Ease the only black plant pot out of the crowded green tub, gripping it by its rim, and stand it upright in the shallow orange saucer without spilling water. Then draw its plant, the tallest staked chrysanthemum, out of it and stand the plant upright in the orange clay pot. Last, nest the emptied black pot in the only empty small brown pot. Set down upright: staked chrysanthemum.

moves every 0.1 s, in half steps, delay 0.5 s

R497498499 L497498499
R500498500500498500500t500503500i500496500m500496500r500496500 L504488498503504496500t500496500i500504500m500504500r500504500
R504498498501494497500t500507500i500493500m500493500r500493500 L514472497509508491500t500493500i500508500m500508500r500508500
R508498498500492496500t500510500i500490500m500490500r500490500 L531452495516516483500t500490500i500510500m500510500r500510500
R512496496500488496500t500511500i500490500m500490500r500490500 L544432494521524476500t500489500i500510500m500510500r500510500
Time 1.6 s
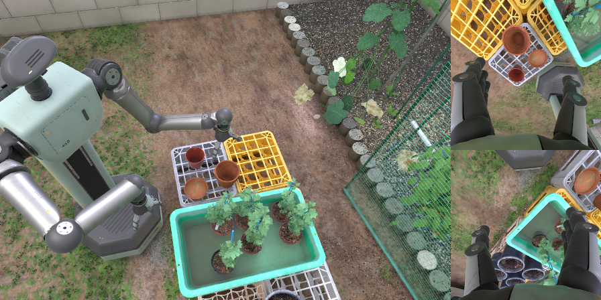C557 R421833377500600500554500584126t500425645i523574647m500574647r477574647e385731321 L504829468500600500447500415126t500576645i523426647m500426647r477426647e420801480

R516496496502484495500t500509499i500490499m500490499r500490499 L555416493525528469500t500490500i500510500m500510500r500510500
R518496495503482492500t500507499i500489499m500489499r500489499 L559412493526530467500t500492500i500511500m500511500r500511500
R520496495503480492500t500506500i500489500m500489500r500489500 L561410492528532466500t500494500i500511500m500511500r500511500
R519496493501480493500t500506500i500489500m500489500r500489500 L561408492530532467500t500494500i500511500m500511500r500511500
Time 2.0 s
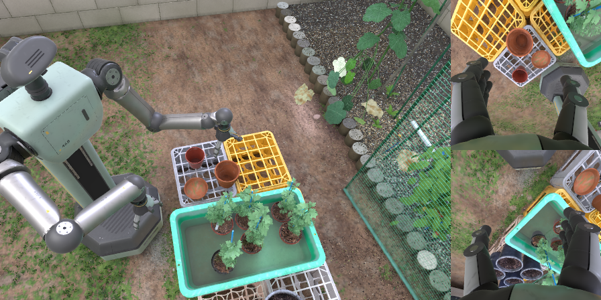C557 R422833376501600500551499586121t500429645i523568647m500568647r477568647e385731321 L507826468504600505444506418121t500571645i523432647m500432647r477432647e421801481

R520496495501480493500t500507500i500489500m500489500r500489500 L561408492530532467500t500494500i500511500m500511500r500511500
R520496495501480493500t500508500i500488500m500488500r500488500 L559410493528532466500t500493499i500511500m500511500r500511500
R520496495501480493500t500509500i500488500m500488500r500488500 L560410494528532466500t500492499i500511500m500511500r500511500
R520494495501480493500t500510500i500488500m500488500r500488500 L562410493528532468500t500491500i500512500m500512500r500512500
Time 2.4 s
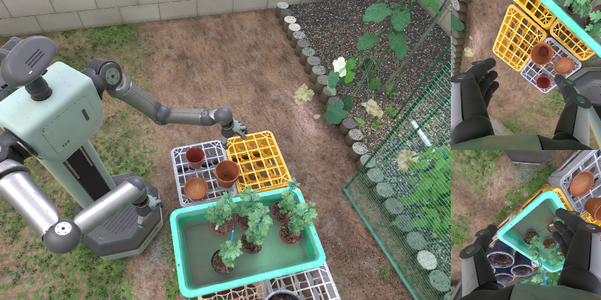C557 R426833376506600501541496591098t500440645i523555646m500555646r477555646e384730320 L520808467529594520432535435098t500560646i523444647m500444647r477444647e429796488

R521494494500480491500t500510500i500488500m500488500r500488500 L562410493530534467500t500490500i500512500m500512500r500512500
R521496494500480491500t500510500i500488500m500488500r500488500 L560412494529534465500t500490500i500510500m500510500r500510500
R521496492500480491500t500510500i500495500m500495500r500495500 L555408493531532464500t500490500i500505500m500505500r500505500
R521494494500480491500t500510500i500495500m500495500r500495500 L547408492534530465500t500490500i500504500m500504500r500504500
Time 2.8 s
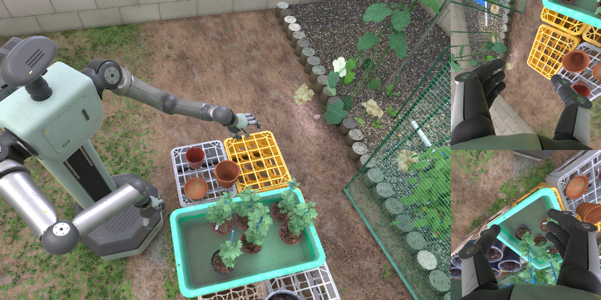C557 R431832375510599503526494596078t500446645i523542646m500542646r477542646e384729319 L534788465556577529432563463079t500554645i523457647m500457647r477457647e439787497

R519494493500482491500t500511500e500488500 L538412490537526468500t500489500
R517496494499484494500t500512500e503490501 L527424491535522471500t500499500e520434530
R515496495499484494500t500504499i500497500m500497500r500497500 L519430493534518474500t500491498i500506499m500506499r500506499e520400539
R515496495499486494500t500514496i500492498m500492498r500492498 L512432494536516473500t500498500i500500499m500500499r500500499e522386538
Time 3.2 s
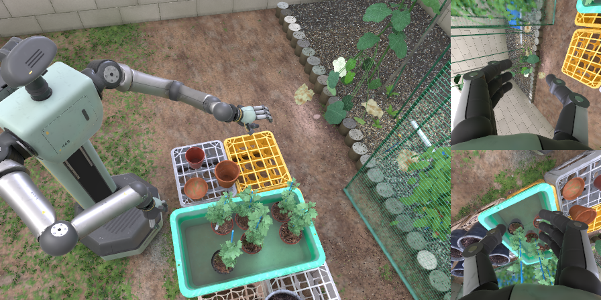C557 R436832374515599505510493599054t500457645i523529647m500529647r477529647e383728318 L549769464580553528446584496056t500544645i523470647m500470647r477470647e446775508

R512494494499488494500t500502500i500499500m500499500r500499500 L509432504534512474500t500495500i500499500m500499500r500499500e514406524
R512496496497486495500t500503500i500499500m500499500r500499500 L504444494533512477500t500494499i500501500m500501500r500501500e514440502
R517496494496484493500i500504501m500504501r500504501 L502440490538510474500t500497500i500499500m500499500r500499500e515460486
R519496493498482492500 L498432487543510469500e514474479
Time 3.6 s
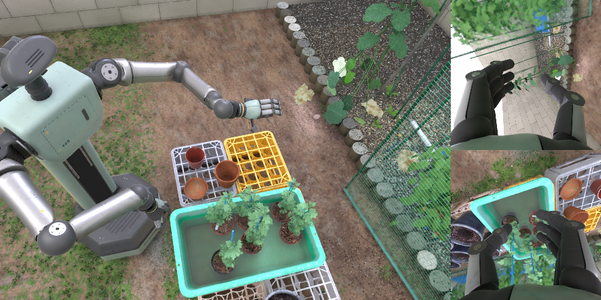C557 R441831372520598507495494600039t500469645i523525647m500525647r477525647e382726318 L558750460594525522469590531045t500535645i523473647m500473647r477473647e454750522

R520496490497482490500 L492426488548510467500e514482484
R520494490495482491500 L487424487550508466500e512484487
R521494492495480491500 L484426486550506466500
R521494494495480491500 L482428487550504466500
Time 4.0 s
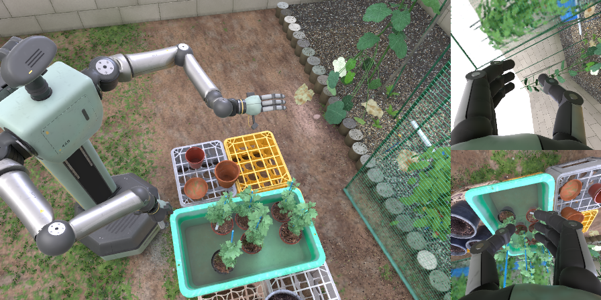C557 R444830371523597508486496599032t500473644i523522646m500523646r477523646e382725318 L560737460598505518486584552039t500530645i523474646m500474646r477474646e456736525

R520494490495482491500 L481430489550502466500
R520494490495482491500 L481434489548504467500
R520494490493482490500 L478438491548504467500
R520494490493482490500 L473444496548500467500
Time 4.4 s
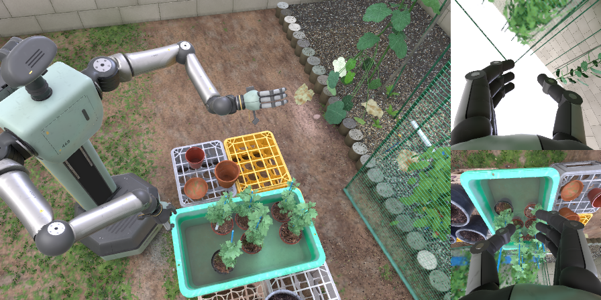C557 R450829369529595509470500595034t500473645i523525647m500525647r477525647e382724317 L558719457596473506511557581039t500529645i523473646m500473646r477473646e458730523

R520494490493482490500 L470450499547498465500
R521494489494482492500 L468458503549498464500
R521494489494482492500 L465466506549498464500
R520494490491482491500 L462472510546496463500
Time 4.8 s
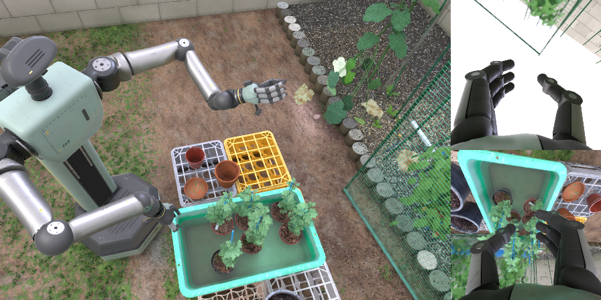C557 R455828367533594509457507590034t500473645i523525647m500525647r477525647e382723317 L554705455587451490522520596039t500529645i523473646m500473646r477473646e456728527

R519494488491482491500 L460480514545494461500
R521492487491482491500 L456486515545492460500
R521492487491484491500 L454490519543492460500
R519494488491484491500e509490509 L451496523543492460500
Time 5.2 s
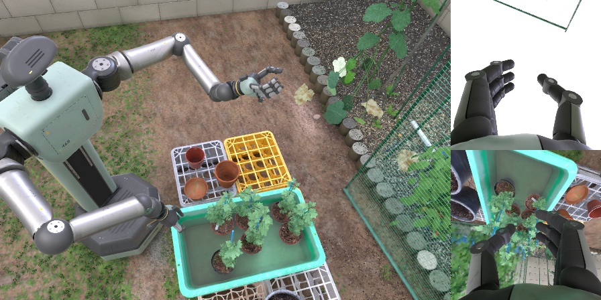C557 R460827365537592509447513584034t500473645i523525647m500525647r477525647e383722318 L549696455574439474520483596039t500529645i523473646m500473646r477473646e453727532

R519496488491482491500 L450502525542492459500
R520494490489482492500 L448506526540490460500
R521494487489484492500 L446508527540490460500
R520492486488484490500 L443510529541490457500
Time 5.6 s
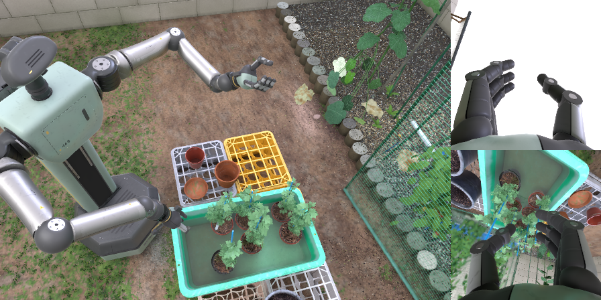C557 R465826363542590508437522575034t500473645i523525647m500525647r477525647e383721318 L540693457558432455505448585039t500529645i523473646m500473646r477473646e447726539

R518494486488484490500 L440512532541490457500
R518494486489484492500e504508503 L438516536539490458500e446500534
R518494486487484493500e500516500 L435520540538492456500e445506532
R520494486487484493500e503512501 L432524543537492454500e444498526
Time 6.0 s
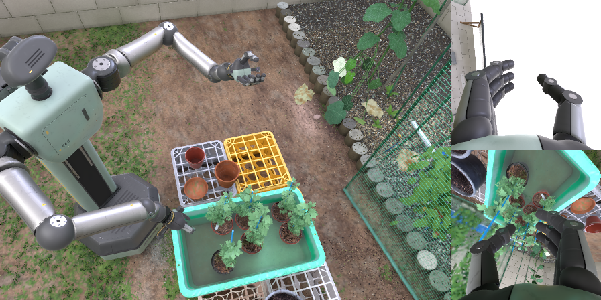C557 R470825360547588507429533563034t500473645i523525647m500525647r477525647e385719320 L528694463540435435477424561039t500529645i523473646m500473646r477473646e436724548

R520494486487484493500 L428532548537492454500e439490531
R520492486487484493500 L422540555536494455500
R518492486486486494500 L420544559530496458500
R518494486486486494500e505506506 L419550561527498460500
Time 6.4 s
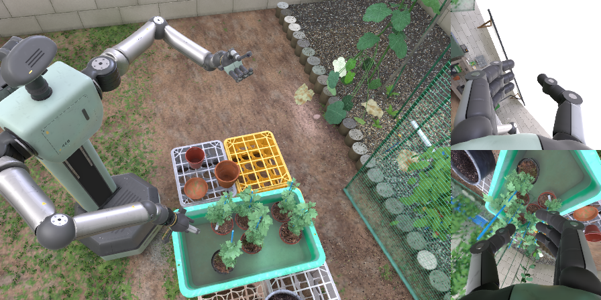C557 R475824357551586505425542550034t500473645i523525647m500525647r477525647e385719320 L515699471527447420448422535039t500529645i523473646m500473646r477473646e424724556

R519494484486486494500e503516501 L422552562525500461500
R518496482486486494500e504512503 L422552559524500463500
R517496485486486494500 L422552559524500463500
R518494486485486492500 L419552561525498461500e442488509
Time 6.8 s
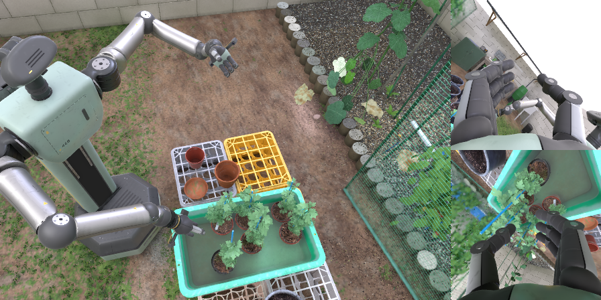C557 R479823354555584503422550537034t500473645i523525647m500525647r477525647e386719321 L499708482517462409424437512039t500529645i523473646m500473646r477473646e409721562

R518492486486486494500e504508504 L421550560524498463500
R515492486488486495500 L422550559524500463500
R512496487490488494500 L426548558522500464500
R511496490491492496500e503508501 L433546550520500468500
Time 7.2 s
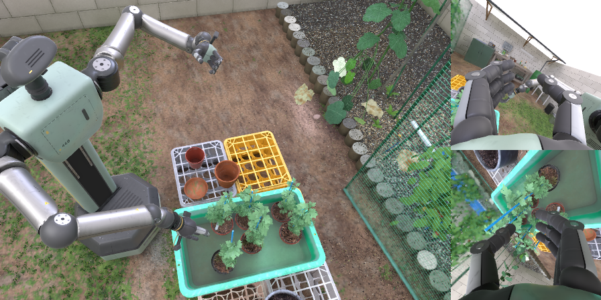C557 R484822351558581500421557522034t500473645i523525647m500525647r477525647e386720322 L482720495509476403409459501039t500529645i523473646m500473646r477473646e396717565

R508496494492494497500 L449534537517500476500
R504498496495496498500 L466522526512500485500
R501498497 L481510512505502493500
hold
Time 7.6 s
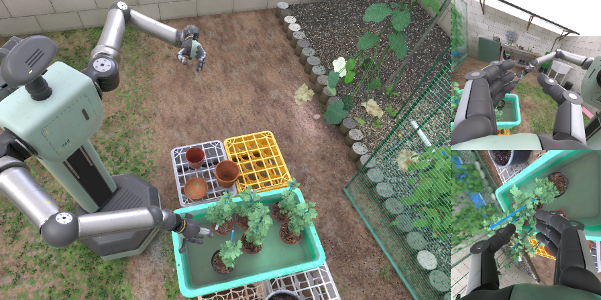C557 R488821348562579498422562508034t500473645i523525647m500525647r477525647e387721322 L465732508507492401401486494039t500529645i523473646m500473646r477473646e383713565

hold
R497498499
hold
hold
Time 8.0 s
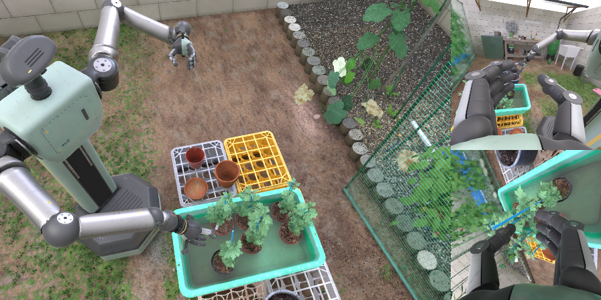C557 R490821347563578497422563503034t500473645i523525647m500525647r477525647e387722322 L458738514507500400400499493039t500529645i523473646m500473646r477473646e379710565

R496498500 L496496500
R496496500 L495496498
L495496498
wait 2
R497498499
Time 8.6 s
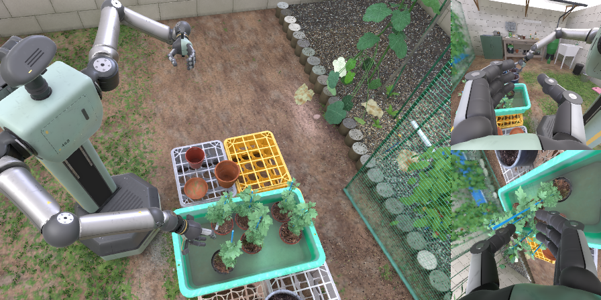C557 R490821347563578497422563504034t500473645i523525647m500525647r477525647e387722322 L457738514506500400400500494039t500529645i523473646m500473646r477473646e379711565

R497502499 L497502499
R497508499e500510500 L497508499e502510499
R497514499e500518500 L497514499e501518497
R497522499e500526500 L497520499e501526497
R497528499e501530502 L497528499e504530498
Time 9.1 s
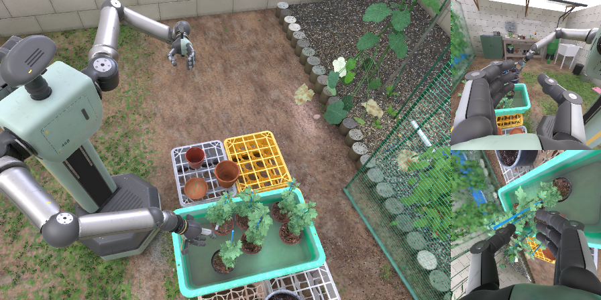C557 R489821347563578497422563504034t500473645i523525647m500525647r477525647e387722322 L457737514506500400400500494039t500529645i523473646m500473646r477473646e379711565

R497536499e504536503 L496536500e505532497
R498536501e503538501 L497536499e506530499
R498530501e501532502 L497530499e504530498
R497528499e503530501 L497528499e504530498
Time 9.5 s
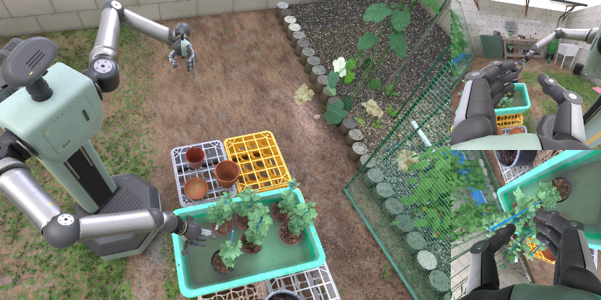C557 R489824347563578497422563504034t500473645i523525647m500525647r477525647e387725322 L457741514506500400400500494039t500529645i523473646m500473646r477473646e379714565

R497524499e502528499 L496524500e502528499
R497526499e501528502 L496524500e504528498
R497522499e501526502 L496522497e502528499
R498528501e501530502 L497528499e504532498
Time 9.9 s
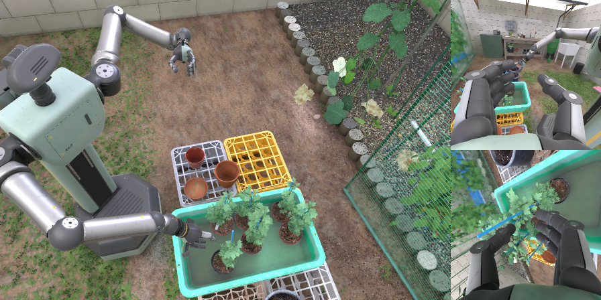C557 R489831347563578497422563503034t500473645i523525647m500525647r477525647e387731322 L457748514506500400400500494039t500529645i523473646m500473646r477473646e379719565

R498528501e501530502 L497528499e502532499
R497530499e501532502 L497530499e502532499
R497528499e501530502 L497528499e504532498
R497526499e501530502 L497526499e504532498
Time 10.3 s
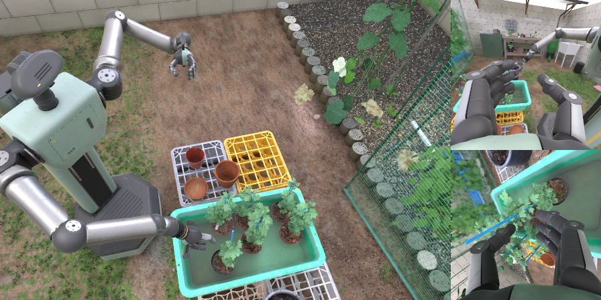C557 R489838347563578497422563504034t500473645i523525647m500525647r477525647e387739322 L457755514506500400400500494039t500529645i523473646m500473646r477473646e379726565

R498528501e501532502 L497528499e502532499
R497530499e501532502 L496528500e502532499
R497528499e501530502 L496528500e502532499
R498526501e501530502 L497528499e504532498
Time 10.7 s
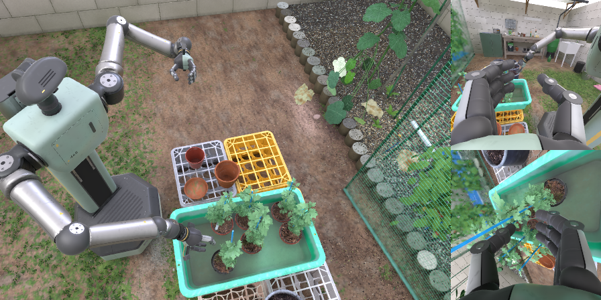C557 R489844347563578497422563504034t500473645i523525647m500525647r477525647e387744322 L457761514506500400400500494039t500529645i523473646m500473646r477473646e379732565

R498528501e502532499 L497528499e502532499
R497530499e501532502 L497528499e504532498
R499528498e501530502 L497528499e502532499
R500528500e501530502 L497530499e502532499
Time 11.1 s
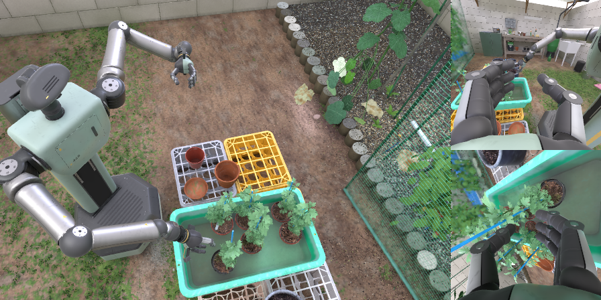C557 R489851347563578497422563504034t500473645i523525647m500525647r477525647e387750322 L457767514506500400400500494039t500529645i523473646m500473646r477473646e379738565

R498526501e501528502 L497526499e502530499
R497526499e500530500 L497526499e502530499
R497528499e500530500 L497526499e502530499
R497526499e501528502 L497524499e502530499
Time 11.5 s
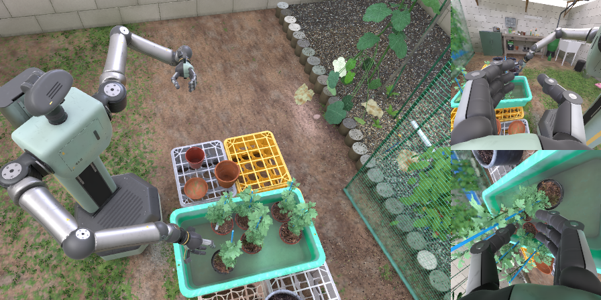C557 R489858347563578497422563504034t500473645i523525647m500525647r477525647e387759322 L457775514506500400400500494039t500529645i523473646m500473646r477473646e379747565

R498526501e501528502 L497526499e504530498
R498528501e501530502 L497528499e504532498
R497530499e501534502 L497530499e502534499
R499528498e500532500 L497530499e502534499
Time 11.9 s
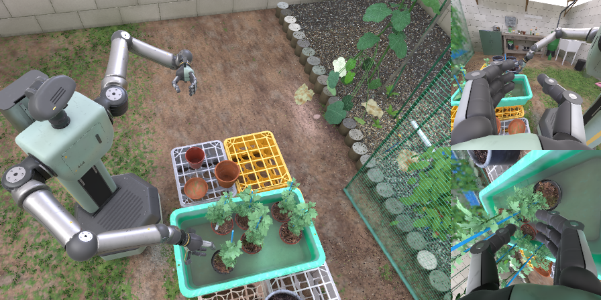C557 R489864347563578497422563504034t500473645i523525647m500525647r477525647e387765322 L457781514506500400400500494039t500529645i523473646m500473646r477473646e379753565

R499528498e501532502 L496528500e502532499
R498528501e501532502 L497528499e504532498
R498532501e501534502 L497532499e502534499
R497532499e501534502 L497532499e502534499
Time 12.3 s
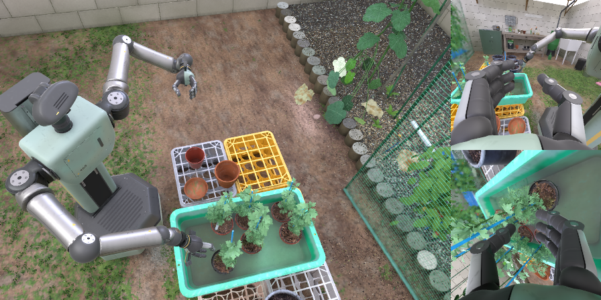C557 R489870347563578497422563504034t500473645i523525647m500525647r477525647e387770322 L457787514506500400400500494039t500529645i523473646m500473646r477473646e379758565

R497530499e501532502 L497530499e502532499
R498528501e501530502 L497528499e504532498
R498530501e501534502 L497530499e502534499
R498532501e502536499 L498532501e504534498
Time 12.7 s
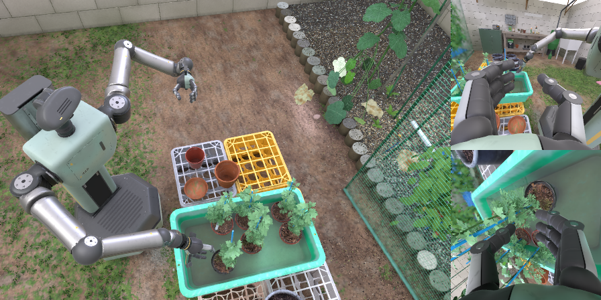C557 R489877347563578497422563504034t500473645i523525647m500525647r477525647e387777322 L457793514506500400400500494039t500529645i523473646m500473646r477473646e379764565

R499528498e500530500 L497526499e502530499
R499526498e501528502 L497526499e502530499
R497526499e501528502 L497526499e502530499
R498528501e501530502 L497528499e502530499
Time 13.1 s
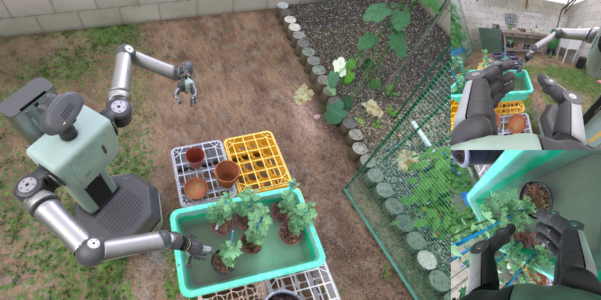C557 R489884347563578497422563504034t500473645i523525647m500525647r477525647e387785322 L457801514506500400400500494039t500529645i523473646m500473646r477473646e379773565

R500524500e501528502 L497526499e502530499
R498530501e501532502 L497530499e502532499
R497528499e502532499 L498528501e504532498
R497526499e500530500 L497526499e502530499
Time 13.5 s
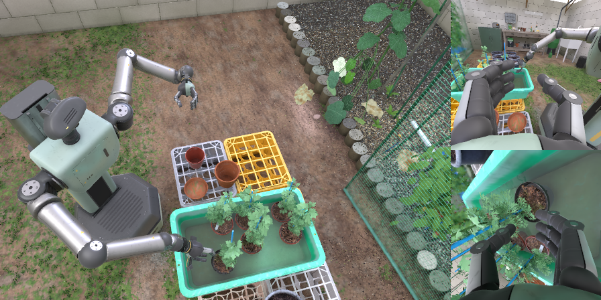C557 R489891347563578497422563504034t500473645i523525647m500525647r477525647e387792322 L457808514506500400400500494039t500529645i523473646m500473646r477473646e379780565

R499526498e501528502 L497526499e502530499
R498528501e501530502 L497526499e502530499
R498526501e501530502 L497526499e502530499
R497530499e501532502 L497530499e502532499
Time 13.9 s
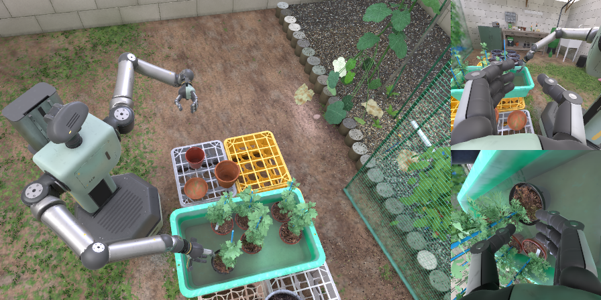C557 R489897347563578497422563504034t500473645i523525647m500525647r477525647e387797322 L457814514506500400400500494039t500529645i523473646m500473646r477473646e379784565

R499528498e502532499 L498528501e504532498
R500526500e501530502 L498526501e502532499
R500520500e500524500 L497520499e499530498
R497514499e500520500 L497514499e497528499
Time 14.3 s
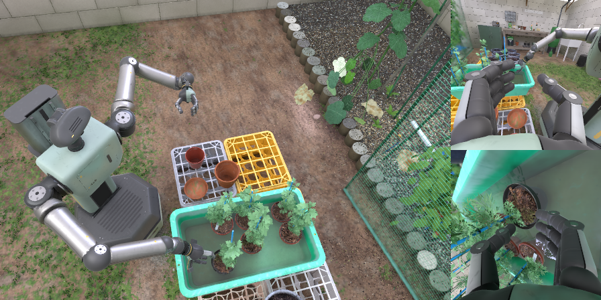C557 R489903347563578497422563504034t500473645i523525647m500525647r477525647e387803322 L457820514506500400400500494039t500529645i523473646m500473646r477473646e379791565

R497506499e499510498 Le499516498
L497500499
hold
hold
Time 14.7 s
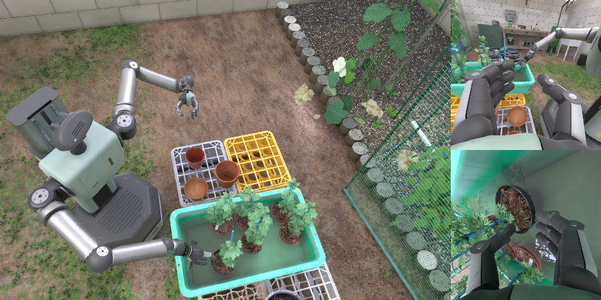C557 R489909347563578497422563504034t500473645i523525647m500525647r477525647e387809322 L457826514506500400400500494039t500529645i523473646m500473646r477473646e379797565

hold
R500500500
R504506500
R508514498
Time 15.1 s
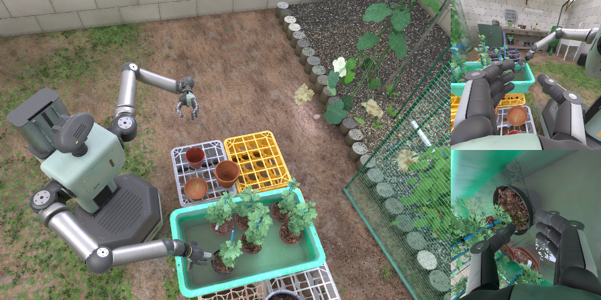C557 R489910347563578497422563504034t500473645i523525647m500525647r477525647e387812322 L457827514506500400400500494039t500529645i523473646m500473646r477473646e378801565

R508520498499498498500
R508522498
R506520499
R504516500e502526504
R500514500e497526499
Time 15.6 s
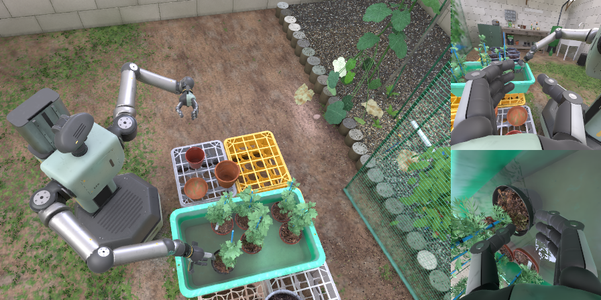C557 R490912347563578497422563503034t500473645i523525647m500525647r477525647e387813323 L457827514506500400400500494039t500529645i523473646m500473646r477473646e379801565

R499514498e497526499
R499512498e498518501
R497514499e503510505
Re502504504
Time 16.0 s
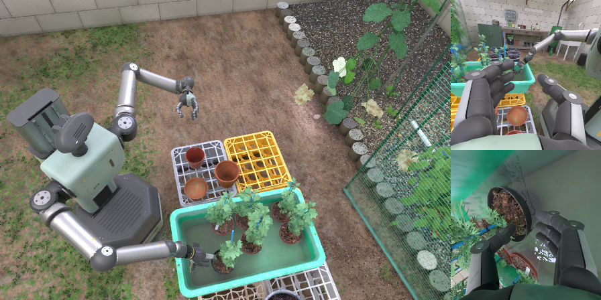C557 R492917347563577497423563502034t500473645i523525647m500525647r477525647e388818324 L457827514506500400400500494039t500529645i523473646m500473646r477473646e378801565

R498502501
hold
hold
hold
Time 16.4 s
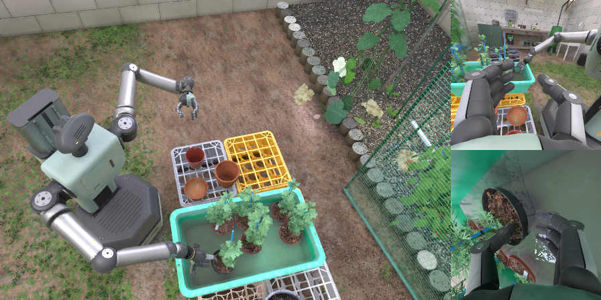C557 R492920347563577497423563503034t500473645i523525647m500525647r477525647e388821324 L457827514506500400400500494039t500529645i523473646m500473646r477473646e378802565

hold
R500498500
hold
hold
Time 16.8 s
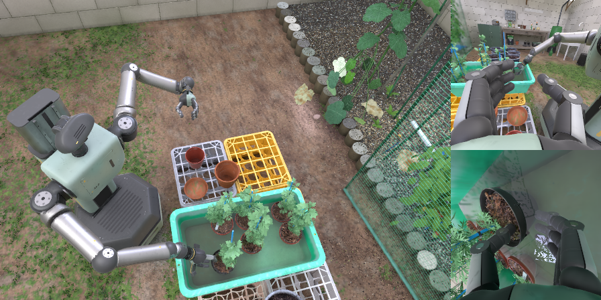C557 R492920347563577497423563503034t500473645i523525647m500525647r477525647e388822324 L457827514506500400400500494039t500529645i523473646m500473646r477473646e378801565

R500500500
hold
hold
Rt500503500i500497500m500497500r500497500
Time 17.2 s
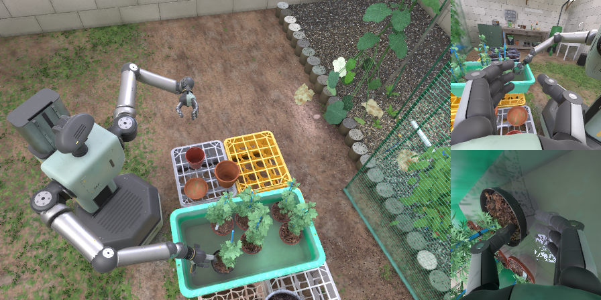C557 R492920347563577497423563503034t500473645i523525647m500525647r477525647e388822324 L457827514506500400400500494039t500529645i523473646m500473646r477473646e378801565

Rt500504500i500495500m500495500r500495500
hold
Rt500504500i500495500m500495500r500495500
Rt500504500i500495500m500495500r500495500
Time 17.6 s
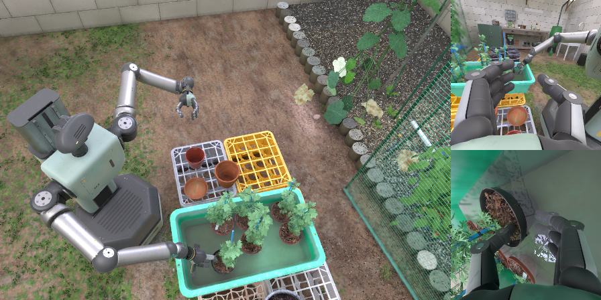C557 R492921347563577497423563503034t500473645i523525647m500525647r477525647e388822325 L457827514506500400400500494039t500529645i523473646m500473646r477473646e378801565

Rt500504500i500495500m500495500r500495500
Rt500504500i500495500m500495500r500495500
Rt500504500i500495500m500495500r500495500
Rt500504500i500495500m500495500r500495500
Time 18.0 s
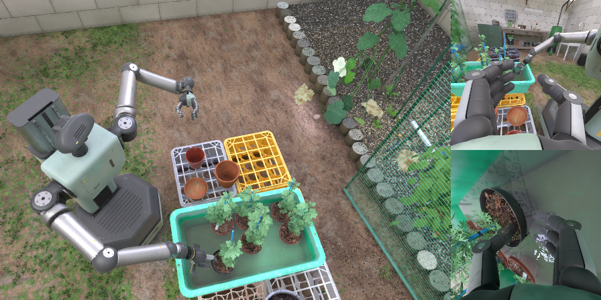C557 R492921347563577497423563503026t500477645i523520647m500520647r477520647e388822325 L457827514506500400400500494039t500529645i523473646m500473646r477473646e378801565

Rt500499500i500495500m500495500r500495500
R498498501i500495500m500495500r500495500
Ri500495500m500495500r500495500
Ri500495500m500495500r500495500
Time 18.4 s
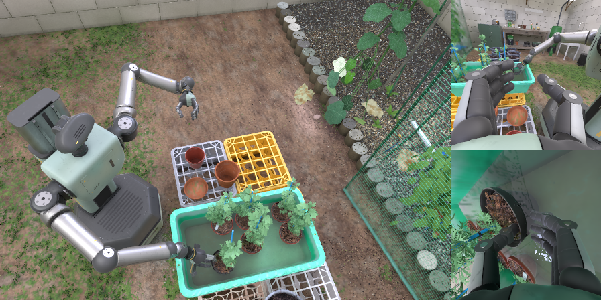C557 R492921347563577497423563503016t500481645i523514647m500514647r477514647e388822325 L457827514506500400400500494039t500529645i523473646m500473646r477473646e378801565

Ri500495500m500499500r500495500
Ri500495500r500495500
Ri500495500r500495500
Rt500502499i500499499m500497499r500499499
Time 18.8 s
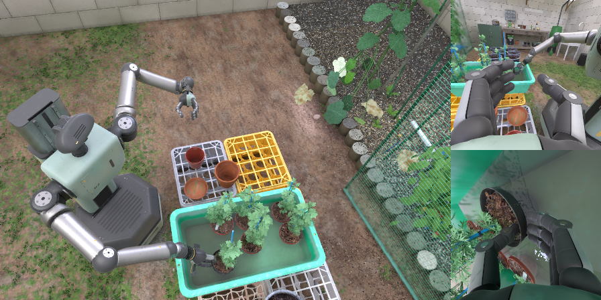C557 R492921347563577497423563503011t500480645i523509647m500509647r477509647e388822325 L457827514506500400400500494039t500529645i523473646m500473646r477473646e378801565

Rt500508498i500497498m500494498r500497498
Rt500506499i500498499m500495499r500499499
hold
Ri500499500r500499500
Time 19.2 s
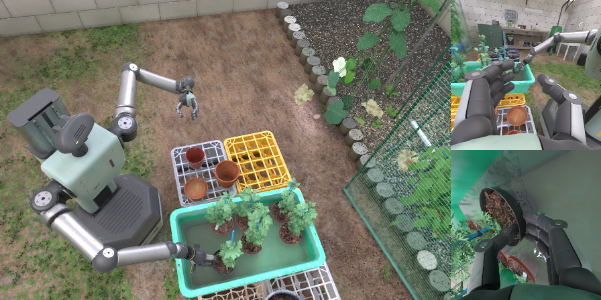C557 R492920347563577497423563503011t500480645i523504647m500508647r477504647e388822325 L457827514506500400400500494039t500529645i523473646m500473646r477473646e378801565

Rt500505498i500498499m500496498r500498499
Rt500506498i500497499m500495498r500497499
Rt500507498
Rt500508497m500494498r500497499
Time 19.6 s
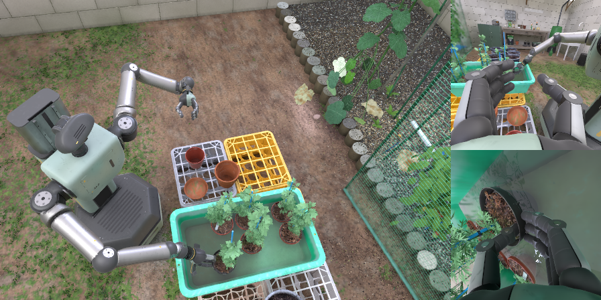C557 R492920347563577497423563503005t500483644i523502646m500506647r477502646e388822325 L457827514506500400400500494039t500529645i523473646m500473646r477473646e378801565

Rt500508497i500497498
Rt500509497i500496498m500493498r500497499
Rt500510496m500493497r500496498
Rt500511496i500496498
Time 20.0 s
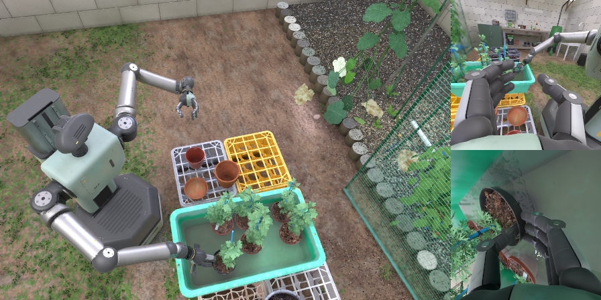C557 R492920347563577497423563503004t500483644i523501646m500505646r477500645e388822325 L457827514506500400400500494039t500529645i523473646m500473646r477473646e378801565

Rt500511496i500495498m500492497r500495498
Rt500512495m500492496
hold
Rt500514494i500494497m500491496r500494497
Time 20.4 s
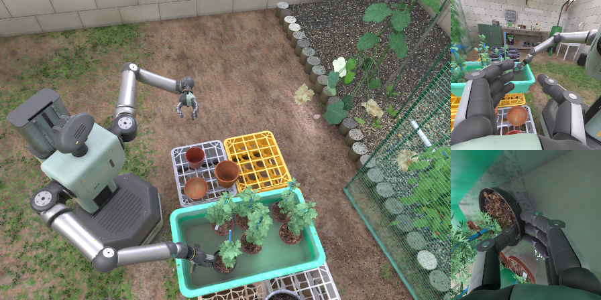C557 R492920347563578497423563503003t500484644i523500645m500505647r477500645e388822325 L457827514506500400400500494039t500529645i523473646m500473646r477473646e378801565

hold
Rt500515494i500493497m500490496r500493497
Rt500516493
hold
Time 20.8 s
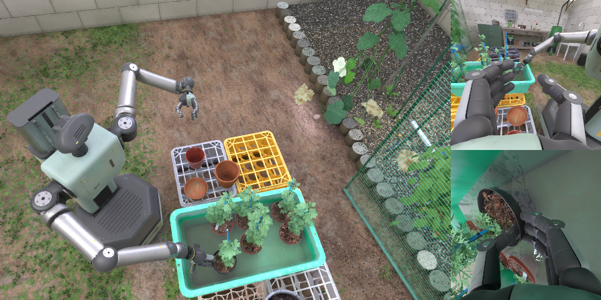C557 R492921347563578497422563503002t500485644i523500645m500504647r477500645e388822325 L457827514506500400400500494039t500529645i523473646m500473646r477473646e378801565

R499494498t500518492i500491496m500489495r500491496
R499488498
R500484500t500519491i500490495m500487494r500490495
R498482501
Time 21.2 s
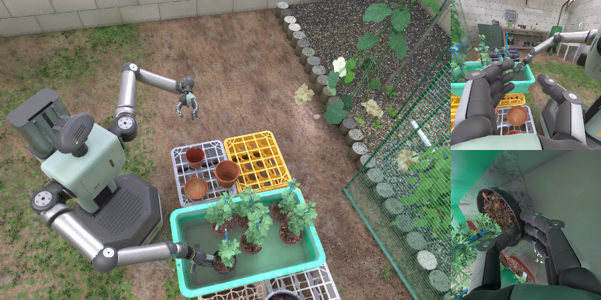C557 R492921347563578497422563503001t500485644i523500645m500504647r477500646e388822325 L457827514506500400400500494039t500529645i523473646m500473646r477473646e378801565

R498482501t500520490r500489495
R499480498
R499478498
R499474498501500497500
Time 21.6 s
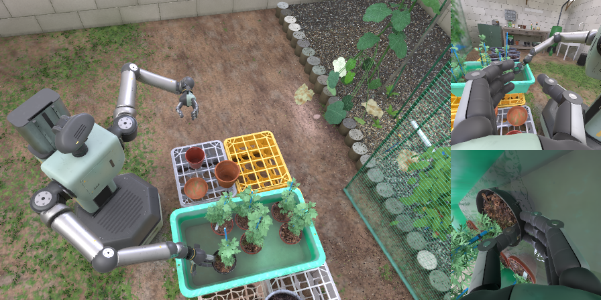C557 R492920347563578497422563503001t500486644i523499646m500504647r477500646e388821324 L457827514506500400400500494039t500529645i523473646m500473646r477473646e378801565

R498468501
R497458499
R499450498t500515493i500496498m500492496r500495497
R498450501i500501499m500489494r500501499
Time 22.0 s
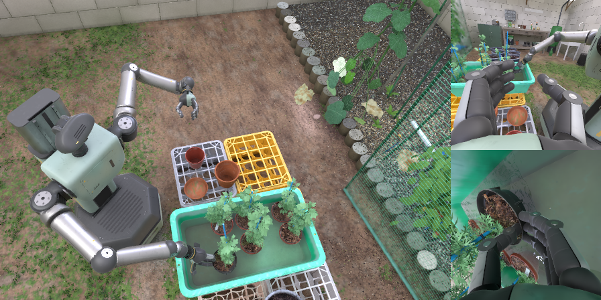C557 R492916347563578497422563503000t500485644i523498645m500503646r477499646e388819324 L457827514506500400400500494039t500529645i523473646m500473646r477473646e378801565

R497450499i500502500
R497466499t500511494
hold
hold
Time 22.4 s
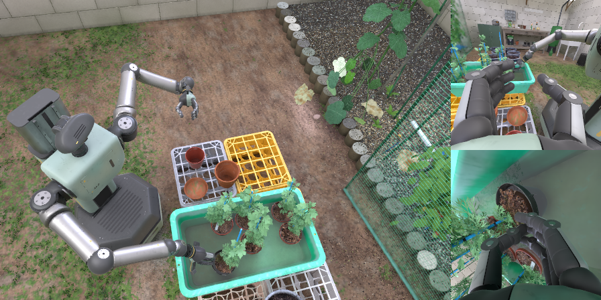C557 R492907347564577498423564503000t500495640i523491641m500504647r477490642e386814321 L457827514506500400400500494039t500529645i523473646m500473646r477473646e378801565

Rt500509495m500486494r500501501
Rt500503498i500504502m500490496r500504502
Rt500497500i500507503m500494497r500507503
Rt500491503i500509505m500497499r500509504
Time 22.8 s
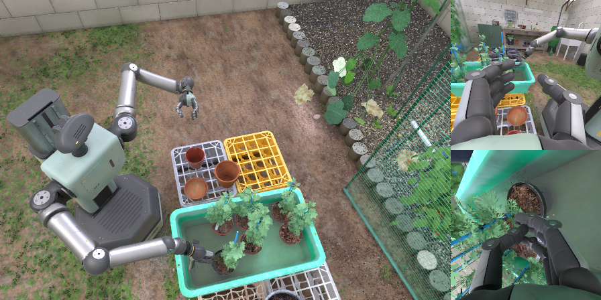C557 R492900347564577498423564503000t500496640i523492641m500506647r477492641e385809320 L457827514506500400400500494039t500529645i523473646m500473646r477473646e378802565

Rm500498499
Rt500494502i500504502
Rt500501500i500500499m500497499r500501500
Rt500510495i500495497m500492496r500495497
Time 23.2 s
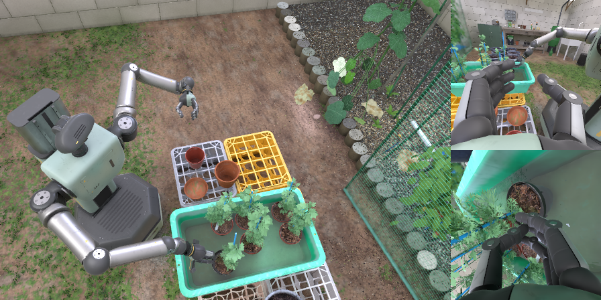C557 R492901347564577498423564503000t500494641i523495643m500506648r477495643e385809320 L457827514506500400400500494039t500529645i523473646m500473646r477473646e378801565

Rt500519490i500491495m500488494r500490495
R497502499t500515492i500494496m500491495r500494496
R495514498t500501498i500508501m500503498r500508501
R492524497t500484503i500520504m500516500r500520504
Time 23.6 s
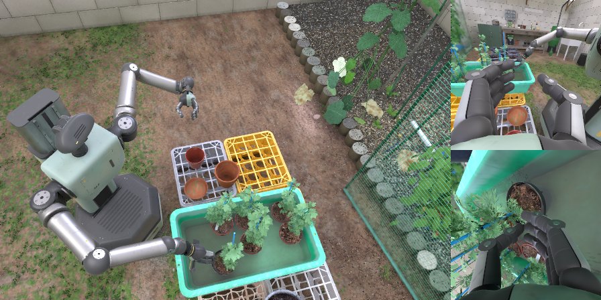C557 R492901347564577498423564503000t500488643i523501646m500505647r477501646e385810320 L457827514506500400400500494039t500529645i523473646m500473646r477473646e378801565

R492530497t500478504i500525504r500525504
R492530497501502502500i500521503m500518501r500521503
R493528499i500515502r500515502
R493520499
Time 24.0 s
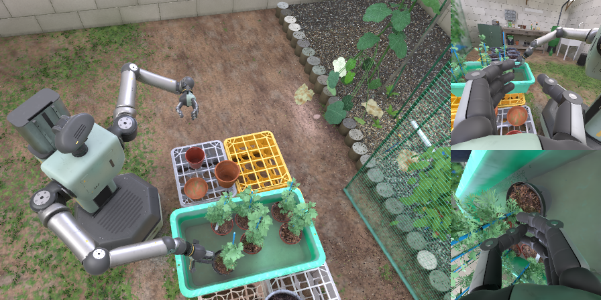C557 R492902346563577498423564503000t500494640i523496642m500506646r477496642e385810320 L457827514506500400400500494039t500529645i523473646m500473646r477473646e378801565

R496508500
R497500499t500499501i500502500r500502500
Rt500501501m500499500
hold
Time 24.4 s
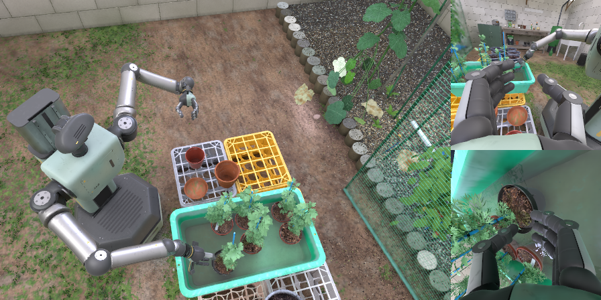C557 R491908346563578497422563504028t500476644i523519646m500522647r477519646e385813320 L457827514506500400400500494039t500529645i523473646m500473646r477473646e378801565

Rt500501500
hold
hold
R500500500
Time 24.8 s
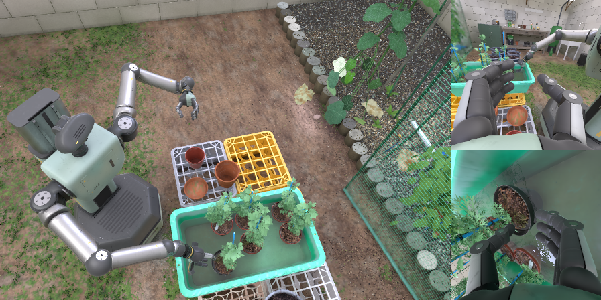C557 R490910346563578497422563504036t500472645i523525647m500526647r477525647e385815320 L457827514506500400400500494039t500529645i523473646m500473646r477473646e378801565

R502504499
R503508501
R504508498
R504508498
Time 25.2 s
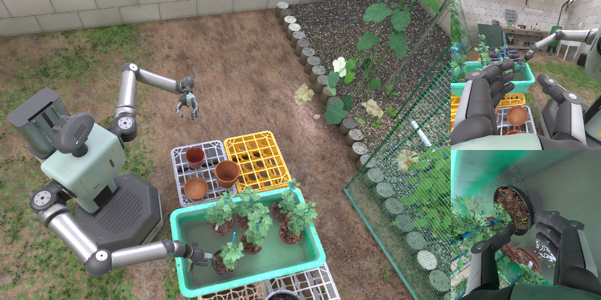C557 R490910346563578497422563504034t500473645i523525647m500525647r477525647e385815320 L457827514506500400400500494039t500529645i523473646m500473646r477473646e378801565

R504506498
R503508501
R504508498
R502508499
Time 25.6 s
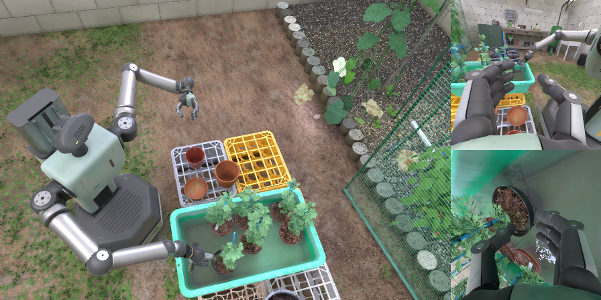C557 R491912346563578497422563504034t500473645i523525647m500525647r477525647e386816321 L457827514506500400400500494039t500529645i523473646m500473646r477473646e378801565

R502508499499498498500
R500508500
R500508500500500500500
R500508500
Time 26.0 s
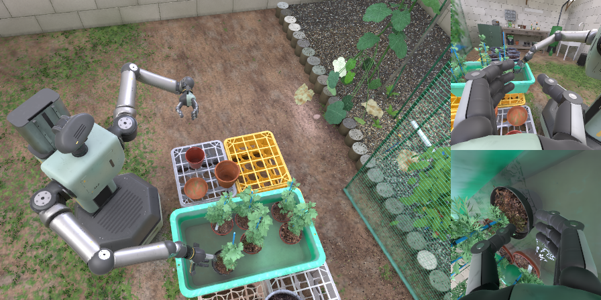C557 R492914346563578497422563504034t500473645i523525647m500525647r477525647e386818322 L457827514506500400400500494039t500529645i523473646m500473646r477473646e378801565

R500510500
R499510498
R497508499
R497508499
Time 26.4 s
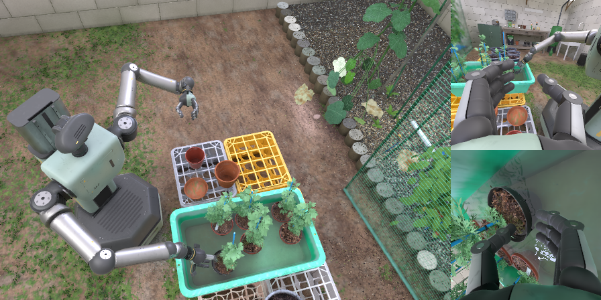C557 R492916346563578498422563503034t500473645i523525647m500525647r477525647e387820323 L457827514506500400400500494039t500529645i523473646m500473646r477473646e378801565

R500506500
R500504500
R498502501
R497504499
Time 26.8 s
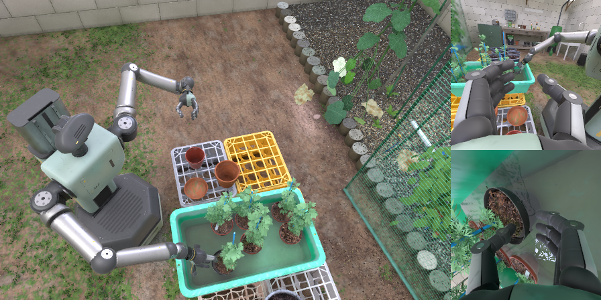C557 R493918346563578498422563503034t500473645i523525647m500525647r477525647e387821323 L457827514506500400400500494039t500529645i523473646m500473646r477473646e378801565

hold
R500502500
R500504500
hold
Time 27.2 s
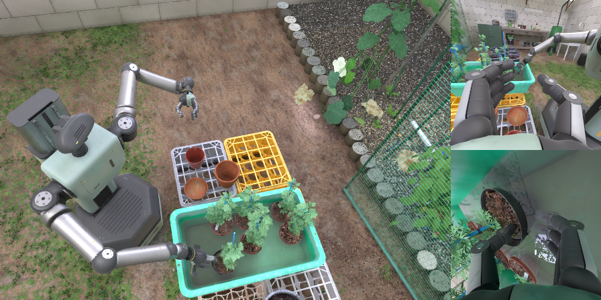C557 R493920346563578497422563503034t500473645i523525647m500525647r477525647e388823324 L457827514506500400400500494039t500529645i523473646m500473646r477473646e378801565

hold
hold
Rt500503500i500496500m500497500r500496500
Rt500505500i500495500m500495500r500495500
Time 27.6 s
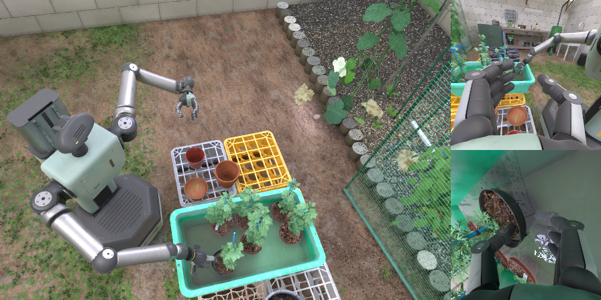C557 R493921346563578497422563503034t500473645i523525647m500525647r477525647e388823324 L457827514506500400400500494039t500529645i523473646m500473646r477473646e378801565

Ri500495500m500495500r500495500
Rt500499500i500495500m500495500r500495500
Ri500495500m500495500r500495500
Rt500498500i500495500m500495500r500495500
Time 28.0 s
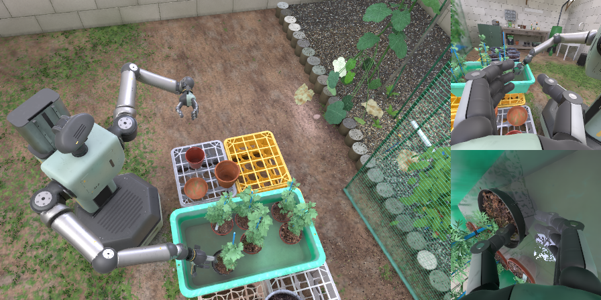C557 R493922346563578497422563503033t500473645i523525647m500525647r477525647e388824324 L457827514506500400400500494039t500529645i523473646m500473646r477473646e378801565

R498500501i500495500m500495500r500495500
Ri500495500m500495500r500495500
Ri500495500m500495500r500495500
Ri500495500m500495500r500495500
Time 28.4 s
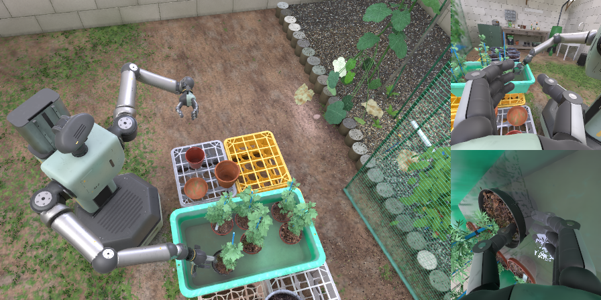C557 R493921346563578497422563503026t500475645i523519647m500519647r477519647e388823324 L457827514506500400400500494039t500529645i523473646m500473646r477473646e378801565

Ri500495500m500495500r500495500
Ri500495500m500501500r500495500
Ri500495500m500501500r500494500
Ri500494500r500494500
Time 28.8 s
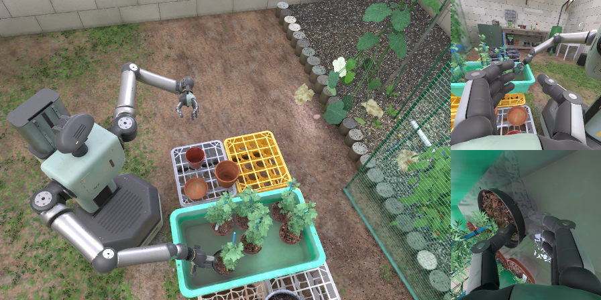C557 R493922346563578497422563503022t500474645i523513647m500514647r477513647e388824324 L457827514506500400400500494039t500529645i523473646m500473646r477473646e378801565

Ri500494500r500494500
Ri500494500r500495500
Rt500507499i500498499m500496499r500498499
Rt500507498i500499498r500498498
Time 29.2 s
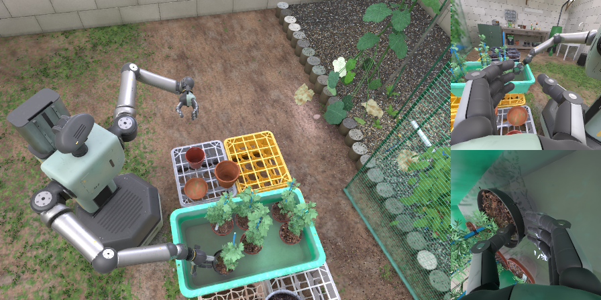C557 R493922346563578497422563503020t500473645i523507647m500511647r477507647e388824324 L457827514506500400400500494039t500529645i523473646m500473646r477473646e378801565

Rt500507498i500499498m500495499r500498498
Rt500506498i500499499
Rt500504499
hold
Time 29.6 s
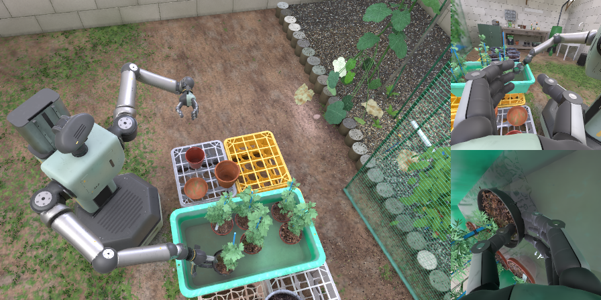C557 R493922346563578497422563503020t500474645i523502647m500511647r477502647e388824324 L457827514506500400400500494039t500529645i523473646m500473646r477473646e378801565

Rr500499500
hold
hold
Ri500499500
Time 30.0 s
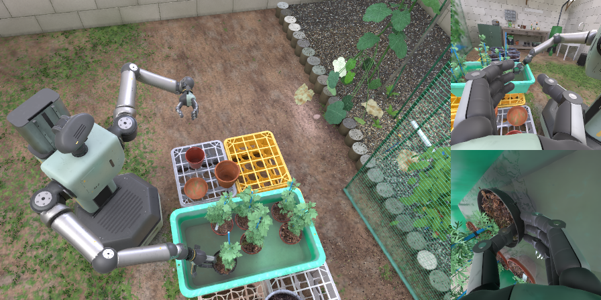C557 R493921346563578497422563503010t500479644i523501645m500507646r477501645e388824324 L457827514506500400400500494039t500529645i523473646m500473646r477473646e378801565

hold
hold
Rm500499500
hold
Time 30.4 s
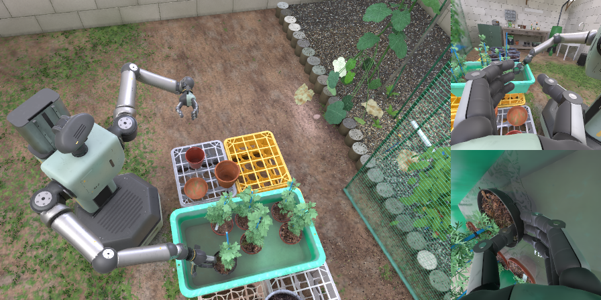C557 R493921346563578497422563503009t500479644i523500645m500506646r477500645e388824324 L457827514506500400400500494039t500529645i523473646m500473646r477473646e378801565

hold
Rt500503500
hold
Rr500499500
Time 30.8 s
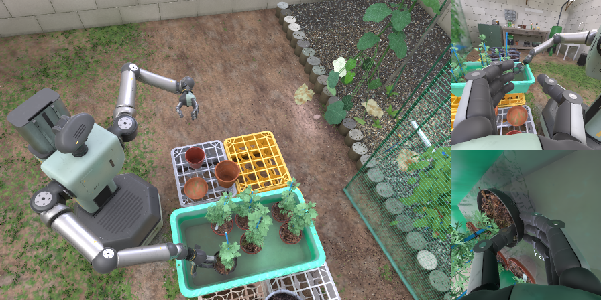C557 R493922346563578497422563503009t500479644i523500645m500506646r477500645e388824324 L457827514506500400400500494039t500529645i523473646m500473646r477473646e378801565

hold
Ri500499500
Rt500503499m500499500
R499496498r500499500
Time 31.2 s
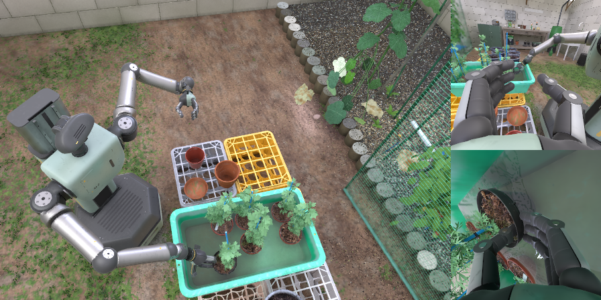C557 R493921346563578497422563503008t500480644i523500645m500505646r477500645e388824324 L457827514506500400400500494039t500529645i523473646m500473646r477473646e378801565

R499494498
Rt500503499r500498499
Rt500504499i500499500m500499500
Rt500505499i500498500r500497499
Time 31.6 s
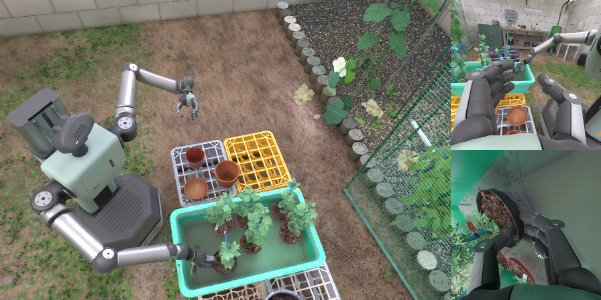C557 R493921346563578497422563503008t500480644i523499645m500505646r477499646e388824324 L457827514506500400400500494039t500529645i523473646m500473646r477473646e378801565

Rt500506498m500498499
Rt500506498i500497499r500496498
Rt500507498i500496499m500497499r500495498
Rt500508498i500496498m500497499
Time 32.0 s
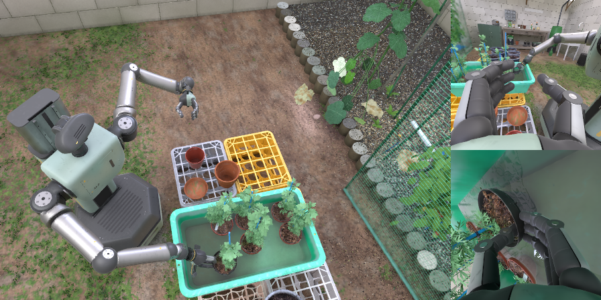C557 R493921346563578498422563503006t500481644i523499645m500505646r477500646e388823324 L457827514506500400400500494039t500529645i523473646m500473646r477473646e378801565

Rt500509497m500497499r500494498
Rt500510496i500495497m500496498r500494497
Rt500511496
Rm500496498r500493496
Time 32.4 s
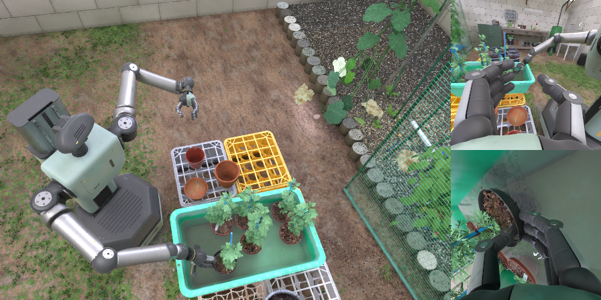C557 R493921346563578497422563503004t500482644i523499646m500504645r477500646e388823324 L457827514506500400400500494039t500529645i523473646m500473646r477473646e378801565

Rt500512495i500494497m500495498
hold
Rt500513495i500493497r500492496
Rt500514495m500494498
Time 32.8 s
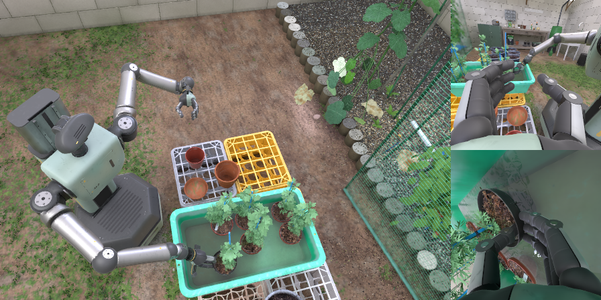C557 R493921346563578497422563503002t500482644i523498646m500503645r477499646e388823324 L457827514506500400400500494039t500529645i523473646m500473646r477473646e378801565

Rt500515494r500491496
Rt500516493i500492496m500493497r500491495
hold
Rt500517492i500491495m500492496r500490494
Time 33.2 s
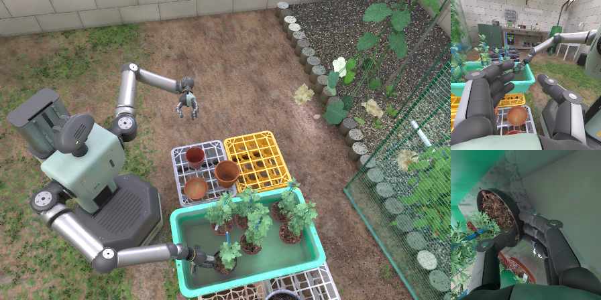C557 R493921346563578497422563503002t500483644i523498646m500502645r477499646e388823324 L457827514506500400400500494039t500529645i523473646m500473646r477473646e378801565

hold
Rt500519492m500491496r500489495
hold
hold
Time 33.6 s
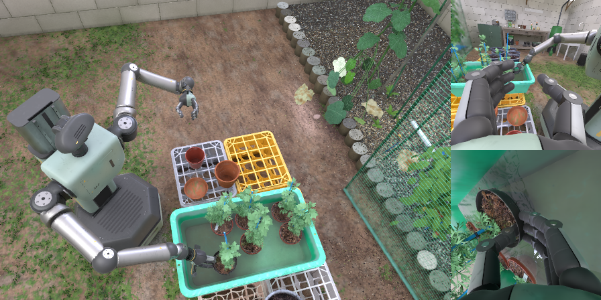C557 R493921346563578497422563503001t500484644i523498646m500502645r477499646e388823324 L457827514506500400400500494039t500529645i523473646m500473646r477473646e378801565

Rt500519491i500490495r500489494
R498496501
R498492501
R497486499
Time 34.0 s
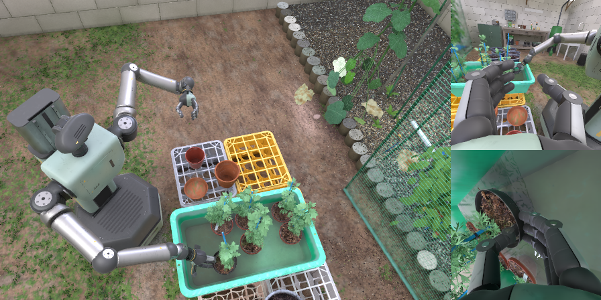C557 R493921346563578497422563503000t500484644i523498646m500502645r477499646e388823324 L457827514506500400400500494039t500529645i523473646m500473646r477473646e378801565

R499482498
R500482500
R500482500
R497482499
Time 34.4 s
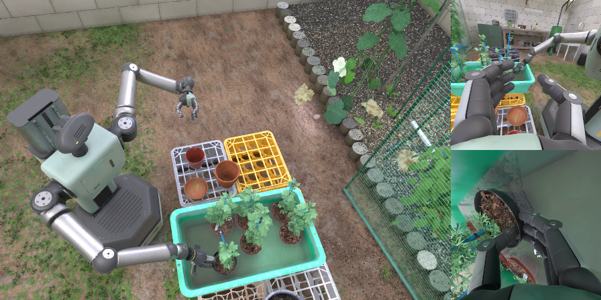C557 R493921346562578497422563503000t500484644i523498646m500502646r477499646e388823324 L457827514506500400400500494039t500529645i523473646m500473646r477473646e378801565

R497480499
R497478499
R500468500500500496500
R500460500
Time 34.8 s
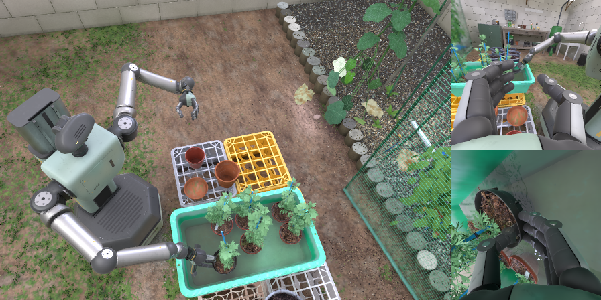C557 R493918346562578498422562503000t500484644i523498646m500502646r477499646e387822324 L457827514506500400400500494039t500529645i523473646m500473646r477473646e378801565

R500452500e496466493
R498448501e496464493
R497442499
R496440500500500496500
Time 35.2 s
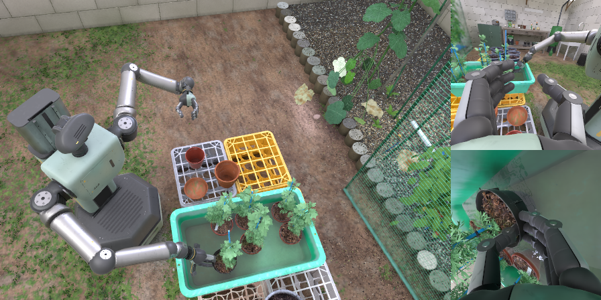C557 R492914346563578497422563503001t500484644i523498646m500502646r477500647e387818322 L457827514506500400400500494039t500529645i523473646m500473646r477473646e378802565

R495440498
R493442499
R492438497499500494500
R488434499
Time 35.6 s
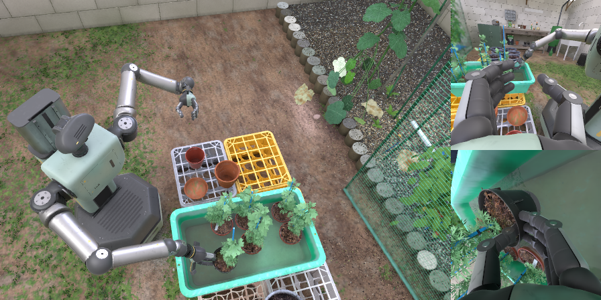C557 R492905346563578498422563503001t500484644i523498646m500503646r477500647e386813321 L457827514506500400400500494039t500529645i523473646m500473646r477473646e378802565

R486432498
R485436496
R485436496
R486440498
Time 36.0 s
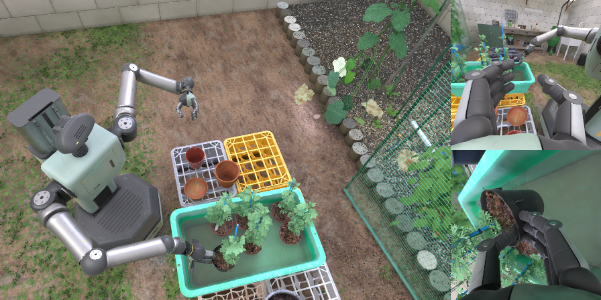C557 R491893345563577497423563503002t500483645i523498646m500503646r477500647e383804318 L457827514506500400400500494039t500529645i523473646m500473646r477473646e378802565

R487446497499500494500e482472491
R488454499e486474494
R489466496
R492474497
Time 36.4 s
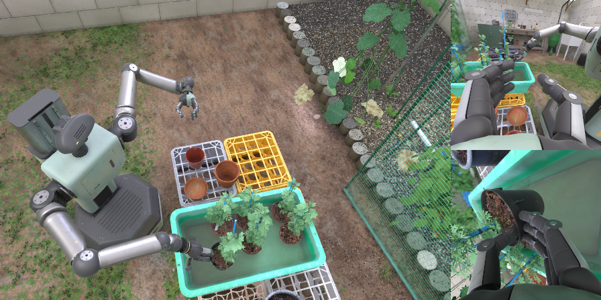C557 R488880345564577497423564503002t500483645i523498646m500503646r477500647e379797316 L457827514506500400400500494039t500529645i523473646m500473646r477473646e378802565

R496484500
R496490502
R498492501501500493500
R497492499
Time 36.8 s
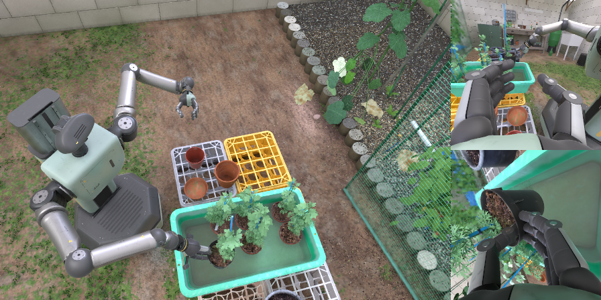C557 R486871344564577497423564503002t500483645i523498646m500503646r477500647e376791315 L457827514506500400400500494039t500529645i523473646m500473646r477473646e378801565

Rt500521489i500490494m500490495
hold
hold
hold
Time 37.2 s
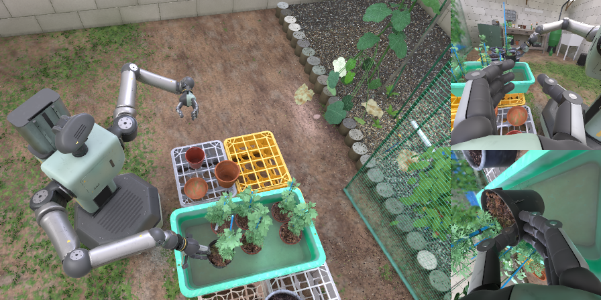C557 R486870345564577497424564503002t500483645i523498646m500503646r477500647e375791314 L457827514506500400400500494039t500529645i523473646m500473646r477473646e378801565

hold
hold
hold
hold
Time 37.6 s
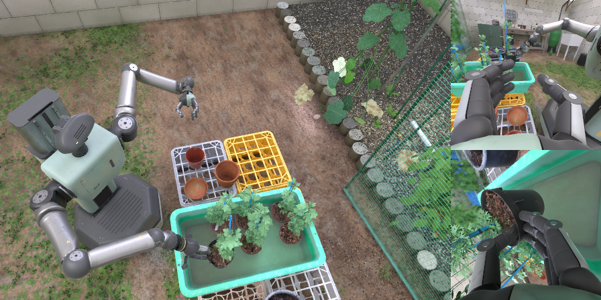C557 R486870344565576497424565503002t500483645i523498646m500503646r477500647e375791314 L457827514506500400400500494039t500529645i523473646m500473646r477473646e378801565

hold
hold
hold
hold
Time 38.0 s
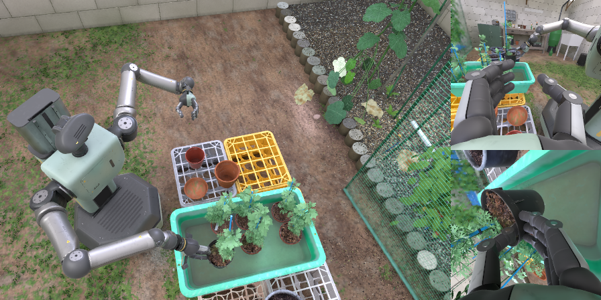C557 R486870344565576497424565503002t500483645i523498646m500503646r477500647e375791314 L457827514506500400400500494039t500529645i523473646m500473646r477473646e378801565

hold
hold
hold
hold
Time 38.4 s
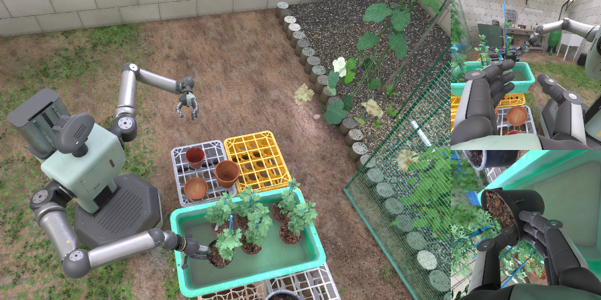C557 R486870344565576497424565503002t500483645i523498646m500503646r477500647e375791314 L457827514506500400400500494039t500529645i523473646m500473646r477473646e378801565

hold
hold
hold
Ri500491496
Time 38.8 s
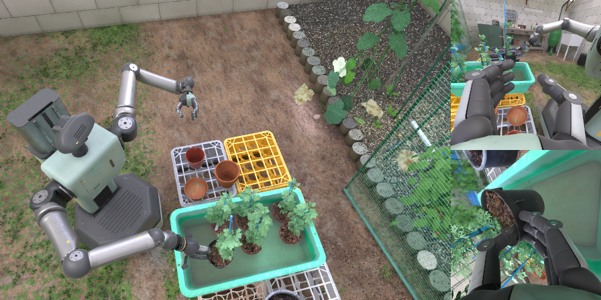C557 R486870344565576497424565503002t500483645i523498646m500503646r477500647e375791314 L457827514506500400400500494039t500529645i523473646m500473646r477473646e378801565

hold
hold
hold
hold
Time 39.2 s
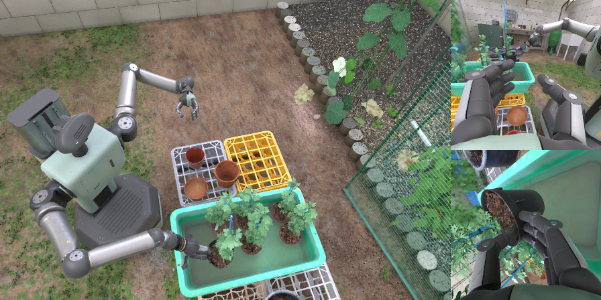C557 R486870344565576497424565503002t500483645i523498646m500503646r477500647e375791314 L457827514506500400400500494039t500529645i523473646m500473646r477473646e378801565

hold
hold
hold
hold
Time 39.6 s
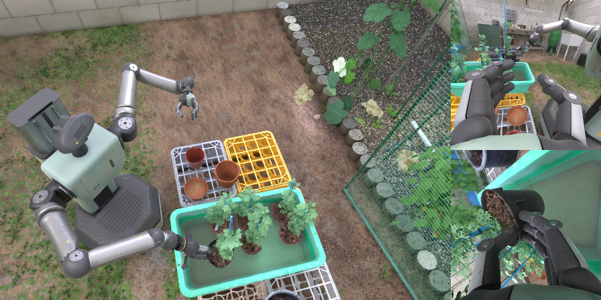C557 R486870344565576497424565503002t500483645i523498646m500503646r477500647e375791314 L457827514506500400400500494039t500529645i523473646m500473646r477473646e378801565

hold
hold
hold
hold
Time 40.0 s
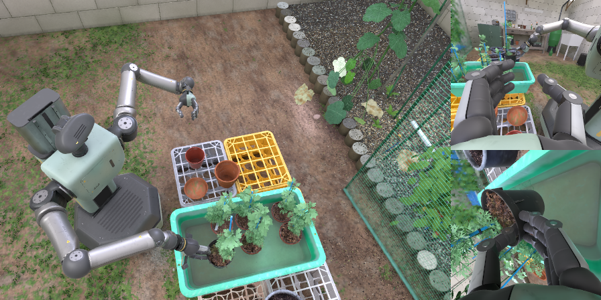C557 R486870344565576497424565503002t500483645i523498646m500503646r477500647e375791314 L457827514506500400400500494039t500529645i523473646m500473646r477473646e378801565

hold
hold
hold
hold
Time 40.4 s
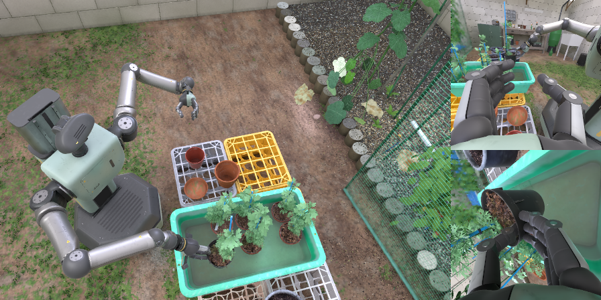C557 R486870344565576497424565503002t500483645i523498646m500503646r477500647e375791314 L457827514506500400400500494039t500529645i523473646m500473646r477473646e378801565

hold
hold
hold
hold
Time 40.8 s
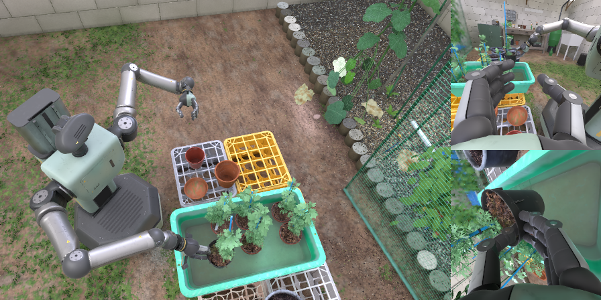C557 R486870344565576497424565503002t500483645i523498646m500503646r477500647e375791314 L457827514506500400400500494039t500529645i523473646m500473646r477473646e378801565

hold
hold
R488494508500496496500
R479494520500492496500
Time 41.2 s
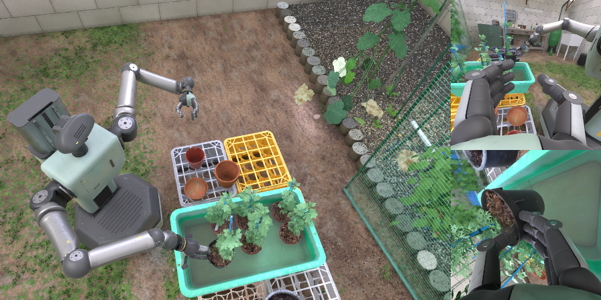C557 R486870344565576497424565503002t500483645i523498646m500503646r477500647e375791314 L457827514506500400400500494039t500529645i523473646m500473646r477473646e378801565

R467492532500486496500t500522488i500491495m500490496
R457490540500480496500
R446492552500476496500
R440492559500472496500e475492486
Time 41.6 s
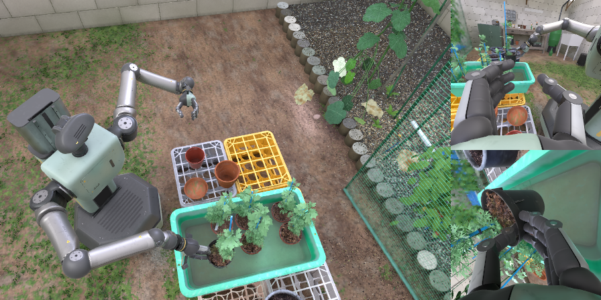C557 R486870345565576498424565503002t500483645i523498646m500503646r477500647e375791314 L457827514506500400400500494039t500529645i523473646m500473646r477473646e378801565

R438492567500470496500
R440492571500470496500
R443494578503470496500
R450494579503472496500
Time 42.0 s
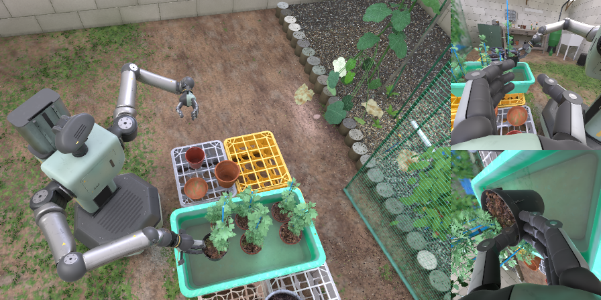C557 R477870354565576507425565492002t500483645i523498646m500503646r477500647e370790310 L457827514506500400400500494039t500529645i523473646m500473646r477473646e378802565

R457494584503474496500
R465494585500476496500e522494518
R470494591500478496500
R476496590503480496500
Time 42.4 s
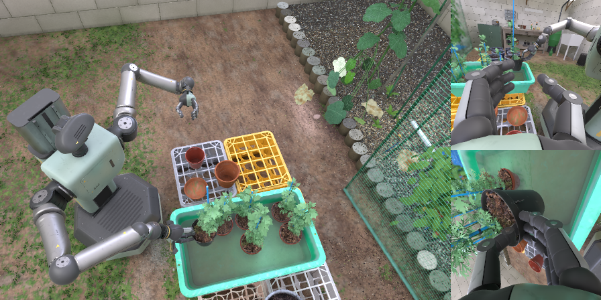C557 R464869369562576521428565475002t500483645i523498646m500503646r477500647e366789308 L457827514506500400400500494039t500529645i523473646m500473646r477473646e378802565

R483496591504482498500
R489496593503482496500
R496494594503484496500
R500494592503486496500e550498555
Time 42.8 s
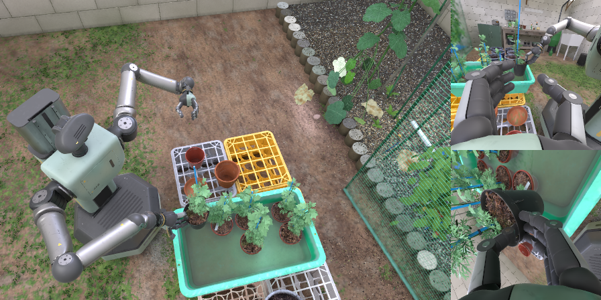C557 R457870386558576530433565463002t500483645i523498646m500503646r477500647e368788310 L457827514506500400400500494039t500529645i523473646m500473646r477473646e378802565

R501494591503486496500
R500496592504486496500
R499502590504488496500
R499508590503488496500
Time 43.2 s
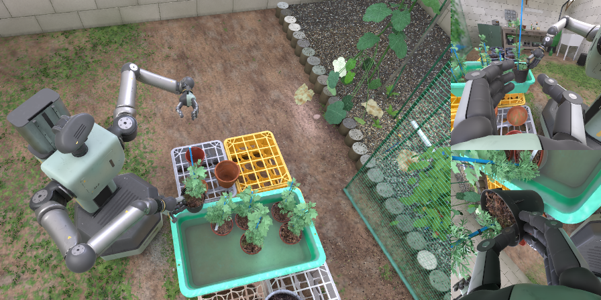C557 R454870407553576538439565455002t500483644i523498646m500503646r477500647e378788318 L457827514506500400400500494039t500529645i523473646m500473646r477473646e378801565

R500522580503488496500
R499536570503490496500
R498552550503492496500e529536544
R497560533e523544533
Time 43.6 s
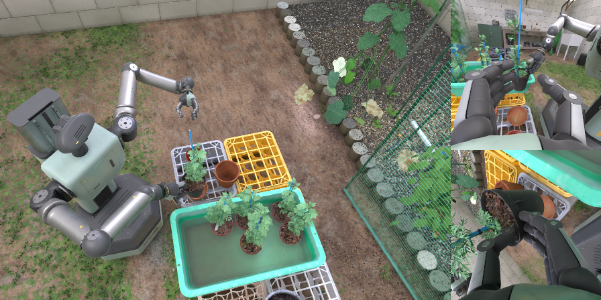C557 R455871427548576543443565449002t500483645i523498646m500503646r477500647e389788330 L457827514506500400400500494039t500529645i523473646m500473646r477473646e378801565

R498568519504496496500
R497570508
R497572499
R496570500i500492496m500490495
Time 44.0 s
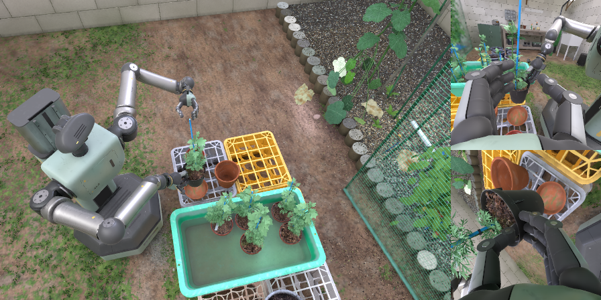C557 R455878445544576547448565444002t500483644i523498646m500503646r477500647e398793344 L457827514506500400400500494039t500529645i523473646m500473646r477473646e378801565

R497562499
R496554497
R496536497e503526510 Le504504503
R496524500503500496500e502512508
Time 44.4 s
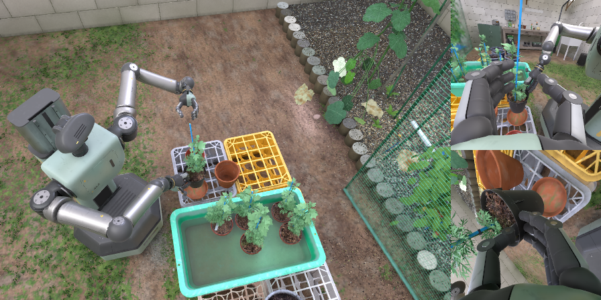C557 R455896448544576548449565444002t500484644i523498646m500503646r477501647e402806349 L457827514506500400400500494039t500529645i523473646m500473646r477473646e378801565

R499506498e499510503
R497498499e498506496
Re498504496
hold
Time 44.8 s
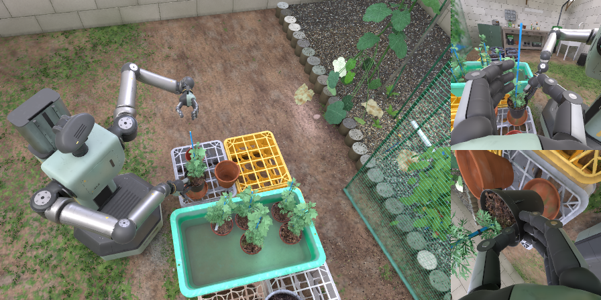C557 R455909448544576548449565444002t500484644i523498646m500503646r477501647e403814351 L457827514506500400400500494039t500529645i523473646m500473646r477473646e378801565

hold
hold
R497492499505500497500
R496496497
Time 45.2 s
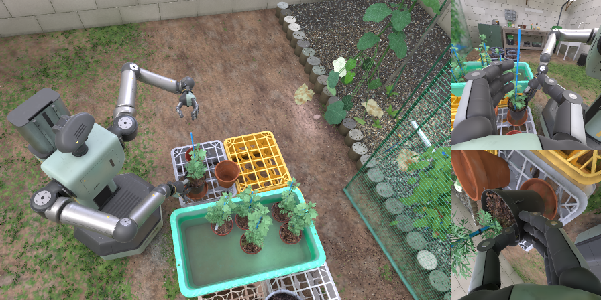C557 R455911449544576548449565443002t500484644i523498646m500503646r477501647e404815352 L457827514506500400400500494039t500529645i523473646m500473646r477473646e379801565

R498502496504500498500
R498504496
R499504498504500498500
R496504497
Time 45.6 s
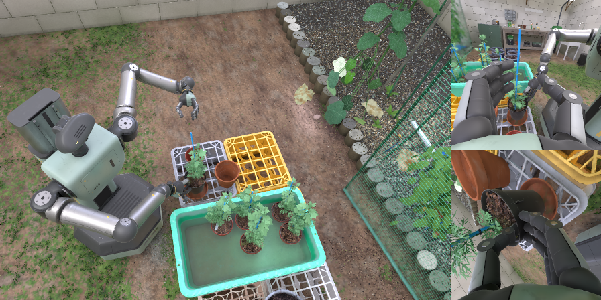C557 R455911449544576548449565444002t500484644i523498646m500503646r477501647e403816352 L457827514506500400400500494039t500529645i523473646m500473646r477473646e378801565

R498504496504500498500
R499504498
R499504498
R496506500
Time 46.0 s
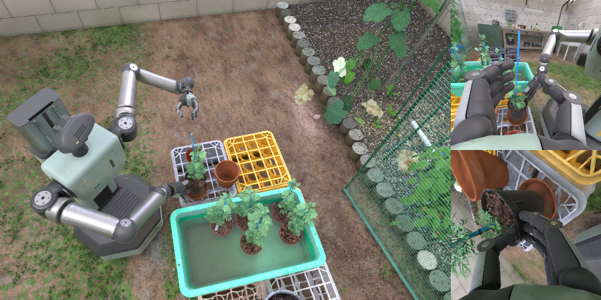C557 R455913448543576549449565444002t500484644i523498646m500503646r477501647e403817352 L457827514506500400400500494039t500529645i523473646m500473646r477473646e378801565

R497506499e496522497
R497506499e494530492
R499504498e493530490
R497504499e495524494
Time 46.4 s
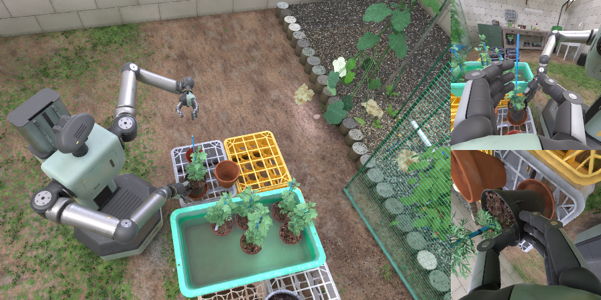C557 R455916448543576549448565444002t500484644i523498646m500503646r477501647e403819352 L457827514506500400400500494039t500529645i523473646m500473646r477473646e378801565

R498502501e496516497
R497504499e497514499
R497506499e498514501
R497506499e498514501
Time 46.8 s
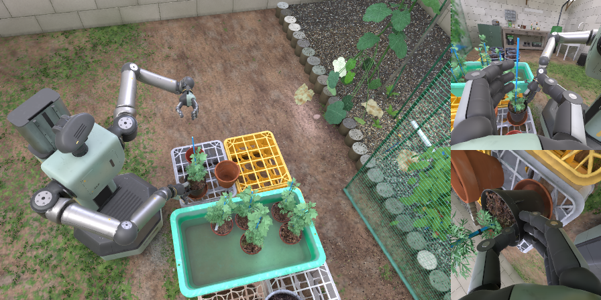C557 R455918448543576549448565444002t500483644i523498646m500503646r477501647e402823351 L457827514506500400400500494039t500529645i523473646m500473646r477473646e378801565

R497494499t500522488i500494497r500488494
R499492498
hold
hold
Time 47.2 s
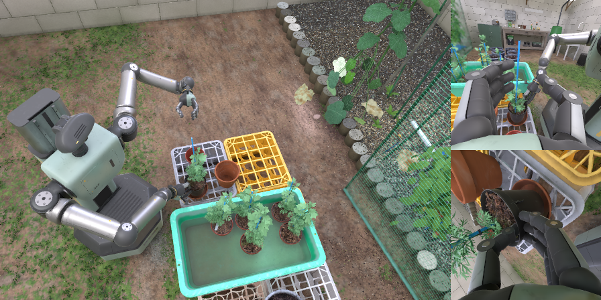C557 R455920448543576549448565444002t500484644i523498646m500503646r477501647e402825351 L457827514506500400400500494039t500529645i523473646m500473646r477473646e378801565

hold
hold
R499498498500500500500t500516492i500495498m500493497r500492496
Rt500505498i500499499m500498499r500498499
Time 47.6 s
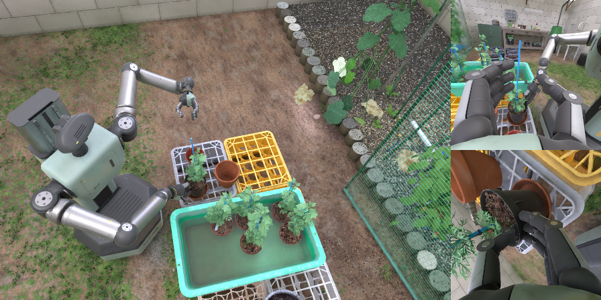C557 R455920448543576549448565444002t500484644i523498646m500503646r477500647e402825351 L457828514506500400400500494039t500529645i523473646m500473646r477473646e379801565

R497498499502500499500t500499500i500501500m500501500r500501500
hold
Rt500499500i500502500m500501500r500501500
Ri500502500m500501500r500501500
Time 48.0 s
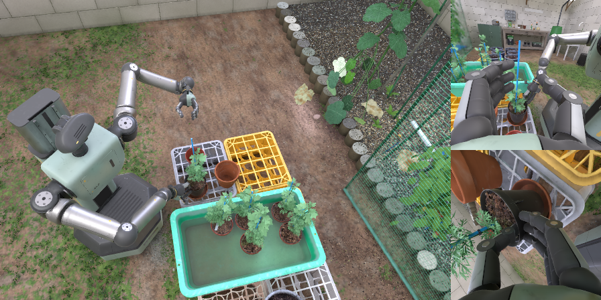C557 R455920448543576549448565444002t500484644i523498646m500503646r477500647e402825351 L457827514506500400400500494039t500529645i523473646m500473646r477473646e378801565

Rt500497500i500504500m500504500r500504500
Rt500493500i500510501m500510501r500509500
Rt500487500i500517501m500515501r500516500
Rt500486500i500518501m500517501r500517500
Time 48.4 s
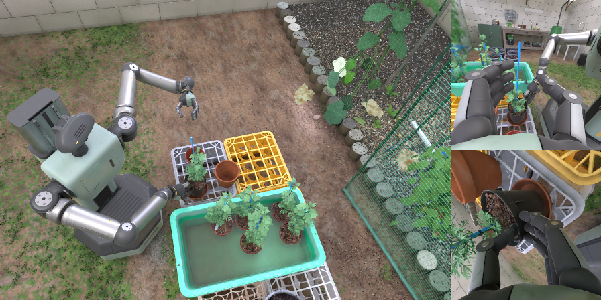C557 R455920448542576549448565444005t500482645i523499646m500504646r477502647e402825351 L457827514506500400400500494039t500529645i523473646m500473646r477473646e378801565

Rt500490500i500517500m500513500r500516500
Rt500496500i500512500
Rt500501500i500507500
hold
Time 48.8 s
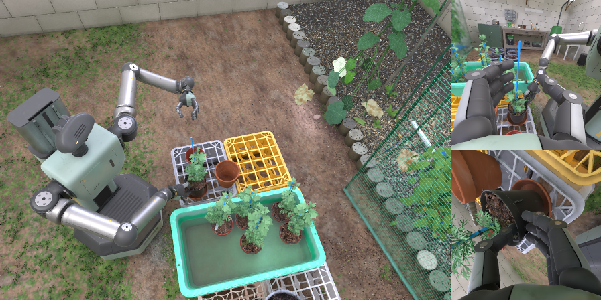C557 R455920448542576549448565444019t500476645i523507646m500512647r477509647e402825351 L457827514506500400400500494039t500529645i523473646m500473646r477473646e379801565

Rt500503500
Rt500503500
Rt500504500
hold
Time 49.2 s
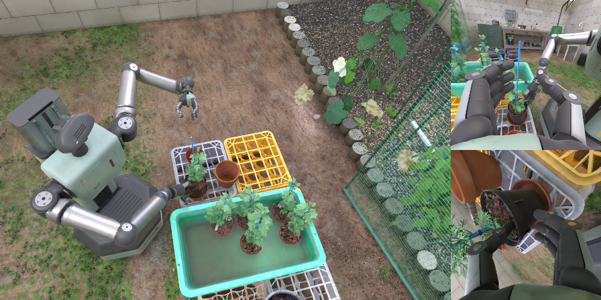C557 R455920448542576549448565444040t500467645i523524646m500525647r477524647e402825351 L457827514506500400400500494039t500529645i523473646m500473646r477473646e379801565

Rt500503500
hold
hold
R499496498
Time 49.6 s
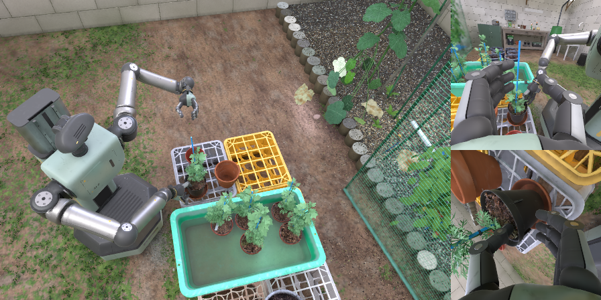C557 R455920448542576549448565444037t500470645i523525646m500525647r477525647e402825351 L457827514506500400400500494039t500529645i523473646m500473646r477473646e379801565

R496482497 L502498490500502500500
R496468496 L505498479500506500500
R495460494 L509498469500510500500
R491454491 L513500460500514500500
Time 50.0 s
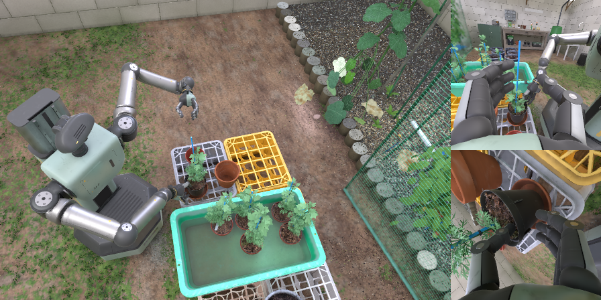C557 R455920448542576549448565444035t500472645i523525646m500525647r477525647e402825351 L457827514506500400400500494039t500529645i523473646m500473646r477473646e379801565

R487450487498500501500 L518500451500516500500
R482448482496500504500 L519500445500518500500
R473440473494500505500 L520498443500518500500
R464436469492500506500 L521498444501518497500
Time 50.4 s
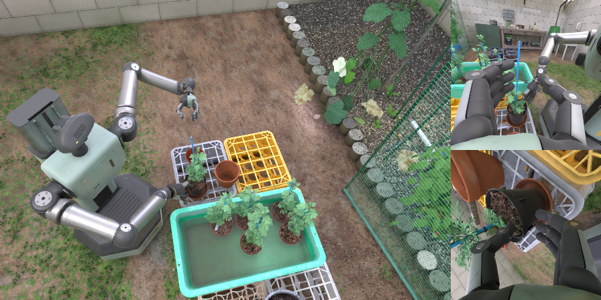C557 R454915447543576549448565444035t500473645i523525646m500525647r477525647e402822349 L458827511502500400400499498039t500529645i523473646m500473646r477473646e382800565

R461434464490500507500 L519498444501518497500
R461436464488500508500e486428485 L519500445500518500500
R461438464490500507500e483426488 L518500451500514500500
R462438465490500507500e480432488 L516498456500512500500
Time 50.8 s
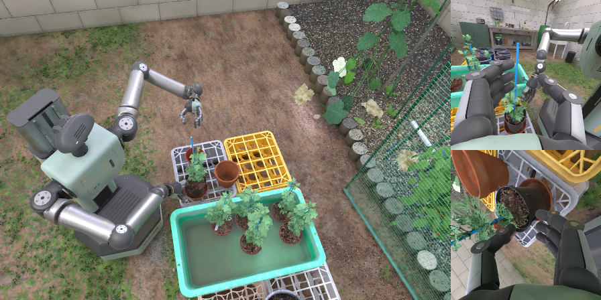C557 R450903443541578547447562443035t500473645i523525646m500525647r477525647e401812344 L463828499489500401401499511039t500529645i523473646m500473646r477473646e395799564

R468448472492500506500e483452488 L510498466500510500500
R477462480494500505500 L505498479500508500500
R488480490 L502498490
hold
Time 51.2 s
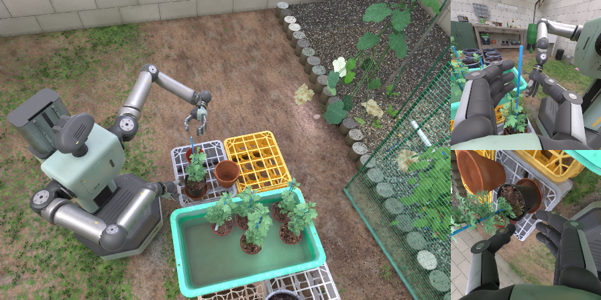C557 R443891436537583542444556439035t500473645i523525646m500525647r477525647e398801340 L467828489477500403403500523039t500529645i523473646m500473646r477473646e405800562

R499500498
hold
hold
hold
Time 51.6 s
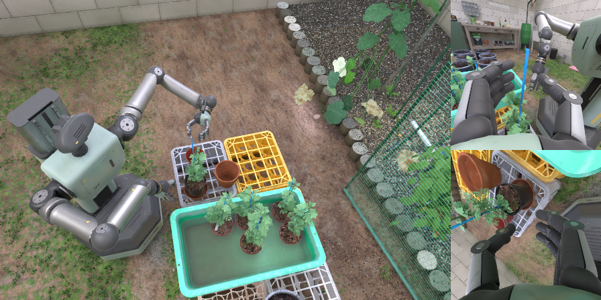C557 R437881430534587537442550436035t500473645i523525646m500525647r477525647e394789337 L469828483470500405405500530039t500529645i523473646m500473646r477473646e413802560

L495498487
L491498473
L488498468
L489498470
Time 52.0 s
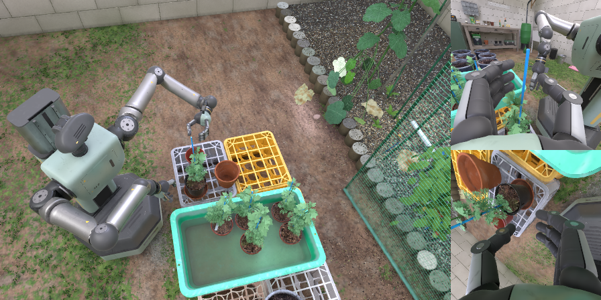C557 R437882430534587537441550436035t500473645i523525646m500525647r477525647e394789337 L469828483470500405405500530039t500529645i523473646m500473646r477473646e413802560

L489498470
L491498473
L494498483
hold
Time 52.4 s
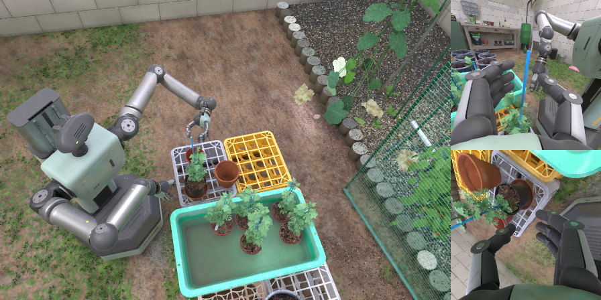C557 R437882430534587537441550436035t500473645i523525646m500525647r477525647e394789337 L468828479470500405405500530039t500529645i523473646m500473646r477473646e413799559

hold
hold
hold
Lt500499500i500501500m500501500r500501500
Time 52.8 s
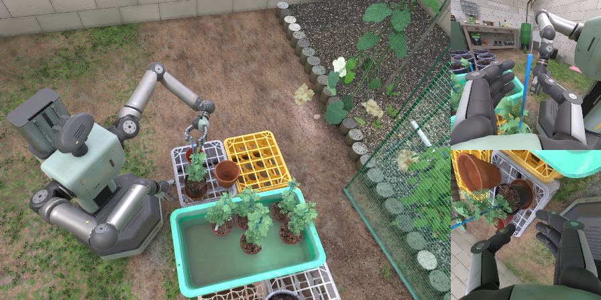C557 R437882430534587537441550436035t500473645i523525646m500525647r477525647e394789337 L467828473470500405405500530039t500529645i523473646m500473646r477473646e414794558

Lt500495500i500504500m500504500r500504500
hold
Lt500495500i500504500m500504500r500504500
Lt500495500i500504500m500504500r500504500
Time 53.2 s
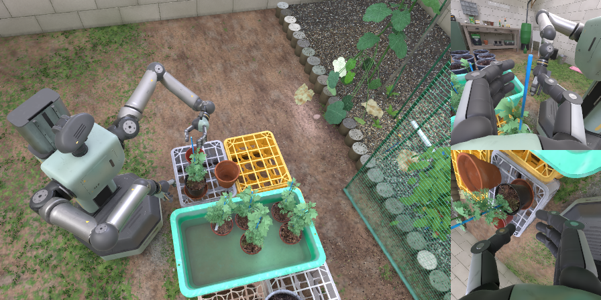C557 R437882430534587537441550436035t500473645i523525646m500525647r477525647e394789337 L467828473470500405405500530039t500529645i523473646m500473646r477473646e414793558

Lt500495500i500504500m500504500r500504500
Lt500495500i500504500m500504500r500504500
Lt500495500i500504500m500504500r500504500
Lt500495500i500504500m500504500r500504500
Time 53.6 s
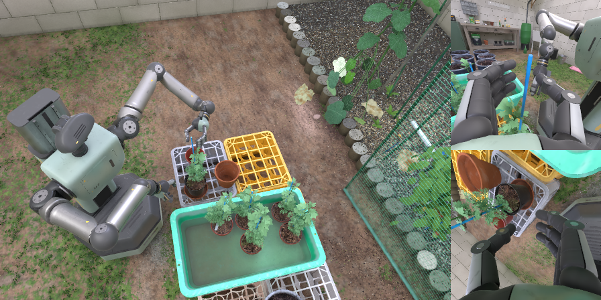C557 R437882430534587537441550436035t500473645i523525646m500525647r477525647e394789337 L467828473470500405405500530031t500525645i523476646m500476646r477476646e414793558

Lt500496500i500504500m500504500r500504500
Lt500496500i500504500m500504500r500504500
Lt500496500i500504500m500504500r500504500
Lt500496500i500504500m500504500r500504500
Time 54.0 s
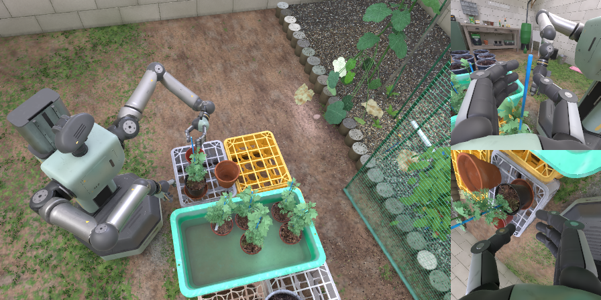C557 R437882430534587537441550436035t500473645i523525646m500525647r477525647e394789337 L467828473470500405405500530022t500520645i523480646m500480646r477480646e414793558

Lt500496500i500504500m500504500r500504500
Lt500495500i500504500m500504500r500504500
Lt500501500i500504500m500504500r500504500
Li500504500m500504500r500504500
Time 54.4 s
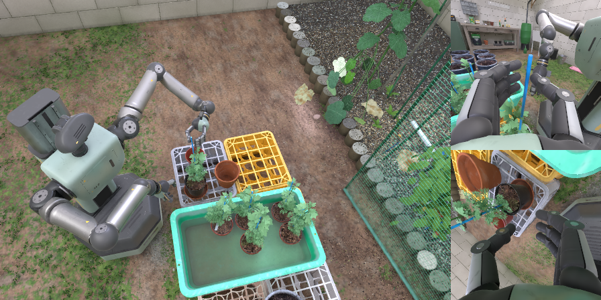C557 R437882430534587537441550436035t500473645i523525646m500525647r477525647e394789337 L467828473470500405405500530013t500516645i523485646m500485646r477485646e414793558

Li500504500m500504500r500499500
Li500504500m500505500
Li500504500m500505500r500498500
Lt500496499i500501500m500501500r500502500
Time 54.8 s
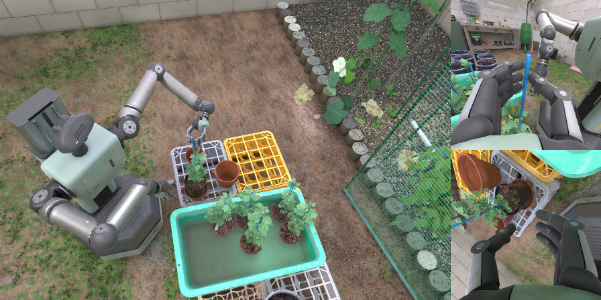C557 R437882430534587537441550436035t500473645i523525646m500525647r477525647e394789337 L467828473470500405405500530006t500512645i523489646m500489646r477488646e414793558

Lt500491497i500502499m500502499r500506499
Lt500486494i500504497m500504497r500508497
Li500505497
Lt500487495i500506497m500507497r500506498
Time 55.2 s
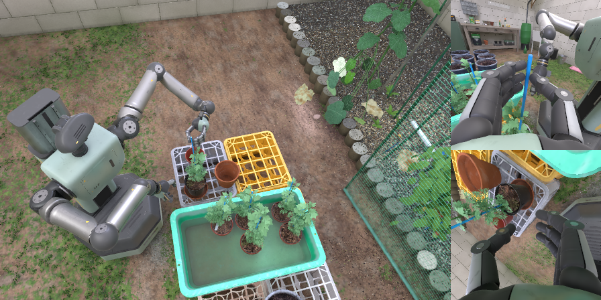C557 R437882430534587537441550436035t500473645i523525646m500525647r477525647e394789337 L467828473470500405405500530005t500515645i523493647m500493647r477488647e414793558

Lt500488495
hold
hold
L498494492502498499500
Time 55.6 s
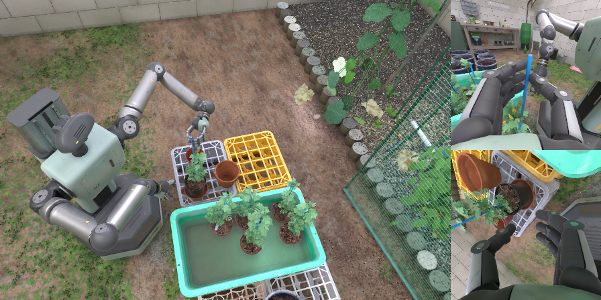C557 R437882430534587537441550436035t500473645i523525646m500525647r477525647e394789337 L467828473470500405405500530003t500513644i523493646m500492646r477491646e414793558

L498492483504498500500
L498490479506500499500
L498488479506500499500
L498488479506500499500
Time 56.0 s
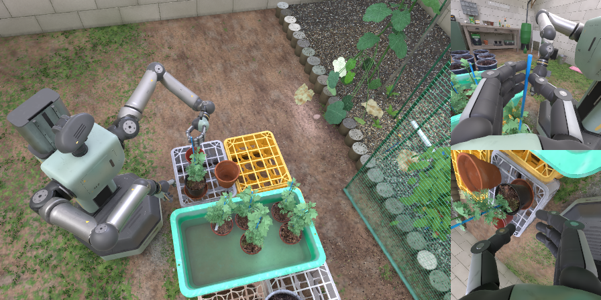C557 R437882430534587537441550436035t500473645i523525646m500525647r477525647e394789337 L467828473470500405405500530002t500512644i523493646m500492646r477491646e414793558

L498488479506500499500
L497484481504500500500
L497480481504500500500
L497474486
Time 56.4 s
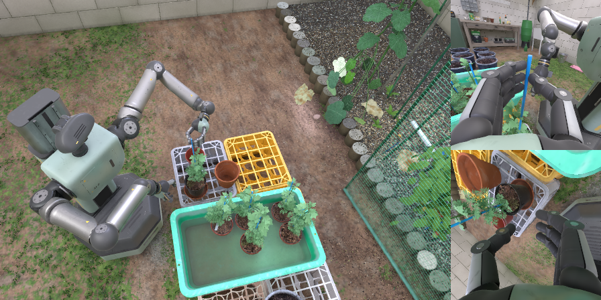C557 R437882430534587537441550436035t500473645i523525646m500525647r477525647e394789337 L467827470470503405405499530002t500512644i523493646m500492647r477491646e414790557

L498466492
L498458496
L497452499
L496450500
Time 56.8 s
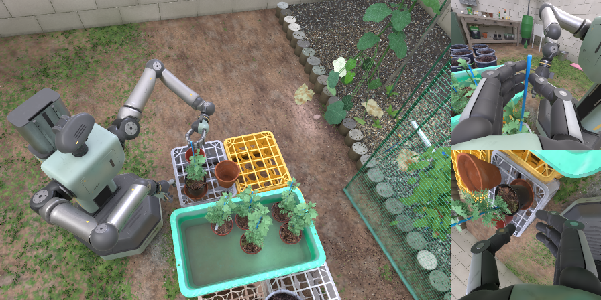C557 R437882430534587537441550436035t500473645i523525646m500525647r477525647e394789337 L467825465470508405405497530002t500512644i523493646m500492647r477492646e414785556

L496452500
L497452499500500500500e488510506
L499450498
L497442499
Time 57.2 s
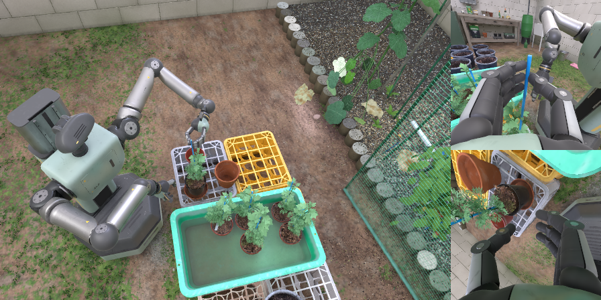C557 R437882430534587537441550436035t500473645i523525646m500525647r477525647e394789337 L467817464470508405405497530002t500512644i523493646m500492647r477492646e412784556

L498438501
L498432501
L500432500500498500500
L511436504500496500500
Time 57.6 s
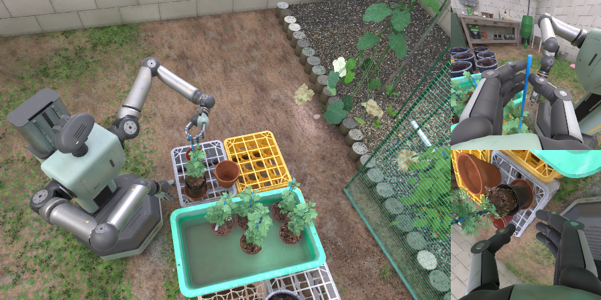C557 R437882430534587537441550436035t500473645i523525646m500525647r477525647e394789337 L467809464470508405405497530002t500512644i523493646m500492647r477492646e410784557

L527444509500490500500
L543466514498484501500
L556484517497480499500t500489496m500508496r500506497
L562494520499480498500
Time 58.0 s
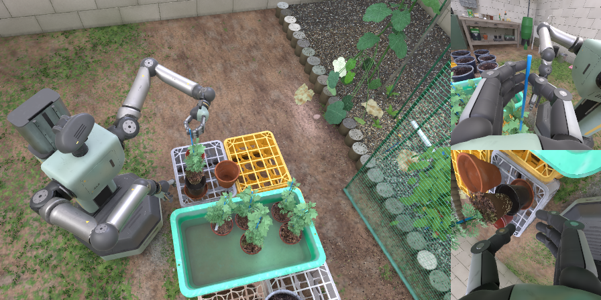C557 R437882430534587537441550436035t500473645i523525646m500525647r477525647e394789337 L467796464470509405404497529002t500512644i523493646m500492647r477492646e407786558

L563498522500478500500
L562500520500478500500
L562500520499478498500
L562498520500476500500
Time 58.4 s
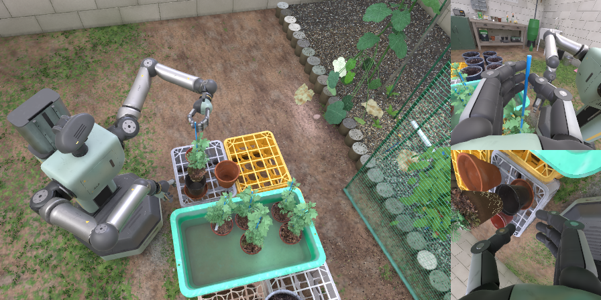C557 R437882430534587537441550436035t500473645i523525646m500525647r477525647e394789337 L477787467481508402402497519002t500512644i523492646m500492647r477492646e408786558

L559500519500478500500
L557498520500478500500
L559500519500478500500
L551498517499480498500
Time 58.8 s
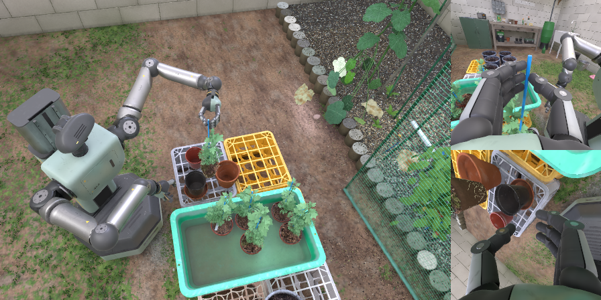C557 R437882430534587537441550436035t500473645i523525646m500525647r477525647e394789337 L489787471494508401400497506002t500513645i523493646m500493646r477492646e410785557

L540498513500484500500
L530496510500488500500
L519496506500492500500
L508494503
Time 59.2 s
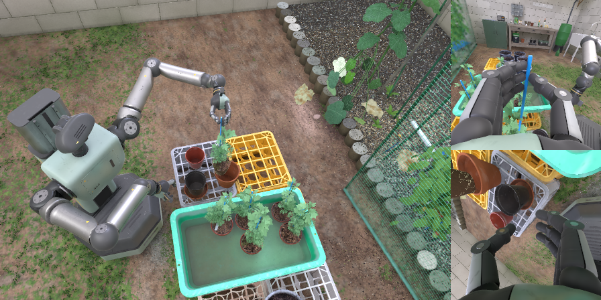C557 R437882430534587537441550436035t500473645i523525646m500525647r477525647e394789337 L505788476512508401401497487002t500513645i523493646m500493646r477492646e413784556

hold
hold
hold
L496508500
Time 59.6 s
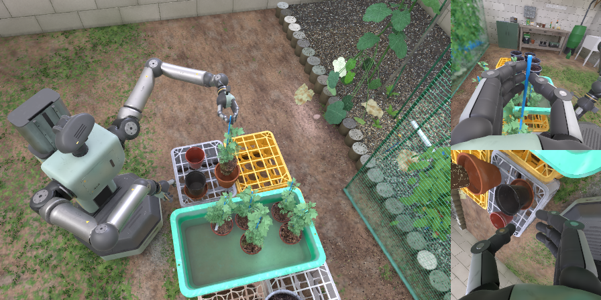C557 R437882430534587537441550436035t500473645i523525646m500525647r477525647e394789337 L513789478521508403402497479002t500513645i523493646m500493646r477492646e414783555

L496522500
L495536498
L495544498
L496548500
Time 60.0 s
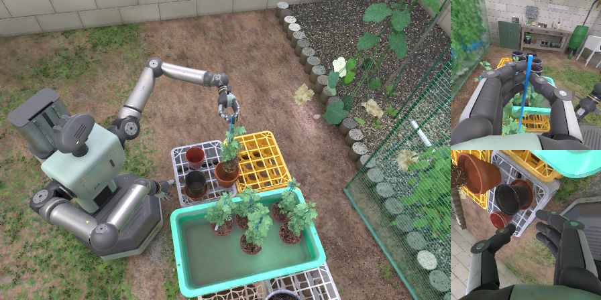C557 R437882430534587537441550436035t500473645i523525646m500525647r477525647e394789337 L514789479522508403402497478002t500513645i523494646m500493646r477492646e415783555

L497548499
L497548499501500497500e510518502
L496548500e510518502
L496548500e512518501
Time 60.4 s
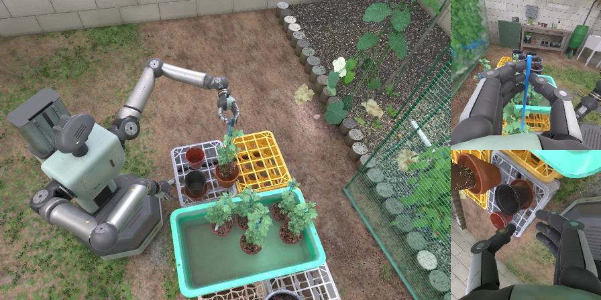C557 R437882430534587537441550436035t500473645i523525646m500525647r477525647e394789337 L513797479522508403402497478002t500513645i523493646m500493646r477492646e415784555

L497546499
L496546497
L497544499
L497536499
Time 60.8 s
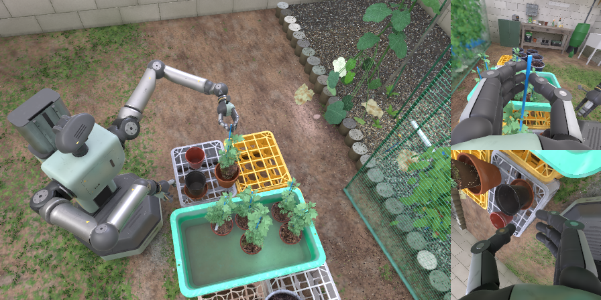C557 R437882430534587537441550436035t500473645i523525646m500525647r477525647e394789337 L514807479522508403403498478002t500513645i523493646m500493646r477492646e416786555

L497522499500500500500
L496510500
hold
hold
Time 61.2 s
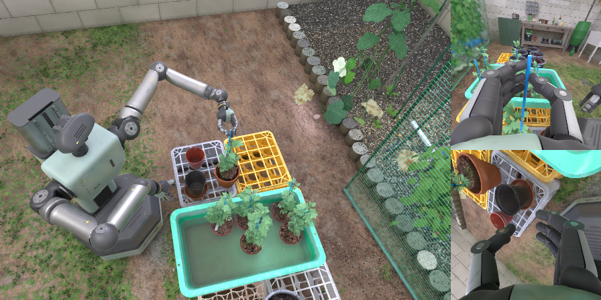C557 R437882430534587537441550436035t500473645i523525646m500525647r477525647e394789337 L513818479522508403402498478002t500513645i523493646m500493646r477492646e419789555

hold
hold
hold
L497498499
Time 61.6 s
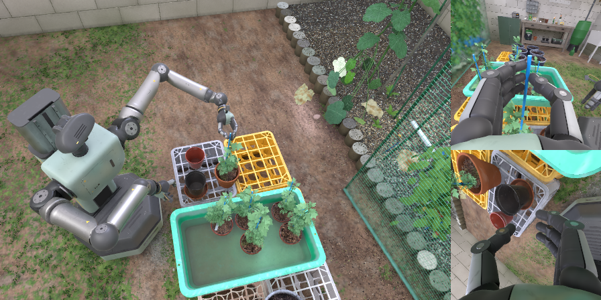C557 R437882430534587537441550436035t500473645i523525646m500525647r477525647e394789337 L514824479522508403403497478002t500513645i523493646m500493646r477492646e420791555

L497502499
L497506499
L497504499
L497504499
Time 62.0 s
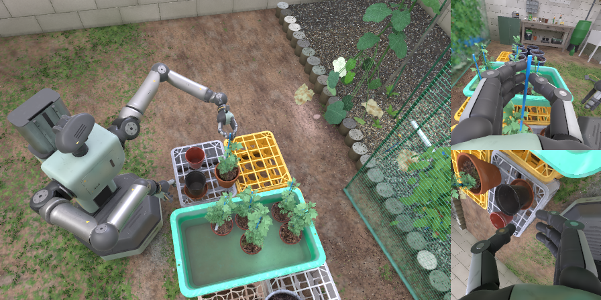C557 R437882430534587537441550436035t500473645i523525646m500525647r477525647e394789337 L513824479522508403402497478002t500513645i523493646m500493646r477492646e420791555

L497504499t500488494i500505498m500507497r500505498
L496506500
L496504500
L497504499
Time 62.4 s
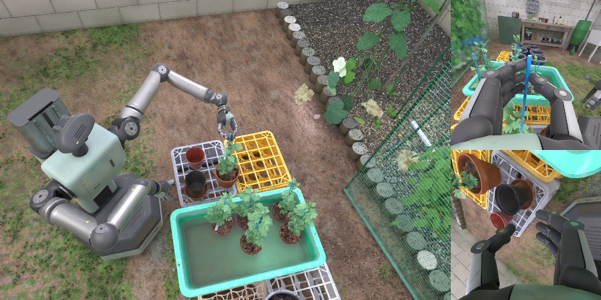C557 R437882430534587537441550436035t500473645i523525646m500525647r477525647e394789337 L514825479522508403402497478002t500513645i523493646m500493646r477492646e421792555

L497496499
hold
hold
hold
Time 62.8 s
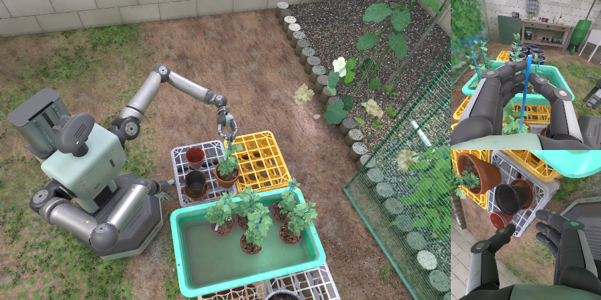C557 R437882430534587537441550436035t500473645i523525646m500525647r477525647e394789337 L513827479522508403402498478002t500513645i523493646m500493646r477492646e421793555

hold
hold
hold
L493496508497500499500
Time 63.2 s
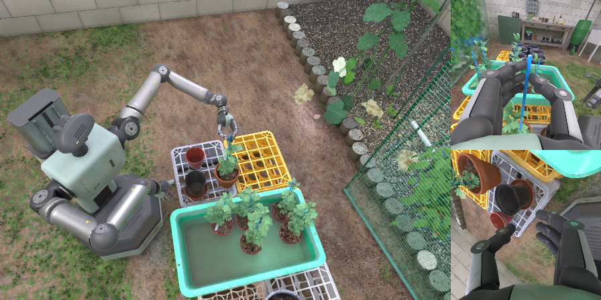C557 R437882430534587537441550436035t500473645i523525646m500525647r477525647e394789337 L513827479522508403402497478002t500513644i523493646m500493646r477492646e421793555

L486500516495500498500
L481502525493500495500
L478504531490500494500
L482504527491500496500
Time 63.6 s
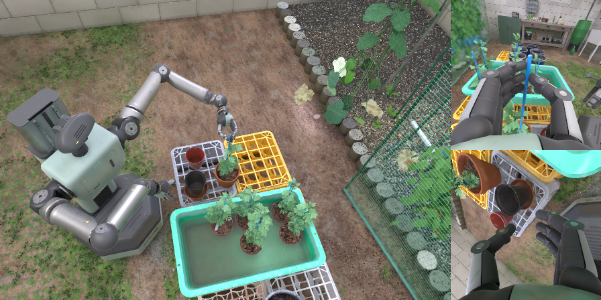C557 R437882430534587537441550436035t500473645i523525646m500525647r477525647e394789337 L513827479522508403402497478002t500513644i523493646m500493646r477492646e421793555

L487502518
L490502507
hold
hold
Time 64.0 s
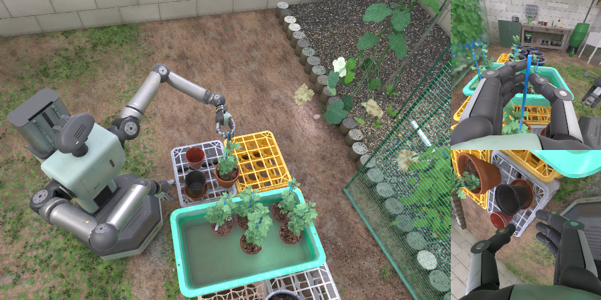C557 R437882430534587537442550436035t500473645i523525646m500525647r477525647e394789337 L510828484522503403402499478002t500513644i523493646m500493646r477492646e420794556

hold
L497496499
hold
hold
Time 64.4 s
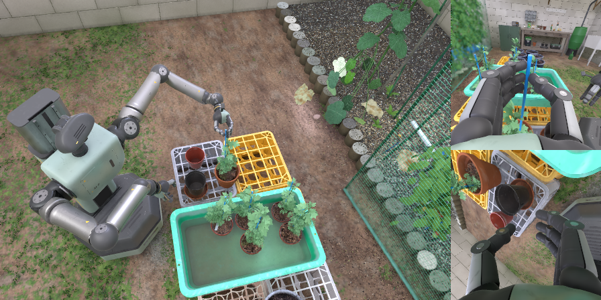C557 R437882430534587537442550436035t500473645i523525646m500525647r477525647e394789337 L508828487522500402402500478002t500513644i523493646m500493646r477492646e419795556

hold
L497500499t500493497i500503499m500504498r500503499
Lt500499500i500501500m500501500r500501500
Lt500501500i500499500m500499500r500499500
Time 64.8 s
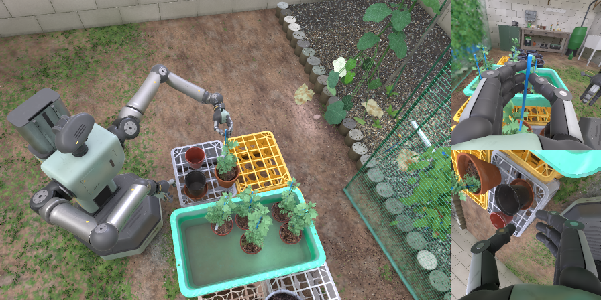C557 R437882430534587537441550436035t500473645i523525646m500525647r477525647e394789337 L508828487522501402402500478002t500513644i523493646m500493646r477492646e419795556

hold
L499498498t500500499i500499500m500499500r500499500
Lt500501500i500498500m500499500r500498500
Lt500504500i500496500m500496500r500496500
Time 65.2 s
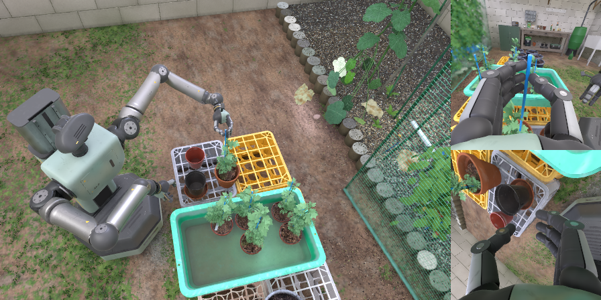C557 R437882430534587537442550436035t500473645i523525646m500525647r477525647e394789337 L508828487522500402402500478003t500513645i523493646m500492646r477492646e419795556

Lt500509500i500490500m500490500r500491500
Lt500513500i500487500m500487500r500488500
Lt500516499i500485500m500485500r500486500
Lt500513499i500488500m500488500r500489500
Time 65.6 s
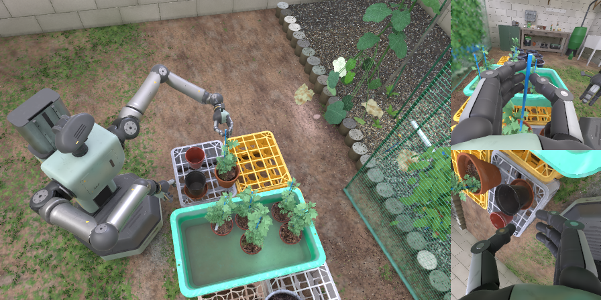C557 R437882430534587537441550436035t500473645i523525646m500525647r477525647e394789337 L508829486522501402402499478006t500515645i523492646m500491646r477491646e419795556

Lt500505500
Lt500500501
hold
Lt500498500
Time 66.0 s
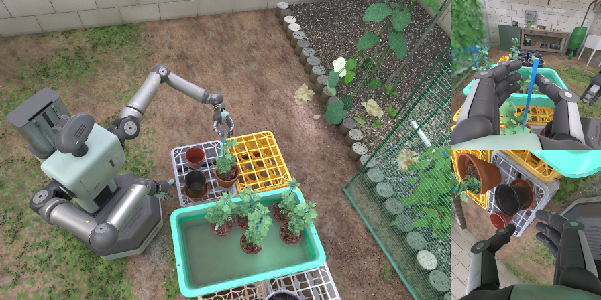C557 R437882430534587537441550436035t500473645i523525646m500525647r477525647e394789337 L508829486522501402402499478024t500524645i523482646m500482646r477482646e419795556

hold
hold
L494500519499500498500
L490500539
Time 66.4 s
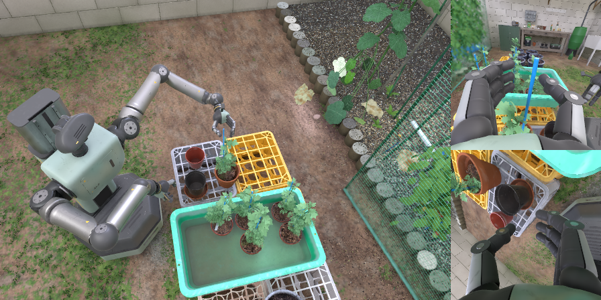C557 R437882430534587537441550436035t500473645i523525646m500525647r477525647e394789337 L508829486522501402402500478041t500531645i523472646m500472646r477473646e419795556

L488500551
L485498559
L483498564
L482502561499500503500
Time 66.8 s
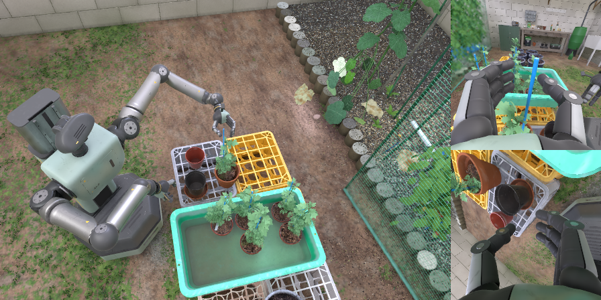C557 R437882430534587537441550436035t500473645i523525646m500525647r477525647e394789337 L508828487522500402402500478040t500530645i523472646m500472646r477473646e419795556

L476514546496496518500e479522513
L471530531490490534500e467508514
L467540506488486547500e465486511
L468548485489484553500
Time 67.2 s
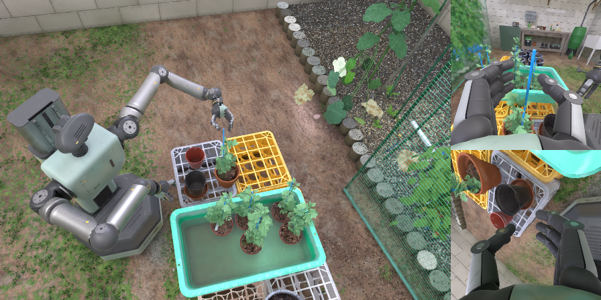C557 R437882430534587537441550436035t500473645i523525646m500525647r477525647e394789337 L506829499522500403403500478040t500530645i523472646m500472646r477473646e418797557

L468556472492484555500
L469562469497484555500
L469568464503484555500
L465576462508486556500
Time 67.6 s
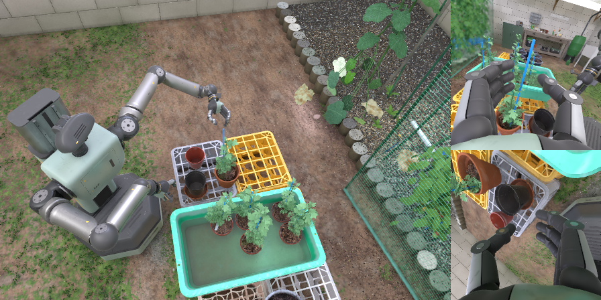C557 R437882430534587537442550436035t500473645i523525646m500525647r477525647e394789337 L501834508527500404405482473040t500530645i523472646m500472646r477473646e413800560

L462582461514488554500
L462588461518488554500
L460588462523490551500
L458590461529494548500
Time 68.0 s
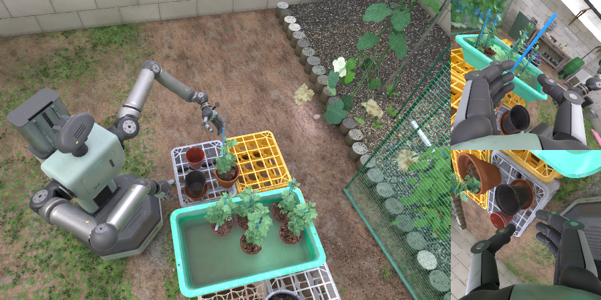C557 R437882430534587537441550436035t500473645i523525646m500525647r477525647e394789337 L494849501538510408429440463040t500530645i523472646m500472646r477473646e407789559

L457590464532496545500
L458590465535498543500
L456592466540502540500
L455590469543504536500e546518485
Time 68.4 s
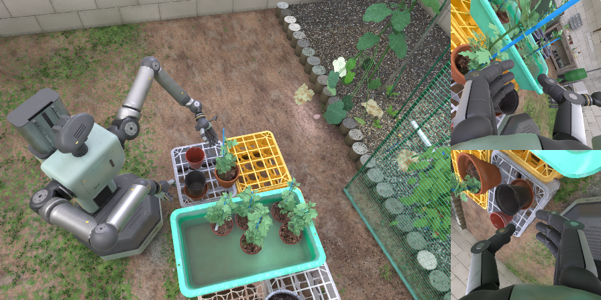C557 R437882430534587537441550436035t500473645i523525646m500525647r477525647e394789337 L486869492537536415460423450040t500530645i523472646m500472646r477473646e410781555

L457586472543506532500
L461578475541508528500
L469560482534508523500
L479538490522504516500
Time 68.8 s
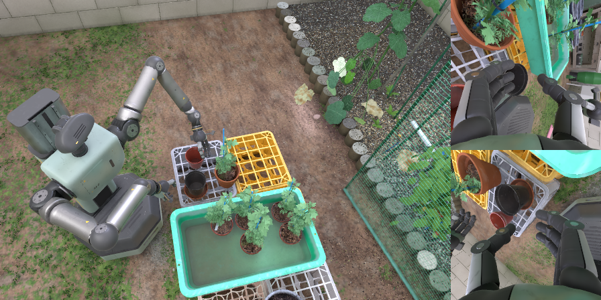C557 R437882430534587537441550436035t500473645i523525646m500525647r477525647e394789337 L478888486524563426484428433040t500530645i523472646m500472646r477473646e416778552

L489518496511502508500
hold
hold
hold
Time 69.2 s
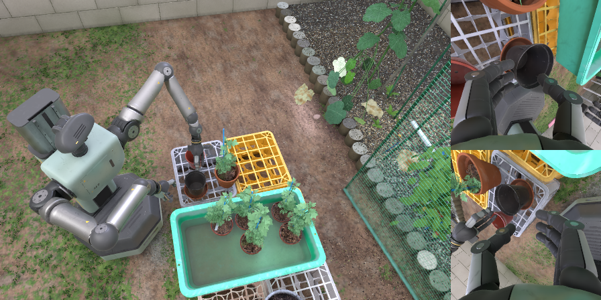C557 R437882430534587537441550436035t500473645i523525646m500525647r477525647e394789337 L469908480502586450495450414040t500530645i523472646m500472646r477473646e429787549

hold
L499498498
hold
hold
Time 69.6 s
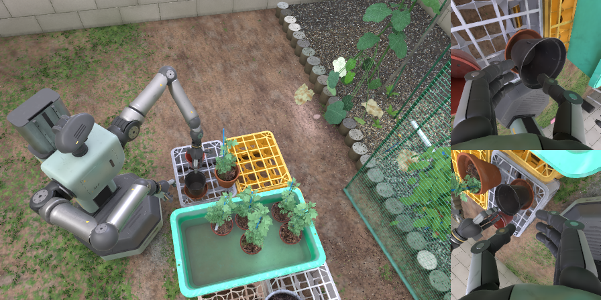C557 R437882430534587537442550436035t500473645i523525646m500525647r477525647e394789337 L467911479498589454496454411040t500530645i523472646m500472646r477473646e431790549

L500498500
hold
hold
L496512497502500499500t500497500i500503500m500503500r500502500
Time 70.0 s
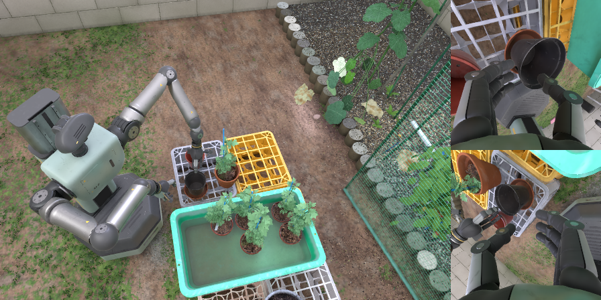C557 R437882430534587537441550436035t500473645i523525646m500525647r477525647e394789337 L467910479498589454496454411040t500530645i523472646m500472646r477473646e431790549

L496524497i500501500m500501500r500501500
L496530497t500499500
L497528499t500499500
L498528501t500495499i500503500m500503500r500502500
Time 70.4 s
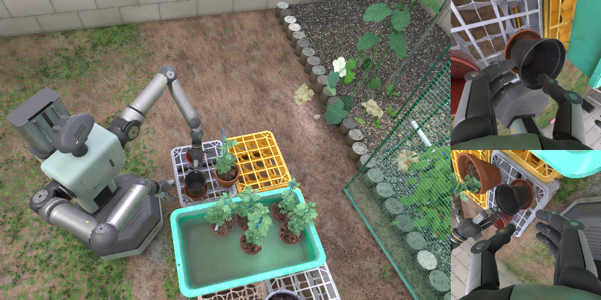C557 R437882430534587537441550436035t500473645i523525646m500525647r477525647e394789337 L468911479498589454496454411040t500530645i523472646m500472646r477473646e431790549

L498524501t500499500i500501500m500501500r500500501
L498512501t500498500
L497502499t500501500r500500501
Lr500501500
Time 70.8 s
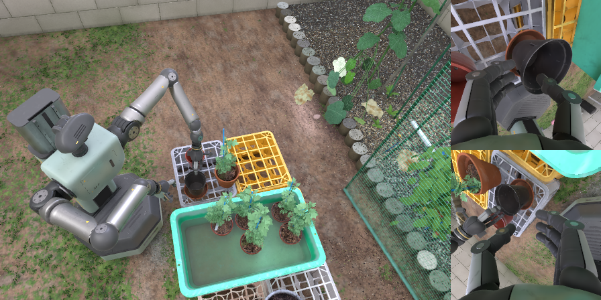C557 R437882430534587537441550436035t500473645i523525646m500525647r477525647e394789337 L467917479498589455496454411036t500528645i523473646m500473646r477474646e432796549

hold
hold
hold
hold
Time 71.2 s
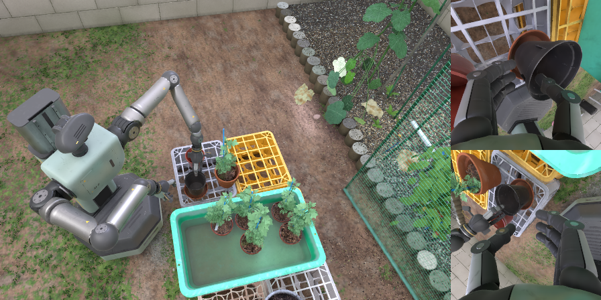C557 R437882430534587537441550436035t500473645i523525646m500525647r477525647e394789337 L467920479498589454496454411033t500526644i523475646m500475646r477474647e433799549

L499498503
hold
hold
L499496498
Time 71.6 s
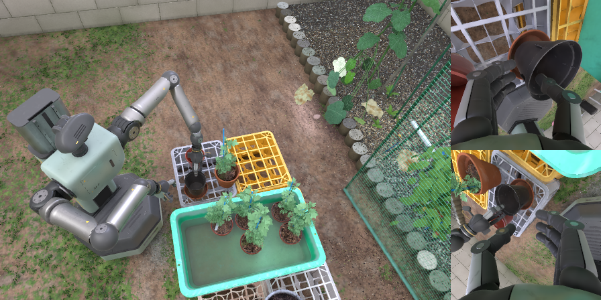C557 R437882430534587537441550436035t500473645i523525646m500525647r477525647e394789337 L467920479498589455496455411034t500526644i523475646m500475646r477474647e433799549

hold
Lt500498501i500503501m500503501r500504500
Lt500496501i500504501m500504501r500505500
Li500504500m500505500r500505500
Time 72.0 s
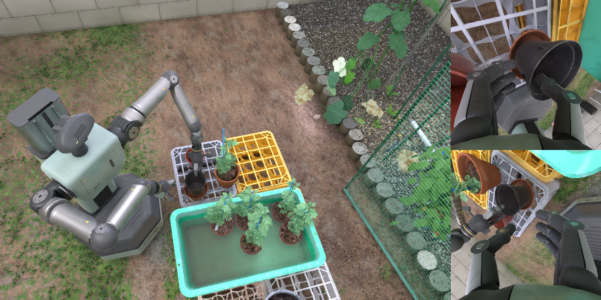C557 R437882430534587537441550436035t500473645i523525646m500525647r477525647e394789337 L467920479498589455496455411034t500526644i523475646m500475646r477474647e433799549

Lt500495500i500506500m500506500r500505500
Lt500494500i500506500m500506500r500505500
Lt500494500m500506500r500505500
Lt500494500i500506500m500506500r500505500
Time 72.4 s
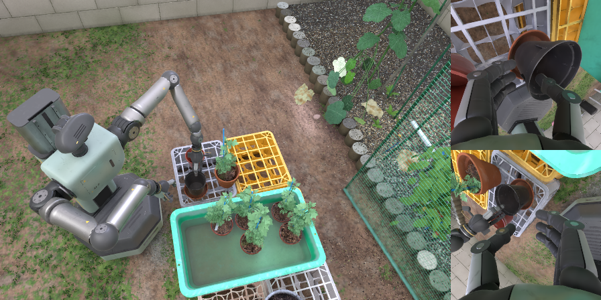C557 R437882430534587537441550436035t500473645i523525646m500525647r477525647e394789337 L467920479498589455496455411031t500525645i523476647m500476647r477477647e433799549

Lt500494500i500506500m500506500r500505500
Lt500494500i500506500m500506500r500506500
Lt500494500i500506500m500506500r500506500
Lt500494500i500506500m500506500r500506500
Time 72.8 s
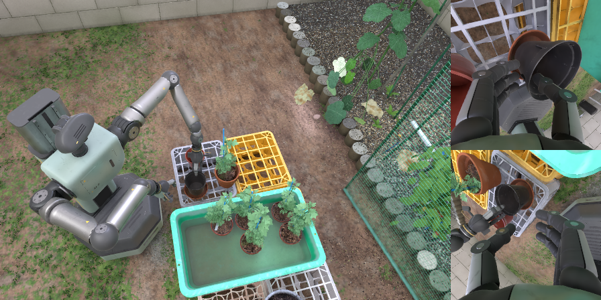C557 R437882430534587537441550436035t500473645i523525646m500525647r477525647e394789337 L467920479498589455496455411019t500520645i523482647m500483647r477483647e433799549

Lt500499500i500506500m500506500r500506500
Li500506500m500505500r500506500
Lt500495497i500502498m500503498r500502498
Lt500489495i500503498m500504497r500503498
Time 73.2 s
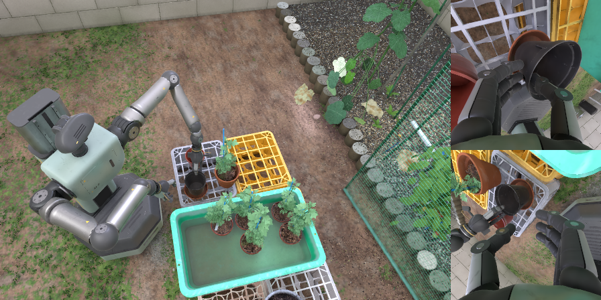C557 R437882430534587537441550436035t500473645i523525646m500525647r477525647e394789337 L467920479498589455496455411008t500514645i523488647m500488647r477488647e433799549

Lt500485493i500504497m500505496r500503497
Li500503498m500507496
Lt500489495i500503498r500503498
Lm500509497
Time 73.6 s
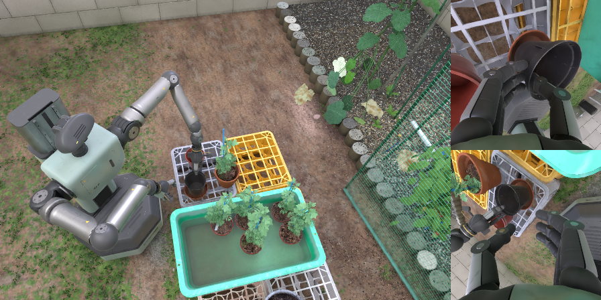C557 R437882430534587537441550436035t500473645i523525646m500525647r477525647e394789337 L467920479498589455496455411002t500513646i523494647m500493648r477494647e433799549

Lr500504499
hold
L498492501
L498480501
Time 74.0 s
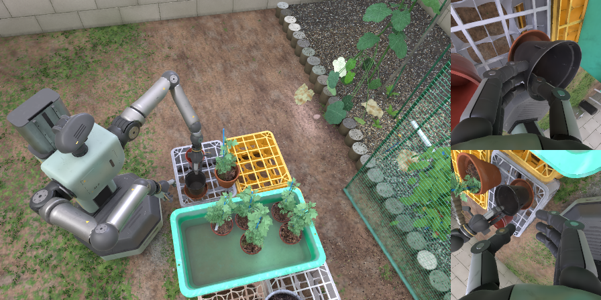C557 R437882430534587537441550436035t500473645i523525646m500525647r477525647e394789337 L467920479498589455496455411000t500509644i523496645m500492646r477495645e433799549

L500466500
L499458498
L498444501498500501500
L498430501496500502500
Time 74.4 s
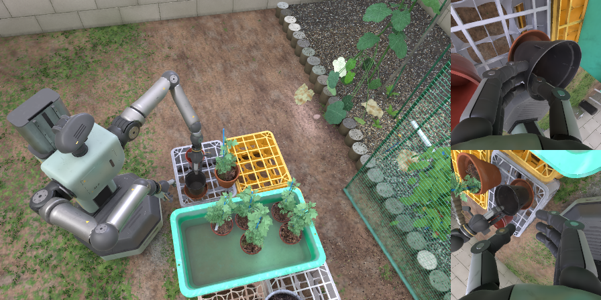C557 R437882430534587537441550436035t500473645i523525646m500525647r477525647e394789337 L467920479498589455496455411000t500509644i523496645m500492647r477495645e433799549

L499418503496500500500
L499410507496500500500
L497414521496500500500
L495424543496500500500
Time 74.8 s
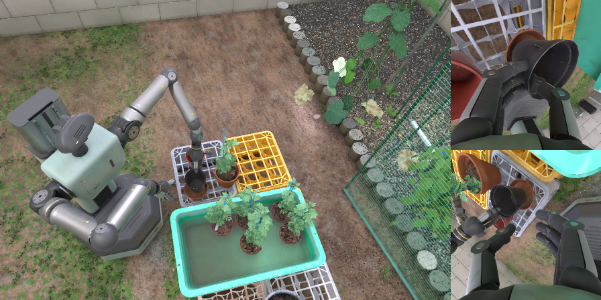C557 R437882430534587537441550436035t500473645i523525646m500525647r477525647e394789337 L467911479498589455496455411000t500509644i523496645m500492647r477495646e431791549

L493444566496500502500
L491468585496500502500
L493486598
L492496598
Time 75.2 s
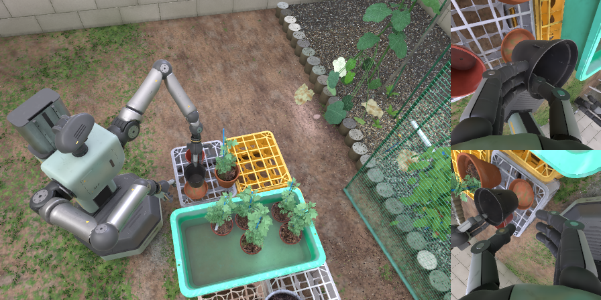C557 R437882430534587537441550436035t500473645i523525646m500525647r477525647e394789337 L467895480498588453496453412000t500509644i523496645m500492647r477495646e426779548

L491498597
L491498597
L492500587
L493506571
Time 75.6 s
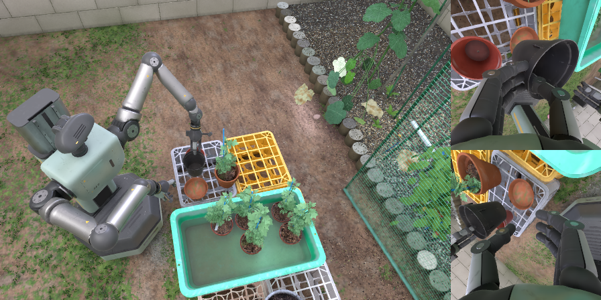C557 R437882430534587537442550436035t500473645i523525646m500525647r477525647e394789337 L466886496498587451497451413000t500509644i523496645m500492647r477495646e415766546

L496516549
L497522524i500503499r500504497
L497520508
hold
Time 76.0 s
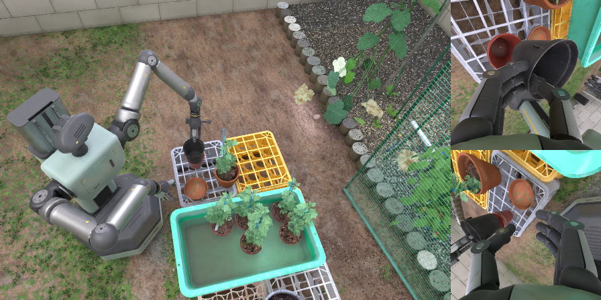C557 R437882430534587537442550436035t500473645i523525646m500525647r477525647e394789337 L464886519498587451497451413000t500509644i523496645m500492647r477495646e410763546

hold
L499496498
hold
hold
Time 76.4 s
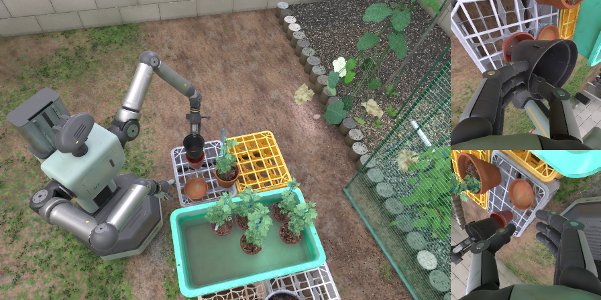C557 R437882430534587537441550436035t500473645i523525646m500525647r477525647e394789337 L463890526498587451497451413000t500509644i523496645m500492647r477495645e412766547

L499506498497500499500
L499516498495498498500
L500524500495498498500t500490496m500509496r500504499
L500524500
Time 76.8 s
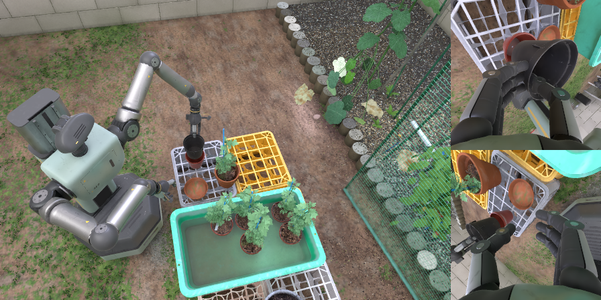C557 R437882430534587537441550436035t500473645i523525646m500525647r477525647e394789337 L464890526498587451497451413000t500509644i523496645m500492647r477496644e413766547

L497526499
L497528499
L498528501
L498526501
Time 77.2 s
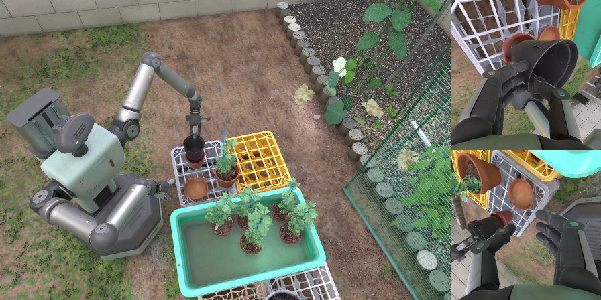C557 R437882430534587537441550436035t500473645i523525646m500525647r477525647e394789337 L464893526499586449497449414000t500509644i523496645m500492647r477496644e413768548

L497526499
L497522499
L498512501
L500502500
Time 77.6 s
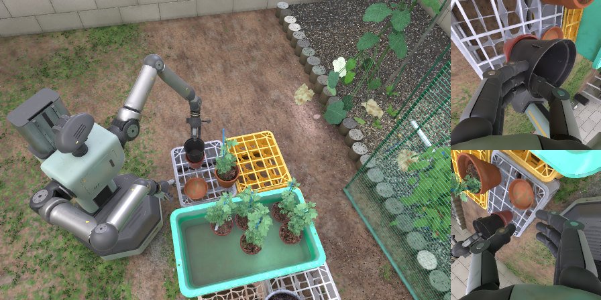C557 R437882430534587537441550436035t500473645i523525646m500525647r477525647e394789337 L464900526499586448497448414000t500510645i523496645m500492647r477496645e416774550

hold
hold
hold
L498498501
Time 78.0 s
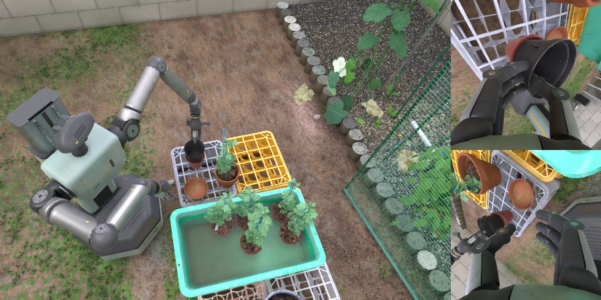C557 R437882430534587537441550436035t500473645i523525646m500525647r477525647e394789337 L464905526499586448497448414000t500510645i523496645m500492647r477496645e418778551

L498502501
L499504498
L499504498
L498504501
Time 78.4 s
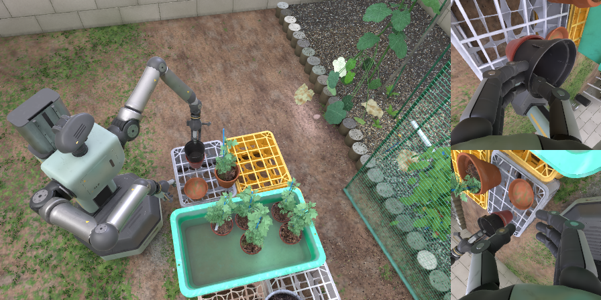C557 R437882430534587537441550436035t500473645i523525646m500525647r477525647e394789337 L464906526499586448497448414000t500510645i523496645m500492647r477496645e418778551

L498504501497500499500
L497504499
L497504499
L500502500
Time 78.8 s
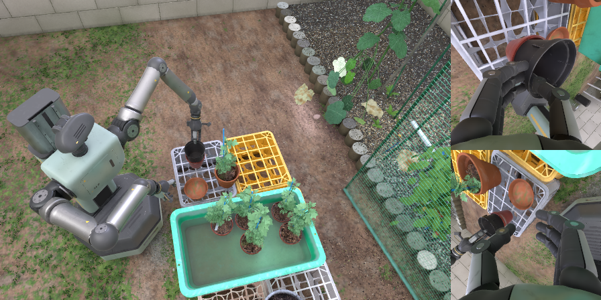C557 R437882430534587537441550436035t500473645i523525646m500525647r477525647e394789337 L464907526499586448497448414000t500510645i523496645m500492647r477496645e419779551

L500502500
L498504501
L498496501
hold
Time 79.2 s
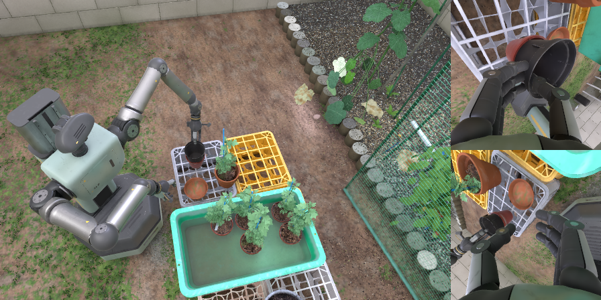C557 R437882430534587537441550436035t500473645i523525646m500525647r477525647e394789337 L464908526499585448497448415000t500510645i523496645m500492647r477496645e419780551

L499496498
hold
hold
hold
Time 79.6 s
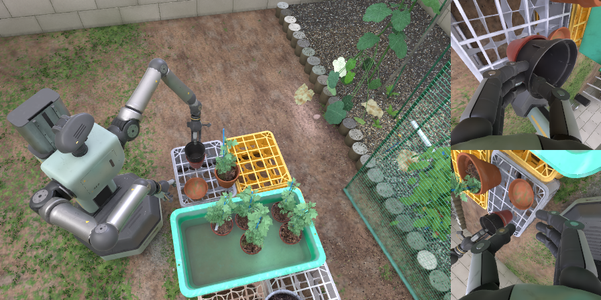C557 R437882430534587537442550436035t500473645i523525646m500525647r477525647e394789337 L464909526499585448497448415000t500510645i523496645m500492647r477496645e420781552

Lm500508497r500503499
L497498499500502500500t500495498i500501500m500504499r500501500
Lt500501500i500499500m500501500r500500499
Lm500499500r500499500
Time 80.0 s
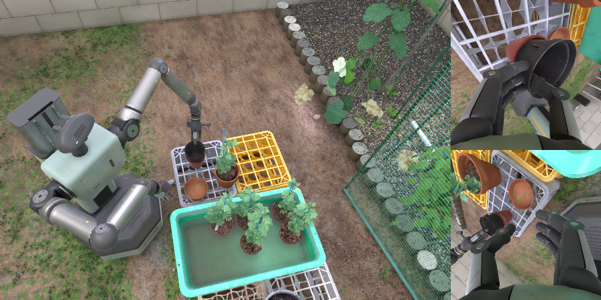C557 R437882430534587537441550436035t500473645i523525646m500525647r477525647e394789337 L464909526499585448497448415000t500510645i523496645m500492647r477496645e420781552

Lt500501500i500499500
Li500499500m500499499r500498500
Lt500501499i500498500m500498499r500498500
Lt500505499i500494500m500494499r500494500
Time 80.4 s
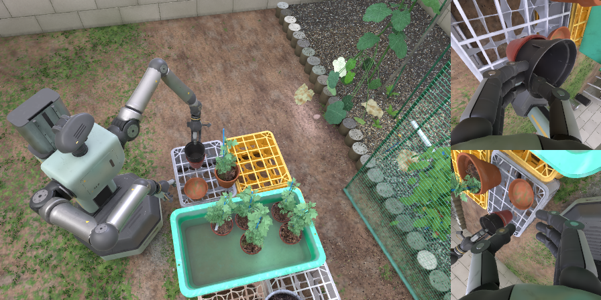C557 R437882430534587537441550436035t500473645i523525646m500525647r477525647e394789337 L464909526498585448496448415001t500511645i523496645m500491647r477496645e420781551

Lt500510499i500489501m500491500r500489501
Lt500511500i500486501m500489500r500486501
Lt500512500i500485501m500489500r500485501
Lm500492501r500489501
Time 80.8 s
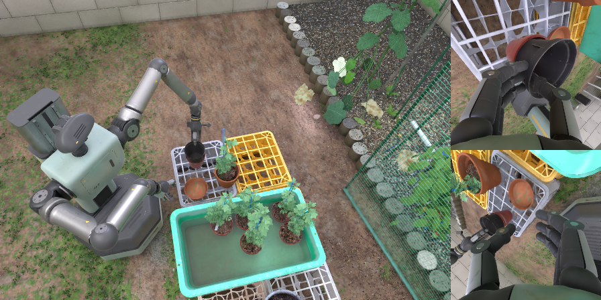C557 R437882430534587537441550436035t500473645i523525646m500525647r477525647e394789337 L464909526498585448496448415004t500512645i523494645m500490646r477494645e420781551

hold
Lt500502500
Lm500499500
hold
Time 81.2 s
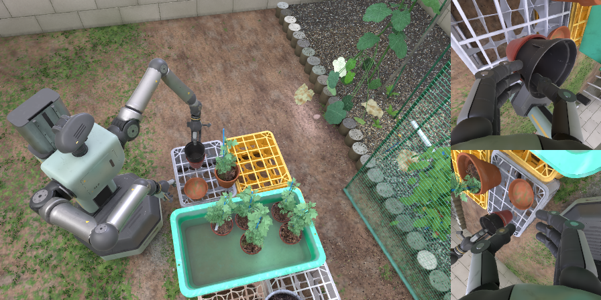C557 R437882430534587537441550436035t500473645i523525646m500525647r477525647e394789337 L464909526498585448496448415021t500520645i523484646m500481646r477484646e420781551

hold
L498482501t500502500i500497500m500498500r500498500
L498464501500498500500t500506500i500494500m500494500r500494500
L500452500t500509500i500491500m500491500r500491500
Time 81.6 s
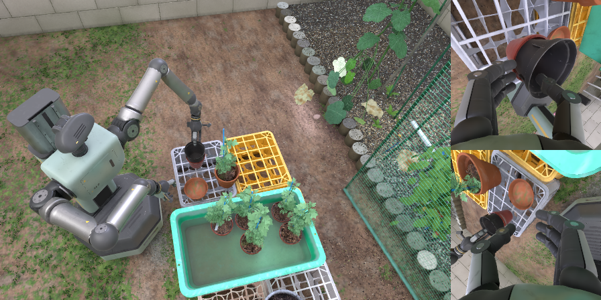C557 R437882430534587537441550436035t500473645i523525646m500525647r477525647e394789337 L464909526498585448496448415034t500527645i523475646m500475647r477475646e420781551

L499448503t500511500i500489500m500489500r500489500
L500444513t500512500i500488500m500488500r500488500
L501438524t500512500i500488500m500488500r500488500
L501434533
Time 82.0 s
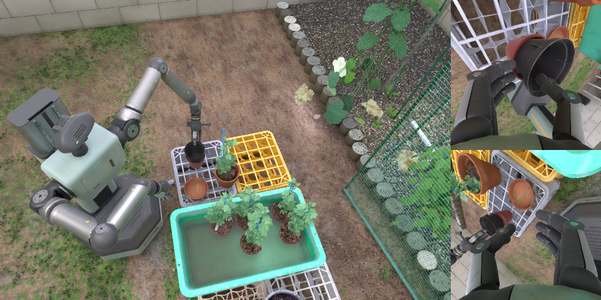C557 R437882430534587537441550436035t500473645i523525646m500525647r477525647e394789337 L464906526498585448496448415035t500527645i523474646m500474647r477474646e419780551

L501432538t500506500
L500444531499500498500
L500460522
L499480512
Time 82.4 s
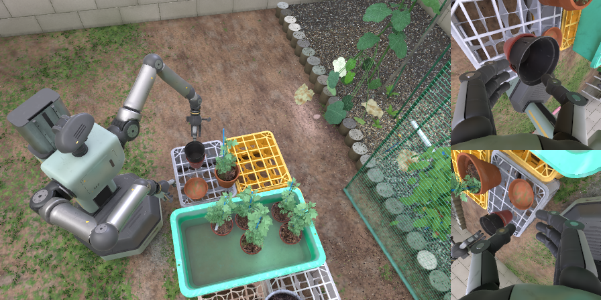C557 R437882430534587537441550436035t500473645i523525646m500525647r477525647e394789337 L464894529499585448497448415062t500540645i523460646m500460647r477461647e414770549

hold
hold
L497498499
hold
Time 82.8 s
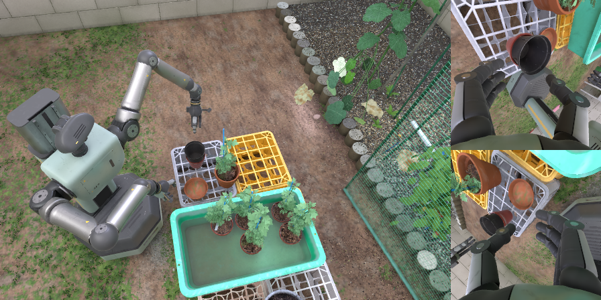C557 R437882430534587537442550436035t500473645i523525646m500525647r477525647e394789337 L464882535500585448497448415072t500545645i523456646m500456647r477456646e409763546

hold
hold
hold
hold
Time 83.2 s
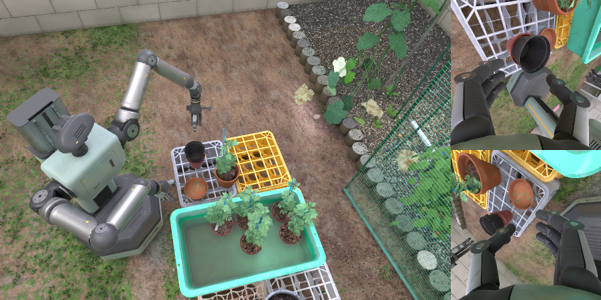C557 R437882430534587537441550436035t500473645i523525646m500525647r477525647e394789337 L464881536499585447497447415072t500546645i523456646m500456647r477456646e409763546

hold
hold
hold
hold
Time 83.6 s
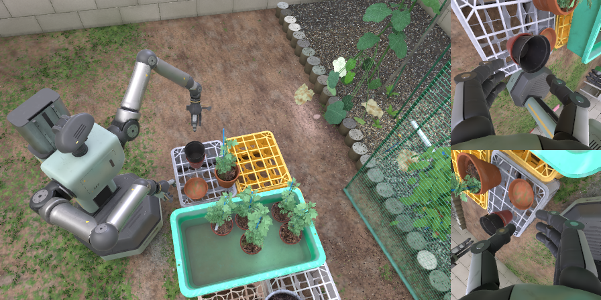C557 R437882430534587537441550436035t500473645i523525646m500525647r477525647e394789337 L464881536499585448497448415072t500546645i523456646m500456647r477456646e409763546

hold
hold
hold
hold
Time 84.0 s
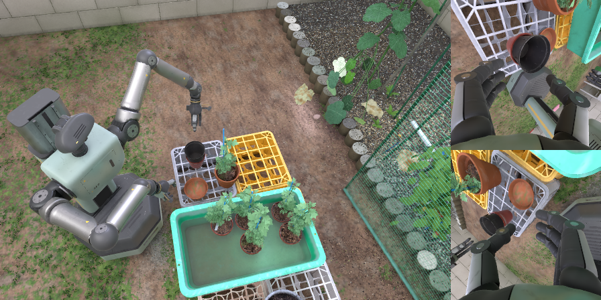C557 R437882430534587537441550436035t500473645i523525646m500525647r477525647e394789337 L464881536499585448497448415072t500546645i523456646m500456647r477456646e409763546

hold
hold
hold
hold
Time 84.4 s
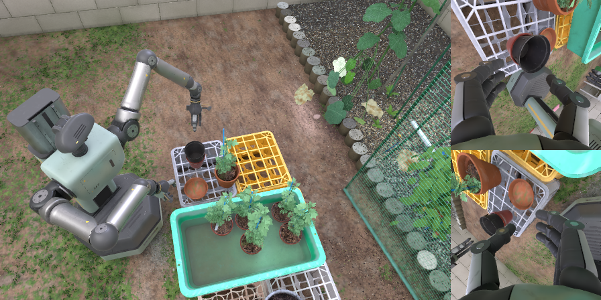C557 R437882430534587537441550436035t500473645i523525646m500525647r477525647e394789337 L464881536499585448497448415072t500546645i523456646m500456647r477456646e409763546

hold
hold
hold
hold
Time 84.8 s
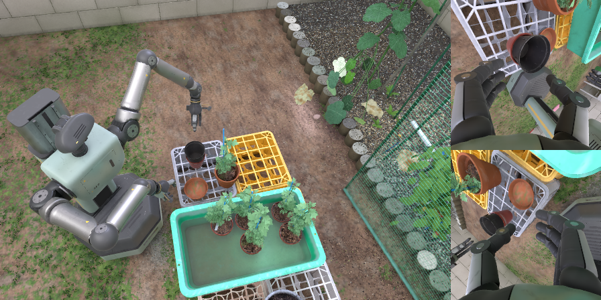C557 R437882430534587537441550436035t500473645i523525646m500525647r477525647e394789337 L464881536499585448497448415072t500546645i523456646m500456647r477456646e409763546

done
